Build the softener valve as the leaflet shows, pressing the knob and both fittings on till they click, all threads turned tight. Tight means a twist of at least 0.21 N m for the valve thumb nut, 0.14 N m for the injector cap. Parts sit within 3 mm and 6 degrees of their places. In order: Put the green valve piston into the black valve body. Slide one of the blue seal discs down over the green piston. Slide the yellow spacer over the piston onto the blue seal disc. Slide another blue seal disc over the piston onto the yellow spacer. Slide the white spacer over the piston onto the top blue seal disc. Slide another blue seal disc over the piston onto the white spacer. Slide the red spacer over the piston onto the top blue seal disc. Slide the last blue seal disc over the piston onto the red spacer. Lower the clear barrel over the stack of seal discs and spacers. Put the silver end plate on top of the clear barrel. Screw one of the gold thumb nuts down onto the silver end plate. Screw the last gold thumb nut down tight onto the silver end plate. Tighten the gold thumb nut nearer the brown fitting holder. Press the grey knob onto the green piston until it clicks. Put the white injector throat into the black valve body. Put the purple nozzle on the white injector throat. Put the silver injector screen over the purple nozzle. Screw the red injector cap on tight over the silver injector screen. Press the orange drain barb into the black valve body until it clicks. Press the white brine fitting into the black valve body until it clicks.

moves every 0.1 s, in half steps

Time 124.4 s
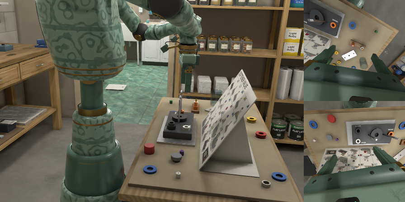C518 R533578527500600501496499600110e509500461 L546578609500600500497500600110e486539648

hold
R501490492500508500500 L502490502500506500500
R504476480500522500500 L508476503500518500500
R508458461500540500500 L519456506500534500500
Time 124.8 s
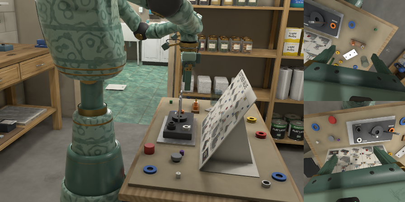C518 R534575524500600501507499600110e508499459 L547574610500600500506500600110e487537648

R513440445500556500500 L527438506500548500500e540456516
R516430434500568500500 L531426507500558500500e551434531
R516426432500572500500 L531424509500560500500e551426533
R512434439500564500500 L527434510500552500500e541434526
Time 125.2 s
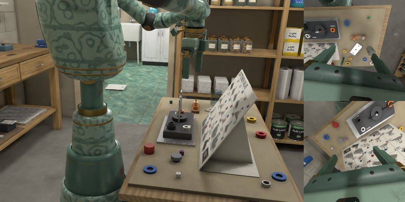C518 R537560510501600501552499585110e502493449 L553560611500600500545500589110e496526653

R510446453500550500500 L521448506500540500500e529452513
R507464467500534500500 L512466505500526500500
R504480482500520500500 L506480503500514500500
R501490492 L504490502500506500500
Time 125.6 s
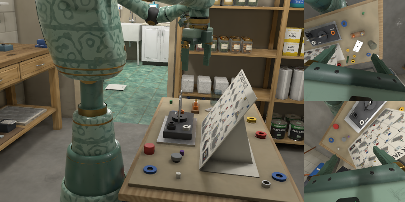C518 R539554504501600501570498572110e497489444 L556553612500600500560500580110e501519655

R500496496498502500500
hold
R500500500
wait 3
B500502496
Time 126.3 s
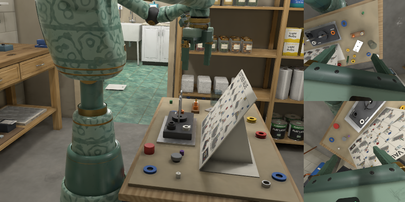C518 R539553504501600500570499571110e497489444 L556553612500600500560500580110e501518655

B500506484
B500513468
B500519453
B500524441
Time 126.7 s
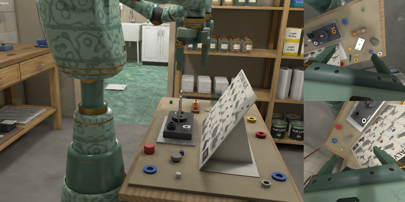C518 R534554500501600500576499565110e487489444 L560553606500600500567500575110e508519654

B500527433
B500529427
B500529426
B500528430
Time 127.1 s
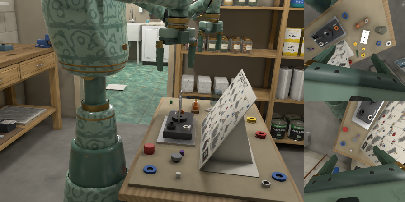C518 R519553494501600500587499549110e463489448 L566553593500600500580500560110e525518650

B500526437
B500521447
B500516461
B500509478
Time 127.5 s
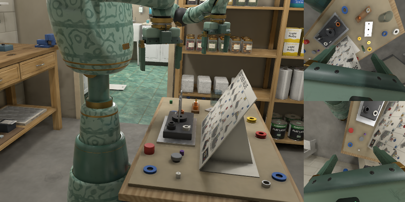C518 R508553491501600500594499535110e445489454 L570553581500600500588500547110e538518644

hold
hold
hold
hold
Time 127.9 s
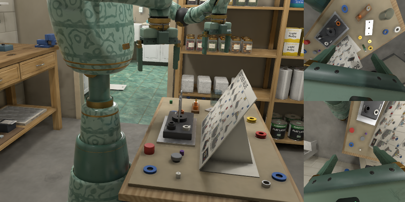C518 R507554491501600500594499533110e443489455 L570553580500600500589500545110e539518643

hold
R500502500 L500502500
R500508500e500506500 L500508500e510492508
R498518501e502516499 L500518500e517490516
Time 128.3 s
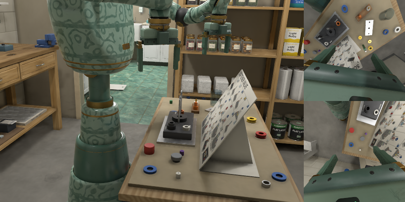C518 R507554491501600500594499533110e443489455 L570554580500600500589500545110e540518644

R498528501e501528497 L499528503e519498519
R500538500e501536497 L498538501e517510516
R500548500e503544498 L500548500e514520512
R500556500e503548498 L500556500e511528510
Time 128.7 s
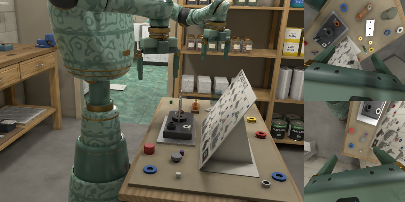C518 R507562491501600500594499533110e444497455 L570562580500600500589499545110e543520647

R498552501e503546498 L500550500e510530508
R498544501e502544496 L500542500e510530505
R500544500e502544496 L498544501e510532505
R500546500e502546496 L498546501e509534506
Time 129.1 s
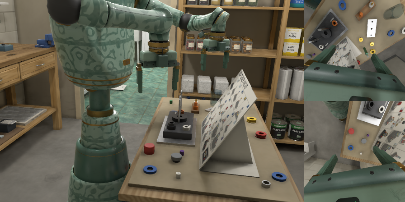C518 R507573491501600500594499534110e444506454 L570573580500600500589499545110e545526648

R500542500e502544496 L500542500e509532504
R500538500e502540496 L500538500e509532504
R498542501e502542496 L498542501e509534504
R498542501e502542496 L498542501e509534504
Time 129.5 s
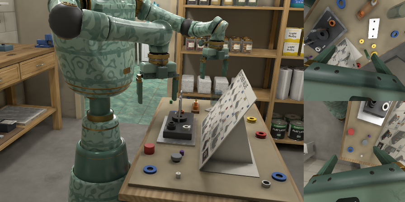C518 R507582491501600500594499533110e445515453 L570582580500600500589499545110e547533649

R500542500e504544495 L500542500e509532504
R500540500e504542495 L500540500e511532503
R498544501e504546495 L500544500e511536503
R498544501e504546495 L500544500e511536503
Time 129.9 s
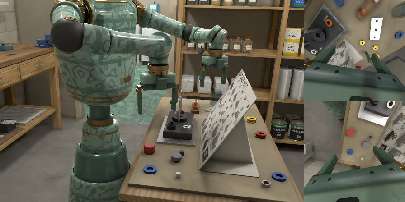C518 R507591491501600500594499534110e445524452 L570591580500600500589500545110e549540650

R500544500e504546495 L498544501e511536503
R500540500e504544495 L498540501e511534503
R500540500e504542495 L498540501e511532503
R498540501e504542495 L500538500e511530503
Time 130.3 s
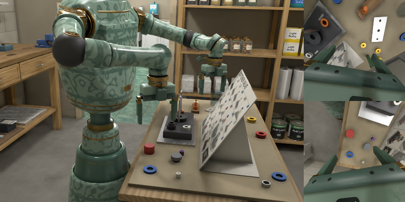C518 R507600491501600500594499533110e446534451 L570600580500600500589499545110e551548651

R498538501e504542495 L500538500e513530502
R498536501e503542493 L500536500e514528503
R500530500e505538492 L500530500e515524505
R500522500e503530493 L498520501e514516503
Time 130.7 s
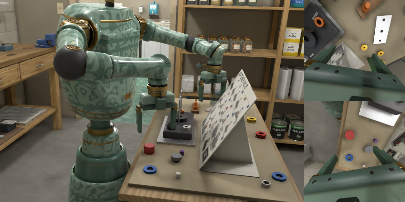C518 R507608491501600500594499534110e447542450 L570607580501600500589499545110e554553651

Re501516497 L498508501e508502502
Le503494501
hold
hold
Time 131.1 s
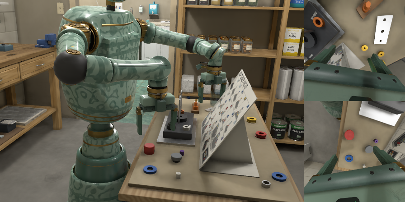C518 R507608491501600500594499533110e447544449 L570608580501600500589499545110e555553652

hold
L500498500500500500460
L504478500497508499460
R498500501 L515456498496520498460
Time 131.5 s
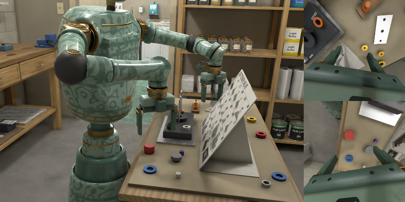C518 R507609491501600500594499533110e447544449 L570607580501600500590500543070e555553652

L540432497495534499475
L565416496493544497500
L587418494492552498500
L601434493492554498500
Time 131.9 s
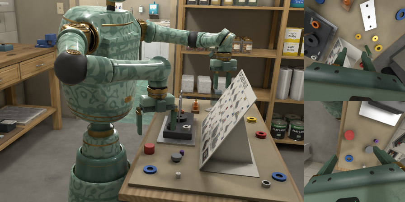C518 R507609491501600500594499534110e447544449 L583591579501600495599500515045e557546650

L609472490490556499500
L603512492490554499500
L568546492492546498500
L530558491495536499500
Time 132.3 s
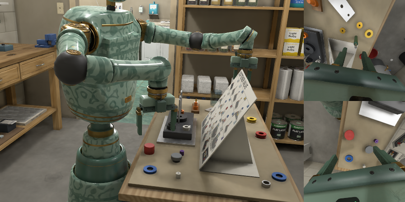C518 R507609491501600500594499534110e447544449 L602591577496599488597501477045e558549639

L508546493496522498500
L501528497498510497500
L499512498
hold
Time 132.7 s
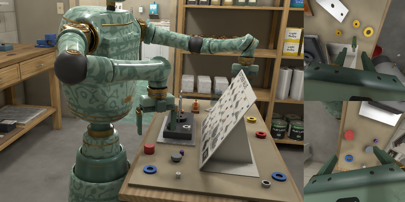C518 R507609491501600500594499534110e447544449 L603598576496599487594500467045e557553637

L498500501500500500500
L498500501
hold
hold
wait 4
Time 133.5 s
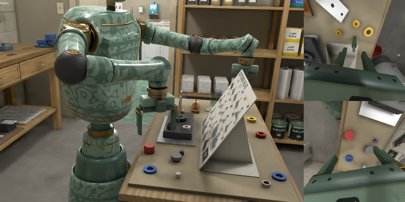C518 R507609491501600500594499533110e447544449 L603598576496599487594500467045e557553637

L498520497
L496542493
L496558493
L496556493
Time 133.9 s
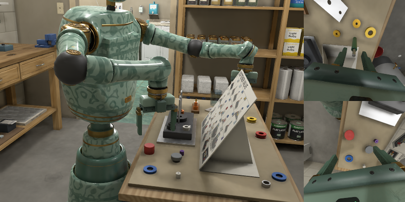C518 R507609491501600500594499534110e447544449 L602607575495599487594500467045e556556636

L497546495
L498530497
L499514498
hold
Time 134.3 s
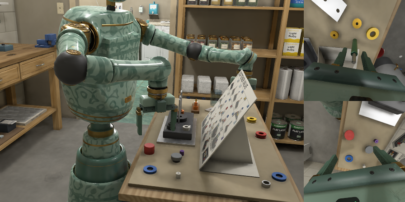C518 R507609491501600500594499534110e447544449 L602613574496599487594500467045e555560635

hold
L498498501
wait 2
L498500501500502500470
hold
L500498500500500500500
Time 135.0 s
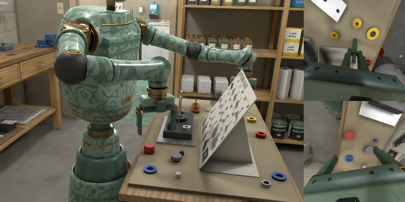C518 R507609491501600500594499534110e447544449 L602613574496599487594500466019e555560635

L500498500
L500486500
L499464503500500500494
L500432507
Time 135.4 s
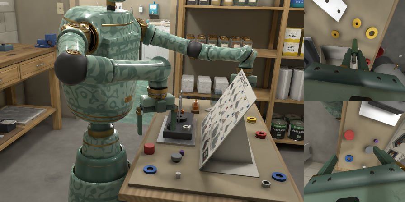C518 R507609491501600500594499534110e447544449 L602608574496599487594500467019e555558635

L500400512
L487386517
L459390520
L425418522
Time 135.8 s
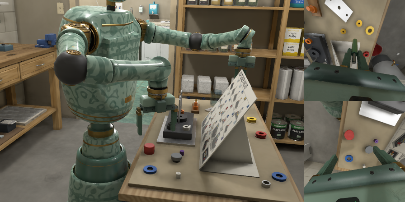C518 R507609491501600500594499534110e447544449 L597586578497599487594498467019e557549641

L394456518
L377486505500500504500
L370498486
L373500467
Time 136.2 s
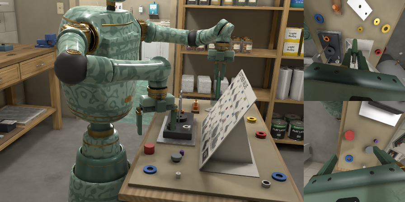C518 R507609491501600500594499533110e447544449 L573583578497599487594499467019e556546653

L376502454
L378502445
L381504439e510500443
L384510437e507506428
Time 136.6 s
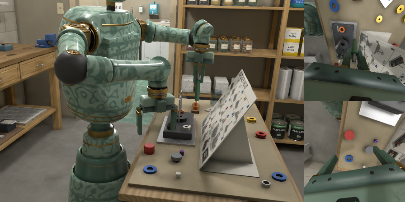C518 R507609491501600500594499533110e447544449 L548584566496599487594499467019e558545646

L389522436
L409534450
L441546468
L470546485
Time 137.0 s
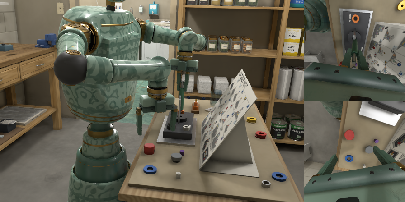C518 R507609491501600500594499534110e447544449 L532592557496599487594500467019e558549633

L491534496
L497518499
hold
hold
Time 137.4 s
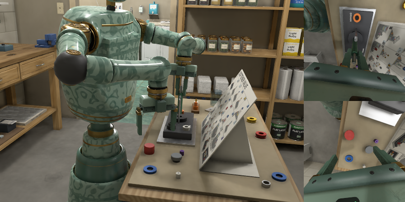C518 R507609491501600500594499534110e447544449 L532595557495599487594500467019e557552633

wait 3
L501508502
L501520502
L499524503
L498520501
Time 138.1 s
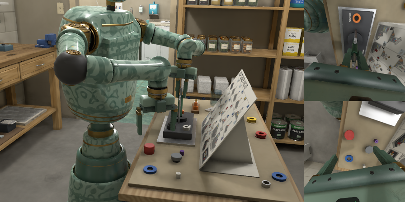C518 R507609491501600500594499534110e447544449 L532599557495599487594500467019e556555633

L498520501499500498500
L497520499e493522500
L498514501
hold
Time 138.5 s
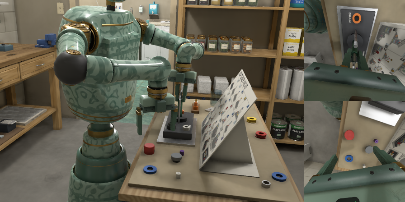C518 R507609491501600500594499534110e447544449 L532602557496599486594499467019e555559634

hold
hold
hold
L500500500502500499540
L500500500502500499540
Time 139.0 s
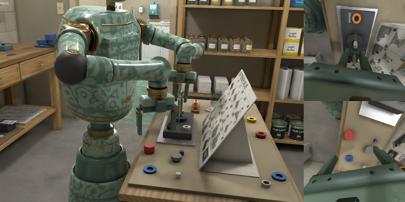C518 R507609491501600500594499534110e447544449 L532602557496599487594499467046e555558634

L500500500500500500531
hold
L498486501
L498464501
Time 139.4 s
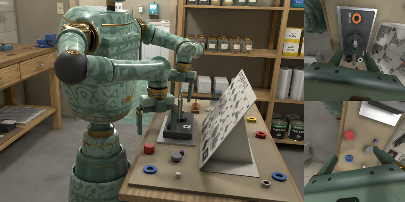C518 R507609491501600500594499534110e447544449 L532601557496599486594499467062e555558634

L498440513
L501420532504500500500
L499428564506500499500
L494458597506500499500e501460579
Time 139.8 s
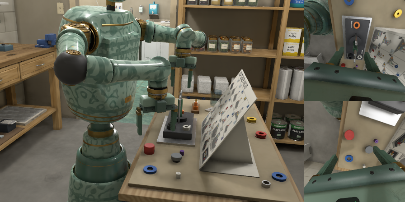C518 R507609491501600500594499534110e447544449 L532587566497599489594499467062e558545638

L491506616509500499500e490498600
L491550613509500499500e479530600
L492584598509500499500
L492602582509500499500
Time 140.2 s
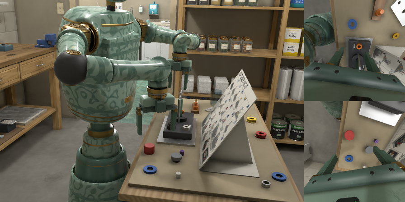C518 R507609491501600500594499533110e447544449 L531599588498600494594500467062e554550658

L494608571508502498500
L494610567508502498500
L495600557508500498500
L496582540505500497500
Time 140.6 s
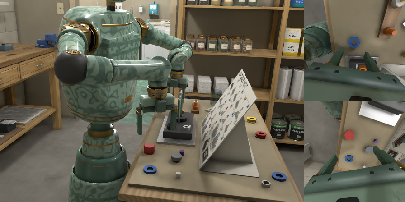C518 R507609491501600500594499534110e447544449 L530620600499600499594500466062e545562671

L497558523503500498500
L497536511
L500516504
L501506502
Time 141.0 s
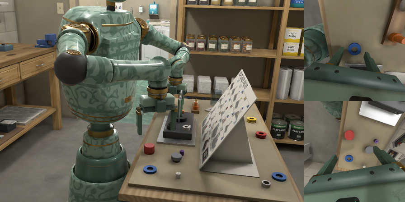C518 R507609491501600500594499533110e447544449 L530627602500600500594500466062e542566674

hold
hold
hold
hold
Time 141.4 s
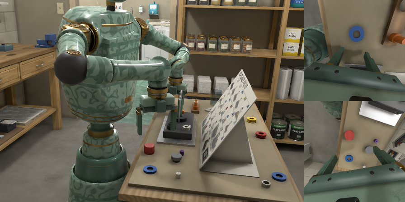C518 R507609491501600500594499534110e447544449 L529627602500600500594500466062e542566674

L504488514
L506482525
L504494521499500498500
L499510510
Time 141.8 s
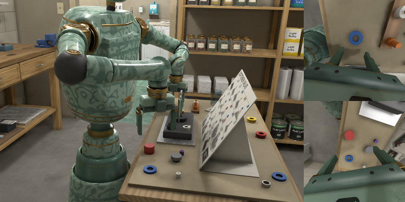C518 R507609491501600500594499534110e447544449 L530626606501600499594499466062e540563678

L499512503
hold
hold
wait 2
L502504515
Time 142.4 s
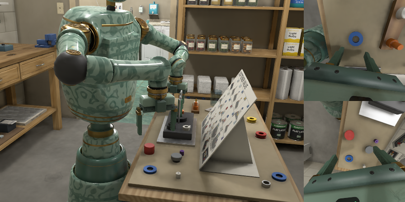C518 R507609491501600500594499534110e447544449 L530627606501600499594499466062e540564678

L506510529
L508516540
L509518539
L507516526
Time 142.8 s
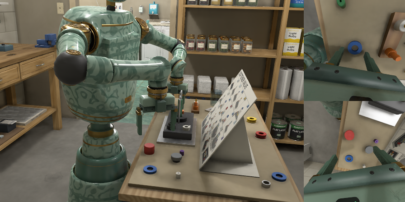C518 R507609491501600500594499534110e447544449 L532630613500600499594499466062e536562685

L503512512
L499508503
hold
hold
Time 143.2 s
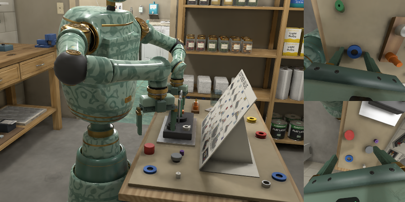C518 R507609491501600500594499533110e447544449 L532632614501600500594499466062e535562686

hold
hold
L500498500500500500477
hold
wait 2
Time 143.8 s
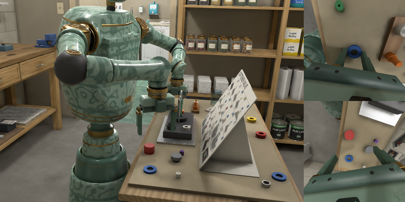C518 R507609491501600500594499534110e447544449 L532632614501600500594499466043e535562686

L500486500
L499462498500500500495
L499434482
L497410457
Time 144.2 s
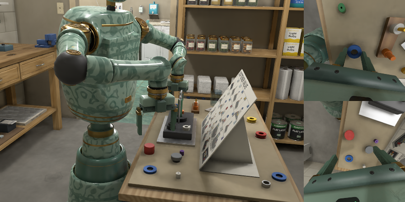C518 R507609491501600500594499534110e447544449 L532625613501600499594499466042e536559686

L498396436
L499390426
L500390418
L499394414
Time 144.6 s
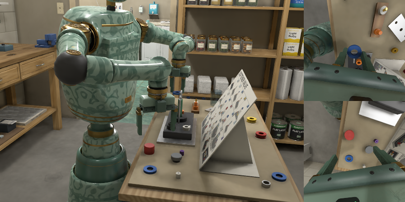C518 R507609491501600500594499534110e447544449 L532603599501600499594499466042e549552670

L498402405
L499416395
L498438384
L499464374e514476370
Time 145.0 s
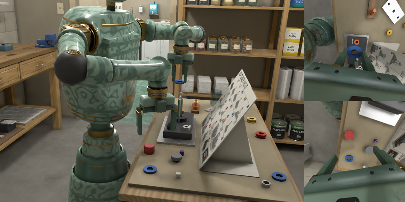C518 R507609491501600500594499534110e447544449 L532585578501600501594499466042e558539645

L499490383e502500384
L498510405e494516410
L499522440
L498522473
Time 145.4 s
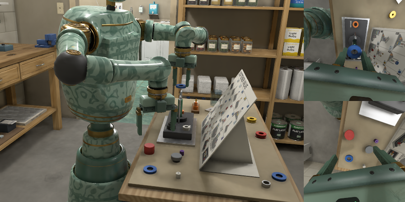C518 R507609491501600500594499534110e447544449 L532586558501600501594500466042e558540625

L500516493
hold
hold
hold
hold
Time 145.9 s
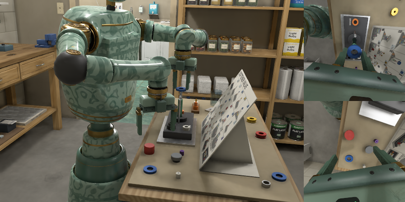C518 R507609491501600500594499534110e447544449 L532588557501600500594499466042e558542625

hold
L499516503
L499534503
L498544501
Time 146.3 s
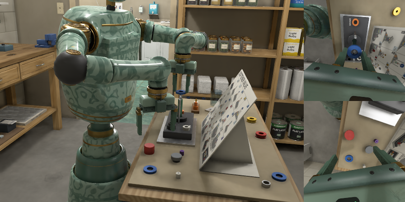C518 R507609491501600500594499533110e447544449 L532593557501600500594499466042e558545625

L500542500
L498534501
L498526501
L498532501e494532501
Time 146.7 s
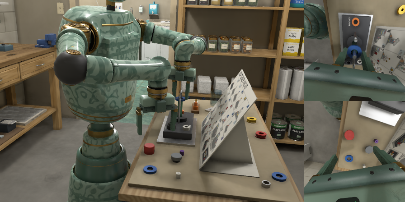C518 R507609491501600500594499534110e447544449 L532600557501600500594499466042e557550625

L500542500e492540502
L500552500e489544505
L499554503e487544506
L499542503
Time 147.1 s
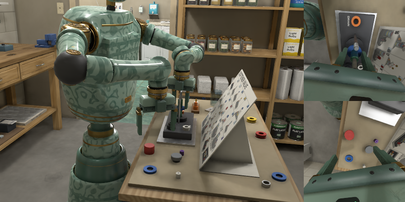C518 R507609491501600500594499533110e447544449 L532610557501600500594499466042e555559626

L498528501
L500512500
hold
hold
hold
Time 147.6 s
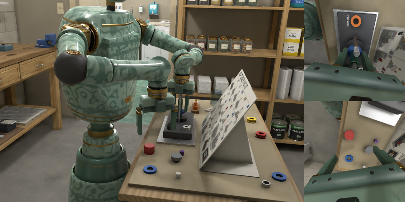C518 R507609491501600500594499534110e447544449 L532613557501600500594499466042e554562627

hold
L498500501500500500516
hold
hold
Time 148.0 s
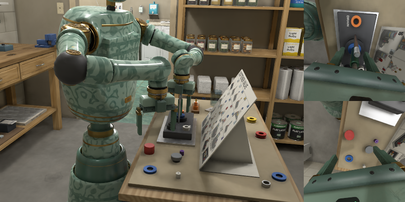C518 R507609491501600500594499534110e447544449 L532613557501600500594499466058e554562627

L500498500
R498492492500508500500 L500486500
R494480478500522500500 L500466500500498500500
R489462460500540500500 L498438501500494500500
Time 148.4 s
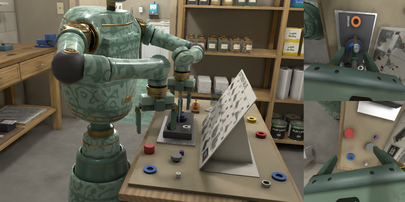C518 R506606488501600500597499524110e445544449 L532608557501600500594499467058e554560627

R485446444500558500500 L500410500500490500500
R484442439500564500500 L513396502500486500500e518418499
R486452446500556500500 L534400510500484500500e514422515
R491464461500540500500 L564428520501484502500e509446530
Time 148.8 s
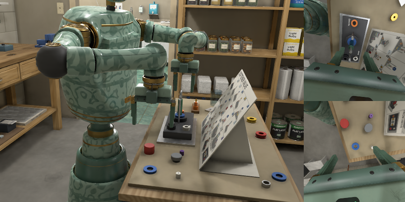C518 R503596476501600500598499482110e436539448 L537589558501600499597499477058e558544627

R494478478500524500500 L591472527501484502500e504484542
R498490489500512500500 L590510525501486502500e501518539
L568530520502490499500e499526529
R500498500 L538530512501494497500
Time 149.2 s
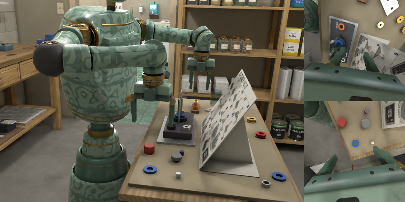C518 R503594474501600500597499474110e434538447 L553591563500600500599500485058e558544635

L516524507501496497500
L503514501
hold
hold
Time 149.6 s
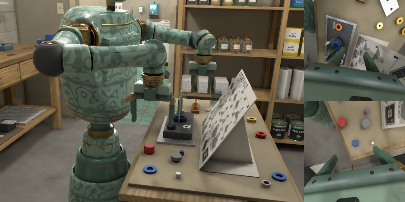C518 R503594474501600500597499474110e434538447 L554593563501600500599499486058e558547635

hold
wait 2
R500504500 L500504500e502498503
R500518500e503522498 L500518500e508490502
R500536500501500502500e505542497 L500534500e514494503
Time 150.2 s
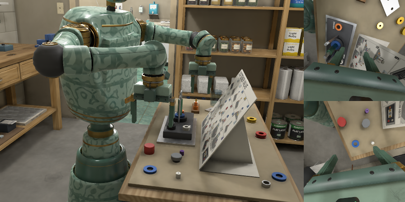C518 R503595474501600500597499475110e435540447 L554595563501600500599499486058e559546635

R500550500e504554495 L502548499501500502500e515504502
R500552500e504556495 L502552499e514514501
R500548500e503552493 L501548502e514520501
R498544501e503550493 L498544501e514522501
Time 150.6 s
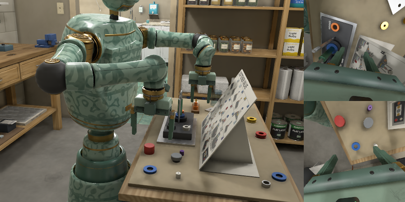C518 R503606474500600501597500475110e435551446 L554606563500600501599500486058e562548635

R498542501e503550493 L498542501e514520501
R498538501e503550493 L498536501e513516499
R498524501e503544493 L498522501499500498500e513508499
R498508501499500498500e501524497 Le507494500
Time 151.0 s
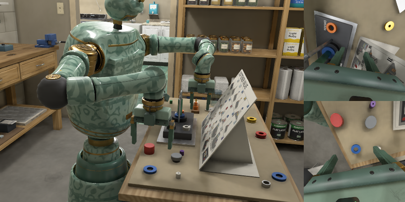C518 R503614474500600501597500475110e436561445 L554613563501600501599499486058e565552635

hold
hold
hold
hold
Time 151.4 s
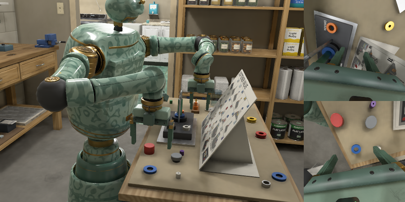C518 R503613474501600500597499474110e436562445 L554613563501600500599499486058e565551635

R497520488500504500460 L500476500500500500504
R493540476498506501460 L501446502
R491556473498508501460 L515414510500506500500
R493558476500510500482 L536398520501514502500
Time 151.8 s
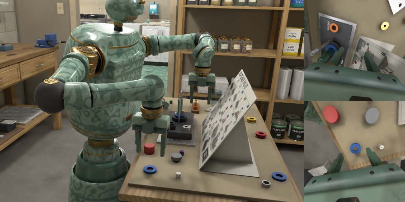C518 R502621470500600500596500471070e434564445 L555603564501600500599499485062e564544636

R496546486 L561398535501522502500
R500526496500504500500 L578410548500528500500
R500510500 L593424556500532500500
L601434558500536500500
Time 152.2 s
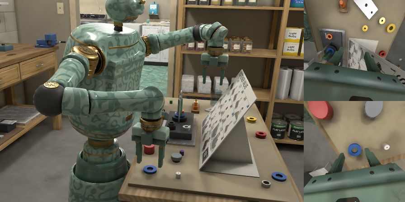C518 R502628468500600500595500467062e433566445 L570584573500600500594500467062e562537645

L606440555500538500500
L612446549502538499500
L621456537502538499500
L626468522501538497500
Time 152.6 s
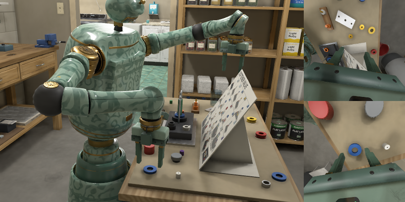C518 R502627468500600500595500467062e433566445 L594573582499600500582501443062e562536645

R500500500 L624498504501540497500
L614534491501544497500
L585580490501546497500
L552614494502544496500
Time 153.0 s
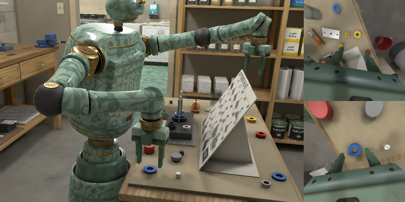C518 R502628468500600500595500467062e433566445 L616579581498600500560501420062e564543627

L527632498501540495500
L509636499500538496500
L503634501499536498500
L501630502499536498500
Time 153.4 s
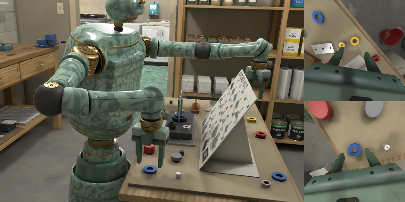C518 R502628468500600500595500467062e433566445 L619602581499600501539501408062e565560627

L500610500501530497500
L498584501501522497500
L497552499499514498500
L498530501499508498500
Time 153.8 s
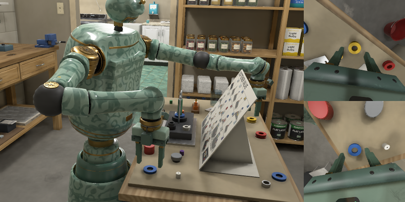C518 R502628468500600500595500467062e433566445 L619624581499600500520501402062e563570627

L498512501500504500500
hold
hold
L500500500
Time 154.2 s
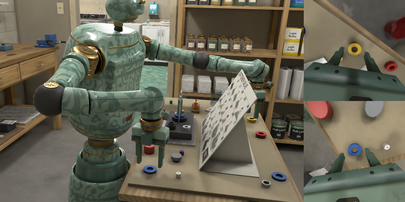C518 R502628468500600500595500467062e433566445 L619626581499600500518501402062e563571627

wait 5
R498498501
hold
hold
hold
L500514500
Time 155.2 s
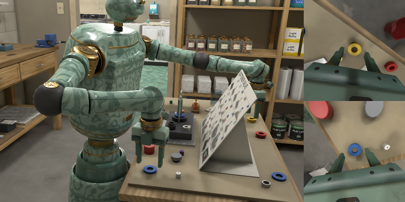C518 R502627468500600500595500467062e433566445 L619626581499600500518501402062e563571627

L502528499
L500528500
L500518500
L498508501
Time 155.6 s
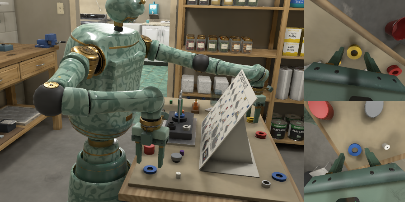C518 R502627468500600500595500467062e433566445 L619631581499600501518501402062e563573626

hold
hold
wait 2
L500498500500500500476
hold
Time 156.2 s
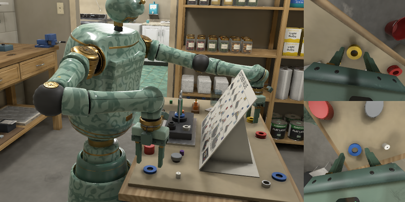C518 R502627468500600500595500467062e433566445 L619631581499600500518501402045e563573626

hold
hold
L498486501
L498466501500498500495
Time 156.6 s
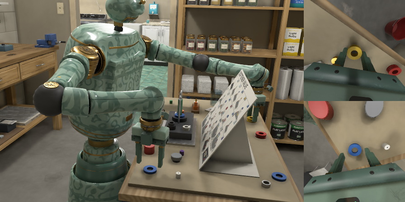C518 R502628468500600500595500467062e433566445 L619630581499600501518501402042e563573626

L500434500500496500500
L499402498498494501500
L497378499498492501500
L495370503500492500500e509430506
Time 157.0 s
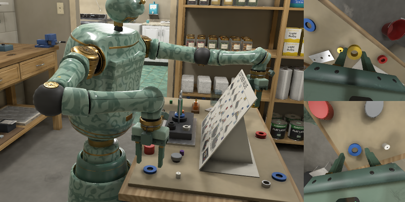C518 R502627468500600500595500467062e433566445 L619609580500600500523500403042e564565628

L484372505500490500500e507430512
L465378505501488502500e501432525
R498498501 L438400510501488502500
L405436513501490502500
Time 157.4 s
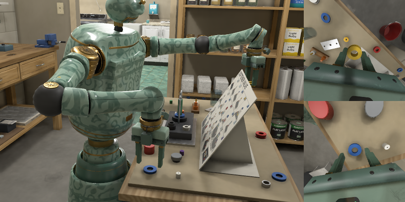C518 R502627468500600500595500467062e433566445 L611586582502600500531499405042e565552634

L380470510499490503500
L369490496500490504500
L368496479501490506500
L370498464500492504500
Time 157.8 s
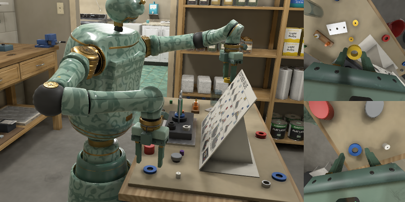C518 R502627468500600500595500467062e432566445 L585584580501600500537499407042e563547648

L374498455500492504500
L377498451499490503500
L377498448501490502500
L378496445501492502500
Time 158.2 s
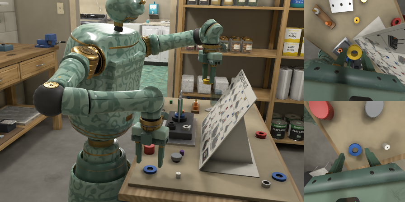C518 R502627468500600500595500467062e433566445 L563583571501600500542499409042e563542643

L377498444499492503500
L380502444499490503500
L394508452499492503500
L415514460499492503500
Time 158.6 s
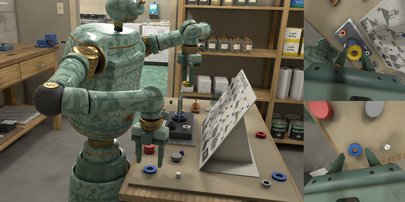C518 R501627468500600500595500467062e433566445 L537584560501600500548500412042e562535629

L445518475
L475520490
L492514498498498501500
hold
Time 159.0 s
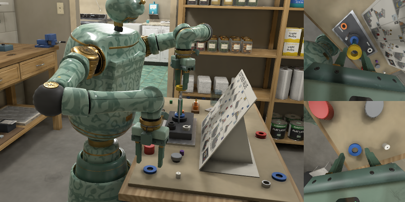C518 R502627468500600500595500467062e433566445 L532588558500600500550500414042e562536624

hold
L500500500
L500500500
hold
hold
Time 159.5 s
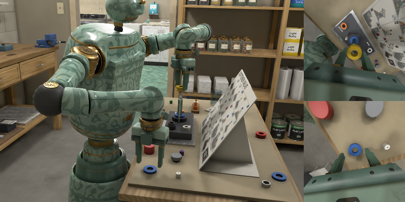C518 R502627468500600500595500467062e433566445 L532588557500600500550500414042e562536624

R500514500 L500516500502500499500
R502526499 L500534500
R503528498 L500546500
R502518499 L500544500e508540498
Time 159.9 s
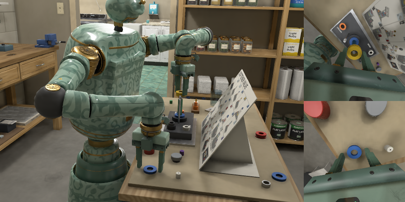C518 R502632468500600500594500467062e433567445 L532595557500600500550500414042e563540623

L499534503
L498526501
L498532501
L500544500
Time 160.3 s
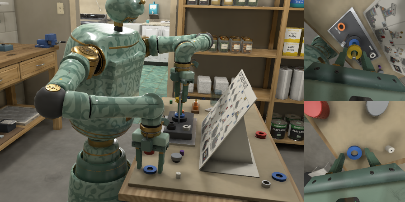C518 R502633468500600500595500467062e433568445 L532602557500600500550500414042e564546623

L500554500
L498556501
L498544501
L498528501
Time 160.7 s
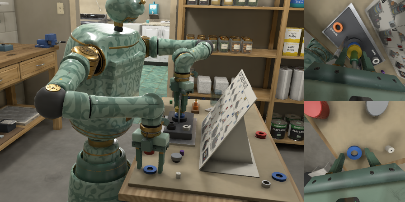C518 R502633468500600500595500467062e433568445 L532612557500600500550500414042e564554623

L498512501
L498504501
hold
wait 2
R501500502500500500477 L500498500500500500520
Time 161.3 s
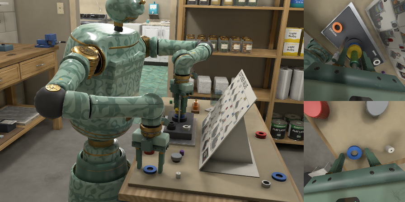C518 R502633468500600500595500467062e433568446 L532613557500600500550500414042e564555623

hold
hold
hold
R498486501 L498486501
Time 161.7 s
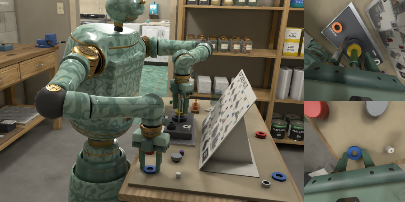C518 R502633468500600500595500467042e433568446 L532613557500600500550500414062e564555623

R498462504500500500495 L498464501
R500438528 L501432502
R503426566 L502400503e494430506
R505422597 L518390517
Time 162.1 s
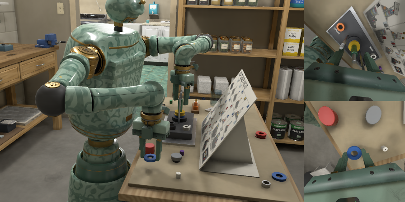C518 R502622474500600500594500467042e435565445 L532600557501600500550500414062e564545623

R506422611 L544400541
R510424616 L571426562
R512428617 L587456578
R519432617 L595480587
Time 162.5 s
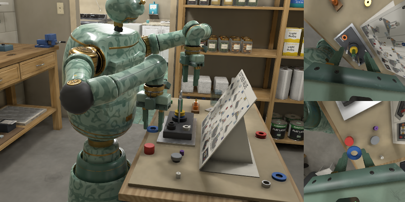C518 R504606497500600500595500467042e453563446 L545584569501600500550500414062e563537639

R528436619 L599492590
R536442621500500500500 L600498591
R543448621 L600504591
R554454619 L599510590
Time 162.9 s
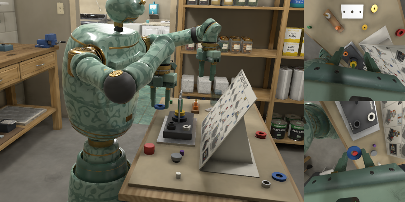C518 R511594522500600499595500467042e482558458 L566583587500600500550500414062e560542658

R562462617 L599518590
R568468616e597480605 L598528588
R572474615 L595538587
R566482605 L592546587
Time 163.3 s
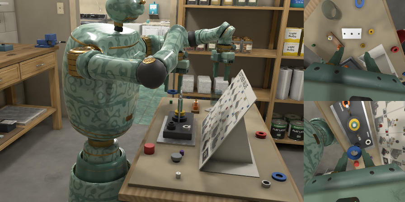C518 R523588543499600499595501467042e503552480 L583587602500600500550500414062e556549669

R554496584 L591554585
R536508555 L589560581
R517514525 L586564579
R506514506 L584566577
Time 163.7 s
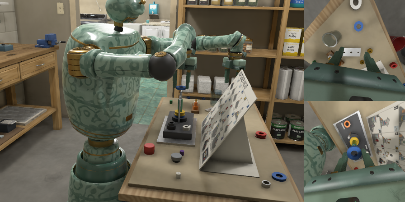C518 R532587558499600499595500467042e509551492 L602599619499600500550501414062e555557672

L584568577
L584570577
L584572577
L572568569
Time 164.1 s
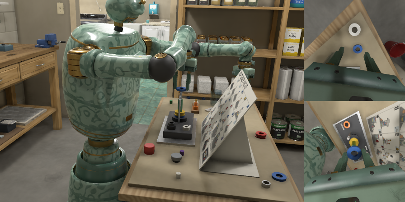C518 R533589558500600500595500467042e509552492 L622614636498600500550501414062e557563667

L553562552
L531548532
L514534515502500496500
L504518507
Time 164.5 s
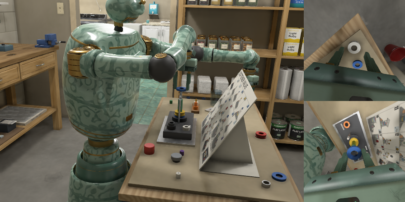C518 R533589558500600500595500467042e509552492 L630624643499600500550500414062e559567660

hold
hold
hold
hold
hold
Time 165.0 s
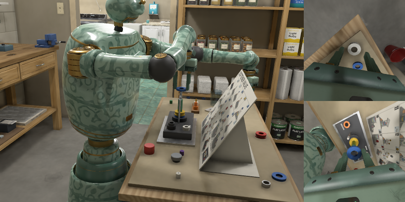C518 R533589558500600500595500467042e509552492 L630625643500600500550501414062e559568660

R498516501 L500518500
R498534501 L500536500
R498544501e500540500 L500538500
R498542501 L500524500
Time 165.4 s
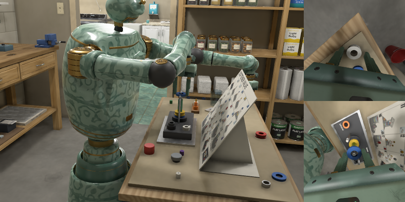C518 R533596558500600500595500467042e509557492 L630632643499600500550501414062e559570659

R498534501 L498512501
R498526501
R498528501
R500538500
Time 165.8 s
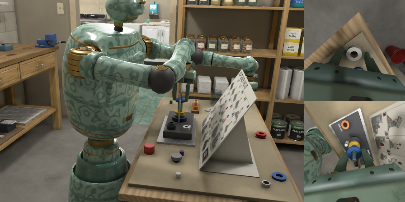C518 R533602559500600500595500467042e509562492 L630633643500600500550501414062e559571659

R499548498
R499552498
R498542501
R498526501
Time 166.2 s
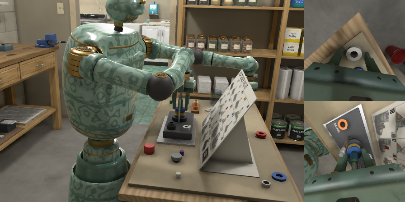C518 R533612559500600500594500467042e508568491 L630633643500600500550501414062e559571659

R498512501
hold
hold
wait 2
R500500500500500500516 L500498500500500500476
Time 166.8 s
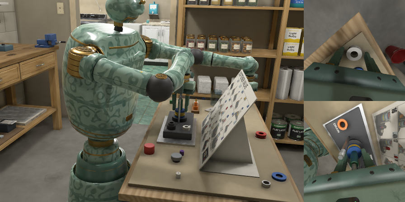C518 R533613559500600500594500467042e508569491 L630633643500600500550501414062e559571659

hold
hold
hold
R498486501 L497486499
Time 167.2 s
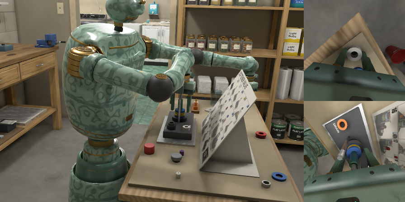C518 R533613558500600500594500467058e508569491 L630633643499600500550501414043e559571658

R498462501 L496466498500500500495
R498432492500502500500e504462495 L481446484
R495408480500506500500 L452436459
R493406450500514500500 L428436439
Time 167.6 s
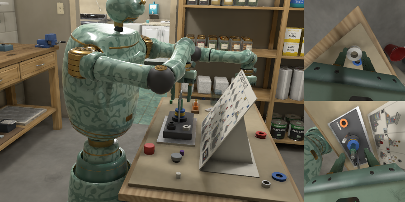C518 R532598556500600500594500465058e508561490 L624622638501600501551500414043e557568665

R489424413500524500500 L416440427
R489450385500530500500 L411444423
R488470372500534500500e435488408 L410444421
R487486370499536503500e425500412 L410446421
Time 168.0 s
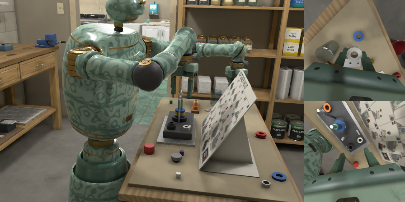C518 R531589535501600500585500448058e498554473 L608611624501600501551500414043e554563673

R487498370499536503500e420506418 L411446423
R487512370498536501500 L410448421
R487524370500538500500 L409452420
R487534375500536500500 L408454418
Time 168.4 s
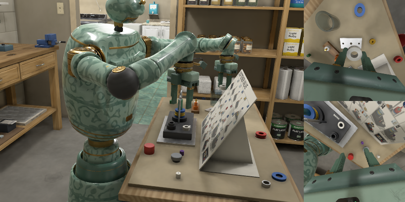C518 R528591505500600501566501425058e481556457 L588600606501600501550500414043e555558671

R486542377498536501500 L406458419
R489546394497534499500 L405462417
R492546418497528499500 L405466417
R495538449498520501500 L405470417
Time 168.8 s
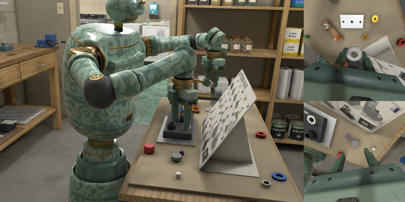C518 R527600486500600501549501413058e466561450 L569592590502600501550500414043e559551662

R496528479498512501500 L404474415
R500516496 L404476415498500501500
L404478415
L404478415
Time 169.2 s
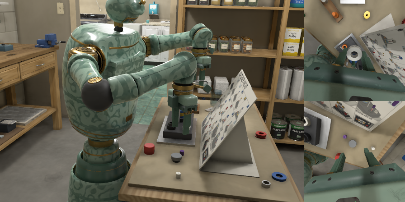C518 R527603484500600500546500411058e464563449 L549588572502600501551500414043e563543646

R498500501 L404482415
L415490425
L432502443
L457512463
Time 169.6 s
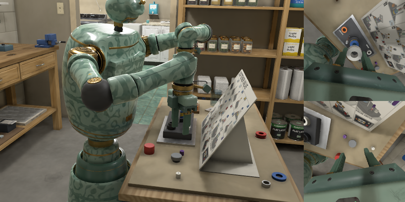C518 R526604484500600500546500411058e464563449 L533587559502600501550500414043e563536627

L480516482
L494512494
hold
hold
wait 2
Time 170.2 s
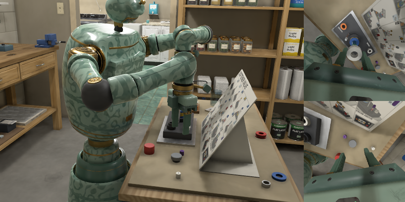C518 R527604484500600500546500411058e464563449 L532589557501600500551500414043e563538624

hold
L498520501
L500540500
L500548500
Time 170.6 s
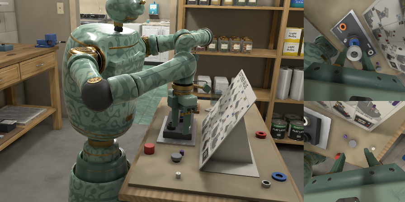C518 R526604484500600500546500411058e464563449 L532594557501600500550500414043e563541623

L500540500
L498532501
L498530501
L499542503
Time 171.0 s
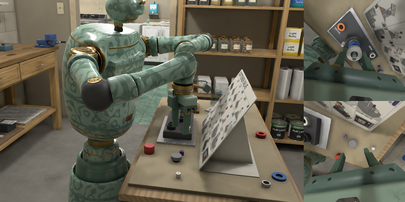C518 R526604484500600500546500411058e464563449 L532602557501600500551500414043e564546623

L498554501
L498548501
L498532501
L498514501
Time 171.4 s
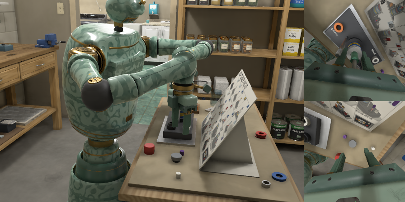C518 R527604484500600500546500411058e464563449 L532611557501600500550500414043e564554623

L500504500
hold
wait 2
L500500500500500500520
hold
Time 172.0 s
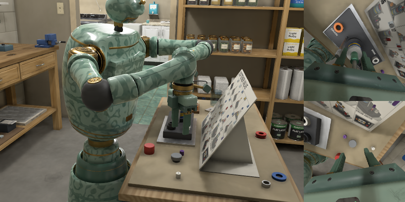C518 R526604484500600500546500411058e464563449 L532611557501600500550500414045e564554623

hold
L498500501
L498486501e499496498
L498462501e498478501
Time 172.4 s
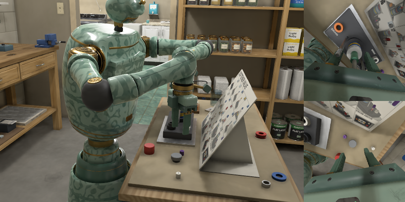C518 R527604484500600500546500411058e464563449 L532609557501600500550500414063e564554623

Re498508501 L498428501e497448502
L501396502e492420507
L519392516e491424524
L549414543
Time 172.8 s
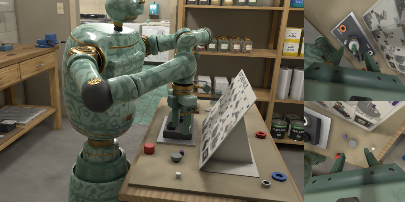C518 R526604484500600500546500411058e464564450 L535589560501600500550499414063e563540625

L577458565
L594504578
L599534582
L598546584
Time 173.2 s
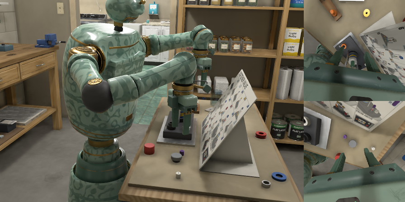C518 R527604484500600500546500411058e464564450 L554591575500600500550500414063e563543645

L596550582
L596550582
L599550582
L599550582
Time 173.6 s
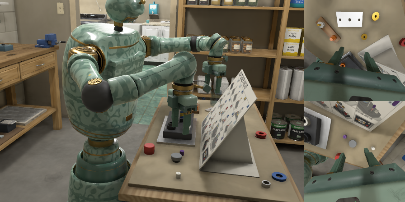C518 R527604484500600500546500411058e464564450 L574601591500600500550500414063e560554661

L598552583
L598550583
L599550582
L599550582
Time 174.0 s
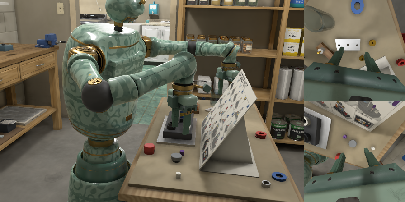C518 R527604484500600500546500411058e464564450 L595611608499600500550500414063e556561669

L598552583
L596554582
L584554573
L566552558
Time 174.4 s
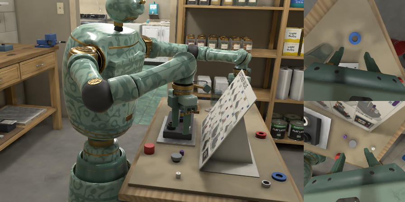C518 R527604484500600500546500411058e464564450 L613622623499600500551500414063e556567668

L542544538
L519530516
L505518504
hold
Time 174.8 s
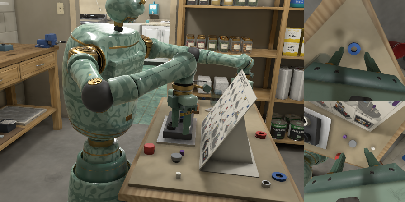C518 R527604484500600500546500411058e464564450 L617627626499600500551500414063e556570666

hold
hold
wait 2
L498514501
L498528501
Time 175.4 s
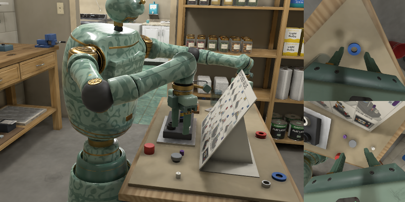C518 R527604484500600500546500411058e464564450 L617628626500600500551500414063e556570666

L500528500
L500518500501500497500
hold
L498502501
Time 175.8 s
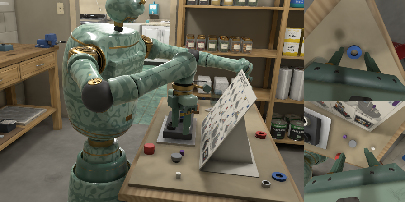C518 R527604484500600500546500411058e464564450 L617633626501600501551500414063e556572666

hold
hold
hold
L498498501500500500476
hold
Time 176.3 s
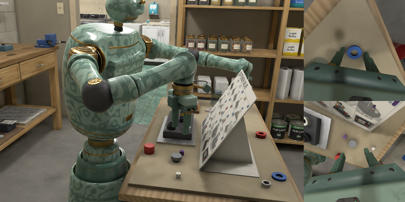C518 R527604484500600500546500411058e464564450 L617633626501600501551500414043e556572666

hold
hold
L499486498
L496464498500500500496
L478442483
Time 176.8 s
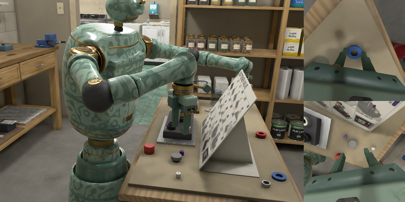C518 R527604484500600500546500411058e464564450 L617630626501600501551500414042e556571667

L447430459
L425428438
L412430429
L409434427
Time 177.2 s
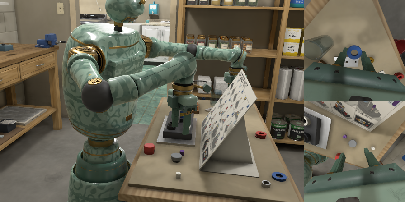C518 R526604484500600500546500411058e464564450 L604615615502600501551500414042e555565670

L408434425
L405436424
L404438423
L404444423
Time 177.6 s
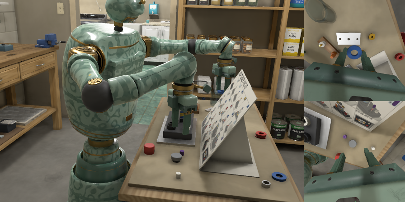C518 R527604484500600500546500411058e464564450 L585602600503600501551499414042e557558667

L403450421
L399454419
L398458417
L396462418
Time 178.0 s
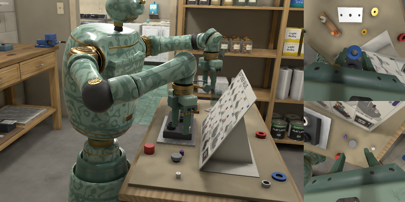C518 R527604484500600500546500411058e464564450 L565593584503600501551500414042e562549655

L395468416
L395472416
L397476415
L405486424
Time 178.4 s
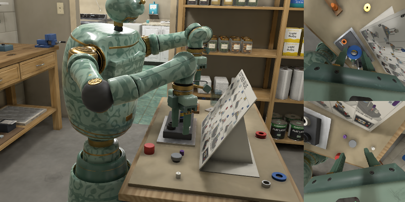C518 R527604484500600500546500411058e464564450 L544587567502600501551500414042e563539636

L422498437
L448508461
L475514482
L492514495
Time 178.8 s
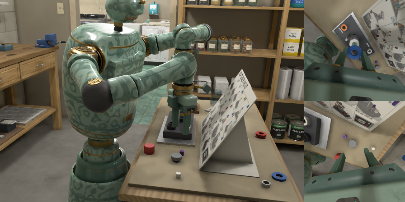C518 R526604484500600500546500411058e464564450 L532588558502600501551500414042e562537624

hold
hold
hold
hold
hold
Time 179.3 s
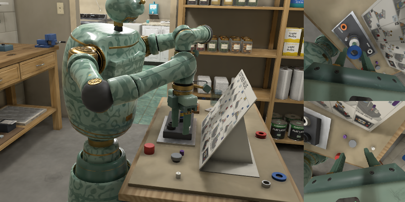C518 R527604484500600500546500411058e464564450 L532589558502600501551500414042e562537623

L497516499
L497532499
L497542499
L500542500
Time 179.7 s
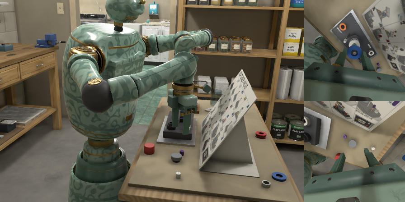C518 R527604484500600500546500411058e464564450 L532595557502600501551500414042e563541623

L500534500
L500526500
L498530501e504530500
L498536501e504538500
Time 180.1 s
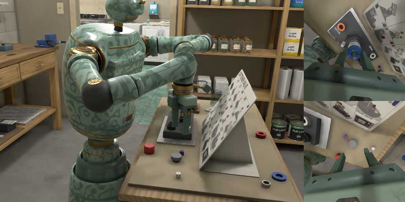C518 R526604484500600500546500411058e464564450 L532602557502600501551500414042e564547622

L500534500
L500522500
L498512501
hold
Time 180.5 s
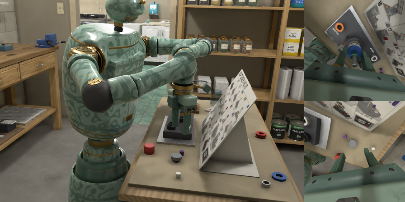C518 R526604484500600500546500411058e464564450 L532607557502600500551500414042e564552622

hold
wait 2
L498498501500500500516
hold
hold
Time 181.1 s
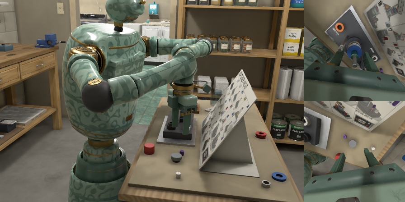C518 R527604484500600500546500411058e464564450 L532607557502600500551500414058e564552622

hold
L500490500500498500500
L500470500500496500500
L502442503500490500500
L506416510500482500500
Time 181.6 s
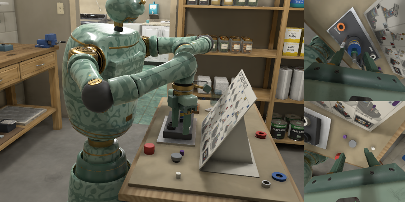C518 R527604484500600500546500411058e464564450 L532601558502600501553500415058e564547623

L524412528500476500500
L548428553500472500500
L565452573499470503500
L573472582499472503500
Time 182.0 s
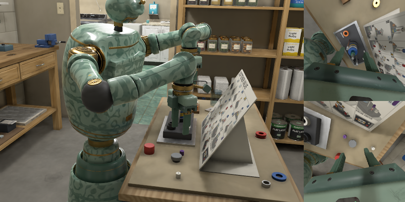C518 R526604484500600500546500411058e464564450 L541586567501600500569499427058e562535636

L566484574500478500500
L551490558502484499500
L535494538502490499500
L521498523502494499500
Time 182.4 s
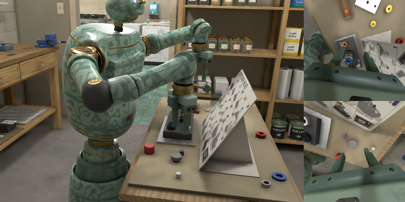C518 R526604484500600500546500411058e464564450 L552583579501600500577499436058e560536651

L510500513
hold
hold
hold
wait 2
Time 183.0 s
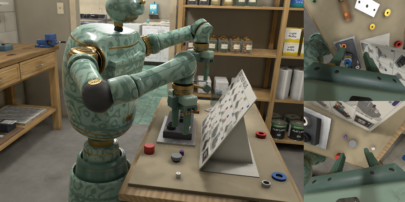C518 R527604484500600500546500411058e464564450 L554583580501600501578500437058e560536653

B499501497
B498503489
L498498501 B496506478
B493510467
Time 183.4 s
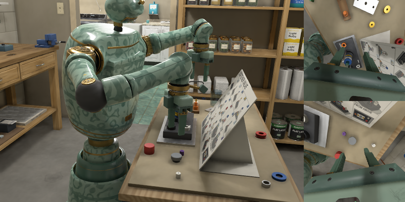C518 R522604483500600500542500409058e460564450 L553583578501600501575500434058e562536650

B491514456
B489517446
B488519437
B487521430
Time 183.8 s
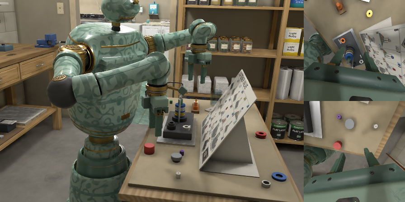C518 R503604479500600500526500404058e438564457 L549583568501600500564500423058e569536639

B486523424
B485524420
B484525418
B484525418
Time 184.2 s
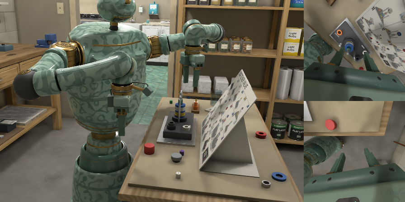C518 R475604480500600500504500400058e408564472 L540583556501600500544500410058e576536621

B485525419
B486524423
B486522428
B487520435
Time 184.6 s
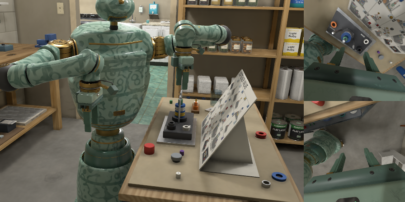C518 R450604486500600500482500402058e382564494 L530583546501600500523500403058e579536601

B489517444
B491514453
B493511463
B495507474
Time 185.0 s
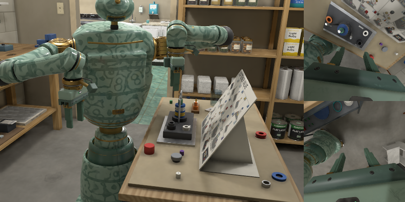C518 R436604492500600500469500405058e368564511 L523583541501600500511500401058e579536589

B497504487
hold
hold
hold
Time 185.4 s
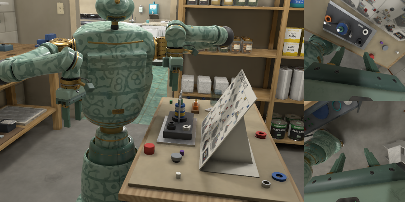C518 R434604493500600500468500405058e366564514 L523583541501600500510500400058e578536587

hold
E503497
E519481
E543458
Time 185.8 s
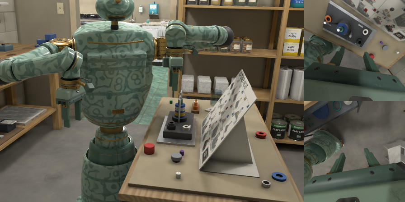C518 R434604493500600500468500405058e366564514 L522583541501600500510500400058e578536587

E561441
E559443
E540462
hold
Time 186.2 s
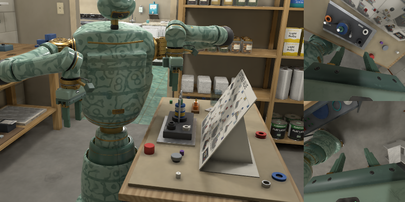C518 R434604493500600500468500405058e366564514 L522583541501600500510500400058e578536587

hold
hold
hold
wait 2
L522488501500496500504
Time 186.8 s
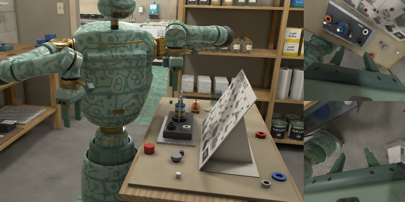C518 R434604493500600500468500405058e366564514 L522583541501600500510500400058e578536587

L549476502499494502500
L581462501498488504500
L604454502500484504500
L617448502500482504500
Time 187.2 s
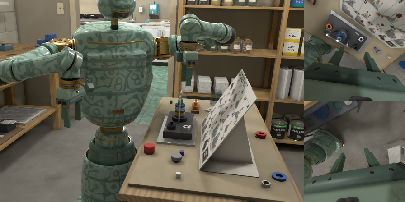C518 R435604493500600500468500405058e366564514 L538576541499600499517499402062e583535597

L622448502500482504500
L624450502498482504500
L629456502498482504500
L629462502498480504500
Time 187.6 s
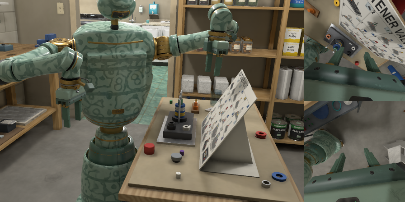C518 R434604493500600500468500405058e366564514 L563566541495600498530499405062e587535608

L632468501499480502500
L632476499499482502500
L632486499498482504500
L634500500498480504500
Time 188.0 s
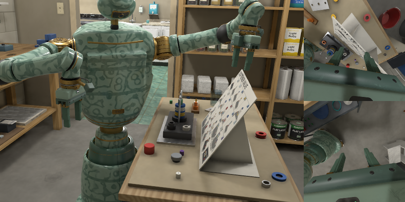C518 R434604493500600500468500405058e366564514 L591561541492600496542500409062e587535610

L629516502496478503500
L611550501497476501500
L590584499496476503500
L558612498496476503500
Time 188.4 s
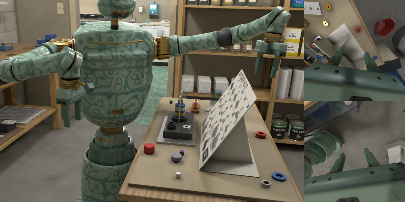C518 R434604493500600500468500405058e366564514 L614571541488599493556501417062e587540605

L528626499496478503500
L509632500496480500500
L501634498496482500500
L499636497495482502500
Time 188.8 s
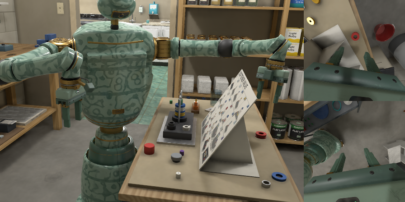C518 R434603493500600500468500405058e366564514 L617598540488599489568500427062e590553610

L499632497495482504500
L498610499496484503500
L498586499497488501500
L498554499497494501500
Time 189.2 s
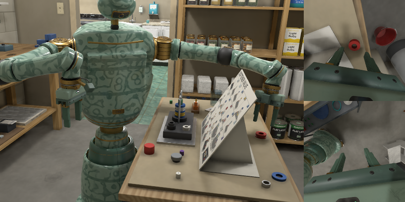C518 R435604493500600500468500405058e366564514 L617621540487598486576501434062e590562612

L498530499497496501500
L498512499498498499500
hold
hold
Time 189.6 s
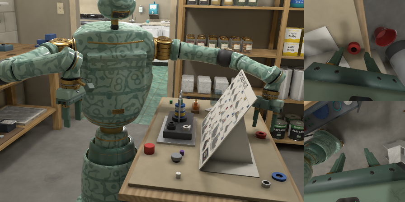C518 R434604493500600500468500405058e366564514 L617625540487598484577500436062e590563612

hold
hold
L496518498
L493534496e498506495
L492536493
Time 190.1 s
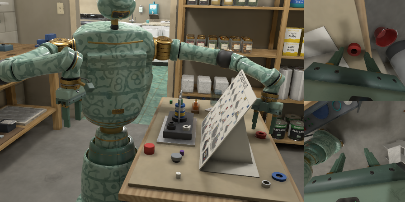C518 R434604493500600500468500405058e366564514 L616629539487598485577500436062e590564612

L496522495
L498512499
hold
hold
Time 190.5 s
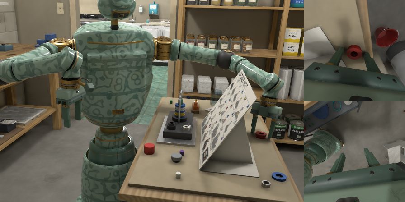C518 R434604493500600500468500405058e366564514 L616632539487598485577500436062e590565611

hold
L499498502
hold
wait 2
L500498500500498500476
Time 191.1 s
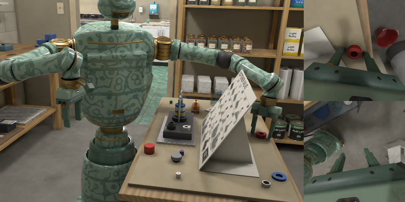C518 R434604493500600500468500405058e366564514 L616632539487598485577500436062e590565611

hold
hold
L499500502
L499488502
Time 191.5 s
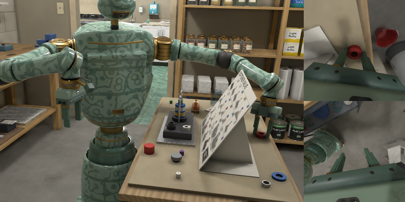C518 R434604493500600500468500405058e366564514 L616632539487598485577500436043e590565611

L500464500500502500495
L498432499
L497404501
L499384502
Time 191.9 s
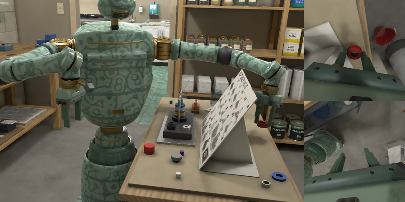C518 R435604493500600500468500405058e366564514 L616617538487598484577500436043e590561613

L500374500
L500374500
L499372502e496448486
L495372502e492446485
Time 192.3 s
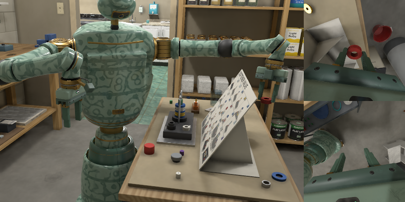C518 R435604493500600500468500405058e366564514 L616590539488598484577499436043e590552612

L486372504e493444480
L468380508e493450492
Re500502500 L443390512e495452509
L420410518
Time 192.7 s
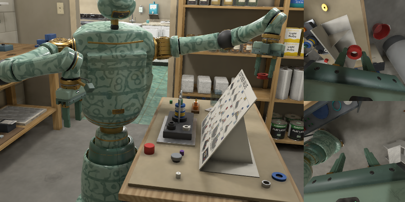C518 R434604493500600500468500405058e366564514 L608566540489598484577499436043e589542611

L401430523
L387454527
L377474529
L375494530
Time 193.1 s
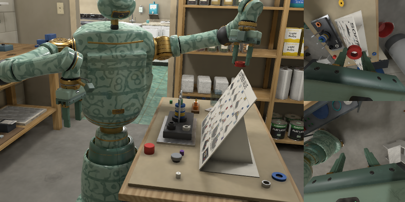C518 R434604493500600500468500405058e366564514 L585558546490598484577498436043e589538619

L375510530
L377526529
L380540528
L385554526
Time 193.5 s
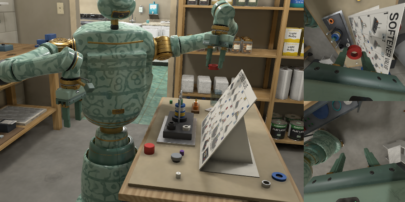C518 R434604493500600500468500405058e366564514 L560565552490598484577498436043e590539623

L391564525
L395572525
L398574524501500503500
L413568518
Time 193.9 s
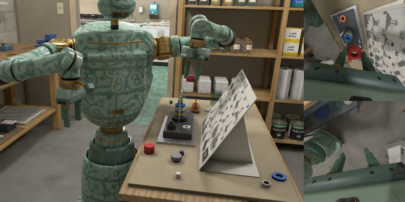C518 R434604493500600500468500405058e366564514 L540579557489598484577498436043e590542622

L432558511
L458544507
L480530503
L493516501
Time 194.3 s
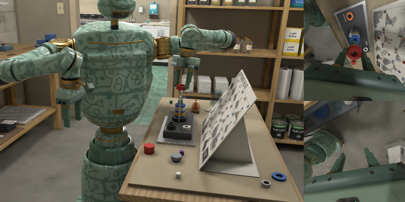C518 R434604493500600500468500405058e366564514 L532588557488598484577499436043e590543617

L497506501
hold
hold
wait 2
L499514502
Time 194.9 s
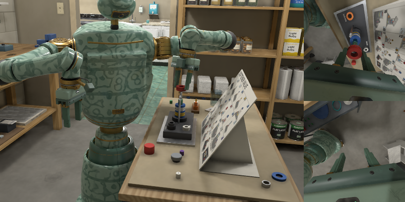C518 R434604493500600500468500405058e366564514 L532588557488598484577499436043e590544617

L499530502
L499540502e500512500
L500542500e500512500
L499534502
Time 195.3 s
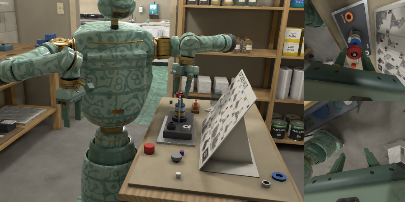C518 R434604493500600500468500405058e366564514 L532597557488598484577499436043e591546617

L499524502
L500522500
L499526502
L499526502
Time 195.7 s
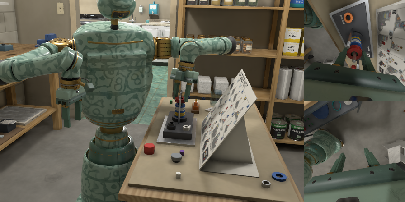C518 R434604493500600500468500405058e366564514 L532602558488598484577499436043e591549617

L500518500
L500510500
hold
hold
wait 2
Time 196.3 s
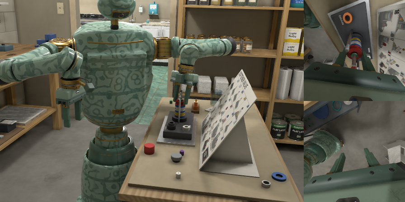C518 R434604493500600500468500405058e366564514 L532604557488598484577499436043e591550617

L499498502500500500515
hold
hold
hold
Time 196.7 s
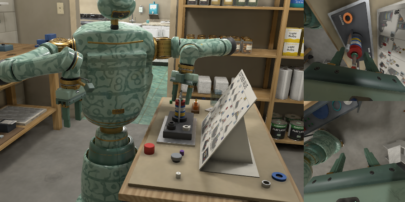C518 R434604493500600500468500405058e366564514 L532604558488598484577499436058e591550617

R495490502500502500500 L501488503501500498500
R485474503500504500500 L503466504504500497500
R470450504500508500500 L513440505508500493500
R453426506500512500500 L531418506516498488500
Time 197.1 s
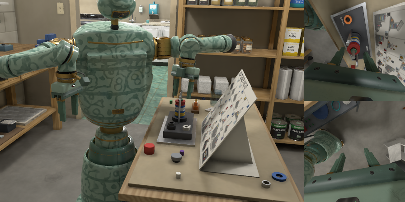C518 R430596494500600500464500407058e364561515 L534595558491599488577499436058e591547616

R445412509500516500500 L544418503519498485500
R442406510500516500500 L548436496519498485500
R450416509502514501500e470442522 L542462493513498489500
R460434506500512500500 L529480493508498493500
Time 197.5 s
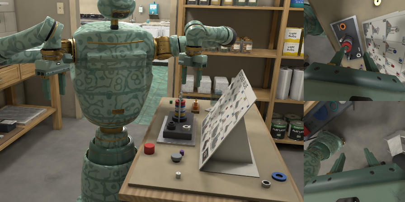C518 R419579495500600500455500411058e356550519 L543584557500600499578499437058e589539614

R473454504500508500500 L515490497
R483472502 L505496498
R492486502502502501500 L502498501501500498500
hold
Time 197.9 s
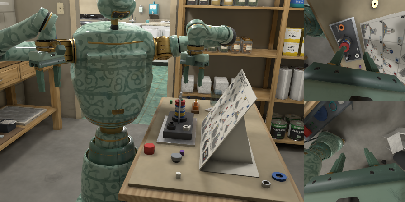C518 R416573495500600500452500412058e354546521 L544583557501600500578499438058e589538614

hold
R500500500
hold
L500500500
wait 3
B500500501
B500498505
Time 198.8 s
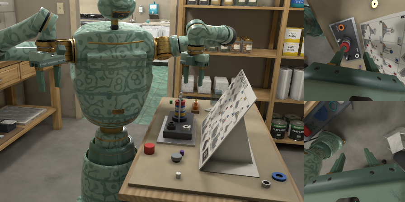C518 R416574495500600501452500412058e354546521 L544583557501600500578499438058e589538614

B501494512
B502491519
B503488525
B503486531
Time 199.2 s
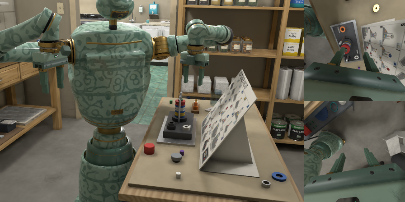C518 R421574491500600501457500409058e356546515 L545583561501600500582499443058e586538619

B504483538
B505480544
B506477550
B506475555
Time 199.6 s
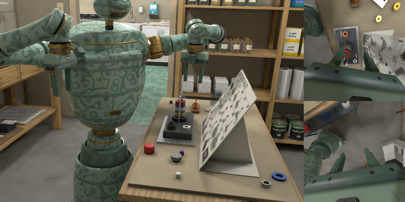C518 R432574484500600501470500405058e364546500 L546583569501600501589499454058e579538631

B506473561
B507471565
B508468570
B509466573
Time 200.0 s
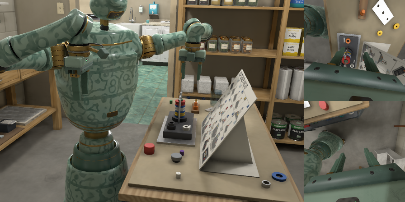C518 R449574476500600500489500401058e379546479 L545583581501600501596499472058e566538648

B510465577
B510464580
B510463583
B510462585
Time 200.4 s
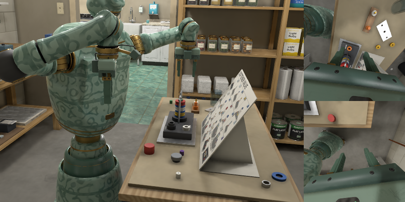C518 R472574470500600500512500401058e403546458 L540583595501600501600499495058e546538665

B511460588
B511460588
B511460589
B511460588
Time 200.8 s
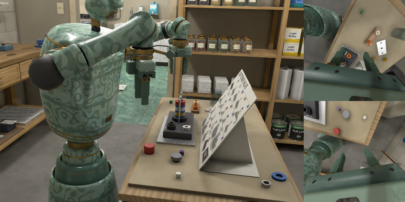C518 R498574471499600500537500407058e433546441 L532583609501600501598499521058e520538678

B512459589
B511460588
B511461587
B511462585
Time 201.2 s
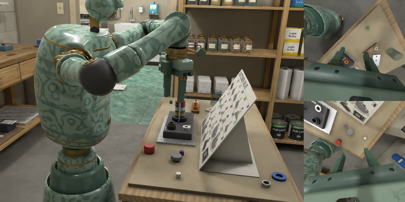C518 R522574477499600500559500419058e468546432 L520583620500600501589499545058e491538683

B510463582
B509464579
B509465577
B509467573
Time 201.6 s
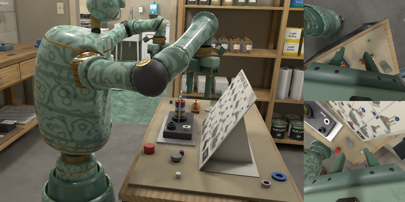C518 R542574488499600500576500435058e500546432 L508583627500600501577499564058e465538682

B508469569
B508471564
B507473559
B506475554
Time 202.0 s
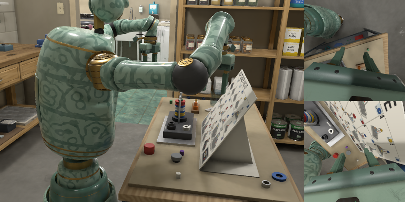C518 R556574501499600500587500450058e526546438 L497583630500600501564499577058e444538677

B505478549
B505481543
B504483537
B503486531
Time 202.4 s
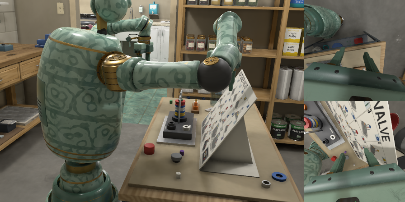C518 R564574510499600500592500461058e542546445 L490583632500600501554499584058e430538671

B502489525
B502492518
B501494511
hold
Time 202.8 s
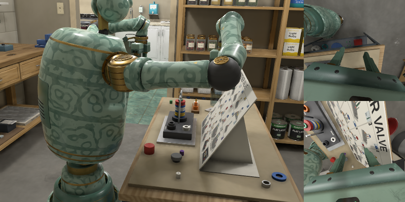C518 R566574514499600500594500465058e549546448 L487583632499600501550499586058e425538668

hold
hold
hold
hold
hold
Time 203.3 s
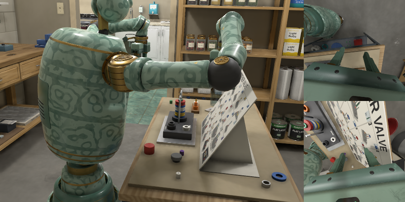C518 R566574514499600500594500465058e549546448 L487583632499600501550499586058e425538667

hold
hold
R501476498500496500504
R512452491501492498500e492460497
R540440467503486500500
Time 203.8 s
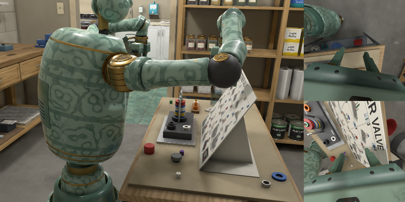C518 R567571513499600500594500467062e549542448 L487583632499600501551499586058e425538667

R568448439506484499500
R588466419506484499500
R597482410504484498500
R596496405504484498500
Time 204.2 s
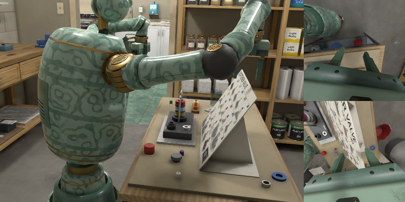C518 R584561498500600503598501479062e544536443 L487583632499600501551499586058e425538667

R590506400504484498500
R577520393502484497500
R564536388502482497500
R546560395502482497500
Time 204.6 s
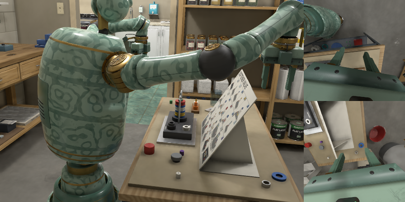C518 R600565477500600507600501491062e542537439 L487583632499600501551499586058e425538667

R532586407504484498500
R519608432504484498500
R511622456504482498500
R506630479504482498500
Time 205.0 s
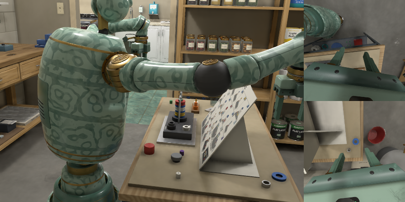C518 R605586462499600510600501503062e539547433 L487583632499600501551499586058e425538667

R500632493503484500500
R498634499503486500500
R499630502504486498500
R497612500504488498500
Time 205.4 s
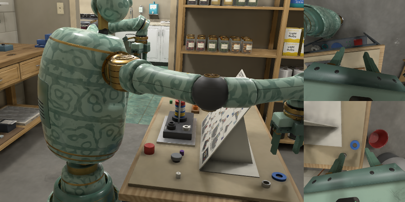C518 R606614461498599512599501514062e538555431 L487583632499600501551499586058e425538667

R497586500503490500500
R499554502503494500500
R499530502
R499512502
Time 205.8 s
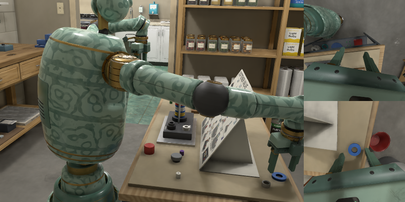C518 R606627461497599514598500519062e539559432 L487583632499600501551499586058e425538667

hold
hold
hold
hold
R499512502
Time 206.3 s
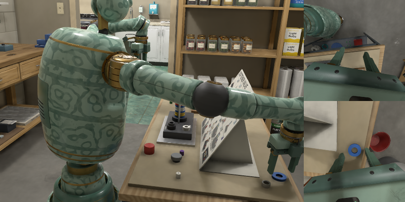C518 R605627461497599514598500519062e539559432 L487583632499600501551499586058e425538667

R501524506
R501526506
R500518503
hold
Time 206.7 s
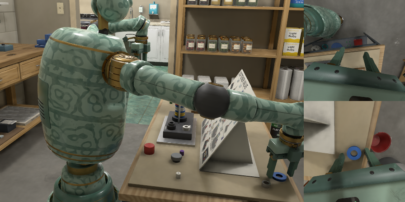C518 R606632462497599514598500519062e540560433 L487583632499600501551499586058e425538667

hold
hold
hold
hold
R498500499500498500476
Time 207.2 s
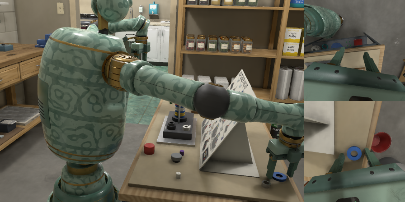C518 R606632462497599514598500519059e540560433 L487583632499600501551499586058e425538667

hold
hold
hold
R500486500
R500462500501502498495
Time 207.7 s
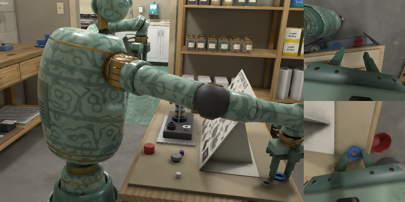C518 R606632462497599514598500520042e539560433 L487583632499600501551499586058e425538667

R500430500
R499400502500500500500
R499380502
R497372500
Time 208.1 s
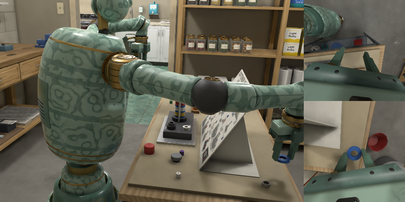C518 R606613462498599514598499519042e538555431 L487583632499600501551499586058e425538667

R498370499
R498370499
R495370506e509452514
R488370516e508446519 Le498498499
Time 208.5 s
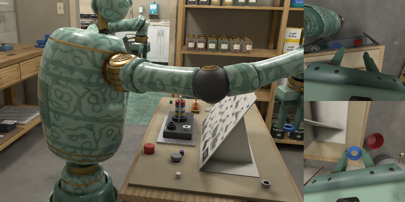C518 R605586462498599514598499519042e539547433 L487583632499600501551499586058e425538667

R473380532e507452518
R457396555e499456512
R443418577e497466508
R430442590e499484504
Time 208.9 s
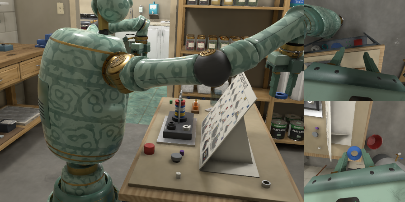C518 R598564473499599513598499519042e539539435 L487583632499600501551499586058e425538667

R423462597e502496504
R419474602e507494510
R419482605
R420490605
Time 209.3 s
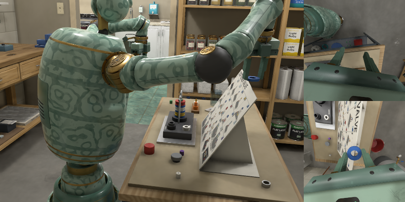C518 R582558493499599513598499519042e540537437 L487583632499600501551499586058e425538667

R418500603
R418510603
R420520605
R421530603
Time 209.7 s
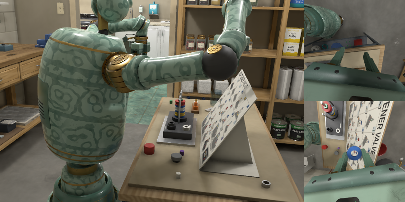C518 R565560514498599513598499519042e546538445 L487583632499600501551499586058e425538667

R423540600
R425548597
R425554597
R425556597
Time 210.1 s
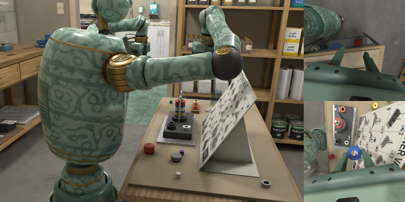C518 R550570534498599513598499519042e553541459 L487583632499600501551499586058e425538667

R427558595
R429560592
R437558581e516540592
R452552561e509540574
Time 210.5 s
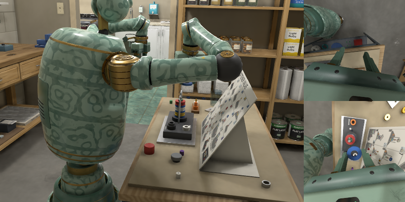C518 R536582553497599513598500520042e558548479 L487583632499600501551499586058e425538667

R469542539
R484530518
R494516505
hold
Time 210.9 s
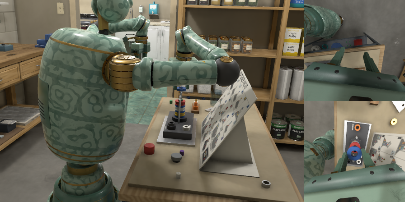C518 R532588558497599514598500520042e559552485 L487583632499600501551499586058e425538667

hold
hold
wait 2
R499512502
R500526503
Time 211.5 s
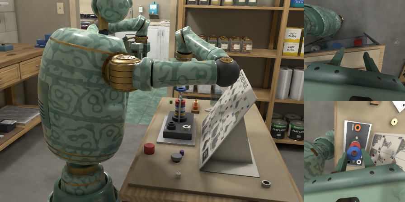C518 R532589558497599514598500520042e559553485 L487583632499600501551499586058e425538667

R502540501
R500544500
R498536499
R500524500
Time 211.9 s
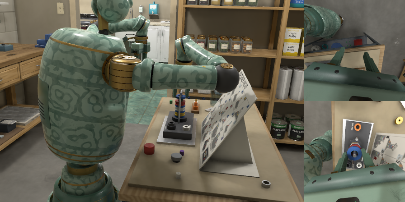C518 R532597558497599514598500520042e559558484 L487583632499600501551499586058e425538667

R498516499
R498512499
R500508500
hold
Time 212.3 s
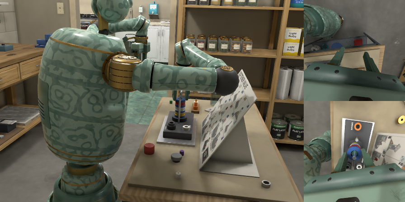C518 R532600558497599514598500520042e559560484 L487583632499600501551499586058e425538667

hold
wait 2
R498500499498500499516
hold
hold
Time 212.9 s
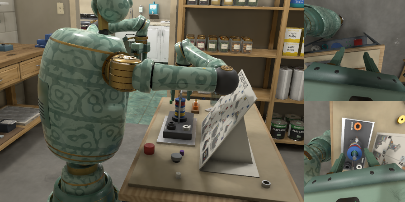C518 R532601558497599513598500520058e559559484 L487583632499600501551499586058e425538667

hold
R500484497
R499458494498502499500
R503438470496508499500
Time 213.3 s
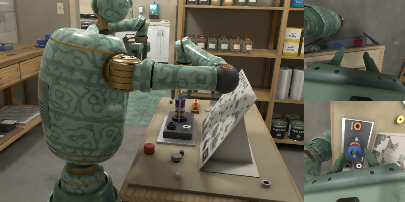C518 R532597558498599513598500519058e559557484 L487583632499600501551499586058e425538667

R507430430491514498500
R512458400488518499500
R512508390486522499500
R510552410486520499500
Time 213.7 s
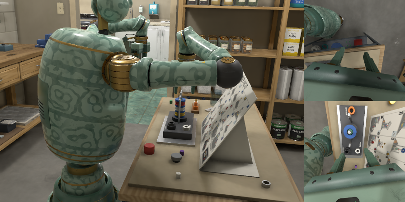C518 R534589540500600506600500507058e557551470 L487583632499600501551499586058e425538667

R505574449487516500500
R500568483492510501500
R498546496494506501500
R498522499
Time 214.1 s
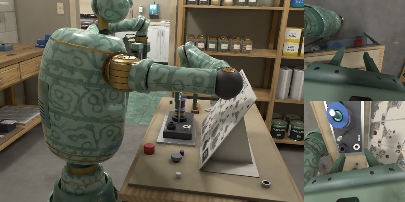C518 R535602534500600500600500499058e556557465 L487583632499600501550499586058e425538667

hold
hold
hold
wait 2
B500500497
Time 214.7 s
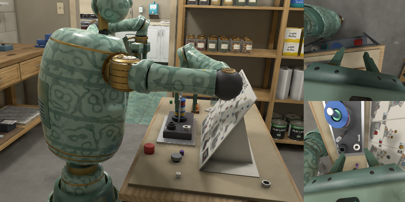C518 R535603534500600500600500499058e556557465 L487583632499600501551499586058e425538667

B500500488
B500500476
B500499463
B500499451
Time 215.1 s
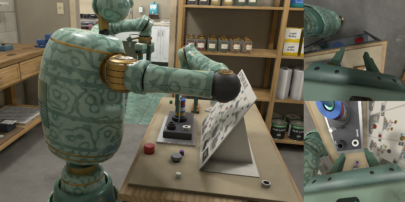C518 R535603527500600500600500492058e552557457 L493583628500600501556499583058e434538667

B500499440
B499500431
B499499426
B500499422
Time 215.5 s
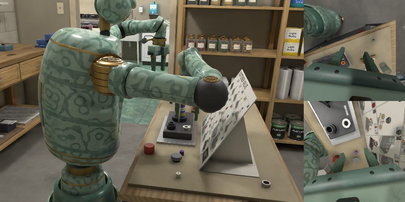C518 R533603507500600500596500473058e537557435 L511583614500600501571499571058e460538664

B500499420
B499499421
B499499425
B500499431
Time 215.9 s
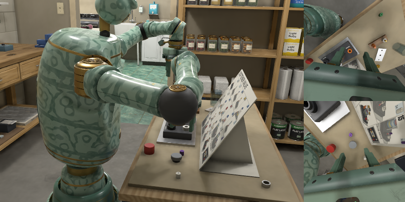C518 R526603484500600500588500452058e514557413 L529583593500600502585499553058e490538654

B500500438
B500500448
B500499459
B500499473
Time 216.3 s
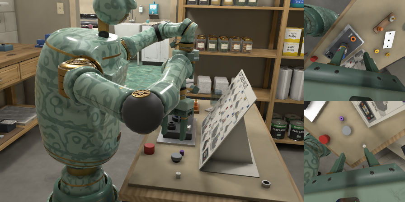C518 R519603470500600500580500439058e495557402 L538583577500600502592499539058e509538643

B500500486
hold
hold
hold
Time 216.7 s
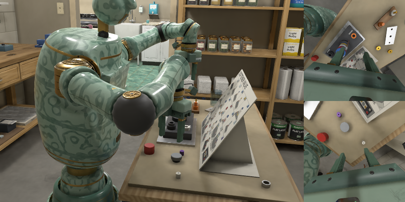C518 R517603468500600500578500437058e492557400 L539583574500600501593499537058e512538641

hold
hold
Re498474498
Re496452498
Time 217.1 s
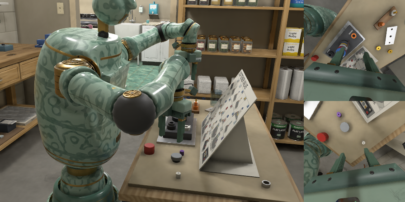C518 R517603468500600500578500437058e492556400 L539583574500600501593499537058e512538641

Re494442500
Re492442500
Re492444502
R496492500e490446502 L504502506500500500520
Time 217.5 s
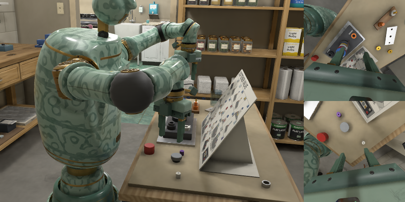C518 R517603468500600500578500437058e491544400 L539583574500600501593499537058e512538641

R486470494500506500500e482458496 L518506524
R474444487500514500500e468464485 L535514549
R458414479500522500500 L554522575
R445394473500528500500 L570528595
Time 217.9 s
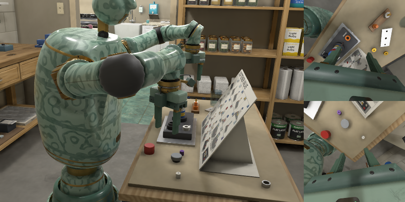C518 R512593465500600500572500431058e484535398 L547586583500600501593500537078e509542644

R433386471500530502500 L576532604
R423390472500532502500 L578534608502502498500
R413396474500534502500 L580532608
R405402474500534502500 L580532608
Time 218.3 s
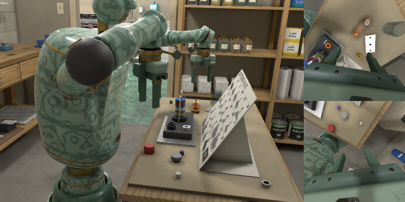C518 R497570459500600500554500416058e469529393 L563593605499600501593500536078e505548648

R397410476498532502500 L580532608
R390418478498532502500e426482490 L580534608502502498500
R384426480500532502500e424486494 L580536606
R388436482500530504500e434492495 L574536599
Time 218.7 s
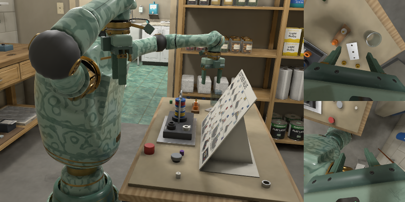C518 R476553454501600500534500406058e453525390 L580600627498600501594501535078e510552645

R404448486500526504500 L560536579
R426462490500518504500 L543536557
R452474493500512502500 L525530530
R472486497498506502500 L508520510
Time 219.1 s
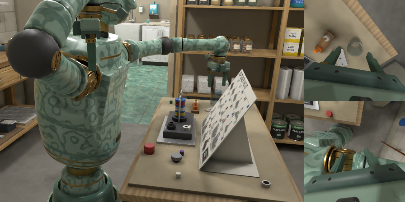C518 R460544452501600501520500402058e445525390 L589608639498600501594501535078e516555640

R488494498 L502508500
hold
hold
hold
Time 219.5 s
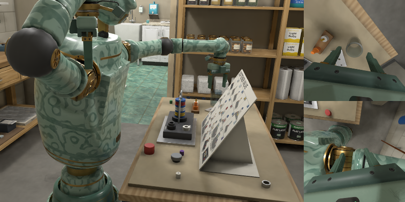C518 R459544452500600500519500402058e445525390 L589609639499600501594500535078e516555640

hold
L500522498
L502542496
L502546498
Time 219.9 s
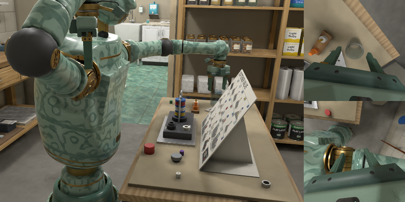C518 R459544452500600500519500402058e445525390 L589613639499600501594500535078e517557640

L500532498498502498500
L498516500
L498504500500500500500
hold
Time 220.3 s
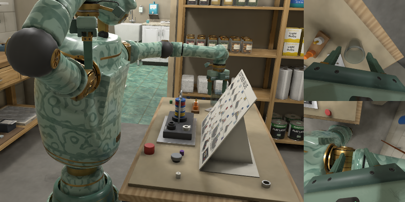C518 R459543452500600500519500402058e445525390 L589618639500600501594500535078e516559640

hold
hold
hold
L500498500500500500476
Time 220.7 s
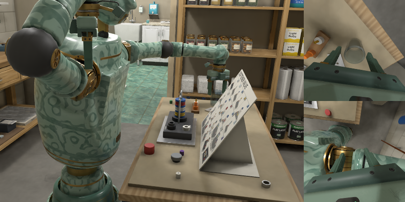C518 R459543452500600500519500402058e445525390 L589618639499600501594500535075e517559640

hold
hold
hold
L498488500
L498466500500500500495
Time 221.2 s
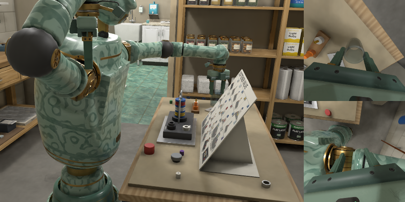C518 R459544452500600500519500402058e445525390 L589617639499600501594500535057e517558640

L486444482e486472512
L467430453
L449428429
L440428417
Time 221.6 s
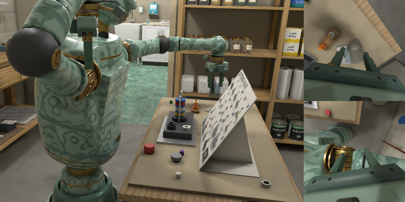C518 R459543452500600500519500402058e446525390 L584604631501600502594499535057e512553644

L438432413
L438434411
L436436409
L434438407
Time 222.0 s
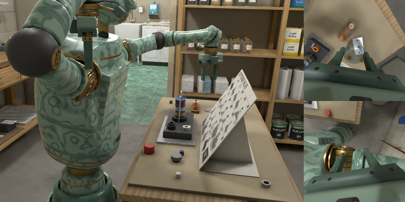C518 R459544452500600500519500402058e446525390 L571591613501600502594499535057e507548646

L434442407
L434446405
L432452403
L432458401e516454478
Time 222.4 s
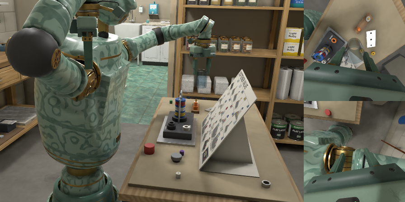C518 R459544452500600500519500402058e446525390 L557579594501600502594498535057e508542645

L430462399e521452472
L428466397e525452465
L428472397
L430478397
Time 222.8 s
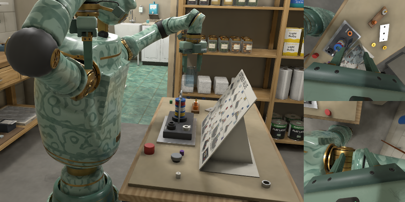C518 R459544452500600500519500402058e445525390 L543573573501600502594498535057e513532638

L438486409
L451498431
L467508457
L484514480
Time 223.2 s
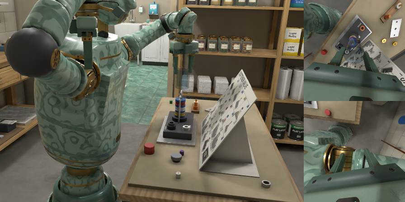C518 R459544452500600500519500402058e445525390 L533572559501600502594499535057e519526629

L496512494
hold
hold
hold
hold
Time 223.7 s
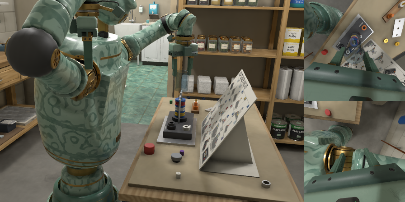C518 R459543452500600500519500402058e445525390 L532574558500600501594499535057e519526629

hold
L498514500
L498530498
L500540498
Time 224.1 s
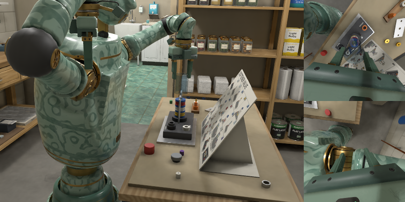C518 R459543452500600500519500402058e445525390 L532578558500600502594499535057e520528629

L500540498
L498532500
L498526500
L500528502
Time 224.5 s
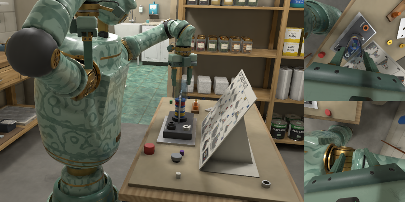C518 R459543452500600500519500402058e445525390 L532585557500600501594499535057e522532629

L500536502
L498548500
L498556500
L498558500
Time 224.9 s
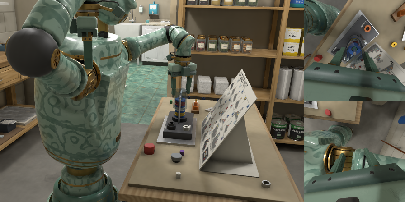C518 R459544452500600500519500402058e445525390 L532596558500600501594499535057e524538629

L500554500
L500542500
L498526500
L498510502
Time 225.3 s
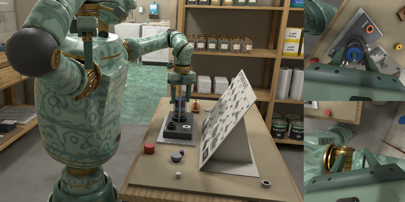C518 R459543452500600500519500402058e445525390 L532604557500600501594499535057e525543629

hold
hold
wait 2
L500500500500500500521
hold
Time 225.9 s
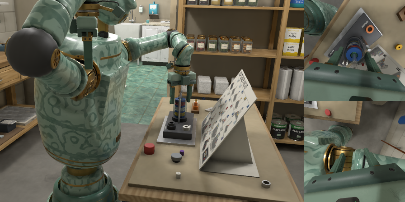C518 R459543452500600500519500402058e445525390 L532604558500600501594499535077e525544630

hold
hold
L498486500
L498466500
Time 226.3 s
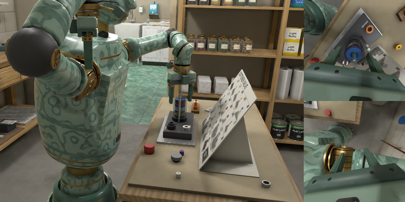C518 R459544452500600500519500402058e445525390 L532602558500600501594499535078e525543630

L506442508
L518424520500496498500
L539430539500492500500
L565452565502488500500
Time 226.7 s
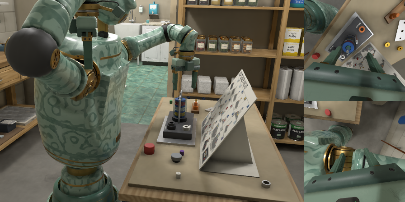C518 R458544452500600500519500402058e445525390 L536589562501600501593499537078e520537633

L584478582502486500500
L590498588500484500500
L586518588500484500500
L584536584502484500500
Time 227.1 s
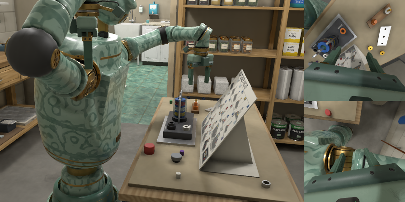C518 R459543452500600500519500402058e445525390 L556589581500600501588500548078e515541639

L582554580502484498500
L578570576502482498500
L570580573502484498500
L565588567502484498500
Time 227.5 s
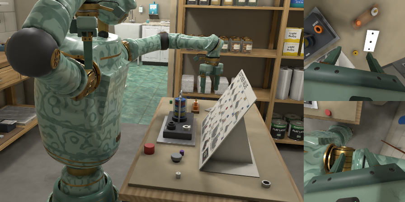C518 R459543452500600500519500402058e445525390 L572603596499600501582500558078e515548641

L563590563502484498500
L561592559500484498500
L551586551500486498500
L537572537502490498500
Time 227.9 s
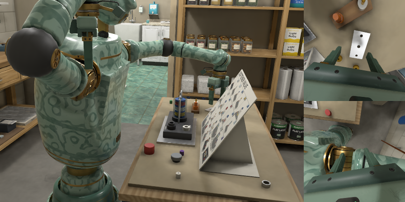C518 R459543452500600500519500402058e445525390 L583621607499600500575501566078e518556638

L520552524502492496500
L508532510
L502518502
hold
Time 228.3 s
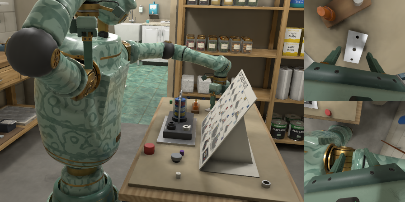C518 R459543452500600500519500402058e445525390 L585627609500600501573500568078e519559637

hold
hold
hold
hold
L498514500
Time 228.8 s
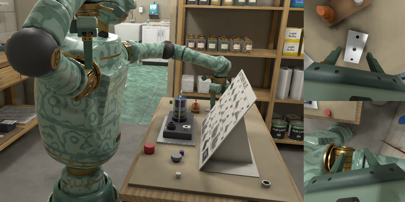C518 R459543452500600500519500402058e445525390 L585627608500600501573499568078e519559637

L498526502
L500528502
L500518500500498500500
L500508498
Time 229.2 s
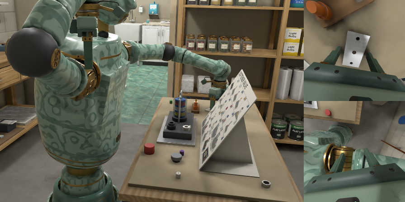C518 R459543452500600500519500402058e445525390 L585632609500600501573500569078e520561637

L498502500
hold
hold
L500500500
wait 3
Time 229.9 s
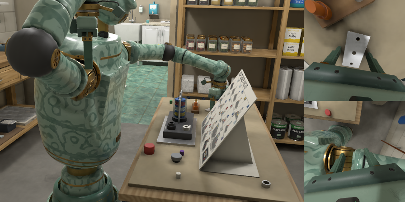C518 R459543452500600500519500402058e445525390 L585633609500600501573499569078e520562637

L500498500500500500471
hold
hold
hold
L498486500500502500500
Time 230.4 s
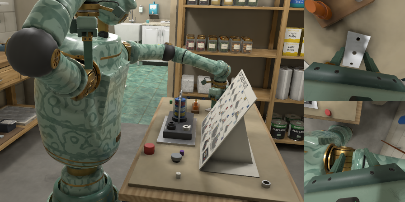C518 R459543452500600500519500402058e445525390 L585633609500600501573499569058e520562637

L498462500500506500500
L490432492500514500500
L473408475500526500500
L455400457500534500500e480456518
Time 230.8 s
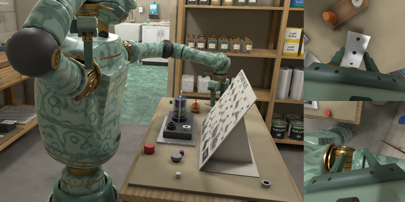C518 R459543452500600500519500402058e445525390 L583621607501600501579499561058e518557639

L439404441500536502500
L429412429500536502500
L422420424500536502500
L418424422500538502500
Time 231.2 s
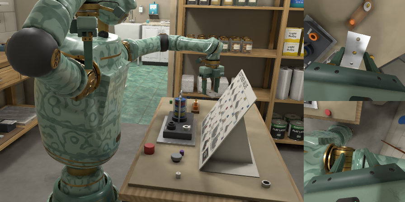C518 R459544452500600500519500402058e445525390 L571604595502600501591498542058e514550642

L416432420500538502500
L414440416500536502500
L410450412500536504500
L410460410500536504500
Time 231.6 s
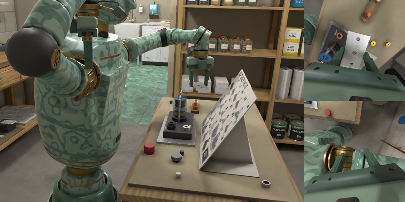C518 R459543452500600500519500402058e445525390 L552590576502600501599498514058e516543639

L408470410500536502500
L414482418498534502500
L431496433498530502500
L455508457498524502500
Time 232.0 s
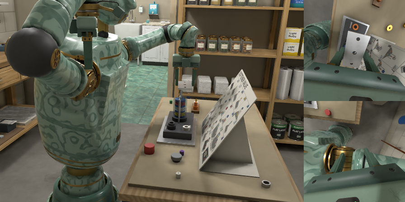C518 R459544452500600500519500402058e445525390 L535586560501600501599499490058e522537631

L478516480500514502500
L492514494500506502500
hold
hold
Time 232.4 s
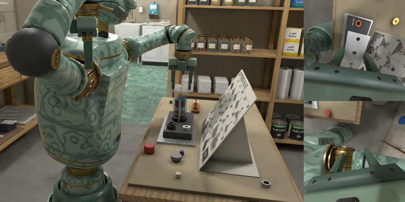C518 R459543452500600500519500402058e445525390 L533588558501600501599500483058e524538629

hold
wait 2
L498508500
L498518498500500498500
L498520500
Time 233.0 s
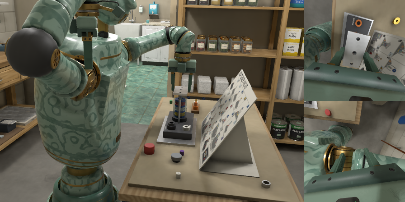C518 R459544452500600500519500402058e445525390 L533591557501600501599499483058e524539629

L498516500
L498520500
L498526500
L500526500
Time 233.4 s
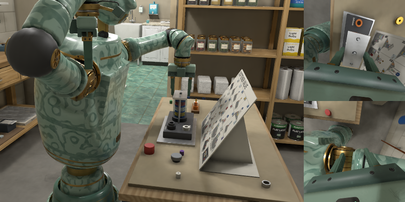C518 R459544452500600500519500402058e445525390 L532596557501600501599499483058e525542630

L500522500
L498512500
hold
hold
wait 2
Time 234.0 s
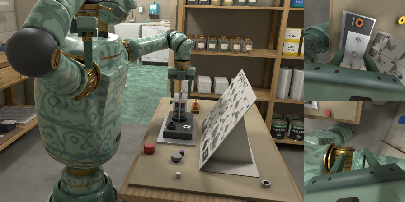C518 R459544452500600500519500402058e445525390 L532598557501600501599499483058e525544630

L500500500500500500514
hold
hold
hold
L500488502
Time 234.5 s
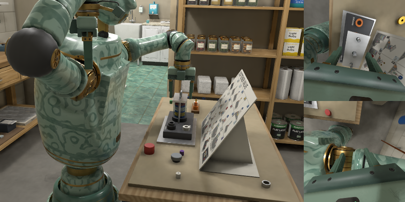C518 R459544452500600500519500402058e445525390 L532598557501600501599499483072e525544630

L500466504500498500500
L516452522
L543450549500496500500
L571462569500494500500
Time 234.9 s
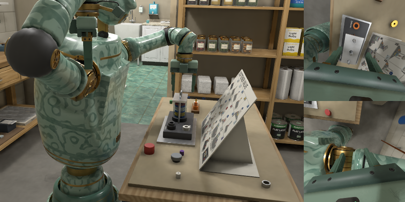C518 R458544452500600500519500402058e445525390 L537590562501600501599499485072e521541633

L590480572500492500500
L601500564500492500500
L607516552502494500500
L611532544502494500500
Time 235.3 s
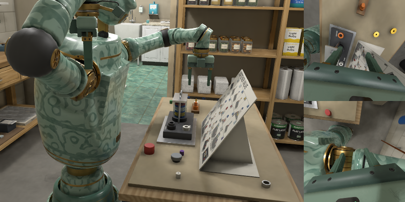C518 R459544452500600500519500402058e445525390 L557589575500600500599500490072e519544637

L611544538502492498500
L603558532502492498500
L591576526500492498500
L568594519500492498500
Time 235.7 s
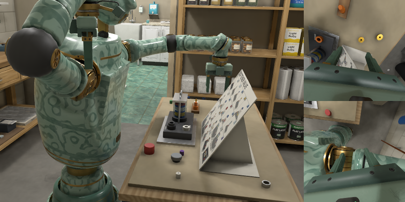C518 R459543452500600500519500402058e445525390 L578600582499600500600501495072e525551631

L544608513502494496500
L522602506502494496500
L508584502
L502558498500498498500
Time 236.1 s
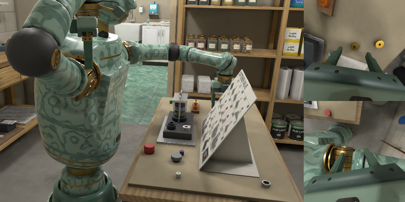C518 R459543452500600500519500402058e445525390 L584620583500600501600500500072e527561628

L500536498500498498500
L498518500
L498506500
hold
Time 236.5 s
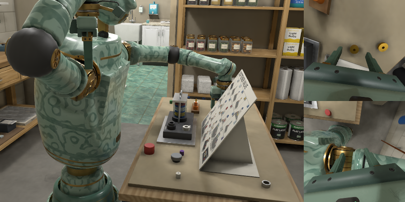C518 R459543452500600500519500402058e445525390 L584626583500600501600500501072e527564628

hold
hold
hold
L500516500500500500474
L500530500
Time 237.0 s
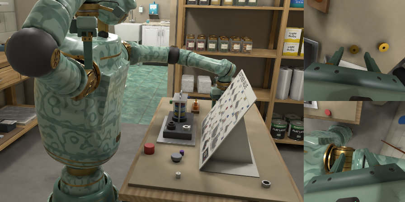C518 R459543452500600500519500402058e445525390 L584628583500600501600500501049e527564628

L498532500e500508498
L498522500
hold
L500502500
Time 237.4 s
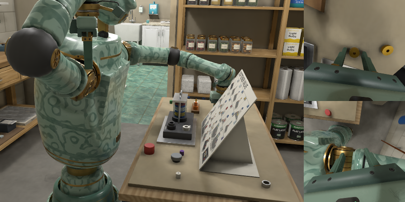C518 R459543452500600500519500402058e445525390 L584632583500600501600500501046e527565627

hold
hold
hold
L498500500498500500476
hold
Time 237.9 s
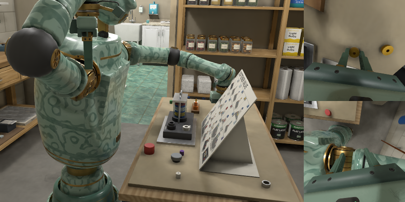C518 R459544452500600500519500402058e445525390 L584632583500600500600500501029e527566628

L500498500500500500500
L500498500
L500484500
L498462500
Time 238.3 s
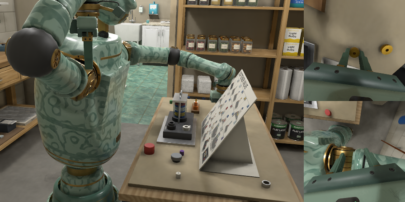C518 R459544452500600500519500402058e445525390 L584630583500600500600500500029e527565628

L494428500500494500490
L484400498500482500500
L468392495500462502500
L448408491500442502500
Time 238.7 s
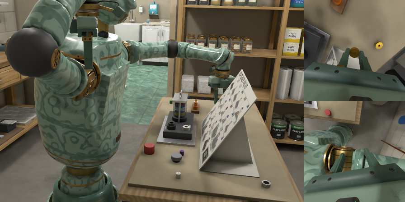C518 R459544452500600500519500402058e445525390 L580610582501600501598499519029e525557631

L436428491500428502500
L432442491500422502500
L432450489500420504500
L432454487500420504500
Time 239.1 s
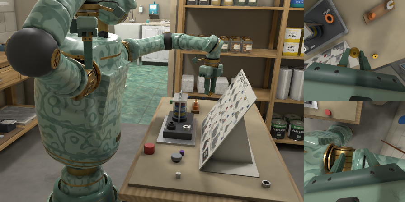C518 R459544452500600500519500402058e445525390 L566599581501600501573499568029e520548636

L432458487500422502500
Re498500500 L432460485500422502500e474458515
L432462485500422502500
L434462481498422502500
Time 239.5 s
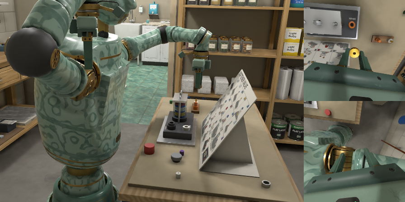C518 R459544452500600500519500402058e445525390 L554592578501600502533498594029e515540639

L434464477498420502500
L435468471500420502500
L437476465500422502500
L443486461500422502500
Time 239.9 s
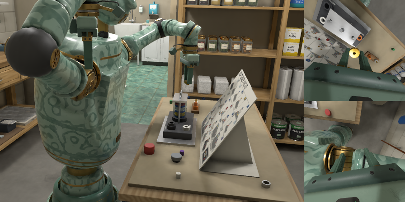C518 R459544452500600500519500402058e445525390 L540585572501600501471499596029e512532639

L453498467498430502500
L470510479498442502500
L484516488498460502500
L494516496500476500500
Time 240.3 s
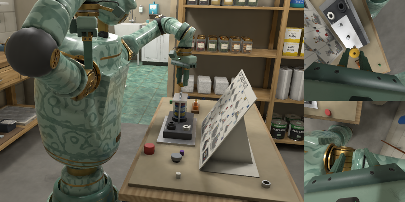C518 R459543452500600500519500402058e445525390 L534587568500600501438499579029e512528637

L498510498500488500500
hold
hold
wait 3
L500508502
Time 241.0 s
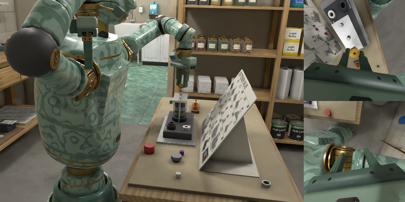C518 R459543452500600500519500402058e445525390 L534588568500600501435499576029e512528637

L500516502
L500518502
L500516502
L498516500
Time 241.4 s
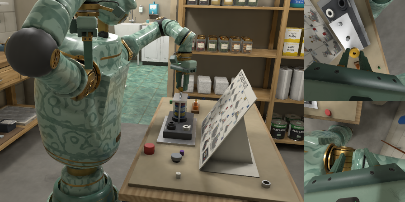C518 R459543452500600500519500402058e445525390 L534592568500600501436499576029e513530637

L498516500
L500512500
L500504500
hold
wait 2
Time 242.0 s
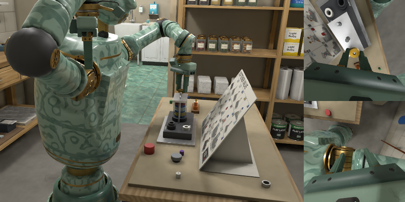C518 R459544452500600500519500402058e445525390 L534594568500600501435499576029e513531637

L498500500500512500500
L498500500500528500500
L498500500500562500500
L498500500500594500500
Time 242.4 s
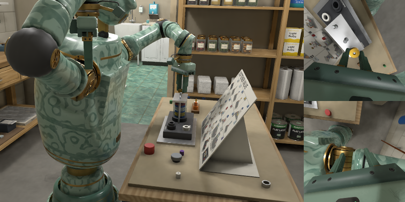C518 R459544452500600500519500402058e445525390 L534594568500600501454499589029e514533637

L498500500500612500500
L498500502500616500500
L498500502498616500500
L498500502498614500500
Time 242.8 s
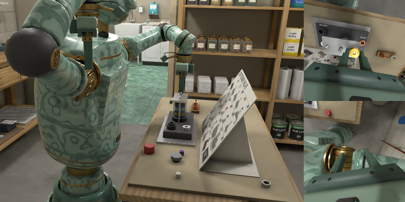C518 R459544452500600500519500402058e445525390 L534594568500600501534499594029e515538638

L498500502498614500500
L498500502500614500500
L498500502500614500500
L498500504500614500500
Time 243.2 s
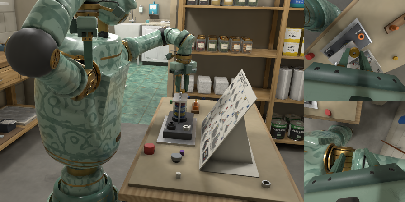C518 R459544452500600500519500402058e445525390 L534594568500600501587499549029e516542638

L498500504500616500500
L500500504500616500500
L500500504500614500500
L500500504500614500500
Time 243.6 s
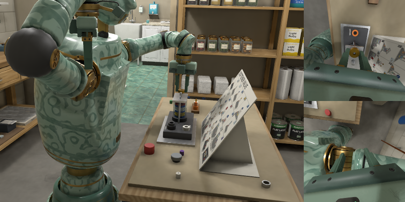C518 R459544452500600500519500402058e445525390 L534594568500600501591500459029e517547638

L500500504500614500500
L500500504500614500500
L500500504500616500500
L500500504500616500500
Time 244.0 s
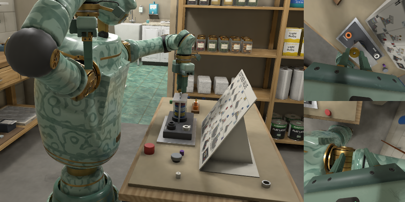C518 R459544452500600500519500402058e445525390 L534594568500600500532500405029e518552638

L500500504500614500500
L500500504500616500500
L500500504500614500500
L500500504500614500500
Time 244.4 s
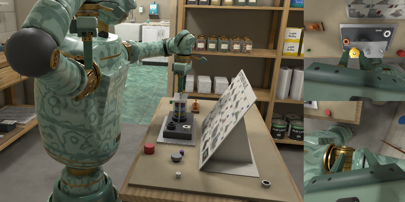C518 R459544452500600500519500402058e445525390 L534594568500600501451501413029e520557637

L500500504500614500500
L500500504500616500500e502516496
L500500504500616500500e500506500
L498500504500616502500
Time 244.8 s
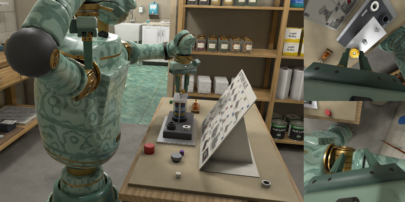C518 R459544452500600500519500402058e445525390 L534594568501600501403501477029e520560636

L498500504500614502500
L498500504500606502500
L498500504500570502500
hold
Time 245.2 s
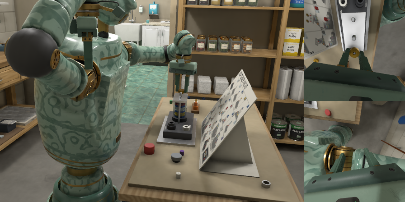C518 R459544452500600500519500402058e445525390 L534594568500600501411500545029e521565635

hold
hold
L498498502500500500500
hold
hold
hold
L498498500500500500500
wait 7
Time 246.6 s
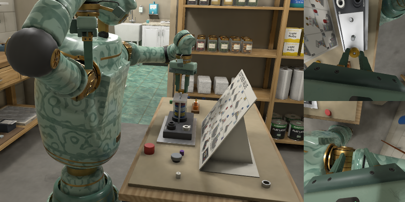C518 R459544452500600500519500402058e445525390 L534594568500600500412500547029e521565634

L498500502500486500512
L498500502502470502500
L498500502502436500500
L500500500500406500500
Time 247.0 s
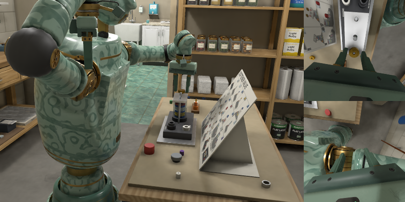C518 R459544452500600500519500402058e445525390 L534595568500600501403500526041e521563635

L500500500500390498500
L500498500500388498500
L500498500500388500500
L500498500500388500500
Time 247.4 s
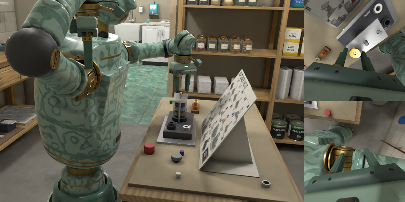C518 R459544452500600500519500402058e445525390 L534595568500600501414500449041e520557637

L500500500500388498500
L498500500500388498500
L498498500500388500500
L498498500500388500500
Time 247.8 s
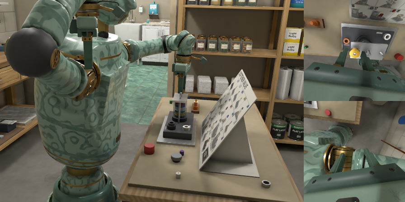C518 R459544452500600500519500402058e445525390 L534595568500600501478501402041e518551638

L500498500500388500500
L500498500500388500500
L500498500500388500500
L500500500502388500500
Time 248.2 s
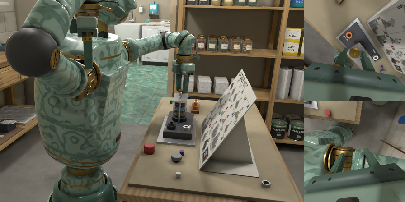C518 R459544452500600500519500402058e445525390 L534595568500600501556501417041e517547638

L500500500502388500500
L498498498500388500500
L498498500500388500500
L500498500500388500500
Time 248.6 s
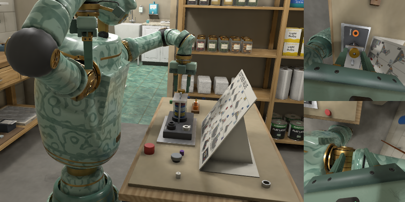C518 R459544452500600500519500402058e445525390 L534595568500600501599500483041e516542638

L500500500500388500500
L500500498500388500500
L498498500502388500500
L498498500502388500500
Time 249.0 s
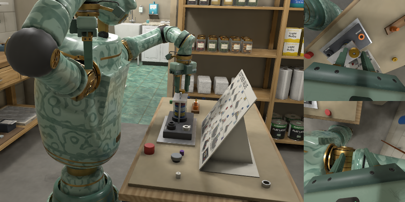C518 R459544452500600500519500402058e445525390 L534595568500600501580499560041e515538638

L498498500500386500500
L500498500500386500500
L500498500500388500500
L500500498500388500500
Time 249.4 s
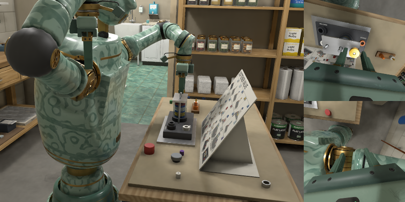C518 R459543452500600500519500402058e445525390 L534595568500600501511499599041e514533637

L500500498500388500500
L500498500500388500500e490468494
L500498500500388500500
L498498500500396500500
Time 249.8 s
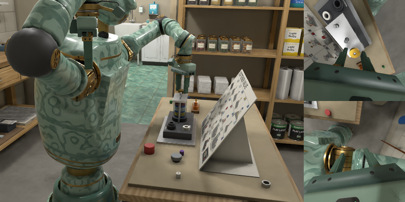C518 R459544452500600500519500402058e445525390 L534595568500600501436499576041e513527636

L498498500500432500500
hold
hold
L500500500
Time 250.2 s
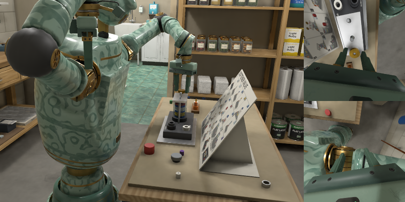C518 R459544452500600500519500402058e445525390 L534595568500600501416499554041e512525635

hold
hold
hold
L498500502
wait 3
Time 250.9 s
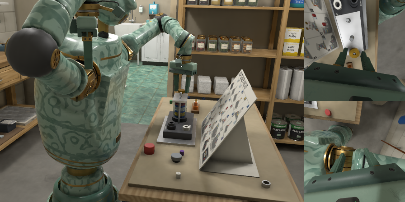C518 R459543452500600500519500402058e445525390 L534595568500600501416499554041e512525636

L500500500500510500481
L500500500500528500500
L500498500500562500500
L500498500500594500500
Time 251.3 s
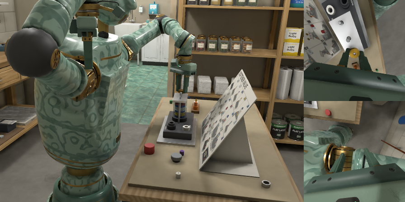C518 R459544452500600500519500402058e445525390 L534595568500600501437499577029e512527636

L500498500498610500500
L500498500498612500492
L500500502500612498500
L500500502500612498500
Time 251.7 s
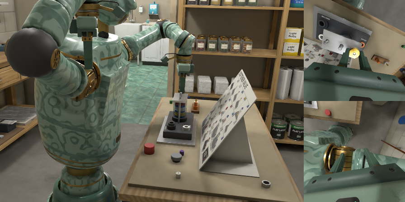C518 R459543452500600500519500402058e445525390 L534595568500600501512499599029e514533637

L500500502498612500500
L500500502498612500500
L500500502500614500500
L500500502500614500500
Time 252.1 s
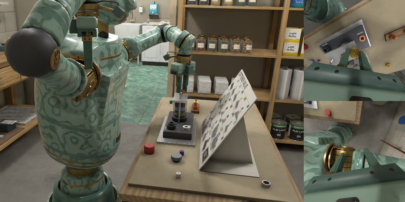C518 R459544452500600500519500402058e445525390 L534595568500600501581500559029e515538638

L500500502500612500500
L500500504500612500500
L500500504498612500500
L500500504498612500500
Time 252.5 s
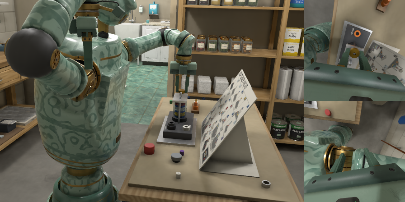C518 R459544452500600500519500402058e445525390 L534595568500600500598500483029e516543638

L500500504500612500500
L500500504500614500500
L500500504500614500500
L500500504500614498500
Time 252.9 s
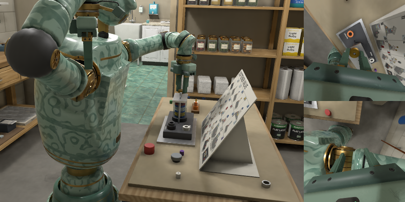C518 R459544452500600500519500402058e445525390 L534595568499600501555501416029e517547638

L500500504500612498500
L500500504500612500500
L500500504500612500500
L500500504500614500500
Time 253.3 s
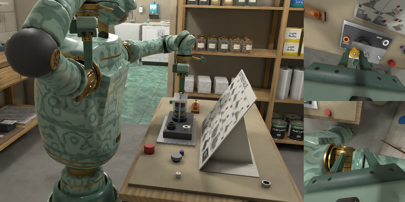C518 R459544452500600500519500402058e445525390 L534595568499600501477501403029e519552638

L500500504500614500500
L500500504500612500500
L500500504498612500500
L500500504498612500500
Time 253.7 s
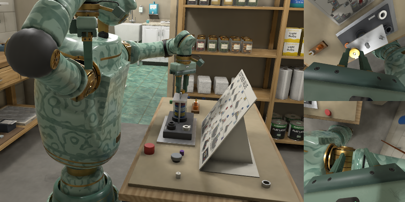C518 R459544452500600500519500402058e445525390 L534595568500600501414500450029e520557637

L500500504500612500500
L498500504500612500500
L498500504500614502500
L498500504500606502500
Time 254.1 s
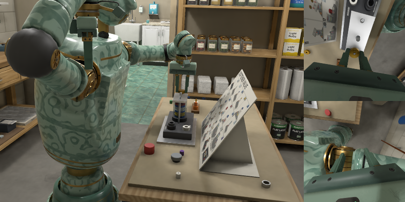C518 R459544452500600500519500402058e445525390 L534595568500600501404500528029e521563635

L498500504500568500500
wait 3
L498500502500500500500
hold
hold
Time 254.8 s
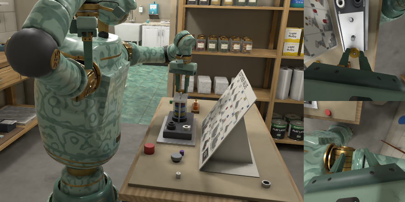C518 R459544452500600500519500402058e445525390 L534595568500600500412500547029e521565635

hold
L500500502500500500500
hold
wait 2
L498500502502486500513
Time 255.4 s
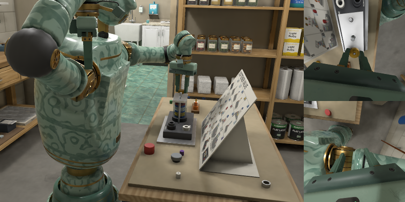C518 R459544452500600500519500402058e445525390 L534595568500600500412500548029e521565635

L498500504502468500500
L498500504500436500500
L498498502500406500500
L498498500500390500500
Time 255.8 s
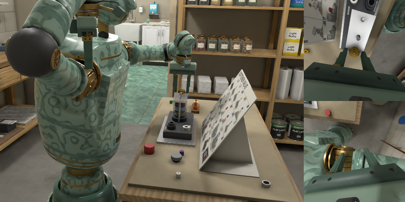C518 R459543452500600500519500402058e445525390 L534595568500600501400500507042e520562636

L500498500500388500500
L500500500500388498500
L500500500500388498500
L500498500500388500500
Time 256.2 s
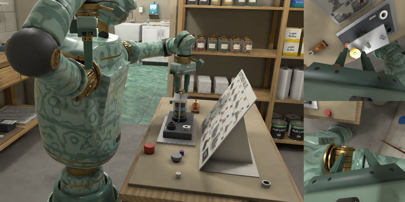C518 R459544452500600500519500402058e445525390 L534595568500600501426501433042e519556638

L500498500500386500500
L498498498500386500500
L498500498500388500500
L500500500502388500500
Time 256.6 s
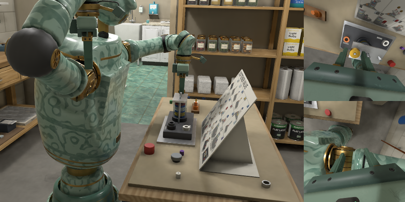C518 R459544452500600500519500402058e445525390 L534595568500600501498501400042e518551638

L500498500502388500500
L498498500500388500500
L498498500500388500500
L500498500500388500500
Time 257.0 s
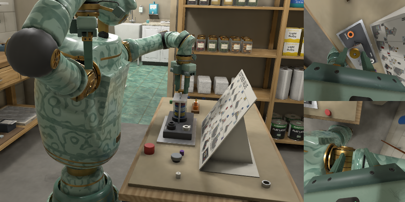C518 R459544452500600500519500402058e445525390 L534595568500600501571501430042e517546639

L500498500500388500500
L500500500500386500500
L498500500502388500500
L498498500502388500500
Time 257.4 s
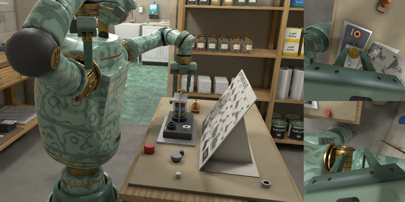C518 R459543452500600500519500402058e445525390 L534595568500600501600500504042e516542639

L500498498500388500500
L500498500500388500500
L500500500500388500500
L498500500500388500500
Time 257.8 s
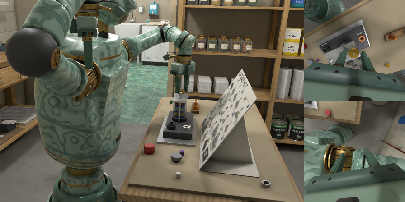C518 R459543452500600500519500402058e445525390 L534595568500600501566499575042e515538638

L498498500500388500500
L500498500500386500500
L500498498500388500500e494472494
L500500498500388500500
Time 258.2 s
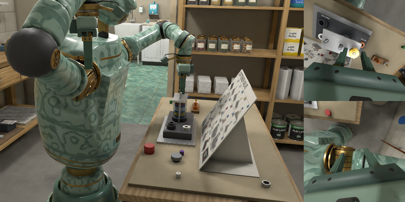C518 R459543452500600500519500402058e445525390 L534595568500600501491499600042e514533637

L498498500500388500500
L498498500500388500500
L500498500500396500500
L500500500500432500500
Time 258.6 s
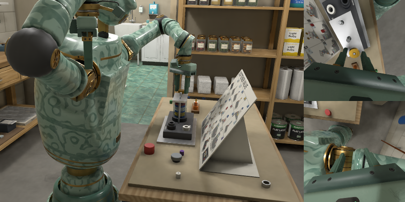C518 R459543452500600500519500402058e445525390 L534595568500600501423499563042e512527636

hold
hold
hold
L500498500500512500481
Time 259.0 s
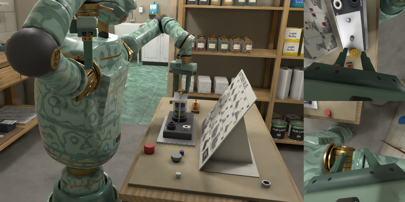C518 R459543452500600500519500402058e445525390 L534595568500600501416499554042e512526636

L500498500500528500500
L498500500500562500500
L500500500500594500500
L500500500500610500500
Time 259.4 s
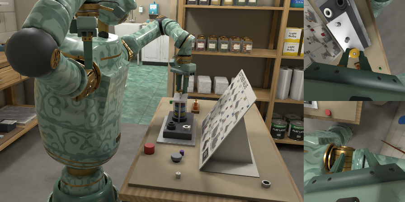C518 R459543452500600500519500402058e445525390 L534595568500600501445499583029e513529637

L500500500500612500500
L500500502498612500490
L500500502498612500500
L500500502500612500500
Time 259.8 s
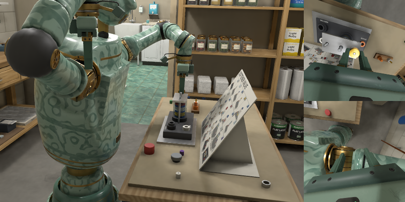C518 R459544452500600500519500402058e445525390 L534595568500600501522499597029e514535638

L500500502500612500500
L500500502500612500500
L500500502500612500500
L500500502498612500500
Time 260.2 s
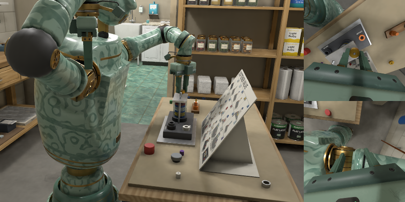C518 R459544452500600500519500402058e445525390 L534595568500600501586499551029e516540638

L500500504498614500500
L500500504500614500500e502514502
L500500504500614500500
L500500504500612500500
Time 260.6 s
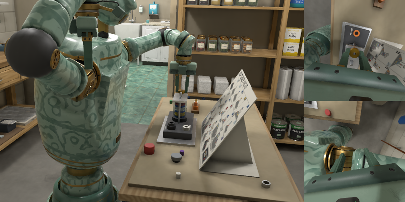C518 R459544452500600500519500402058e445525390 L534595568500600500596501472029e516543639

L500500504500612500500
L500500504500612498500
L500500504500612498500
L500500504500614498500
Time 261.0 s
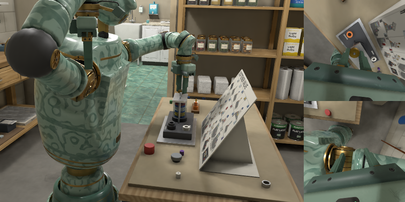C518 R459544452500600500519500402058e445525390 L534595568499600501547501411029e518548638

L500500504500614500500
L500500504500614500500
L500500504500612500500
L500500504498612500500
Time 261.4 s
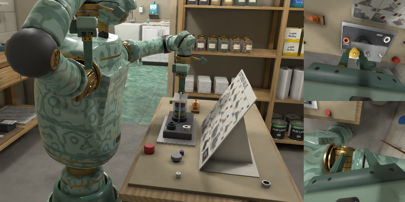C518 R459544452500600500519500402058e445525390 L534595568500600501467501406029e519553638

L500500504498612500500
L500500504500614500500
L500500504500614500500
L500500504500612500500
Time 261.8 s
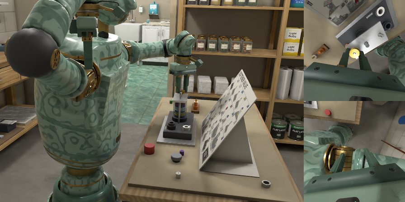C518 R459544452500600500519500402058e445525390 L534595568500600501409500459029e520558637

L498500504500614502500
L498500504500612502500
L498500504500606502500
L498500504500568502500
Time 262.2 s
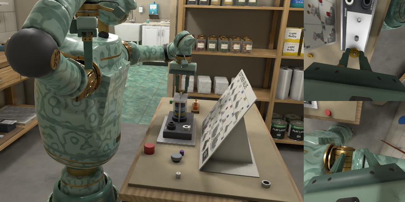C518 R459544452500600500519500402058e445525390 L534595568500600501407500536029e521564635

hold
L498500504502504500500
hold
L500500502500500500500
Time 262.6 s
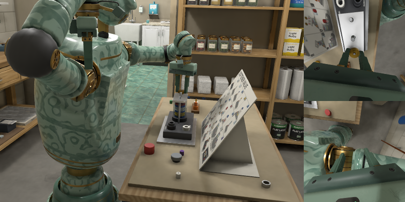C518 R459544452500600500519500402058e445525390 L534595568500600500412500547029e521564635

hold
hold
hold
L500500500500500500500
hold
hold
hold
L500500500500500500500
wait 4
L500500502502486500512
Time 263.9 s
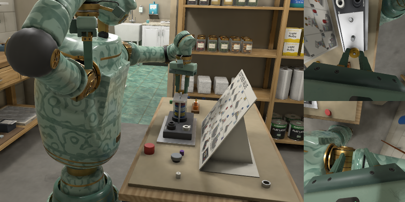C518 R459543452500600500519500402058e445525390 L534595568500600500412500547029e521565635

L498500504502468500500
L498500504502436500500
L498500502500408500500
L500498500500392498500
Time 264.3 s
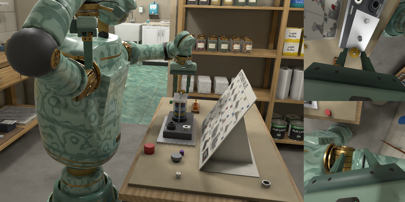C518 R459543452500600500519500402058e445525390 L534595568500600501400500497041e520561636

L500498500500388498500
L500500500500388500500
L500500500500388500500
L500498500500388500500
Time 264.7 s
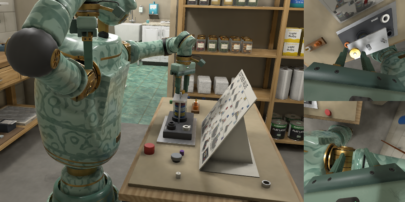C518 R459544452500600500519500402058e445525390 L534596568500600501433501426041e519555637

L498498500500388498500
L498498500500386498500
L500498500500388500500
L500498500500388500500
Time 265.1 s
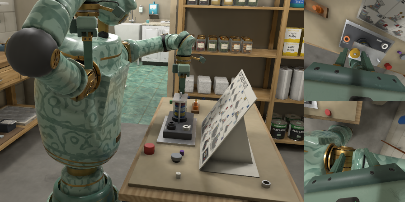C518 R459543452500600500519500402058e445525390 L534595568500600501508501400041e518550638

L500500500502388500500
L498500500502388500500
L498498500500386500500
L500498500500388500500
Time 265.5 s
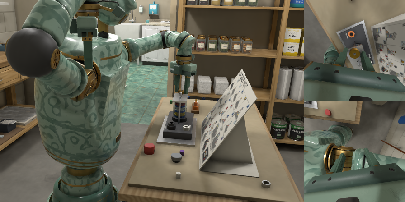C518 R459544452500600500519500402058e445525390 L534595568500600501578501438041e517546639

L500500500500388500500
L500500498500388500500
L498498498500388500500
L498498500500388500500
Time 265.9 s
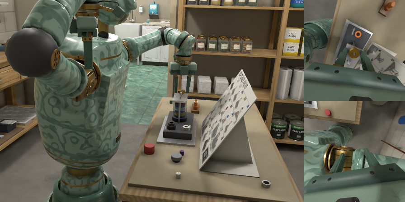C518 R459544452500600500519500402058e445525390 L534595568500600501600500503041e516542638

L498498500500388500500
L500500500500386500500
L500500500500388500500
L500498500500388500500
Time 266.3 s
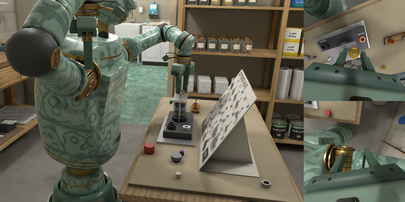C518 R459544452500600500519500402058e445525390 L534596568500600501558499581041e515538638

L498498500500388502500e494472494
L498498500500388502500
L500498500500388500500
L500500500500386500500
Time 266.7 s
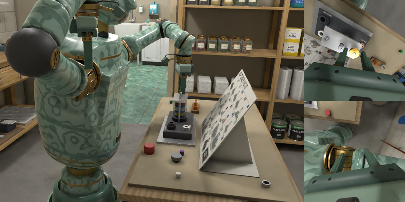C518 R459544452500600500519500402058e445525390 L534595568500600501481499598041e514532637

L500500500500388500500
L500498498500388500500
L500498498500394500500
L498498500500432500500
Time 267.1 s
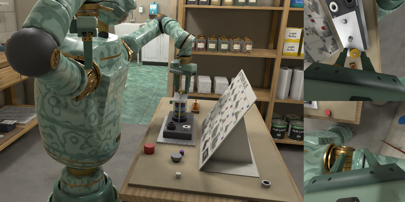C518 R459544452500600500519500402058e445525390 L534595568500600501418499558041e512527636

L498500500500474500500
hold
L500500500
L500498500500504500481
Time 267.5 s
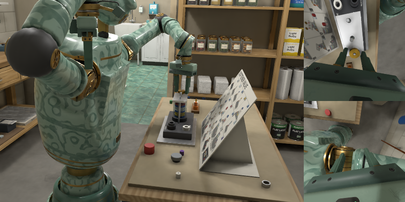C518 R459544452500600500519500402058e445525390 L534595568500600501416499554041e512526636

L500498502500512500500
L500498502500528500500
L500500500500562500500
L500500500500594500500
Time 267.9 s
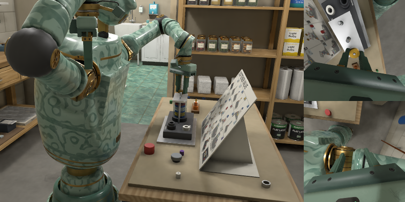C518 R459543452500600500519500402058e445525390 L534595568500600501437499577029e513528636

L500500500500610498500
L500500502500612498490
L500500502498612500500
L500500502498612500500
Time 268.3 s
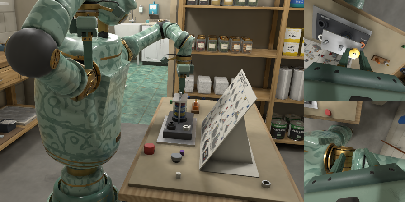C518 R459544452500600500519500402058e445525390 L534595568500600501512499599029e514533637

L500500502498612500500
L500500502498612500500
L500500502500614500500
L500500502500612500500
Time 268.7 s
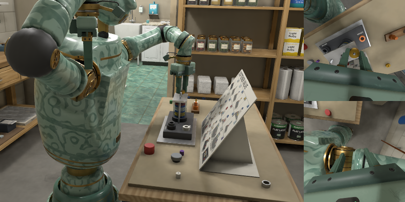C518 R459544452500600500519500402058e445525390 L534595568500600501574499567029e515538638

L500500502498612500500
L500500502498612500500
L500500502500614500500
L500500502500614500500
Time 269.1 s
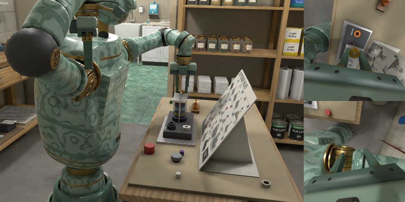C518 R459544452500600500519500402058e445525390 L534596568500600501598500482029e516543639

L500500502500612500500
L500500502500612500500e504514498
L500500502500612500500
L500500502500614500500
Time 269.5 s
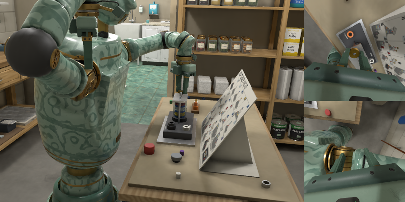C518 R459544452500600500519500402058e445525390 L534596568500600501555501416029e517547638

L500500504500614500500
L500500504500612500500
L500500504500612500500
L500500504500612500500
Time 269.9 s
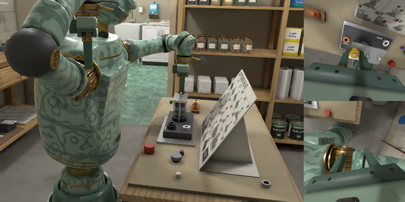C518 R459544452500600500519500402058e445525390 L534596568500600501477501403029e518551638

L498500504500614500500
L498500504500614500500
L498500504500612502500
L498500504500612502500
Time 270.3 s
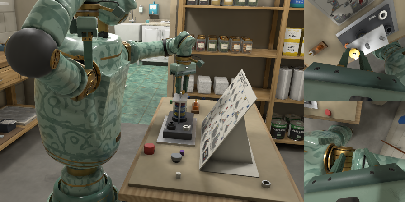C518 R459544452500600500519500402058e445525390 L534596568500600501414501450029e519556637

L498500504500612502500
L498500504500614502500
L498500504500612502500
L498500506500606502500
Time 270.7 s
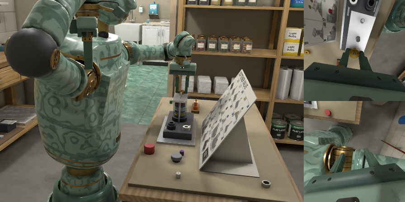C518 R459544452500600500519500402058e445525390 L534596568501600501404500528029e520562636

L498500506500568502500
hold
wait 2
L498500502500500500500
hold
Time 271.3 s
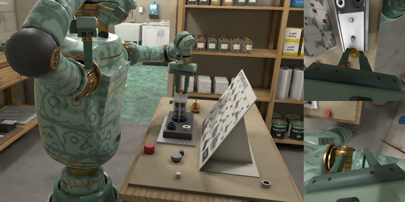C518 R459544452500600500519500402058e445525390 L534596568500600500412500547029e520564635

hold
hold
L498500502500500500500
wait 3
L498500500500498500517
hold
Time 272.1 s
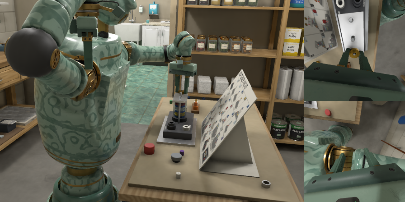C518 R459544452500600500519500402058e445525390 L534596568500600500412500547034e521564635

hold
L500498500500500500500
L500494500500498500500
L500478500500490500500
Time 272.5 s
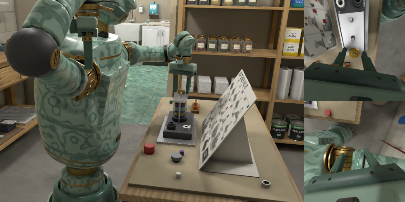C518 R459544452500600500519500402058e445525390 L534595568500600500412500547046e521564635

L500462500500478500500
L506450504500458500500
L516450510500438500500
L532468519500428500500
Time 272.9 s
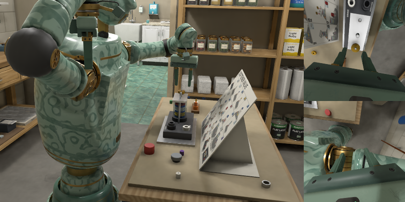C518 R459544452500600500519500402058e445525390 L536586569501600500402500520046e521555636

L549492529500424500500
L561512537500424500500
L567522539500426500500
L571528537500426498500
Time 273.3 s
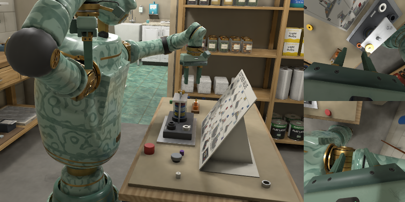C518 R459544452500600500519500402058e445525390 L548587575500600500406500466046e518554638

L571534533500424498500
L573536529500424498500
L573538525500426498500
L572540521500426498500
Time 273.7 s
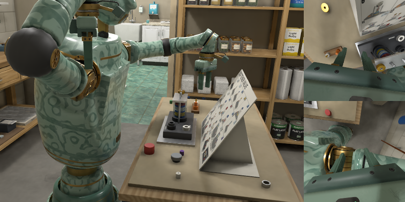C518 R459543452500600500519500402058e445525390 L563595581500600500437500422046e519557637

L572540521500426498500
L572542519502424498500
L572544517502424498500
L574544514500426498500
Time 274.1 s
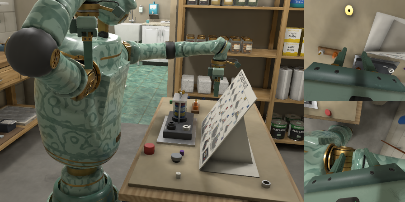C518 R459543452500600500519500402058e445525390 L578604585499600500487500401046e524559632

L574544514500426498500
L572544515500426498500
L572546513500424498500
L574550512500426498500
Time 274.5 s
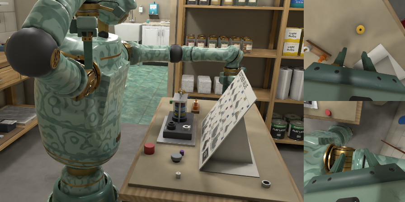C518 R459543452500600500519500402058e445525390 L593613588499600500540500408046e530562624

L570550513502430498500
L556548511502442498500
L540544507500458498500
L522532502500478498500
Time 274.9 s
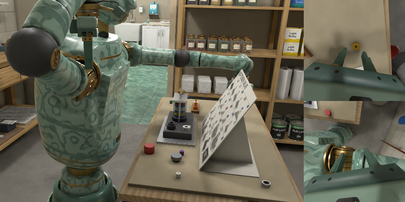C518 R459544452500600500519500402058e445525390 L605623590499600500575501433046e536565612

L508522500
hold
L500504498500500498500
hold
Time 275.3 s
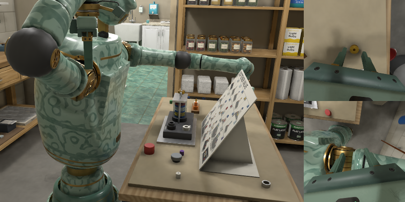C518 R459543452500600500519500402058e445525390 L606626590499600500577500436046e536567610

hold
hold
L500514500
L500530500
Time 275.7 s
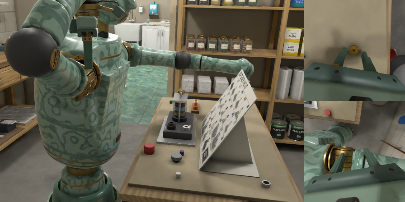C518 R459543452500600500519500402058e445525390 L606628590500600500577500436046e536567610

L498532498
L498522500
L500508500
L500502500
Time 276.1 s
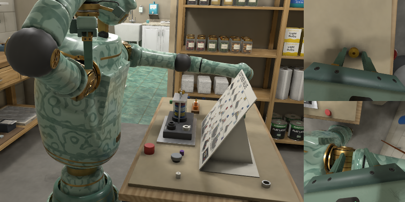C518 R459543452500600500519500402058e445525390 L606632590500600500577500436046e536570609

hold
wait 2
L498498500500500500476
hold
hold
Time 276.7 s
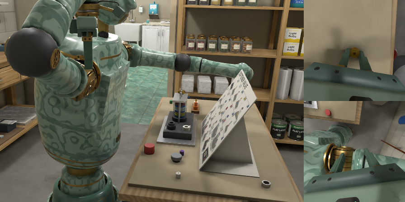C518 R459544452500600500519500402058e445525390 L606632590500600500577500436029e536570609

hold
L500488500500496500500
L500466500500488500492
L498438498500468500500
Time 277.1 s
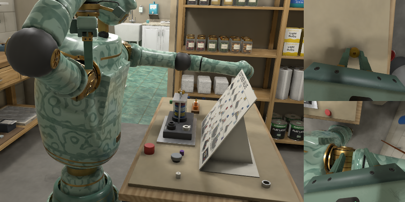C518 R459544452500600500519500402058e445525390 L606628590500600500581500441029e536569610

L494412496500446500500e498450518
L478406490500430500500e493444532
L456414485500424500500
L433430475500422502500
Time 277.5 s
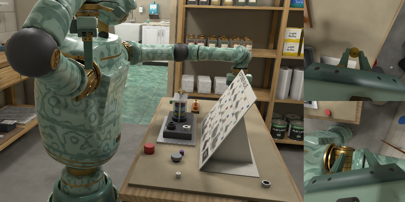C518 R459544452500600500519500402058e445525390 L601610588502600501599499487029e534559617

L419440470498422502500
L411446466498422502500
L405450464498422504500
L401454460498422504500
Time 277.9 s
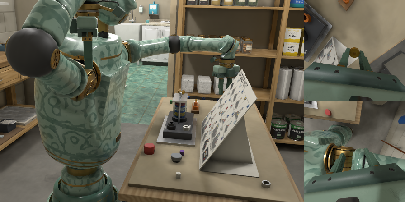C518 R459543452500600500519500402058e445525390 L585600582502600501594498535029e527550628

L401456458498422504500
L401458456498422502500
L403460452500422502500
Re502500500 L403464448500422502500e484444500
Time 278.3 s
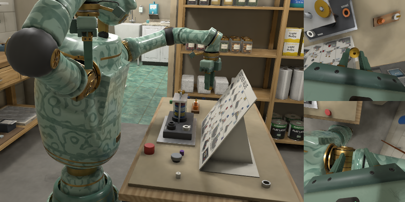C518 R459543452500600500519500402058e445525390 L563591572502600502555497584029e522541632

L405466444498422504500e486440494
L409472440498422502500
L411478434498422502500
L414484428498422502500
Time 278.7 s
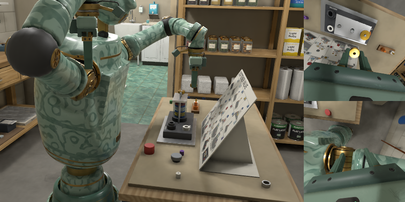C518 R459544452500600500519500402058e445525390 L544586559501600502502498600029e520529629

L418490428498422502500
L431500437500430502500
L449510453498442502500
L469516473498458502500
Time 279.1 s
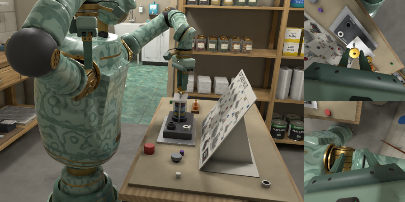C518 R459544452500600500519500402058e445525390 L531587548500600502457499590029e522518619

L488516488498476500500
L496512498500488500500
hold
hold
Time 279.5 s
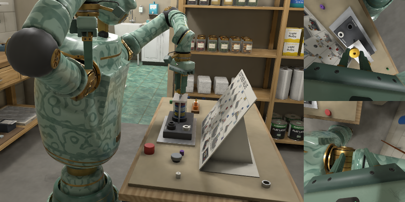C518 R459543452500600500519500402058e445525390 L531589548500600502450499586029e522517617

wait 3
L500508500
L500518500
L500520500
L498516500
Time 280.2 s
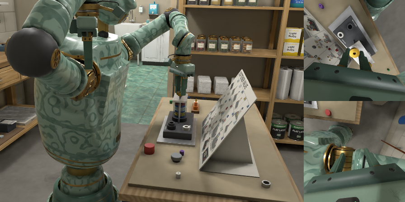C518 R459544452500600500519500402058e445525390 L531592547500600502450498586029e524519617

L498516500
L498516500
L500510500
hold
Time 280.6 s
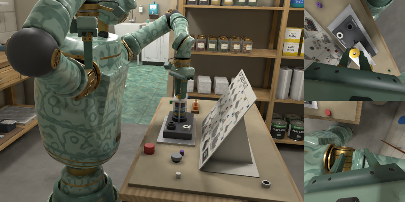C518 R459543452500600500519500402058e445525390 L531594548500600502450498586029e525520617

L498502500
hold
hold
L498502500498512500500
L498502500498528500500
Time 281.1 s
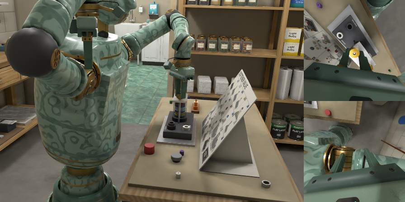C518 R459544452500600500519500402058e445525390 L531594548500600502452499588029e525521617

L498502500500562500500
L498502500500592500500
L498502500500608500500
L498502500500612500500
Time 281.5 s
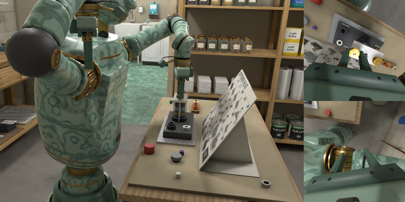C518 R459544452500600500519500402058e445525390 L531594547501600502507498600029e527526618

L498502502500612502500
L498502502500612502500
L498502502500612500500
L498502502500612500500e512544504
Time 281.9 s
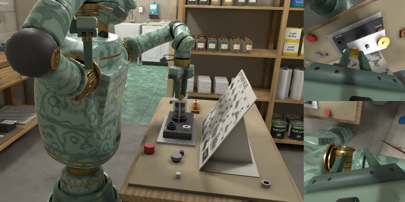C518 R459544452500600500519500402058e445525390 L531594547501600501577499564029e529533620

L498502502500612502500
L498502502502612502500
L498502504502612500500
L498502504500612500500
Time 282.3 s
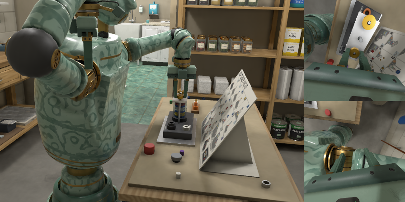C518 R459544452500600500519500402058e445525390 L531594547501600501599499490029e531541620

L498504504500612502500
L498504504500612502500e508544496
L498504504502614502500
L498504504502614502500
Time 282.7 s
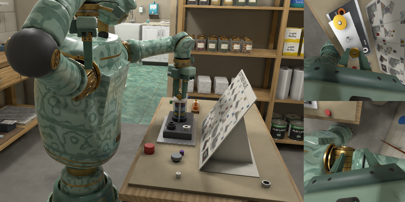C518 R459544452500600500519500402058e445525390 L531594547501600501562500421029e533549619

L498504504502612502500
L498504504502612502500e506546492
L498504504502612502500
L498504504500612502500e502530496
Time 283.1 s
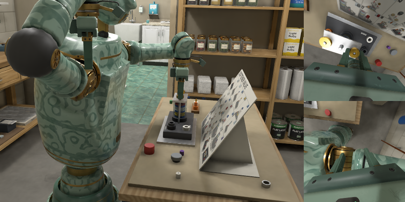C518 R459544452500600500519500402058e445525390 L531594547501600501487501401029e534557617

L498504504500612502500e500516500
L498504504502612502500e500506502
L498504504502612502500e500502500
L498504504502612502500e500504502
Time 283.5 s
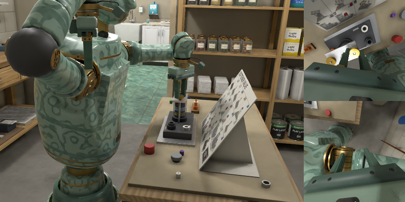C518 R459544452500600500519500402058e445525390 L531594547501600501420501440029e534559617

L498504504502612502500e500502500
L498504504502612502500e500504500
L498504504502612502500e500504500
L498504504502614502500
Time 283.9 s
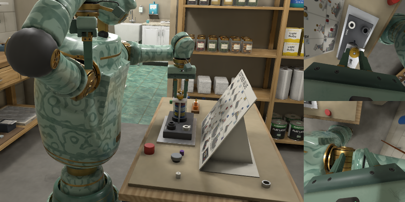C518 R459544452500600500519500402058e445525390 L531594547501600501401501515029e534559617

L498504504502614502500
L498504504502606504500
L498504504502568504500
hold
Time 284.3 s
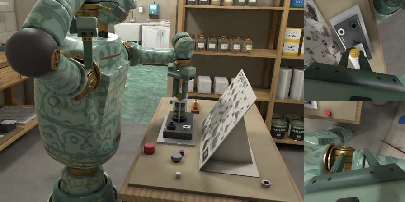C518 R459544452500600500519500402058e445525390 L531594547501600501433500574029e534565615

L498504504500506502500
hold
hold
L500500502500500500500
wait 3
L500498500
hold
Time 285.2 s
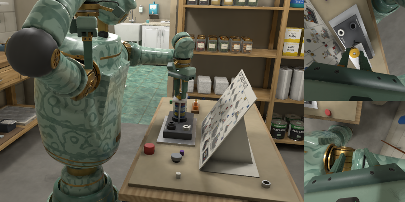C518 R459543452500600500519500402058e445525390 L531594547501600501435500576029e534565615

hold
hold
L500500502500498500513
L498502502502488500500
L498504504502472500500
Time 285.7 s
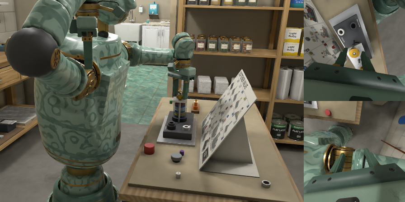C518 R459543452500600500519500402058e445525390 L531595547501600501430500572042e534565615

L498502502500438500500
L498500500500408500500
L498498500500392498500
L498498500500388498500
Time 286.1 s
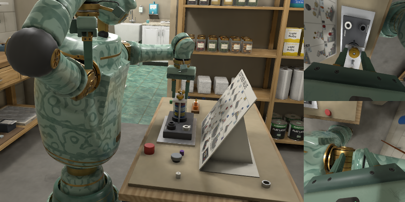C518 R459544452500600500519500402058e445525390 L531595547501600502401500515042e534558617

L500498500498388498500
L500498500498388498500
L500500500500388500500e494466508
L498498500500388500500
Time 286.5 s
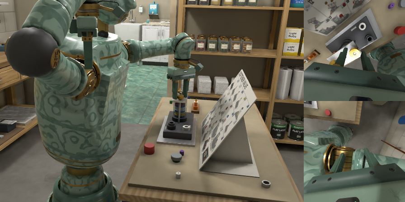C518 R459543452500600500519500402058e445524390 L531595547500600502421501438042e533550619

L500498500500388498500
L500498500500388498500
L500498500500388498500
L500498500500388498500
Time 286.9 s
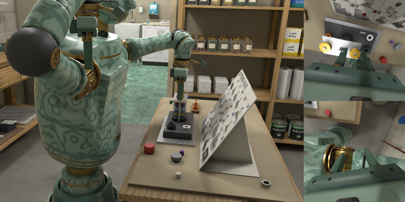C518 R459544452500600500519500402058e445524390 L531595547501600502491502400042e531542620

L498500500498388500500
L498500500498388500500
L498498500500388500500
L500498498500388500500
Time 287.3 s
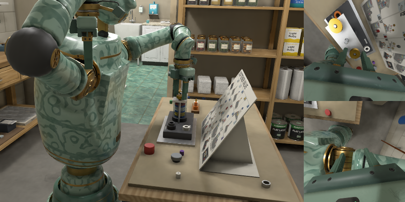C518 R459543452500600500519500402058e445524390 L531595547500600501566501425042e529535620

L500498498500388500500
L500498500500388500500
L500498500500388500500
L500498500500388500500
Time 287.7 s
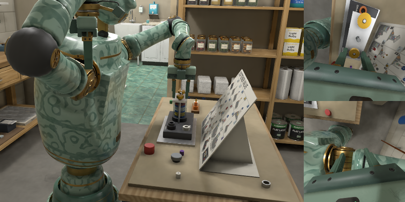C518 R459543452500600500519500402058e445524390 L531595547500600501600500497042e527528619

L498498500500388500500
L498498500500388500500
L498500500500388500500
L500500500500388500500
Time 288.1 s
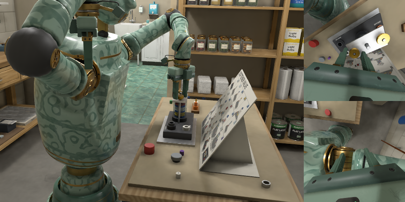C518 R459544452500600500519500402058e445524390 L531595547500600501571499570042e524520617

L500498500500388500500
L500498500500388500500
L498498500500388500500e488476490
L498498500500388500500e496494498
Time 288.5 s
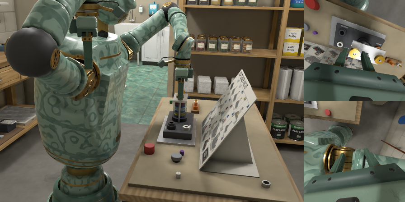C518 R458544452500600500519500402058e445525390 L531595547500600502498498600042e521512614

L500500500500388500500e500500500
L500500500500390498500e496490496
L498498500500388498500
L498498500500396500500
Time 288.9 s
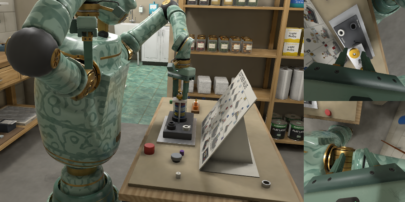C518 R459543452500600500519500402058e445525390 L531595548501600502427499568042e520510612

L500498500498432500500
hold
L500500500500496500500
hold
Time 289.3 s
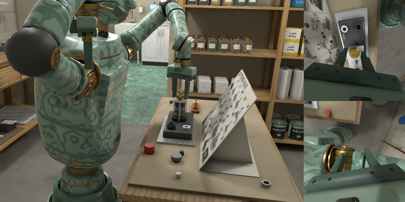C518 R459543452500600500519500402058e445525390 L531595548500600501414500551042e518506610

hold
L498498500500512500481
L498498500500530500500
L500500500500564500500
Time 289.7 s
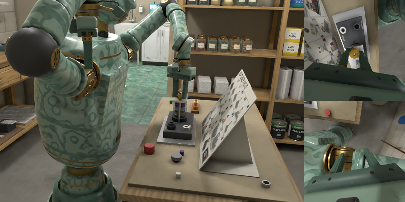C518 R459543452500600500519500402058e445525390 L531595547500600502423499563029e519507611

L500500500500594500500
L500500500500610500500
L500500500500612500500
L500500500500612500490
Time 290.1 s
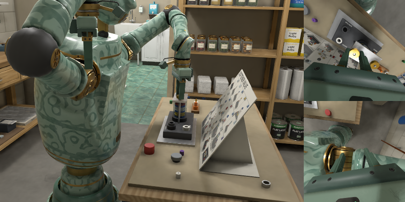C518 R459543452500600500519500402058e445525390 L530595547500600502489498599029e523515615

L500500500500612500500
L500500500500614500500
L500500500500612500500
L500500500500612500500
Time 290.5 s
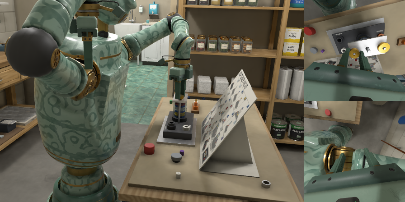C518 R459543452500600500519500402058e445525390 L531595548501600501565499576029e526524618

L500500500500612500500
L500500500500612500500
L500500500500612500500
L500502500502614500500
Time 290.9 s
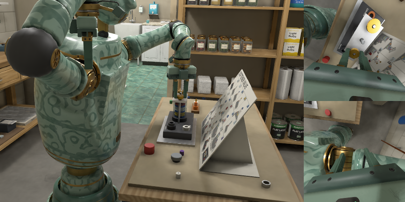C518 R459543452500600500519500402058e445525390 L531595548501600501600499505029e528532620

L500502500502612500500
L498502500502612502500
L498502500500612502500
L498502500500612502500
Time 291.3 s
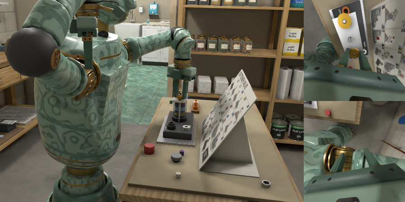C518 R459544452500600500519500402058e445525390 L531595547501600501572500431029e531539620

L498502502500612502500
L498502502500612502500
L498502502502614502500e510544496
L496502502502614502500
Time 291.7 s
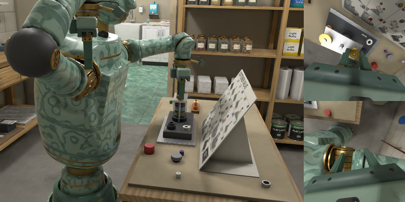C518 R459544452500600500519500402058e445525390 L531595547501600501500501400029e532547619

L496502502502612502500
L496502504502612502500
L496502504502612502500
L496502504502612502500
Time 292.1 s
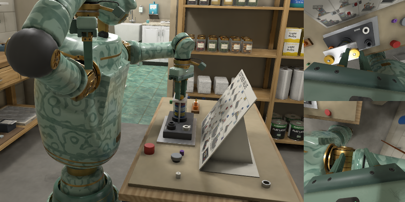C518 R459544452500600500519500402058e445525390 L531595547501600501428501431029e534555618

L496502504502612502500
L498502504502614502500e502526496
L498502506500614502500e498512502
L498502506500614502500e498504502
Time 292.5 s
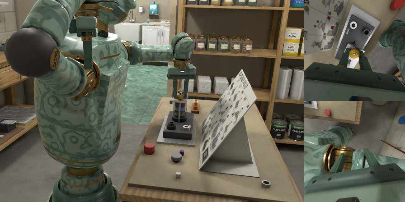C518 R458544452500600500519500402058e445524390 L531595547501600501400501495029e534560617

L498502506502612502500
L498502506502612502500
L498502506502606502500
L498502506502568502500
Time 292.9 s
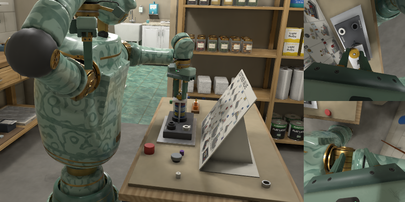C518 R459544451500600500519500402058e445525390 L531595547501600500431501573029e534565615

L498502506502526502500
hold
hold
L500500502500500500500
hold
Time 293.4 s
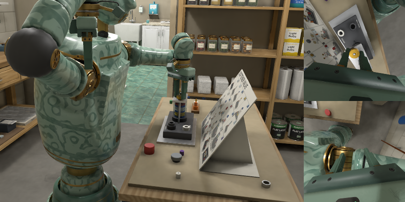C518 R459544452500600500519500402058e445525390 L531595547501600500435501576029e534566615

hold
hold
L500500500500500500500
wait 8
L500500502502488500512
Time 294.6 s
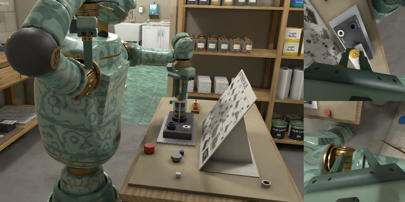C518 R459543452500600500519500402058e445525390 L531595547501600500435500576029e534566615

L500502504502470500500
L498502504502436500500
L498500502500406500500
L498498500500392498500
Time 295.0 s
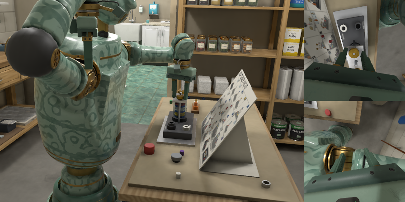C518 R459543452500600500519500402058e445525390 L531596547500600502410500543041e534561616

L500498500500388498500
L500498500498388498500
L500498500498388498500e494470510
L498500500500388498500
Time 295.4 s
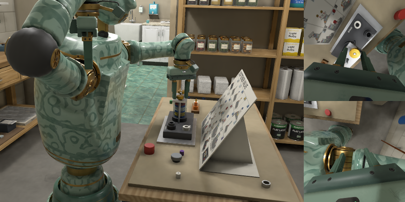C518 R459544452500600500519500402058e445524390 L531596547501600501403501474041e533553619

L498500500500388500500
L500498500498388500500
L500498500498388498500
L500498500500388498500
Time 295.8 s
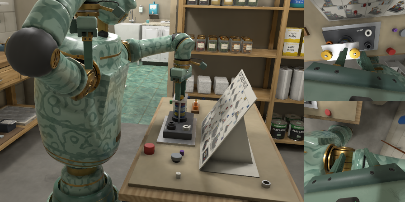C518 R459544452500600500519500402058e445524390 L531596547501600501462501408041e532546620

L498498500500388500500
L500498500500388500500
L500498500500388500500
L500498500500388500500
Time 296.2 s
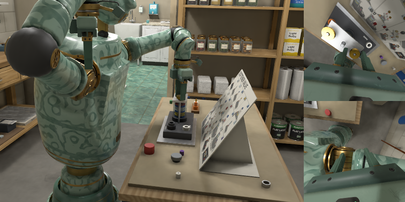C518 R459544452500600500519500402058e445524390 L531596547500600501541501409041e530538620

L498498500500388498500
L498498498500388498500
L498498498500388500500
L500498500500388500500
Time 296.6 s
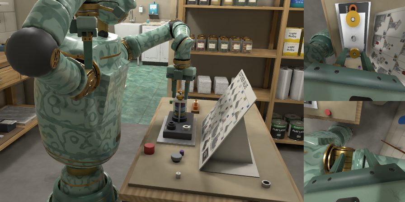C518 R459544452500600500519500402058e445524390 L531596547501600501594500467041e528530619

L500500500500388500500
L500500500500388500500
L500498500500388500500
L498498500498388500500
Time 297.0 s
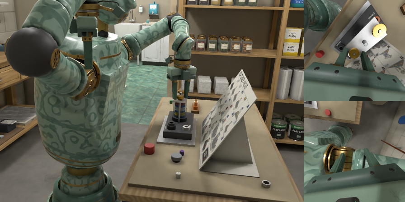C518 R459544452500600500519500402058e445524390 L531596547500600502589499546041e526522617

L498498500498388500500
L498498500500388500500
L500498500500390500500
L500498500500388500500e486470486
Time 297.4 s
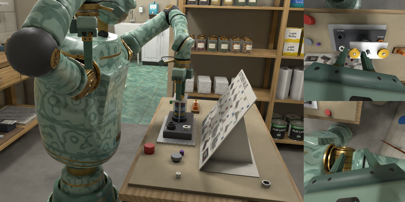C518 R459544452500600500519500402058e445524390 L531596547500600501528499596041e522514614

L500498500500388500500e494486494
L500500500500388500500e498494496
L500500500500388500500e498494498
L498500500500388500500
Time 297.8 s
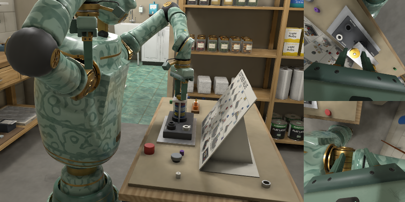C518 R459544452500600500519500402058e445524390 L531596547500600502450499587041e521512613

L498498500500396498500
L498498500500432498500
hold
hold
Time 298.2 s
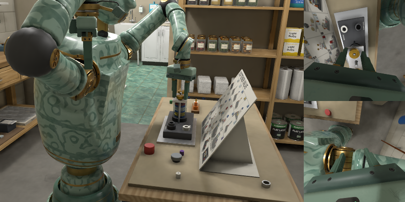C518 R458544452500600500519500402058e445524390 L531596547501600502414500551041e518507610

hold
L500498500500512500481
L500498500500528500500
L500500500500562500500
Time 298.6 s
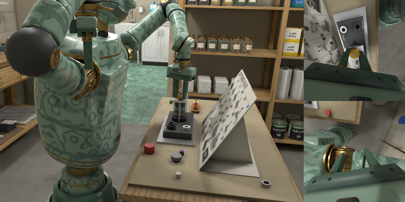C518 R459544452500600500519500402058e445524390 L531596548500600502419499559029e519508611

L500500500500594500500
L500500500500610500492
L500500500500612500500
L500500500500614500500
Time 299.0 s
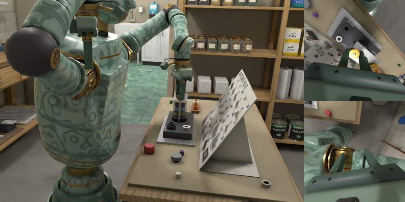C518 R459543452500600500519500402058e445524390 L531596548501600501479499598029e523516615

L500500500500614500500
L500500500500612500500
L500500500500612500500
L500500500500612500500
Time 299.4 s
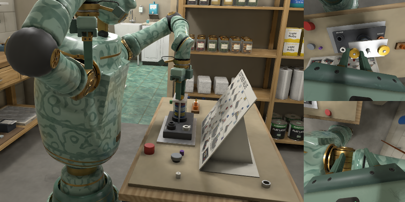C518 R459543452500600500519500402058e445524390 L531595548501600501557499582029e526524618

L500500500502612500500
L500502500502612500500
L500502500500612500500
L500502500500612500500
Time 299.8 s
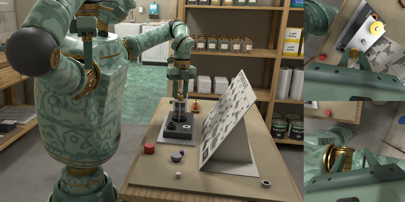C518 R459543452500600500519500402058e445524390 L531595547501600501599499516029e529532619

L500502500500614500500e512544502
L498502500500614502500
L498502500500612502500
L498502500500612502500
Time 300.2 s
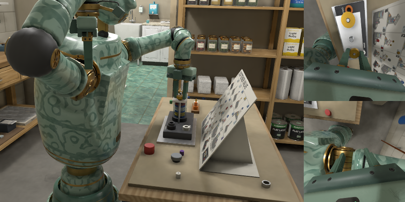C518 R459544452500600500519500402058e445525390 L531595547501600501579500439029e531540620

L498502502502612502500
L498502502502612502500
L498502502500612502500
L498502502500612502500
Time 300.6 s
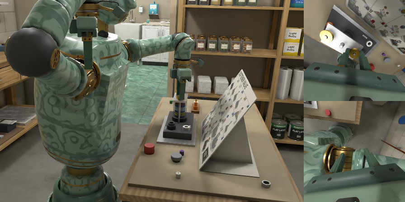C518 R459544452500600500519500402058e445525390 L531595547501600501511501401029e532547619

L498502502502614502500e508542496
L498502502502612500500
L498502504500612502500
L496502504500612502500
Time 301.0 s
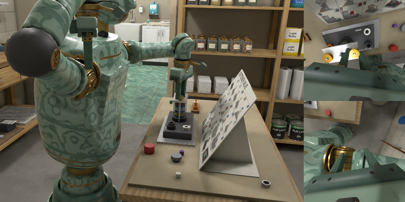C518 R459544452500600500519500402058e445525390 L531595547501600501435501424029e534555618

L498502504502614502500
L498502504500614502500e502526494
L498502504500614502500e500512498
L498502504500612502500e500504500
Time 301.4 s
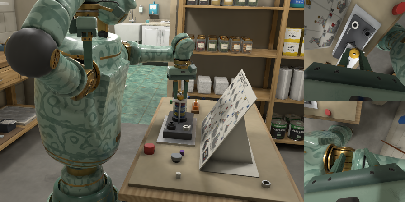C518 R458544452500600500519500402058e445524390 L531595547501600501400501495029e534561617

L498502504502612502500
L498504506502612502500
L498504506502606502500
L498504506500568502500
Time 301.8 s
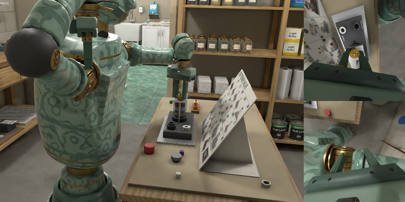C518 R459544451500600500519500402058e445525390 L531595547501600501426500568029e534565615

hold
L498504504502504502500
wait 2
L500500502500500500500
hold
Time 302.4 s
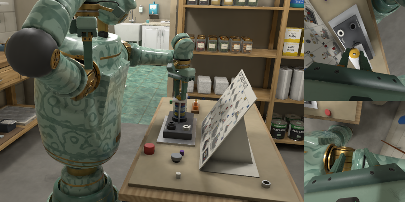C518 R459544452500600500519500402058e445525390 L531595547501600500435500576029e534566615

hold
hold
L500500500500500500500
hold
hold
hold
L500500500500500500500
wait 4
L500502502502486500513
L498502504502468500500
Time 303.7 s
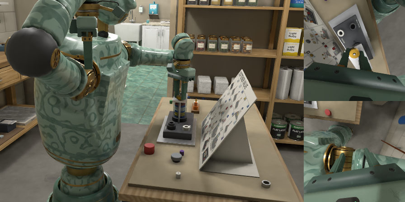C518 R459543452500600500519500402058e445525390 L531596547501600500433500574031e534566615

L498502504502436500500
L498500502500408500500
L500498500500392498500
L500498500500388498500
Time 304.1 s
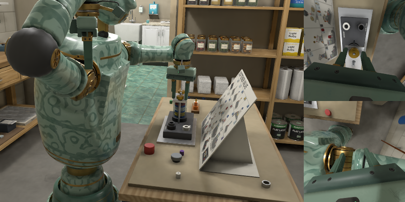C518 R459543452500600500519500402058e445525390 L531596547501600502403500524042e534559617

L500498500500388498500
L500498500498388498500e494468510
L500498500498388498500
L498500500500388500500
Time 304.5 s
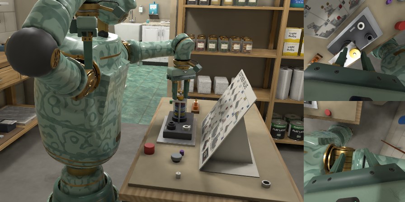C518 R459543452500600500519500402058e445524390 L531596547501600501416501446042e533552619

L498500500500388500500
L500498500500388498500
L500498500500388498500
L498498500500388498500
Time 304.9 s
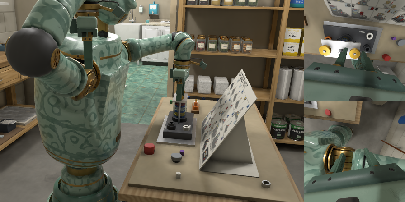C518 R459544452500600500519500402058e445525390 L531596547500600502481502402042e532544620

L500498500500388498500
L500498500498388500500
L500498500498386500500
L498498500500388500500
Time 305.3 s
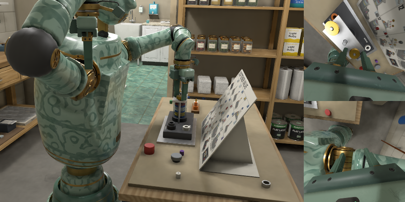C518 R459544452500600500519500402058e445525390 L531596548500600501558501419042e530536620

L498498498500388500500
L498498498500388500500
L500500500500388500500
L500500500500388500500
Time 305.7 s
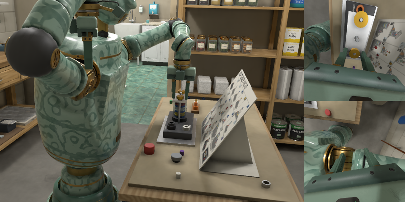C518 R459544452500600500519500402058e445525390 L531596547500600501599500487042e528529619

L500498500500388500500
L498498500500388500500
L498498500500388500500
L500498500500388500500
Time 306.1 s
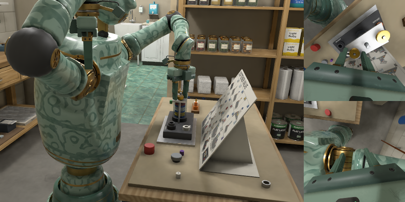C518 R459544452500600500519500402058e445525390 L531596547500600501578499563042e525521617

L500498500500388500500
L500498500500388500500
L498498500500388500500e486470486
L498500500500388498500e494488496
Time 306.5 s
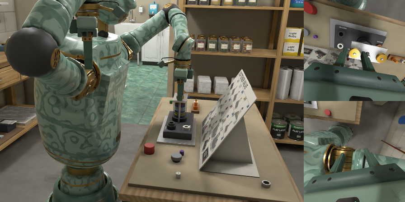C518 R459544452500600500519500402058e445525390 L531596547500600502508498600042e522513614

L498500500500390498500e496492496
L500498500498388500500
L500498500498388500500
L500498500500396500500
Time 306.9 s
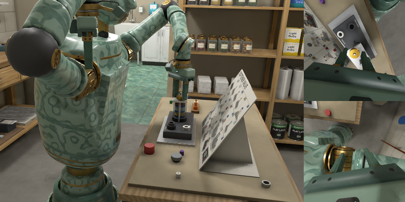C518 R459543452500600500519500402058e445525390 L531596548500600501433499575042e519509612

L500498498500434500500
L500498500500474500500
hold
L498500502500500500500
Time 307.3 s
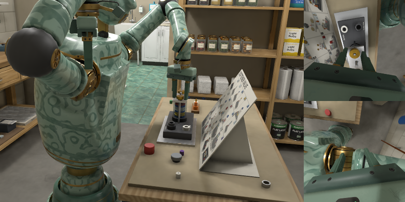C518 R459544452500600500519500402058e445525390 L531596548500600501414499552042e517505609

hold
L500500500500502500481
L500500500500512500500
L500500500500528500500
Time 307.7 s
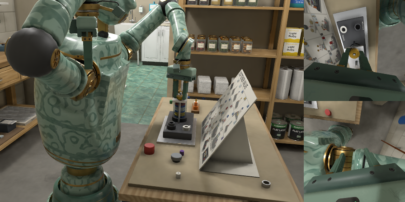C518 R459543452500600500519500402058e445525390 L531596548500600502417499556029e518506609

L500500500500562500500
L500500500500594500500
L500500500500610500490
L500500500500614500500
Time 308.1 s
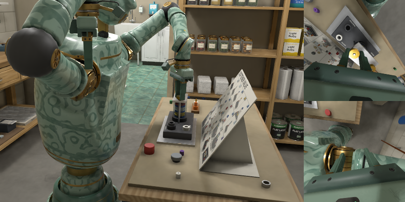C518 R459543452500600500519500402058e445525390 L531596548500600502469499595029e521512613

L500500500500614500500
L500500500500612500500
L500500500500614500500
L500500500500612500500
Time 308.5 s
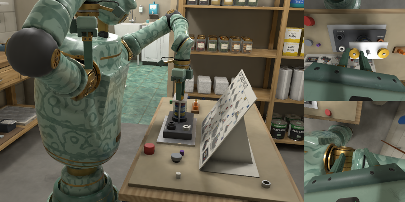C518 R459543452500600500519500402058e445525390 L531596548501600501549498587029e525521617

L500500500500612500500
L500500500500612500500
L500500500500612500500
L500500500500612500500
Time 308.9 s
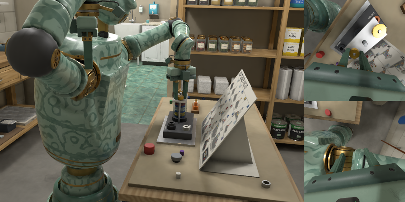C518 R459543452500600500519500402058e445525390 L531596548501600501597499525029e528529619

L500500500500612500500
L500500500502612502500
L498500500502614502500
L498502500500612502500
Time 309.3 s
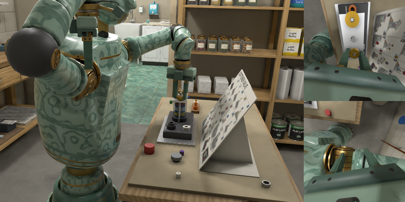C518 R459544452500600500519500402058e445525390 L531596547501600501585500447029e530536620

L498502500500612502500
L498502500500612502500
L498502502500614502500
L498502502500612502500
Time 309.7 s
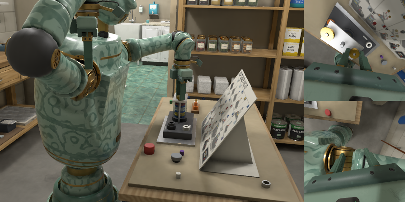C518 R459544452500600500519500402058e445525390 L531596547501600501520501402029e532544620

L498502502502612502500
L498502502502612502500
L498502502502612502500
L498502504500614500500e504544496
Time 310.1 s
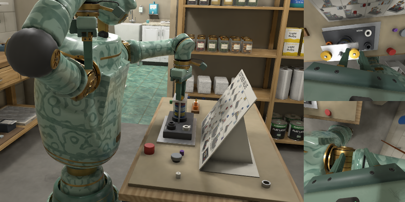C518 R459544452500600500519500402058e445525390 L531596547500600501443501418029e533551619

L498502504500614500500
L498502504500612502500
L498502504502612502500
L498502504502612502500e502524496
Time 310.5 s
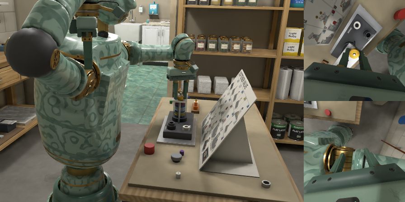C518 R459544452500600500519500402058e445525390 L531596547501600501401501485029e534559617

L498502504500612502500e500514498
L498502506500612502500
L498502506502612502500
L498502506502606502500
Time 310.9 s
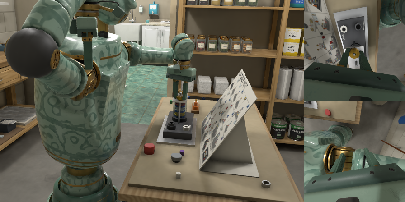C518 R459544451500600500519500402058e445525390 L531596547501600501421501561029e534564616

L498502506502568502500
L498502504502528502500
L500500502500500500500
hold
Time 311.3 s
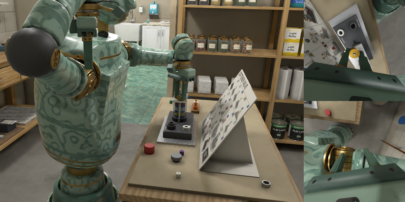C518 R459544452500600500519500402058e445525390 L531596547501600500434500575029e534567615

hold
L498500502
hold
L498500502500496500512
L498500502500488500500
L498500502500476500500
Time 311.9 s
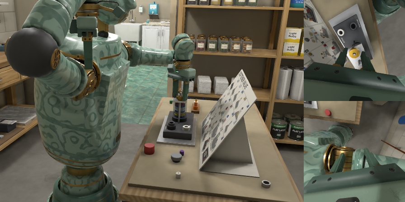C518 R459544452500600500519500402058e445525390 L531596547501600500431500573041e534566615

L500498500500450498500
L500498500500422498500
L498498500498404500500
L498498500498398500500
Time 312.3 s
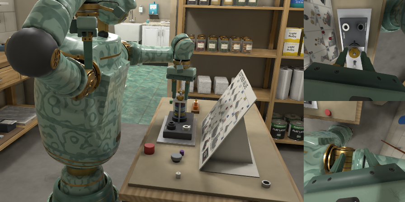C518 R459544452500600500519500402058e445525390 L531596547501600501408501540041e534561617

L498498500498398500500
L500500500500400500500
L500500500500430500500
L500498500500468500500e500496500
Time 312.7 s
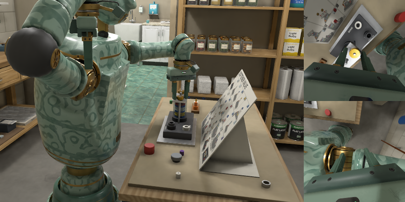C518 R459544452500600500519500402058e445525390 L531596547501600501406501467041e533554619

hold
hold
L498500500500540500481
L498500500500578500500
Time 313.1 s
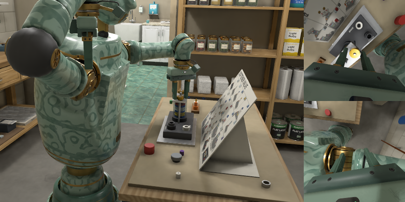C518 R459543452500600500519500402058e445525390 L531596547501600501404501472029e533555618

L500500500500596500500
L500500500500592500500
L500500500500560500500
L498500500500524500492
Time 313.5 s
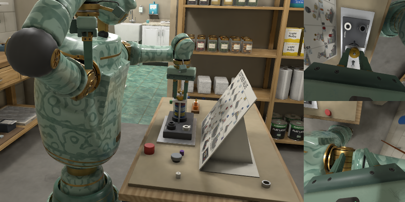C518 R459543452500600500519500402058e445525390 L531596547501600500404501530029e534561617

hold
hold
L498500500500504500517
hold
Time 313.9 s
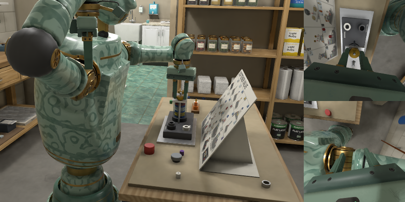C518 R459544452500600500519500402058e445525390 L531596547501600500405501532045e534561617

hold
hold
L500492502500494500500
L500480502500484500500
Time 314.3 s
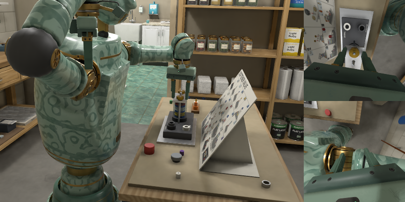C518 R459544452500600500519500402058e445525390 L531595547501600500405501530046e534561617

L498472500500466500500
L498474500500444500500
L500480502500430500500
L500486506500424500500
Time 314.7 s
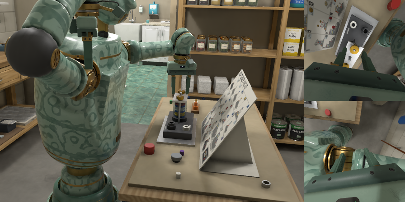C518 R459544452500600500519500402058e445525390 L531590547501600501401501489046e533553618

L500490512500422500500
L500492514500422500500
L502494516500422500500
L502498516500422500500
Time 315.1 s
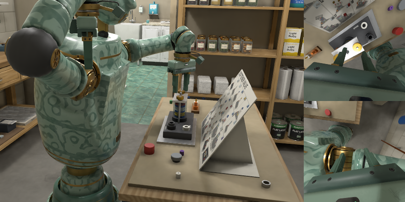C518 R459544452500600500519500402058e445525390 L531589551500600501422501437046e531546622

L502498518500422500500
L502498520500422498500
L502498520500422498500
L502500520498424500500
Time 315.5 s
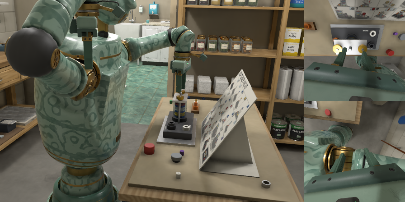C518 R459543452500600500519500402058e445525390 L532589555501600501468501405046e527541626

L502500520498422500500
L502502520500422500500
L502502520500424500500
L502502520500424500500
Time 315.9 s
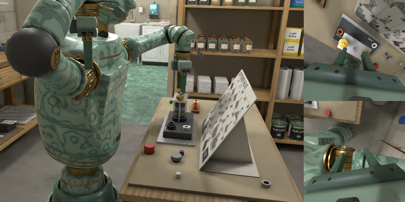C518 R459544452500600500519500402058e445525390 L533590559501600500523500403046e523538630

L502502522500424500500
L502502522500422500500
L502502520500422500500
L502504520500424500500
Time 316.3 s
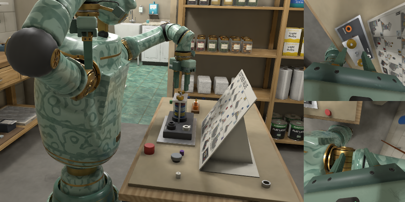C518 R459543452500600500519500402058e445525390 L533590563501600500572499430046e519536634

L502506520500424500500
L502506522500424500500
L502510520500432500500
L502514516500444500500
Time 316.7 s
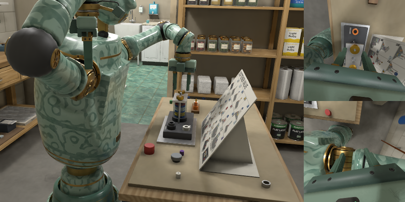C518 R459543452500600500519500402058e445525390 L534592567501600501597499475046e515535637

L502516510500462500500
L500516504500482502500
L498512502
L498506500
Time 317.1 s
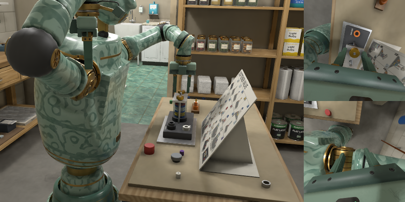C518 R459544452500600500519500402058e445525390 L534595568501600501599500487046e515536638

hold
hold
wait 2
L500500500500512500476
L500500500500528500500
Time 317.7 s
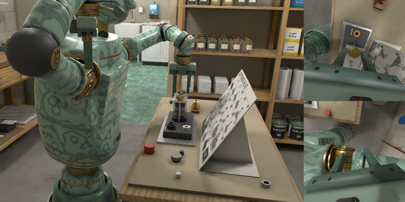C518 R459543452500600500519500402058e445525390 L534596568501600501599500484041e515537638

L500498500502562500500
L498498500502596498500
L500498500500612500500
L500498500500610500492
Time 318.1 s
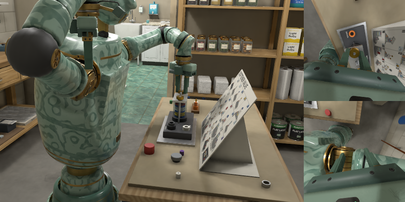C518 R459543452500600500519500402058e445525390 L534596568501600501573500432029e516540638

L500498500500586500500
L500500500500496500500
hold
hold
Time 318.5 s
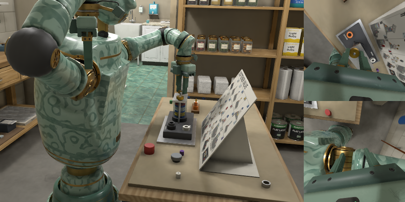C518 R458543452500600500519500402058e445525390 L534596568501600501560501420029e516542638

hold
hold
L498500500500520500500
L498500500500544500500
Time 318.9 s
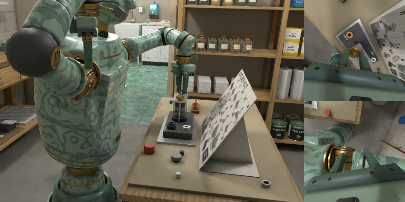C518 R459544452500600500519500402058e445525390 L534596568501600501552501415029e516542638

L498500500500556500500
L498500500500554500500
L500500500500534500500
hold
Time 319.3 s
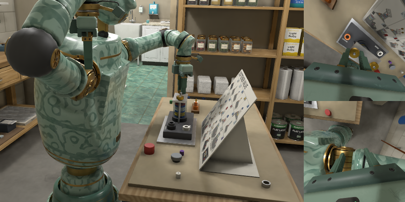C518 R459543452500600500519500402058e445525390 L534596568501600501526501403029e517544638

L500500500500504500500
hold
hold
L498500500500502500516
hold
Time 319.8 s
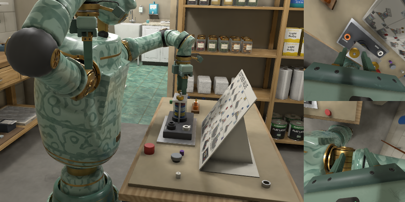C518 R459544452500600500519500402058e445525390 L534596568501600501525501403045e517544638

L500498500500502500500
L500498500
L500486498
L498466498498498500500
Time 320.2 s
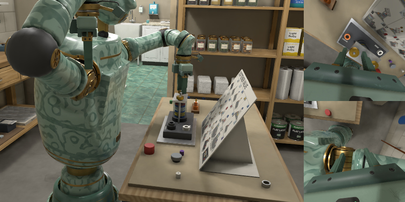C518 R459543452500600500519500402058e445525390 L534594568500600501524501403045e517543638

L495456472
L491462430500500500500
L488472394
L486480380500504500500
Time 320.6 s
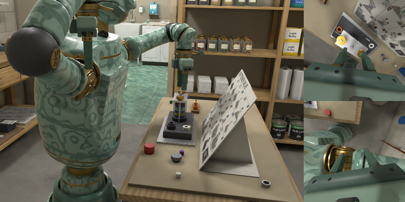C518 R459544452500600500519500402058e445524390 L532587552501600501525501403045e525536627

L483492376
L483504376
L483520378498502500500
L484536380498504500500
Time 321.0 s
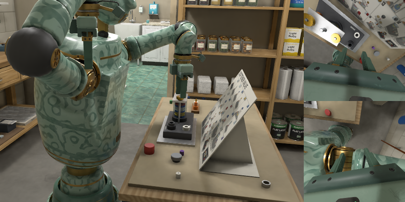C518 R459544452500600500519500402058e445524390 L529589527500600501523501403045e536531602

L486550386498504500500
L486562392
L486572398498502500500
L488578400498504498500
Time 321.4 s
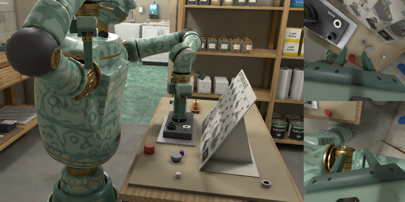C518 R459543452500600500519500402058e445524390 L526602505500600502520502402045e541538578

L488580404
L488582410496502500500
L490576424496502500500
L493566444
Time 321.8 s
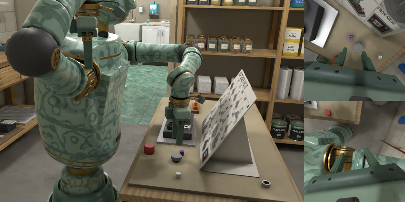C518 R459544452500600500519500402058e445524390 L523618487500600501518501402045e539551559

L497548468498502498500
L500532488
L500518498
hold
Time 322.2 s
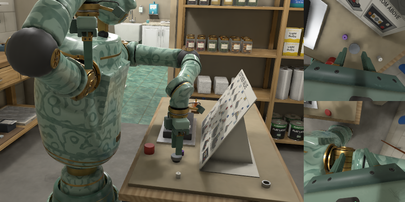C518 R459543452500600500519500402058e445525390 L523624484500600500518500402045e538556555

hold
hold
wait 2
L502516500500500500512
L502532500
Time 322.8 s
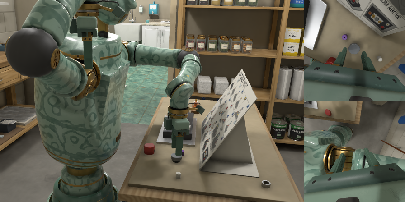C518 R459543452500600500519500402058e445525390 L523625484500600500518500402047e538557555

L500532500
L498522502
L500512502
hold
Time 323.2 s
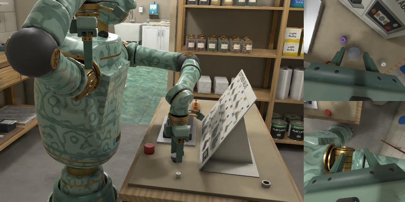C518 R459544452500600500519500402058e445525390 L523630484500600500518500402057e538561555

hold
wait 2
L498498500500500500469
hold
hold
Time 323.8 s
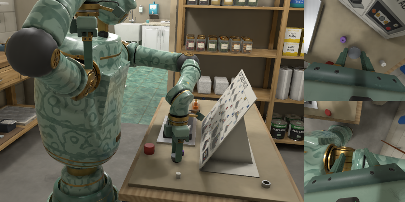C518 R459544452500600500519500402058e445525390 L523630484500600500518500402037e538561555

hold
L500486500
L500462500
L502434514
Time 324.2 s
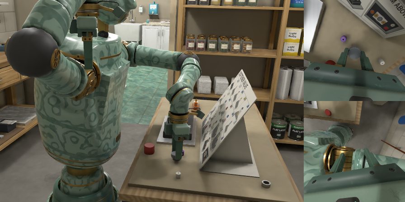C518 R459544452500600500519500402058e445525390 L523627484500600500518500402036e538559555

L503410536
L507402562
L510406584
L510414600
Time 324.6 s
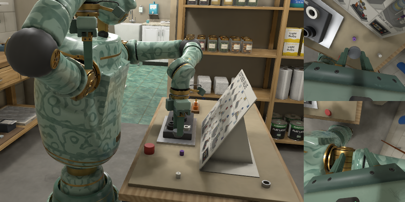C518 R459544452500600500519500402058e445525390 L525608496501600499518499402036e541545567

L510420606
L512426610
L512432614
L512442620
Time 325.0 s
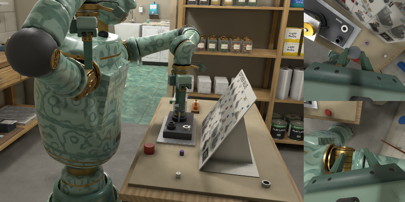C518 R459544452500600500519500402058e445525390 L528593518501600499518499402036e539534591

L513450624
L513460626
L515468628
L512482616
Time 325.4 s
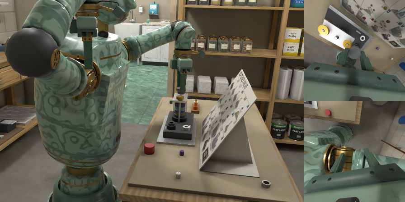C518 R459544452500600500519500402058e445525390 L531584544501600500518499402036e530532617

L510498594
L507510562
L503516530
L500514508
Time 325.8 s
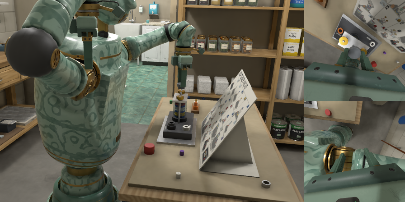C518 R459543452500600500519500402058e445525390 L533585558500600500518500402036e523536630

hold
hold
hold
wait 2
L498508500
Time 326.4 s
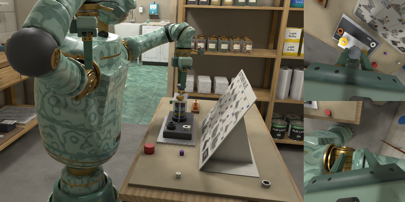C518 R459544452500600500519500402058e445525390 L533586557500600501518501402036e523537629

L498518502
L498518502
L500514500
L498512500
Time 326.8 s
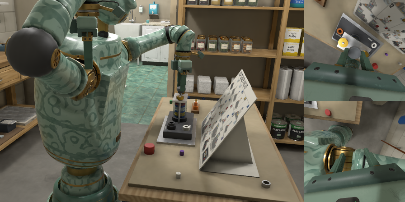C518 R459543452500600500519500402058e445525390 L532590558500600501518501402036e524539630

L498510500
hold
L500502500
hold
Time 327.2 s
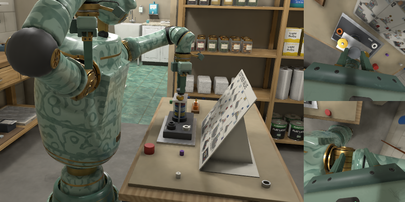C518 R459543452500600500519500402058e445525390 L532591558500600501518501402036e524540630

hold
hold
L498502500
L498506500
L498510500
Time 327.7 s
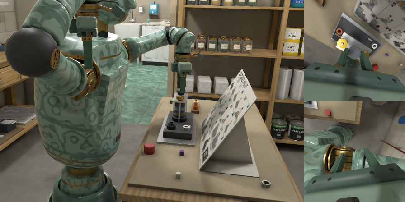C518 R458543452500600500519500402058e445525390 L532591558501600501518500402036e524540630

L500514500
hold
L500514502
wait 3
L500508502
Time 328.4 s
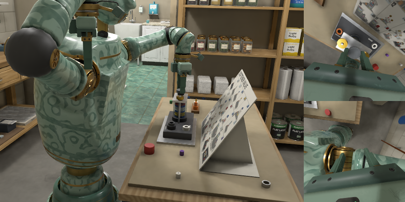C518 R458544452500600500519500402058e445525390 L532592557501600501518500402036e524540630

L500504502
L498498500
L498494500
hold
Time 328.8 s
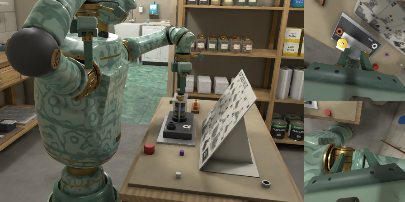C518 R459543452500600500519500402058e445525390 L532591558500600501518501402036e524540630

hold
L500496500
hold
hold
hold
L500494500
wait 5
L498498500
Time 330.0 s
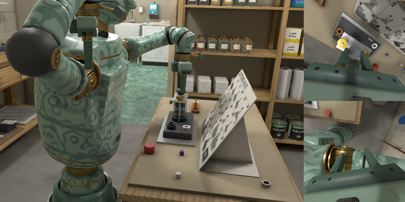C518 R459543452500600500519500402058e445525390 L532591558500600501518501402036e524540630

hold
hold
hold
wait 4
R498500500500500500474 L500500500500500500516
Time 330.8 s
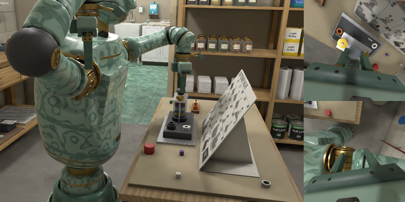C518 R459544452500600500519500402058e445525390 L532591558501600501518500402036e524540630

hold
hold
L498498500
hold
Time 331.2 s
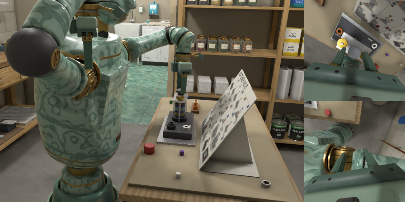C518 R459544452500600500519500402037e445525390 L532591557500600501518500402052e524540630

hold
hold
hold
R504500500 L500496502
R524510502 L502476504500496500500
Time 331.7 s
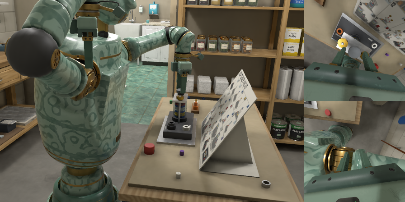C518 R459544452500600500519500402032e445525390 L532590558500600501518501402052e524539630

R548522505500498500500e536506499 L508460516500492500500
R576536508e558512499 L525466551500484500500
R598550510 L542484587500478500500
R608562514 L550500609500476500500
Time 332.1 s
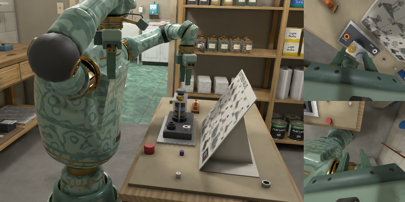C518 R476553454499600500520500402032e455527390 L539585570501600500530500405052e517538637

R606572512 L552512613500476500500
R598582510 L550530611502476500500
R590590508 L550544605502476500500
R584598508 L548558601502476500500
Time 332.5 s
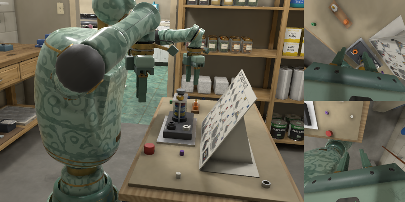C518 R494568456498600500520500402032e467532391 L548590589500600500544500410052e505547648

R580602508 L546570595502476498500
R574604508 L540580585502476498500
R570608509 L534584573502476498500
R566610507e542538513 L521576548502482498500
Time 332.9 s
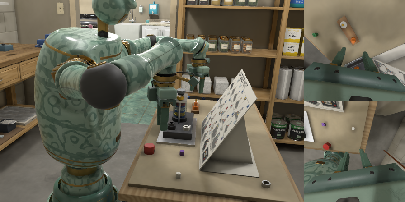C518 R511593458498600500520500402032e477541393 L557608608500600500560501420052e499553652

R562612505e540540515 L510564524502486498500
R556612505 L502542506500492498500
R548612503 L500524500500496498500
R532596501
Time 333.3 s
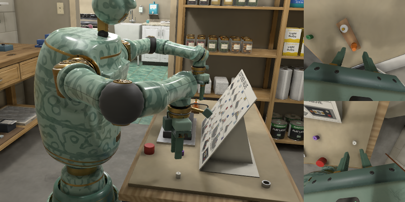C518 R522616459499600500520501402032e486550396 L558616610500600500564500423052e498555652

R518574502
R508546500
R502524500
hold
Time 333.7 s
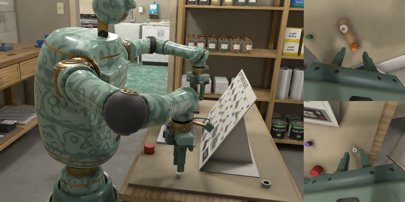C518 R524625459499600500520501402032e488556397 L558616610501600501564500423052e498555652

hold
L498500500
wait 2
R500502500
R500514500
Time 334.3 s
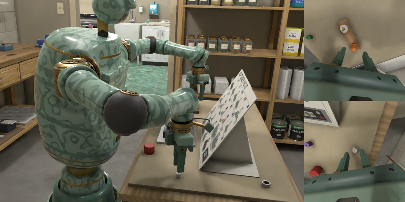C518 R524625459500600500520500402032e488556397 L558616610501600501564500423052e498555652

R498526500
R498526498
R500518498
R500510500
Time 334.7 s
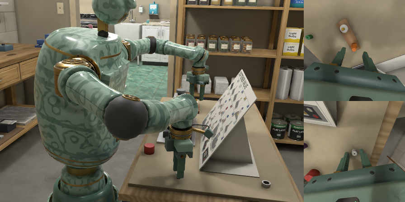C518 R524630459500600500520501402032e488559397 L558616610501600501564500423052e498555652

hold
hold
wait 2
R498498500500500500479
hold
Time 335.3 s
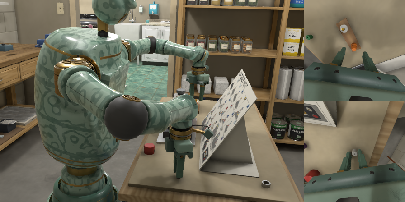C518 R524630459500600500520500402014e488559397 L558616610501600501564500423052e498555652

hold
R500500500
R500488502
R500464506500500500496
R499450532
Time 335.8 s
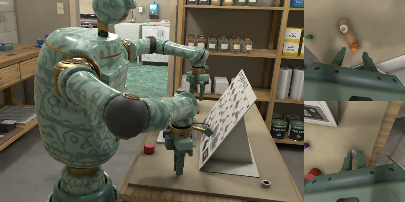C518 R524627460500600501520501402015e488557397 L558616610501600501564500423052e498555652

R498450576
R496458612
R497464628
R497468630
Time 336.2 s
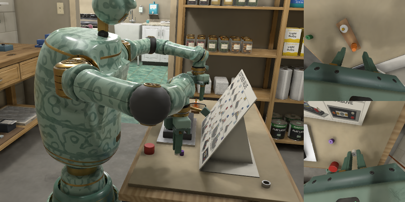C518 R523618480500600500520500402015e503554410 L558616610501600501564500423052e498555652

R497468630
R497470628
R497470630
R497470630
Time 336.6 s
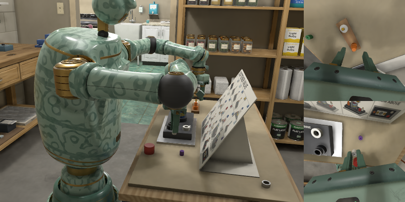C518 R523612507499600500520500402015e517553434 L558616610501600501564500423052e498555652

R497472630
R496482616
R498494594
R499506560
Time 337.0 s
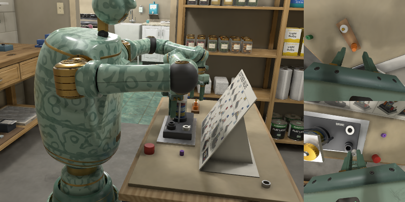C518 R521608531499600500520500402015e522551458 L558616610501600501564500423052e498555652

R501514528502502498500
R500514506
hold
hold
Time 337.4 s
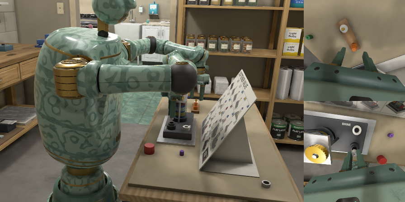C518 R521610534500600501519501402015e522553461 L558616610501600501564500423052e498555652

hold
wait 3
R500510500
R500520498
R498522498
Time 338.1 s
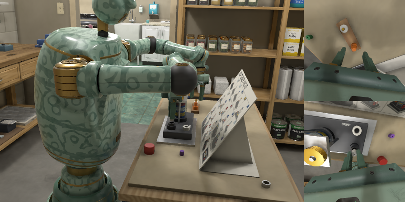C518 R522613534500600500519501402015e522554461 L558616610501600501564500423052e498555652

R498516500
R498514500
R500512500
hold
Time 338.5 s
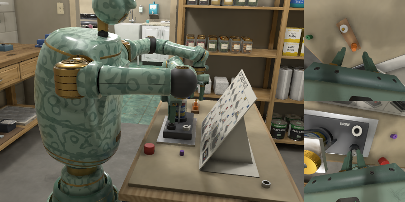C518 R522616534500600501519501402015e522556461 L558616610501600501564500423052e498555652

hold
hold
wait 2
R498500500500500500517
hold
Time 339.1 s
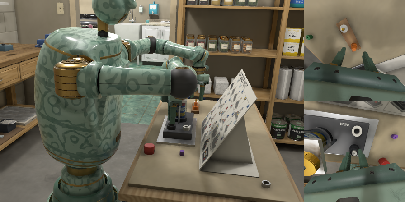C518 R521616534500600501519501402032e522556461 L558616610501600501564500423052e498555652

hold
hold
R500488498
R500470494
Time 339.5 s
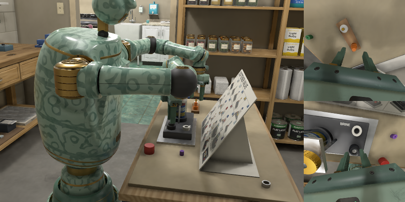C518 R522615534500600501519501402031e522556461 L558616610501600501564500423052e498555652

R505466468
R513480428
R522496396
R524508383
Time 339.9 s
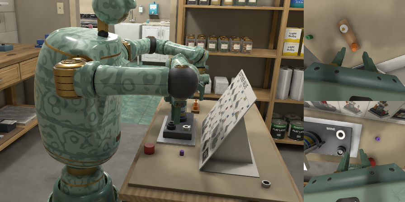C518 R524611521500600501519501402031e521552448 L558616610501600500564500423052e498555652

R524520385
R522534392
R516546414
R509550450
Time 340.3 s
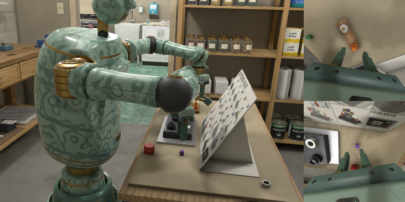C518 R529619498500600501519501402031e515555428 L558616610501600501564500423052e498555652

R504544480
R502530494
R500516498
R498506500
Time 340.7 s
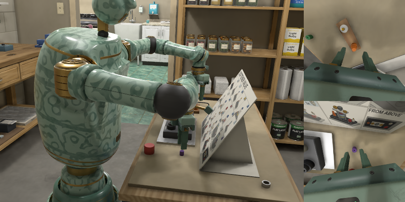C518 R530625497500600501519501402031e514558426 L558616610501600501564500423052e498555652

hold
hold
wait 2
R500514500
R500528500
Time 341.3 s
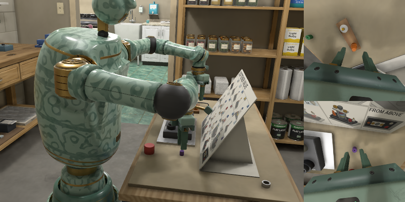C518 R530626497500600501519501402031e514559426 L558616610501600501564500423052e498555652

R498528500
R498518500
R500508500
hold
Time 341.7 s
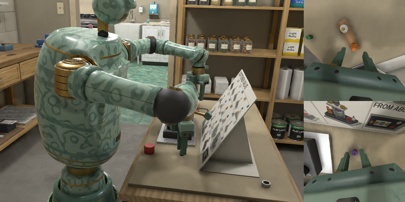C518 R530630497500600501519501402031e514562427 L558616610501600501564500423052e498555652

R498500500
hold
hold
hold
R500498500500500500480
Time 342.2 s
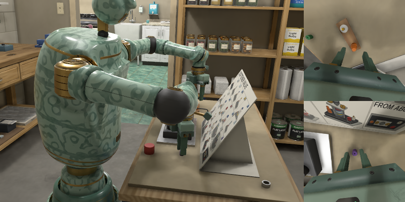C518 R530630497500600501519501402031e514562427 L558616610501600501564500423052e498555652

hold
hold
hold
R498488500
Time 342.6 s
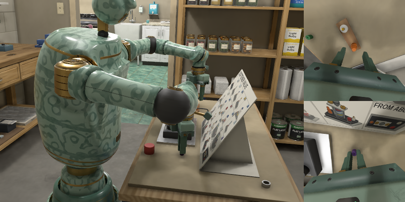C518 R530630497500600501519501402014e514562427 L558616610501600501564500423052e498555652

R498468500500500500497
R494450520
R487442556
R482442588
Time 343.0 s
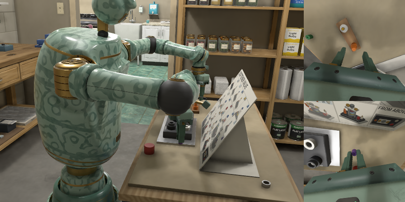C518 R528620504500600501519501402014e516557430 L558616610501600501564500423052e498555652

R480444604
R478448606
R476452605
R478464592
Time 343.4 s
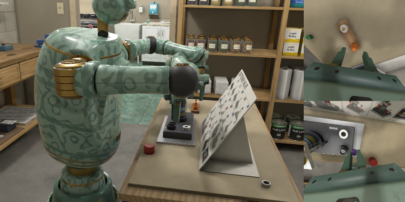C518 R523610526500600500519500402014e522551451 L558616610501600501564500423052e498555652

R483482572
R489500544
R494510520
R498510504
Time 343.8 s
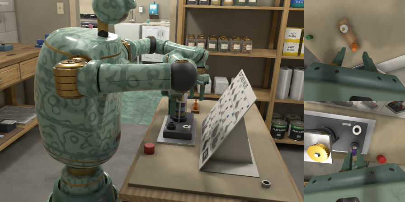C518 R521610534500600500519500402014e522551461 L558616610501600501564500423052e498555652

R500506498
hold
hold
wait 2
R498510498
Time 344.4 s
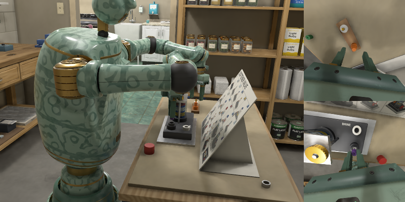C518 R522610534500600501519501402014e522552461 L558616610501600501564500423052e498555652

R498520498
R498522498
R500516500
R500512500
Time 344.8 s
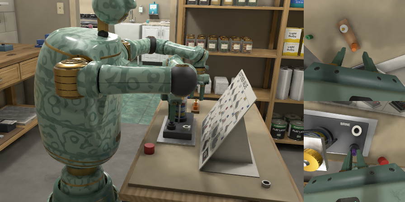C518 R521615534500600501519501402014e522554461 L558616610501600501564500423052e498555652

R498510500
R498508500
hold
hold
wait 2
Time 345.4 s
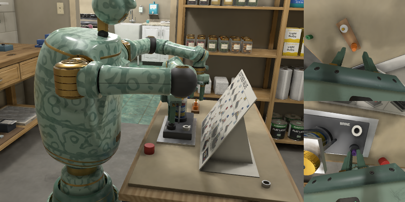C518 R521616534500600500519501402014e522555461 L558616610501600501564500423052e498555652

R500500500500500500528
hold
hold
hold
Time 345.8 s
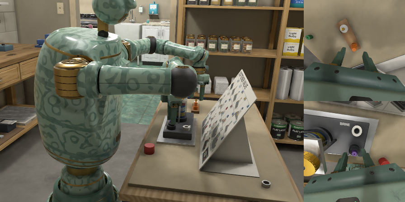C518 R521616534500600500519501402042e522555461 L558616610501600501564500423052e498555652

R500486498
R500464494502498500500
R511446474502496498500
R529436439500494498500
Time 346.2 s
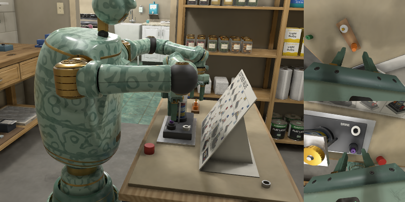C518 R522610532500600501521501402042e522551458 L558616610501600500564500423052e498555652

R542434413500494498500
R548434401500494498500
R550436399500494498500e472462409
R550438399500494498500
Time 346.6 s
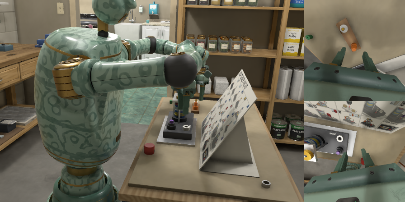C518 R532596513502600502525501403042e518542440 L558616610501600500564500423052e498555652

R550438397500494498500
R552436397500492498500
R550438397500494498500
R552438397500494498500
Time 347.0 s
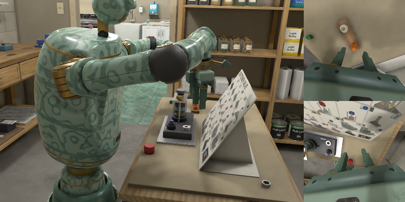C518 R543584492504600503530502405042e510534425 L558616610501600500564500423052e498555652

R552438397500494498500
R552438397498494496500
R556440401498494496500
R564442403500492496500
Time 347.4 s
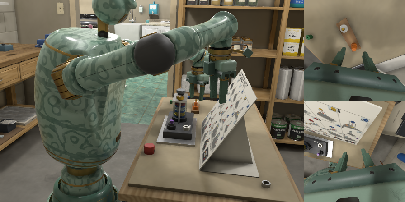C518 R554571471506600503534501406042e502528417 L558616610501600501564500423052e498556652

R576448408500492498500
R588454418500494498500
R601474436500494496500
R611502458500492496500
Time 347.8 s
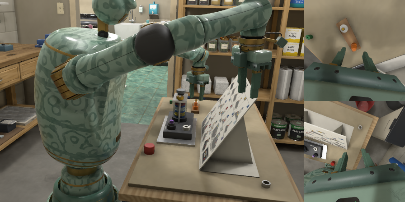C518 R572562454507600505539502408042e504523422 L558616610501600501564500423052e498555652

R604544476498492496500
R578584488498492494500
R548614493500494494500
R522626498500494494500
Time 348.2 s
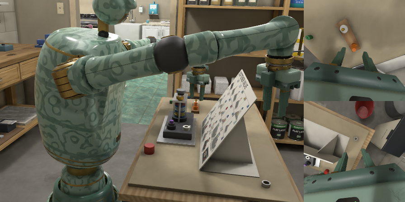C518 R589577450508599506544501410042e513533433 L558616610501600501564500423052e498556652

R508632500500494496500
R502632504500494496500
R500632504502494496500
R500628502502494496500
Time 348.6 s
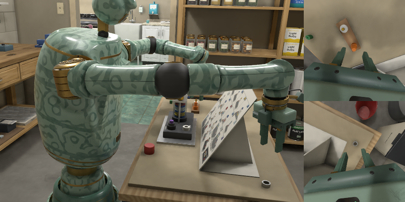C518 R590604450510599507548501412042e514548427 L558616610501600501564500423052e498556652

R500614500502494496500
R498590500500494498500
R498562500500496498500
R498536502
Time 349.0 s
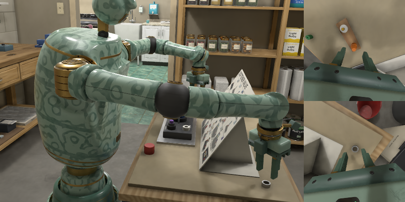C518 R590624451511599508552501414042e514559427 L558616610501600501564500423052e498556652

R500518500
hold
hold
hold
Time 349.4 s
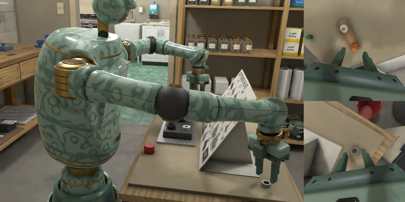C518 R590626451512599508552501414042e514560427 L558616610501600501564500423052e498555652

R498498500
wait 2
R500514500
R502530500
R502530500
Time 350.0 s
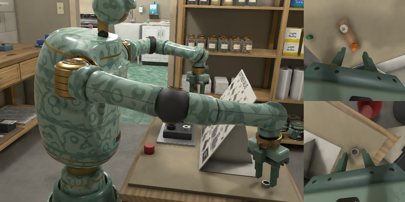C518 R590630451512599508552501414042e514562428 L558616610501600501564500423052e498556652

R502518502
R500508502
hold
hold
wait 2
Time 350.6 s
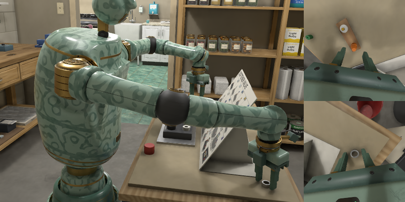C518 R590632451512599508552501414042e515563429 L558616610501600501564500423052e498556652

R500498500500500500478
hold
hold
hold
R498488500
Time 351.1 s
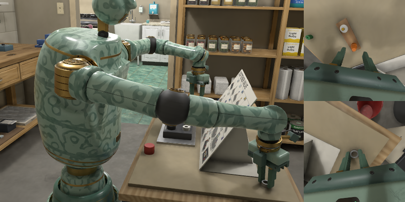C518 R591632451512599508552501414024e515563429 L558616610501600501564500423052e498556652

R498466500500500500496
R500434500
R500402502
R498382502
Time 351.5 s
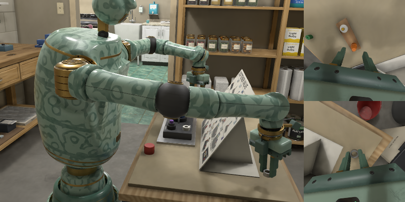C518 R591623451512599508552501414024e514556427 L558616610501600501564500423052e498556652

R498374500
R498372498
R498370500
R494372502
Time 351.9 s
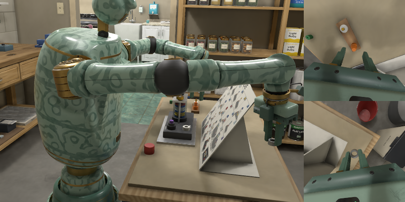C518 R591593451512599508552500414024e513542428 L558616610501600501564500423052e498556652

R488372502
R468382505
R440400509
R412432518
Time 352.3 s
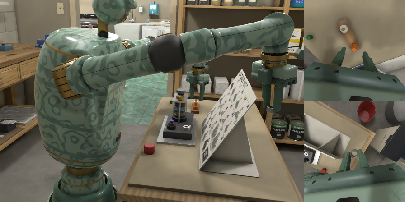C518 R585569452512599507552500414024e509528427 L558616610501600501564500423052e498556652

R393472532e442484423
R389510550e453506431
R399530570e473520455
R414542586
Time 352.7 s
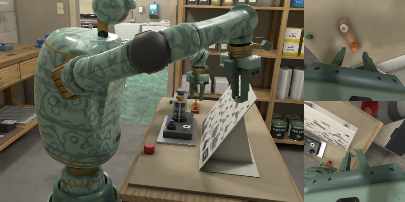C518 R566567459513599507552499414024e499528414 L558616610501600501564500423052e498556652

R426546596
R434550601
R440552603
R442554605
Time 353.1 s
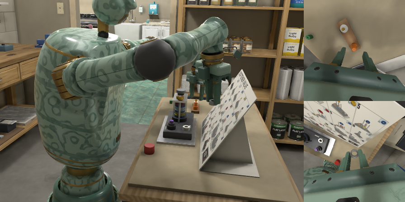C518 R549578481512599507552500414024e503532417 L558616610501600501564500423052e498556652

R442554607
R444554607
R444554605
R442554605
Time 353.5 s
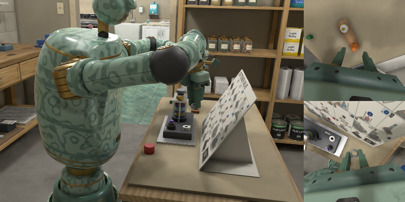C518 R538589503511599507552500414024e512537428 L558616610501600501564500423052e498556652

R442554605
R444554605
R446556603
R454554589
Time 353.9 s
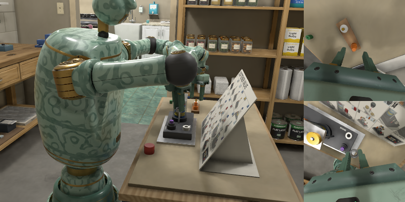C518 R526600524511599507552500414024e520543447 L558616610501600501564500423052e498556652

R465550567
R481538540
R492528518
R498516506500500500500
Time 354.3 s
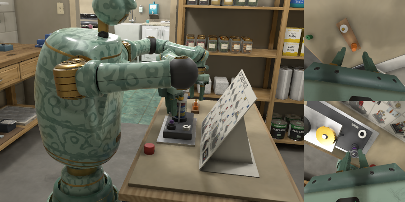C518 R522609534511599508552501414024e522548457 L558616610501600501564500423052e498556652

hold
hold
hold
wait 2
R500510500
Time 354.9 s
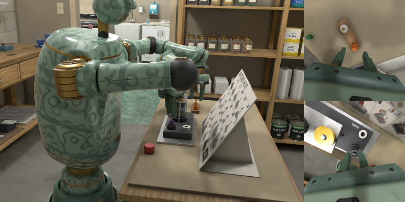C518 R522609534511599508552501414024e522549457 L558616610501600501564500423052e498556652

R500520498
R500522498
R498516500
R498514500
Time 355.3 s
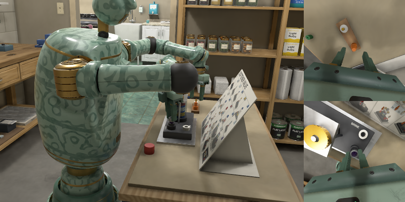C518 R522614534511599508552501414024e522551458 L558616610501600501564500423052e498556652

R500514500
R500508500
hold
R498500500
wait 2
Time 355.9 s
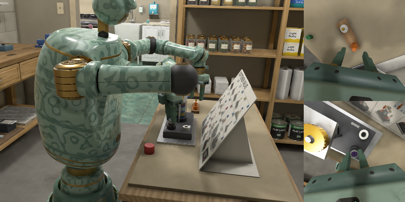C518 R522615534511599508552501414024e522552458 L558616610501600501564500423052e498556652

R498500500500500500532
hold
hold
hold
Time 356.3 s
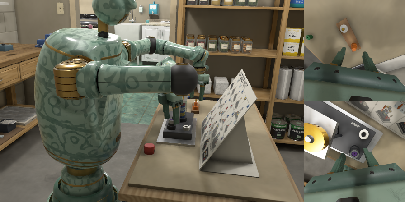C518 R522615534511599508552501414056e522552458 L558616610501600501564500423052e498556652

R500496498500498500500
R498480498500490500500
R492466492500476502500
R477472470496454504500
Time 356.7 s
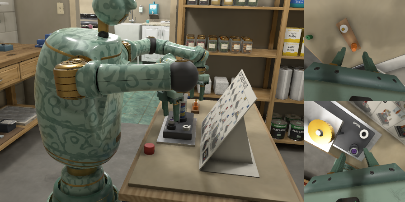C518 R521611533509599509562501421056e522550456 L558616610501600501564500423052e498556652

R463490449494436504500
R455506431494428504500
R448514423494424504500
R448518421492422504500
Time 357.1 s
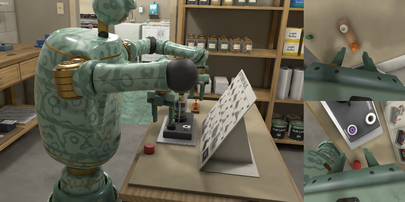C518 R511613518503600508593500463056e520546445 L558616610501600500564500423052e498556652

R448520421492422504500
R450524423492424502500
R455526429492426500500
R465528445492436500500
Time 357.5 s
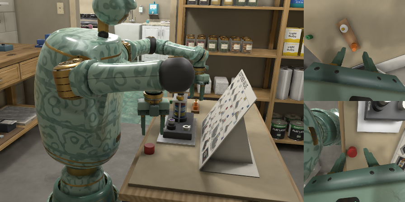C518 R503617505500600504599499510056e516544433 L558616610501600500564500423052e498556652

R477528464494452500500
R490522482496470500500
R496516494498484500500
R498508500498492500500
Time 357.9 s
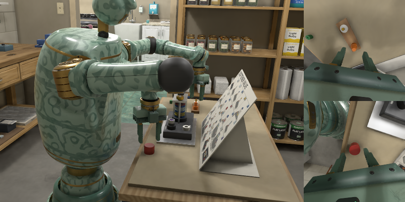C518 R500622500500600501593500536056e516544432 L558616610501600501564500423052e498556652

hold
R500498500
hold
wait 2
R500516500500502500500
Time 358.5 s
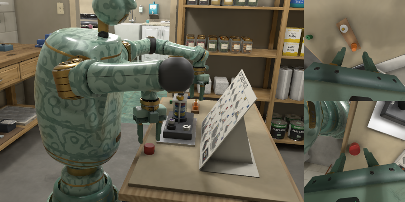C518 R500622500500600500593500536056e516544433 L558616610501600501564500423052e498556652

R500532498
R500534498
R500522500
R500510500
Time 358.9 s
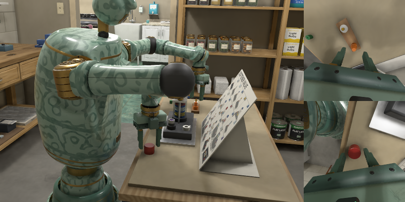C518 R500628500500600500593500536056e517548433 L558616610501600501564500423052e498556652

hold
R498500500
hold
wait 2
R500500500500500498476
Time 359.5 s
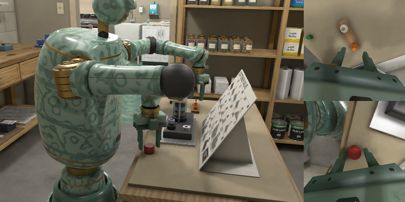C518 R500629500500600500593500536056e517548433 L558616610501600501564500423052e498556652

hold
hold
hold
R498490500500496500500
R498472500500488500494
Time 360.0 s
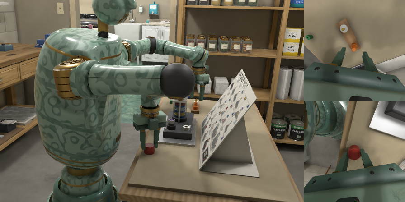C518 R500628500501600500593499536037e517547434 L558616610501600501564500423052e498556652

R502458506500472500500
R510450514500450500500
R519446526500434500500
R523446536500428500500
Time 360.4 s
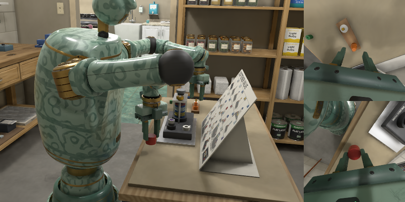C518 R502618503501600501577499564037e516538435 L558616610501600501564500423052e498556652

R525448539500428500500
R527448541500426500500
R529452543500426500500
R529456547500426500500
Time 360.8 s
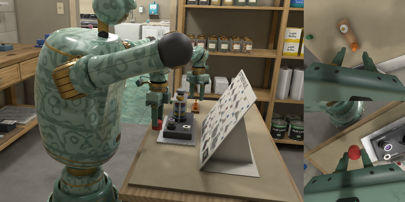C518 R508608511500600501534499594037e515529442 L558616610501600501564500423052e498556652

R531464547500426500500
R531470549500426498500
R533480553500426498500
R535488557500426500500
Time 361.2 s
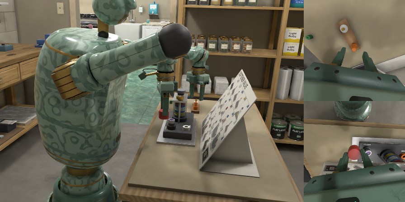C518 R513602520501600501488499599037e515525452 L558616610501600501564500423052e498556652

R535496555500426500500
R533506551500428498500
R527514539502436498500
R517520526502448498500
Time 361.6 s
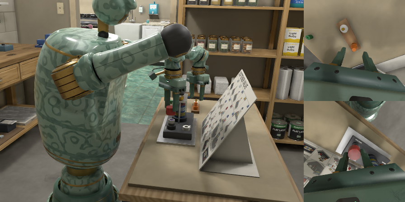C518 R521603533500600501436499577037e517526462 L558616610501600501564500423052e498556652

R506520510500464500500
R502514504500478500500
R500506500500488500500
R498502500
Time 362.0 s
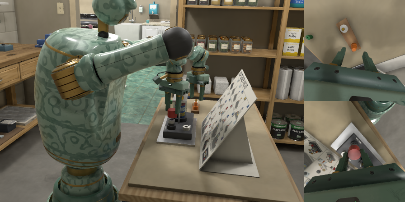C518 R522606534500600501422499563037e518528464 L558616610501600501564500423052e498556652

hold
hold
hold
hold
R498508498 L498516500500500500480
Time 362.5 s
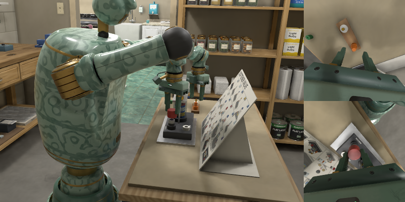C518 R522606534500600501422499563037e518528464 L558616610501600501564500423052e498556652

R496516498500500498500 L498530500
R498518500 L500532500
R498514500 L500522500
R498514500 L498510500
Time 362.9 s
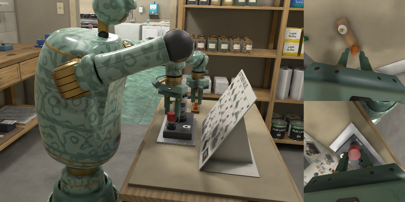C518 R522610534501600501422500563037e518530464 L558622610500600501564500423032e499557652

R498516500
R500516500
R500514500
R500508500
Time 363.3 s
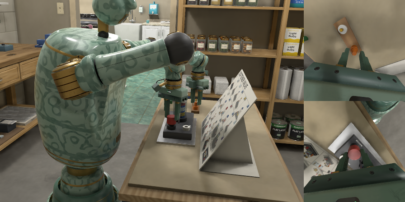C518 R522613534501600501422500563037e519532465 L558622610501600500564500423032e498557652

hold
hold
R498498498
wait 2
R498498498500512500500
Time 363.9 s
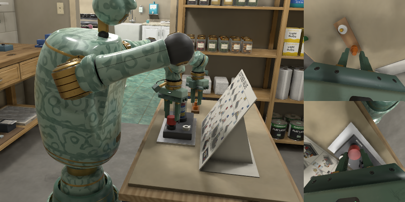C518 R522613534501600501422500563037e519532465 L558622610501600500564500423032e498557652

R498498498500528500500
R498500498500560500500
R498500498502592500500
R498500498502608502500
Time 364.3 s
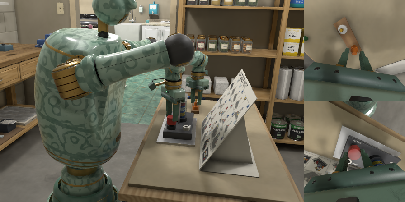C518 R522613534501600501462499592037e519533465 L558622610501600500564500423032e498557652

R498500498502610502500
R498500498502610502500e506522494
R498500500502608502500
R498500500504610502500
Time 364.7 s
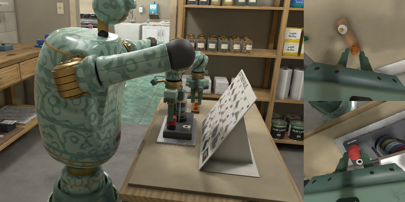C518 R522613534501600501538499592037e520536464 L558622610501600500564500423032e498557652

R498500500504610500500
R498500500502608500500
R498500500502608500500
R498500500502610500500
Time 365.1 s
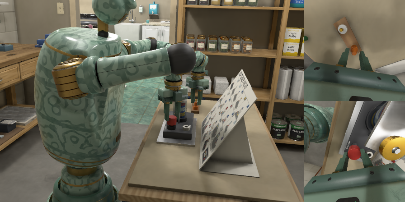C518 R522613534500600501592499538037e521539463 L558622610501600500564500423032e498557652

R498500500502610500500
R498500500502610500500
R498500500502608500500
R498500500502610500500
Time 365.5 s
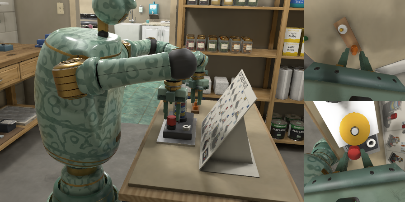C518 R522613534501600501592500461037e521542462 L558622610501600500564500423032e498557652

R498500500502608500500
R498500500502608500500
R500500500502610502500
R500500500502610502500e504532496
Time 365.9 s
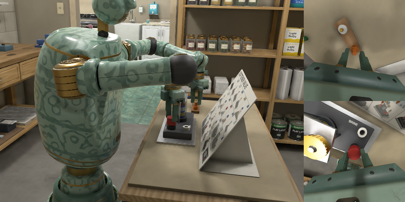C518 R521614534501600501547501412037e522546461 L558622610501600500564500423032e498557652

R500500500502608502500
R500500500502610500500
R500500500502610500500 L500498498
R500500500502610500500
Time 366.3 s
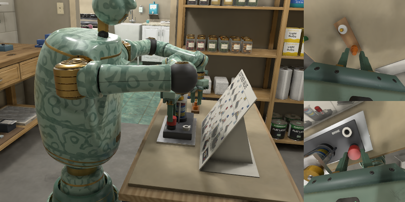C518 R521614534501600500461501408037e523552461 L558622610501600500564500423032e498557652

R500502500502608500500
R500502500504608500500
R500502498504610500500
R500502498502610500500
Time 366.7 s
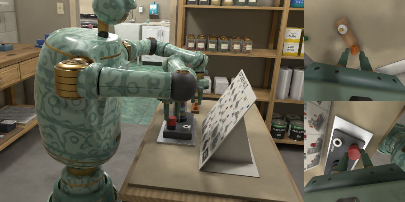C518 R522614534501600502407501462037e523558460 L558622610501600500564500423032e498557652

R500502498500608500500e496540500
R500502498500608500500
R498502498502602500500
R498502498502566500500
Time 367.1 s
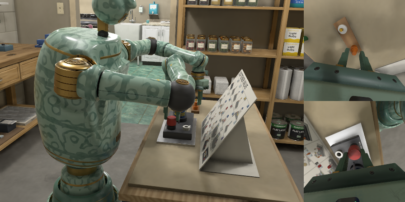C518 R522614534501600501404501528037e522566461 L558622610501600500564500423032e498557652

hold
R498502498500504502500
hold
hold
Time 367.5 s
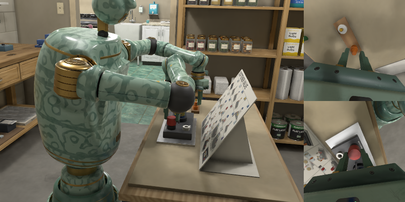C518 R522614534501600502408500539037e522567461 L558622610501600500564500423032e499557652

R498502498500486500513
R498502498500470500500
R498500498500436500500
R498498500498408500500
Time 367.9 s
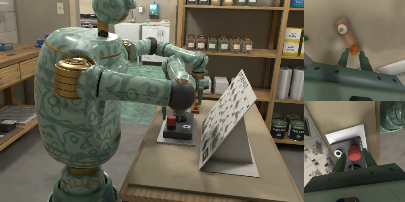C518 R522614534501600502400501508050e522565460 L558622610501600500564500423032e499557652

R498498500498392500500
R498498500498390500500
R498498500500388500500
R498498500500390500500
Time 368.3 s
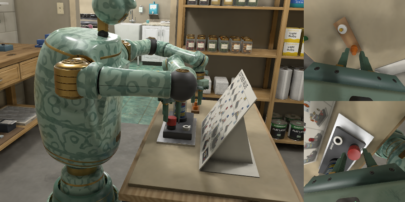C518 R522614534500600501424501435050e522558460 L558622610501600500564500423032e498557652

R500498500500390498500
R500498498500390498500
R498496498500390500500
R498498498498390500500
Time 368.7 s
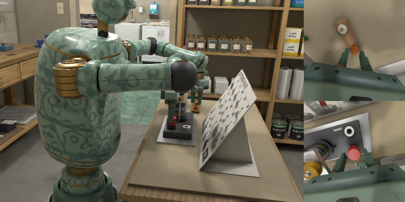C518 R521614534500600501494501400050e522551460 L558622610501600500564500423032e498557652

R500498500498388498500
R500498500500388498500
R500498500500390500500e498482500
R500498500500390500500
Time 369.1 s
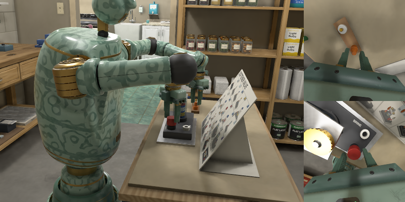C518 R522614534500600501567501426050e522546461 L558622610501600500564500423032e498557652

R500498500500390500500
R498498500498390498500
R498498500500390498500
R498498500500390500500
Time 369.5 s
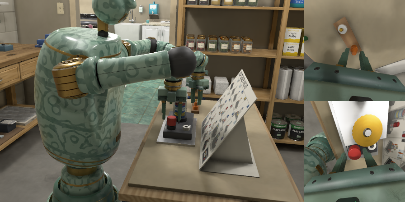C518 R522614534501600502600499497050e521541462 L558622610501600500564500423032e498557652

R502498498498390500500
R502498500498388498500
R500498500500388498500
R498498500500390500500
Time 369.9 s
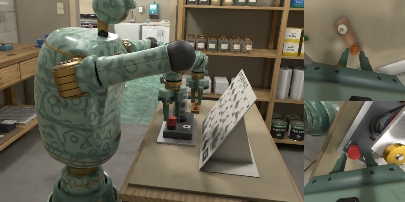C518 R522613534501600502572498570050e520537463 L558622610501600500564500423032e499557652

R498498500498390500500
R500500500498390500500
R500498500500388500500
R498498500500390500500e498494504
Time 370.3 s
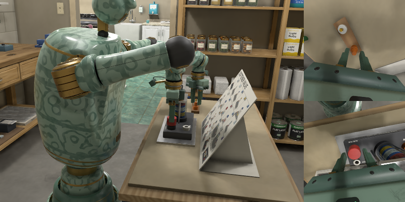C518 R522613534500600502500498600050e520534464 L558622610501600500564500423032e498557652

R498498500498390498500
R498500502498390498500
R500498500500388498500
R500498500500396500500
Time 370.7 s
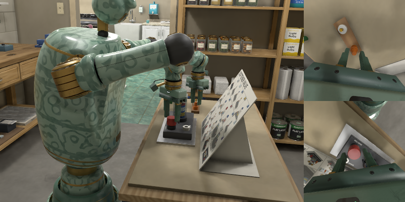C518 R522613534501600502429499570050e519533465 L558622610501600500564500423032e499557652

R500498500500434500500
R498500500498474500500
hold
hold
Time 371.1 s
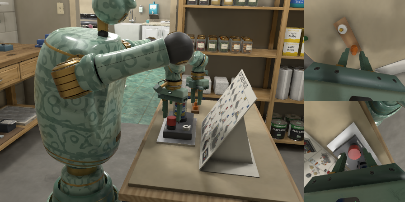C518 R522613534500600501416500554050e519532465 L558622610501600500564500423032e499557652

R500498500500514500482
R500498500502530500500
R498500500502562500500
R498500498500592500500
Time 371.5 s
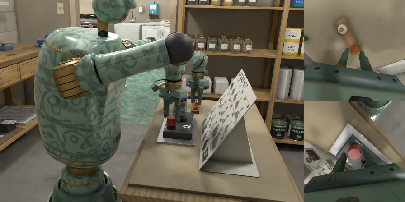C518 R522613534501600501437499578050e519532465 L558622610501600500564500423032e499557652

R498500500500606500500
R500500500502610500500e506518492
R500500498502610502500
R500500500502610502500
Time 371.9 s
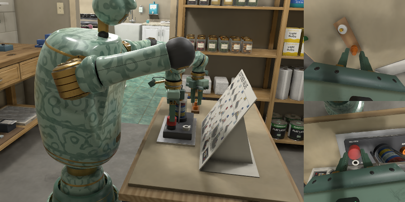C518 R522613534500600501511499599037e520535464 L558622610501600501564500423032e498557652

R498500500502612500500
R498500500502612500494
R498500500502612500500
R498500500502610500500
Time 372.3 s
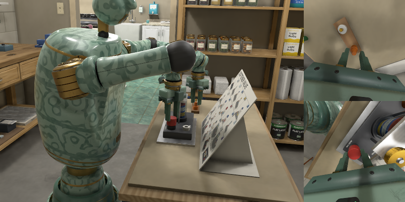C518 R522613534501600501579499561037e520537463 L558622610501600500564500423032e498557652

R498500500502610500500
R498500500502610500500
R498500500502612500500
R498500500502612500500
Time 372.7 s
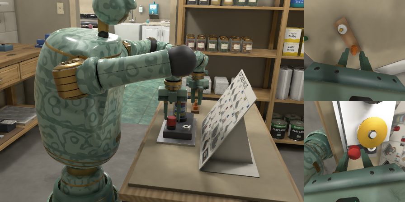C518 R522614534501600501599499486037e521540462 L558622610501600500564500423032e498557652

R498500500502612500500
R498500500502610502500
R498500500502610502500e504530492
R498500500502610502500
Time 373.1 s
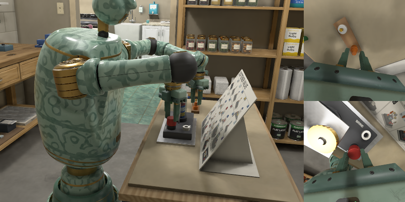C518 R522614534501600501567500425037e522545462 L558622610501600500564500423032e498557652

R498500500502612502500
R498500500502612502500
R498500500502610500500
R498500500504610500500
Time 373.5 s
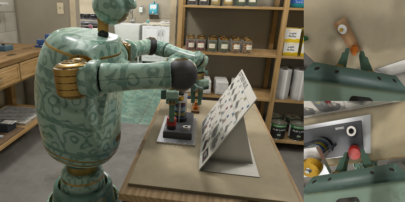C518 R522614534501600500483500401037e522550461 L558622610500600500564500423032e499557652

R498500500504610500500
R498502500504610500500
R498502500502612500500
R498502500502612502500
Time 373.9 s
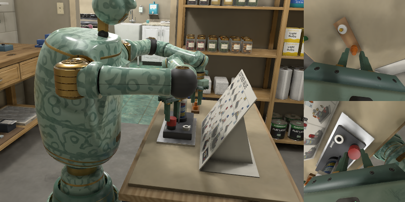C518 R522614534501600501417501444037e523556460 L558622610501600500564500423032e499557652

R498502500502610502500
R498502500502610500500e498540500
R498502500502610500500
R498502500502604502500
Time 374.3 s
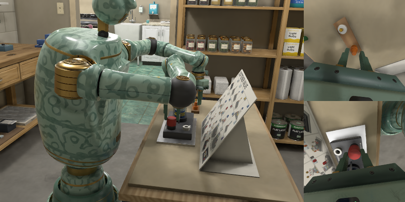C518 R522614534501600501402501519037e522563460 L558622610501600500564500423032e499557652

R498502500502566502500
R498502500500526502500
hold
hold
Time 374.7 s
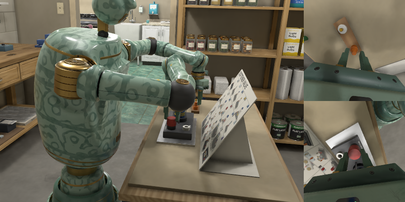C518 R522614534501600501408501539037e522565461 L558622610501600500564500423032e498557652

R498500500500488500513
R498500500500470500500
R498500500500440500500
R498500498500412500500
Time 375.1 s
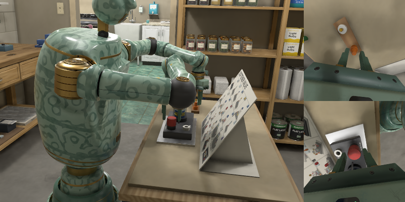C518 R522614534501600501401501510050e522564461 L558622610501600500564500423032e499557652

R498498498500400500500
R500498500498396500500
R500498500498396500500
R500498500500396500500
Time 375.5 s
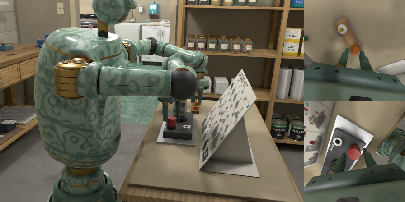C518 R522614534500600501420501440050e523557460 L558622610501600500564500423032e499557652

R498498500500398500500
R498498498500396498500
R498498500500396498500
R500498500500404500500
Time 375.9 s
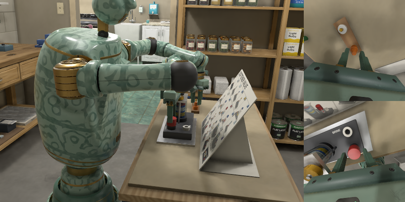C518 R521614534501600502483502402050e522551460 L558622610501600500564500423032e499557652

R500498500498440500500
R500498498500476500500
R498498500
hold
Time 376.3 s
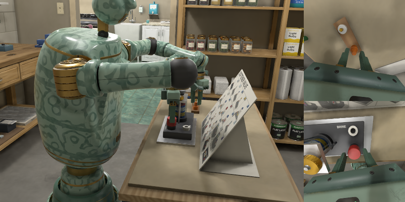C518 R521614534500600502501502400050e522549461 L558622610501600500564500423032e499557652

R498500500500504500482
R500500500500514500500
R500498500500528500500
R500498500500558500500e502520498
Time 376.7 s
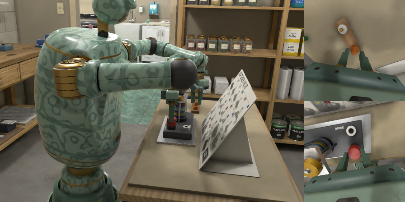C518 R521614534500600501487501401037e522550461 L558622610501600500564500423032e498557652

R500498500500586500500
R500498500500602500494
R500498500502606500500
R500498498502606500500
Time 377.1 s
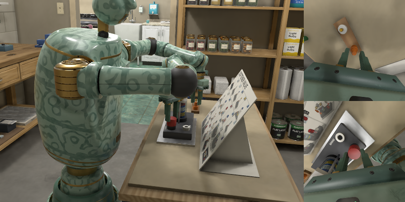C518 R522614534501600501424501435037e523555461 L558622610501600500564500423032e498557652

R500498498502606500500
R500498498502606500500
R498498500500486500500
R498500500
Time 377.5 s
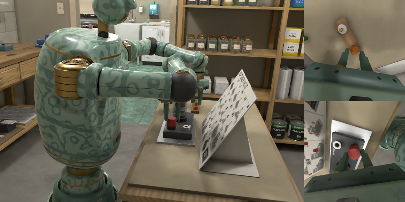C518 R522614534501600502410501456037e523559460 L558622610501600500564500423032e498557652

hold
hold
hold
R498500500500522500500
R498500500500544500500
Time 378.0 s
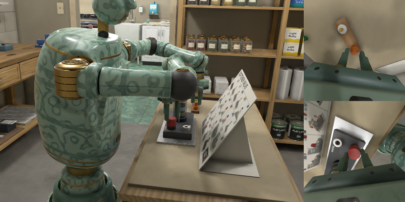C518 R522614534501600501409501458037e523558460 L558622610501600500564500423032e499557652

R498500500500556500500
R498500500502552500500
R498500500502534500500
R498500500500516502500
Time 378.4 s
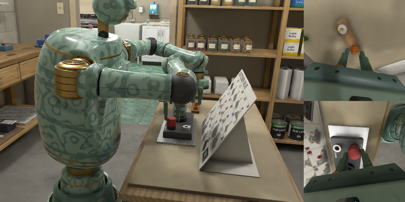C518 R522614534501600502401502488037e522560460 L558622610501600500564500423032e498557652

hold
hold
R498500500500502500513 L498498500500500500468
hold
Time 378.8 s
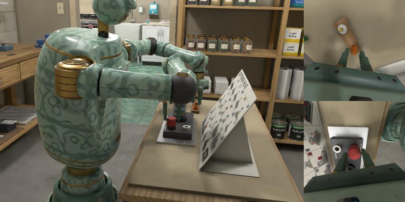C518 R522614534501600501400501490050e522560460 L558622610500600500564500423027e498557652

hold
hold
R500494498500498500500 L500496500
R498478494500488500500 L500478500
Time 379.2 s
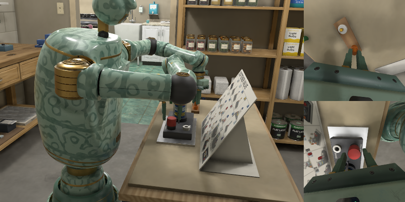C518 R522613534501600501401501489049e522560460 L558621610500600500564500423014e498557652

R498462482500474500500 L496456496500498500500
R493462444500454502500 L479442472500490500500
R490472404500434502500 L461440445500480500500
R487484374500424500500 L446448419500476500500
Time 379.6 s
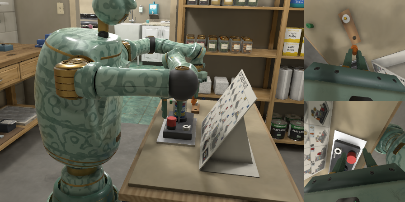C518 R520606520500600502411501454049e522554449 L553610603502600501571499430014e498555652

R485490364498422500500 L438456405500474502500
R485492362498422500500 L432464401500474502500
R485492364498420500500 L434472405500476502500
R485492362498420502500 L444486421500478502500e540476477
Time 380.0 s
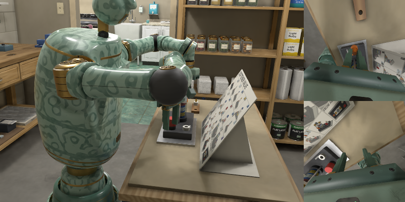C518 R518605492501600502450502413049e511548422 L540603583502600501582499443014e504552649

R485492366498424502500 L459498443498482502500
R488494386498436500500 L477508468498488502500
R488494412498448500500 L492514488500494502500
R493496444498466500500 L500510498500496500500
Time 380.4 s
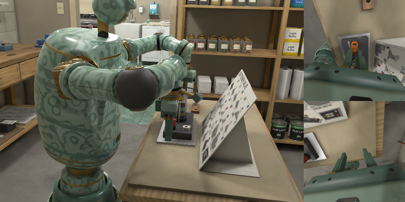C518 R516604470500600502491502400049e493544402 L536605578501600501587500450014e509550645

R497498468498482500500
R500500486498492500500
hold
hold
hold
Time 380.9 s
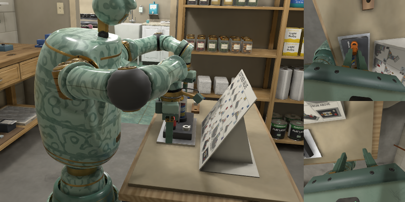C518 R516604468500600501496501400049e489544399 L536605578501600501587499451014e509550645

R498498500
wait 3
L498508500
L498516500
L500518500
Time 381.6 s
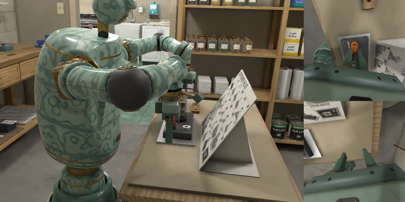C518 R516604468500600501496501400049e489544399 L536607578501600501587500451014e509551645

L500514500
L500512500
L498510500
L498510500
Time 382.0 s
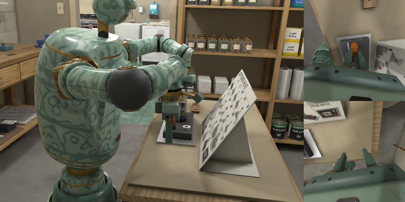C518 R516604468500600501496501400049e489544399 L536610578501600501587500451014e509552645

L498510500
hold
hold
hold
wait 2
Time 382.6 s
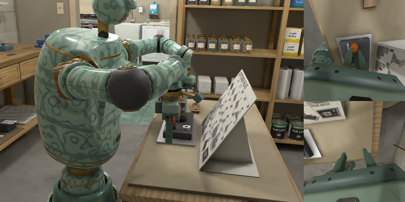C518 R516604468500600501496501400049e489544399 L536611578501600501587499451014e509552645

L500504500
L500510500
L498512500
L498516500
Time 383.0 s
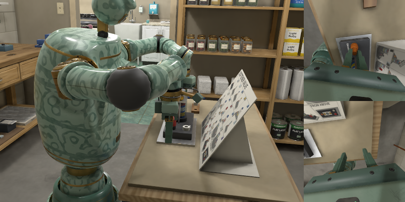C518 R515603468500600501496501400049e489543399 L536612578502600501587499450014e509553645

hold
R502500500
L498514500
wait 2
L498510500
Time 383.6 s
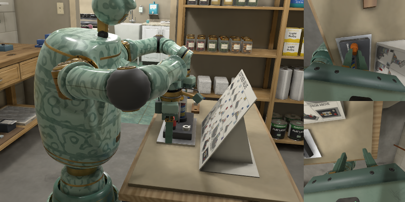C518 R516604467500600501496501400049e489544399 L536612578502600501587499451014e509553645

L498506500
L498502500
L498498500
L498496500
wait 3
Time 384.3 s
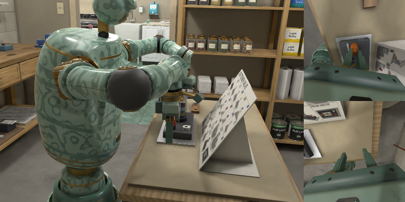C518 R516604468500600501496501400049e489544399 L536612578501600501587499451014e509553646

hold
L498498500
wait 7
L498498500500500500514
hold
hold
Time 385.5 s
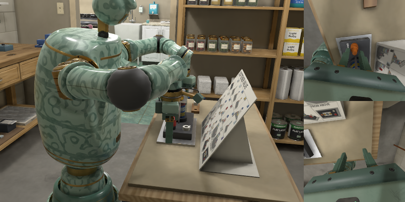C518 R516604468500600501496501400049e489544399 L536612578501600501587499451028e509553646

L500500500
L500496500
L500478504
L504462514
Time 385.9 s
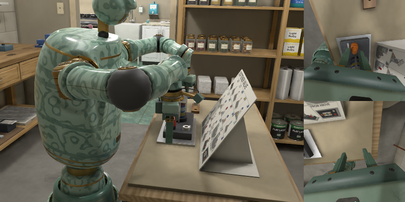C518 R516604468500600501496501400049e489544399 L536609578501600501587499451028e509552646

L523470550
L542490585
L550508605500500502500
L552514609
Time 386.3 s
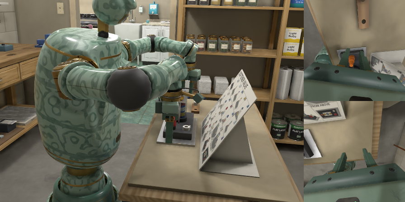C518 R516604468500600501496501400049e489544399 L545608595500600500587500450028e500553651

L554516611
L554516611
L552520609
L550522601
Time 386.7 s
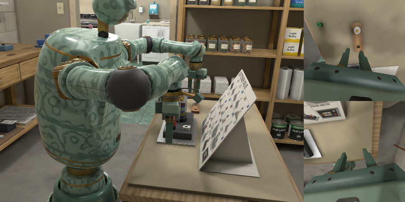C518 R516604468500600501496501400049e489544399 L556611618500600500587500450028e493555654

L540526579
L525528553
L513524528
L504518510
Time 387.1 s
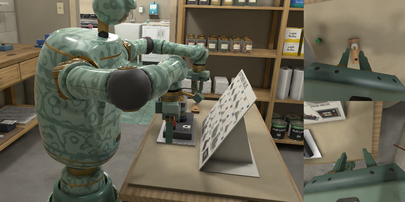C518 R516604468500600501496501400049e489544399 L561617627500600500587500450028e493556654

hold
hold
hold
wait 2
L498520500
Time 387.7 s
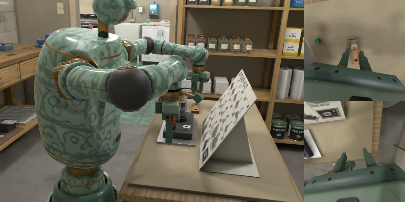C518 R516604468500600501496501400049e489544399 L561617627500600501587500450028e493557654

L498538500
L500538500
L500526500
hold
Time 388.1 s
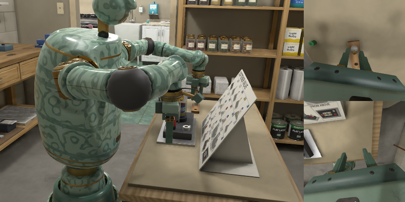C518 R516604468500600501496501400049e489544399 L561624627500600501587500450028e494558654

L498504500
hold
hold
hold
L500498500500500500472
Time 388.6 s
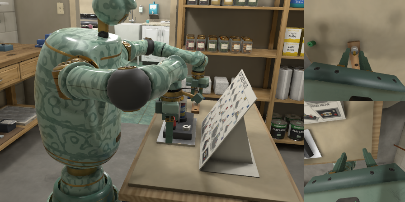C518 R516604468500600501496501400049e489544399 L561625627500600500587500450028e493558654

hold
hold
hold
L498486500
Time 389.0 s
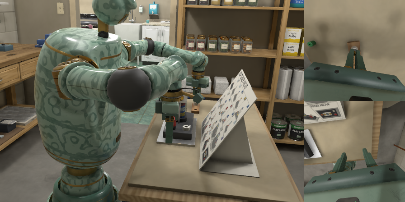C518 R516604468500600501496501400049e489544399 L561625627500600500587500450007e494558654

L498464500
L500438488
L499414468
L499410438e524478492
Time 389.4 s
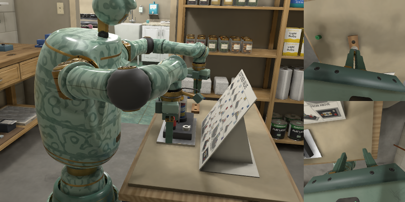C518 R516604468500600501496501400049e489544399 L561611623501600501587500451007e493556654

L500420408e542476481
L502434388e559472471
L501442378
L497448376
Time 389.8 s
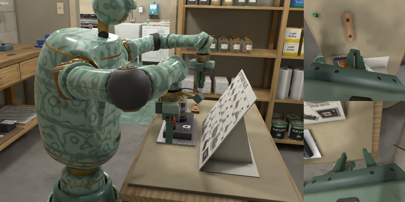C518 R516604468500600501496501400049e489544399 L561597600501600501587500451007e504551649

L489452376
L483454374
L475458374
L467464375
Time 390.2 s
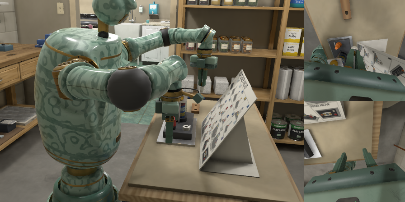C518 R516604468500600501496501400049e490544399 L557589574501600502587500451007e517543638

L459470377e553452431
L452474379
L444478379
L440492381
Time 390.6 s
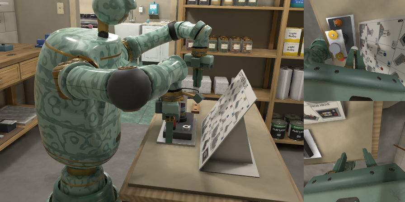C518 R516604468500600501496501400049e489544399 L548584553501600502587500451007e528533622

L440512385
L450544401
L462582427
L477600456
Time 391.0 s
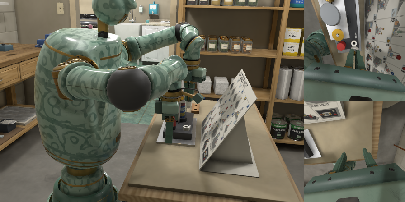C518 R516604467500600501496501400049e489544399 L537596531501600502587500450007e536533604

L490592482
L496566496
L498540502
L500520502
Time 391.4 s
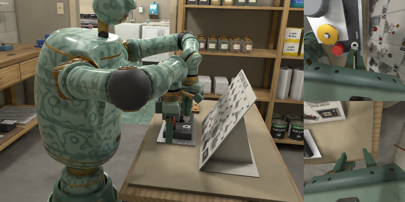C518 R516604468500600501496501400049e489544399 L536608530501600501587500450007e539543602

hold
hold
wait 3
L498510500
L498520500
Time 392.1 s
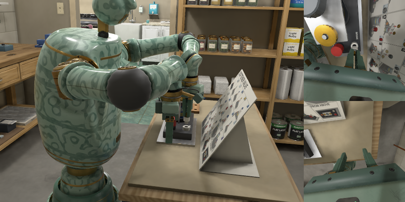C518 R516604467500600501496501400049e489544399 L537608530501600500587499450007e539544602

L500522500
L500518500
L500514500
L498512500
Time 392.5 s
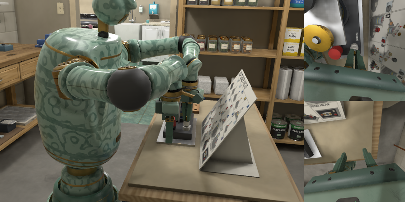C518 R516604468500600501496501400049e489544399 L537613530501600500587500450007e539547602

L498508502
hold
hold
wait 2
L498504500
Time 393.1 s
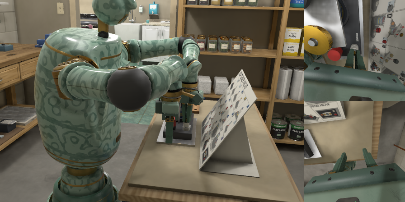C518 R516604467500600501496501400049e489544399 L537614530501600500587499450007e540548602

L498510500
L498512500
L498516500
hold
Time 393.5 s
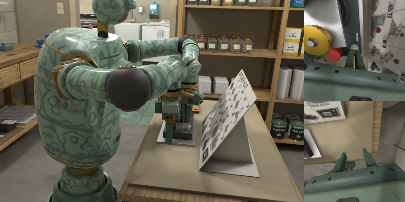C518 R516604468500600501496501400049e489544399 L536615530501600500587499450007e540548602

hold
L498516500
hold
hold
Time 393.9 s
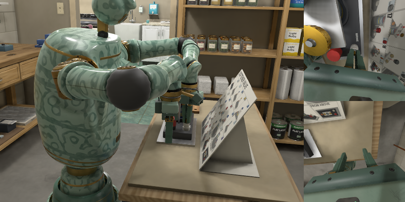C518 R516604468500600501496501400049e489544399 L537615530501600500587499451007e540548602

hold
L498510500
L498506500
L498502500
L498498500
L498496500
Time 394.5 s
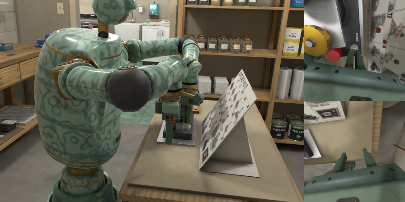C518 R516604467500600501496501400049e489544399 L537615530501600500587499450007e540548602

hold
hold
hold
hold
L498498500
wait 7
L498498500500500500516
hold
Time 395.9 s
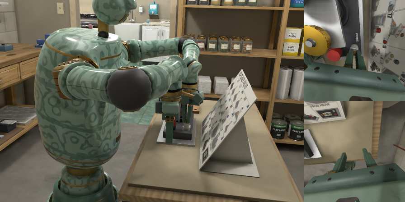C518 R516604468500600501496501400049e489544399 L537615530501600500587499451023e540548602

hold
hold
L500496500
L500476502
L498448502
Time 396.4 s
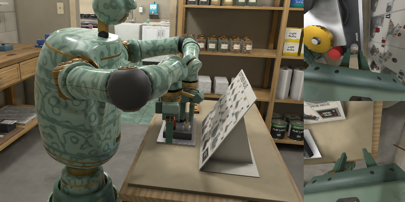C518 R516604468500600501496501400049e489544399 L537612530501600500587499450023e539547602

L498414500
L498392506
L495388532
L491402562
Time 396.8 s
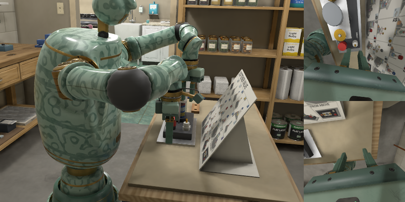C518 R516604467500600501496501400049e489544399 L536591535501600500587499451023e535533606

L488432594
L486460614
L485480626
L485488628
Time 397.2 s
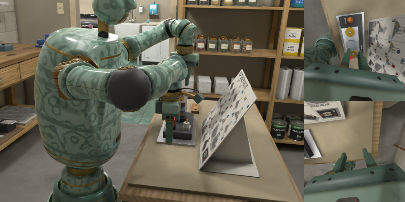C518 R516604468500600501496501400049e489544399 L534583558501600500587499451023e523531627

L485492628
L485494628
L485496628
L484496620
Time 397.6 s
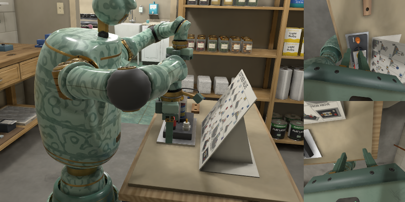C518 R516604468500600501496501400049e489544399 L531581581501600500587499451023e503540647

L486496600
L490496576
L495498548
L499500526
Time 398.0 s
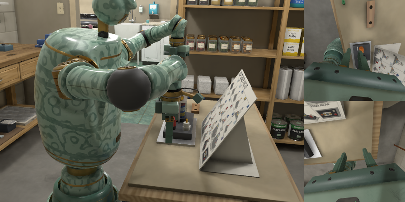C518 R516604468500600501496501400049e489544399 L529580598501600500587499451023e490548655

hold
L498500504
hold
hold
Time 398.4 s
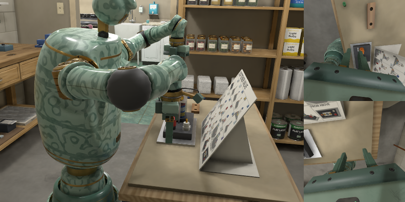C518 R516604468500600501496501400049e489544399 L529580599501600501587500451023e489549655

hold
hold
hold
hold
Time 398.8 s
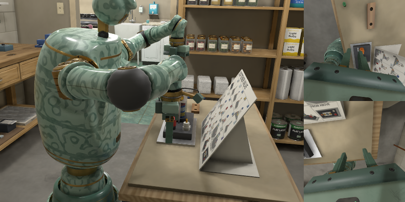C518 R516604468500600501496501400049e489544399 L529581599501600501587500451023e489549655

hold
hold
hold
hold
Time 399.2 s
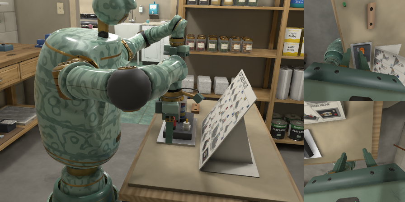C518 R516604468500600501496501400049e489544399 L529581599501600501587500451023e489549655

done
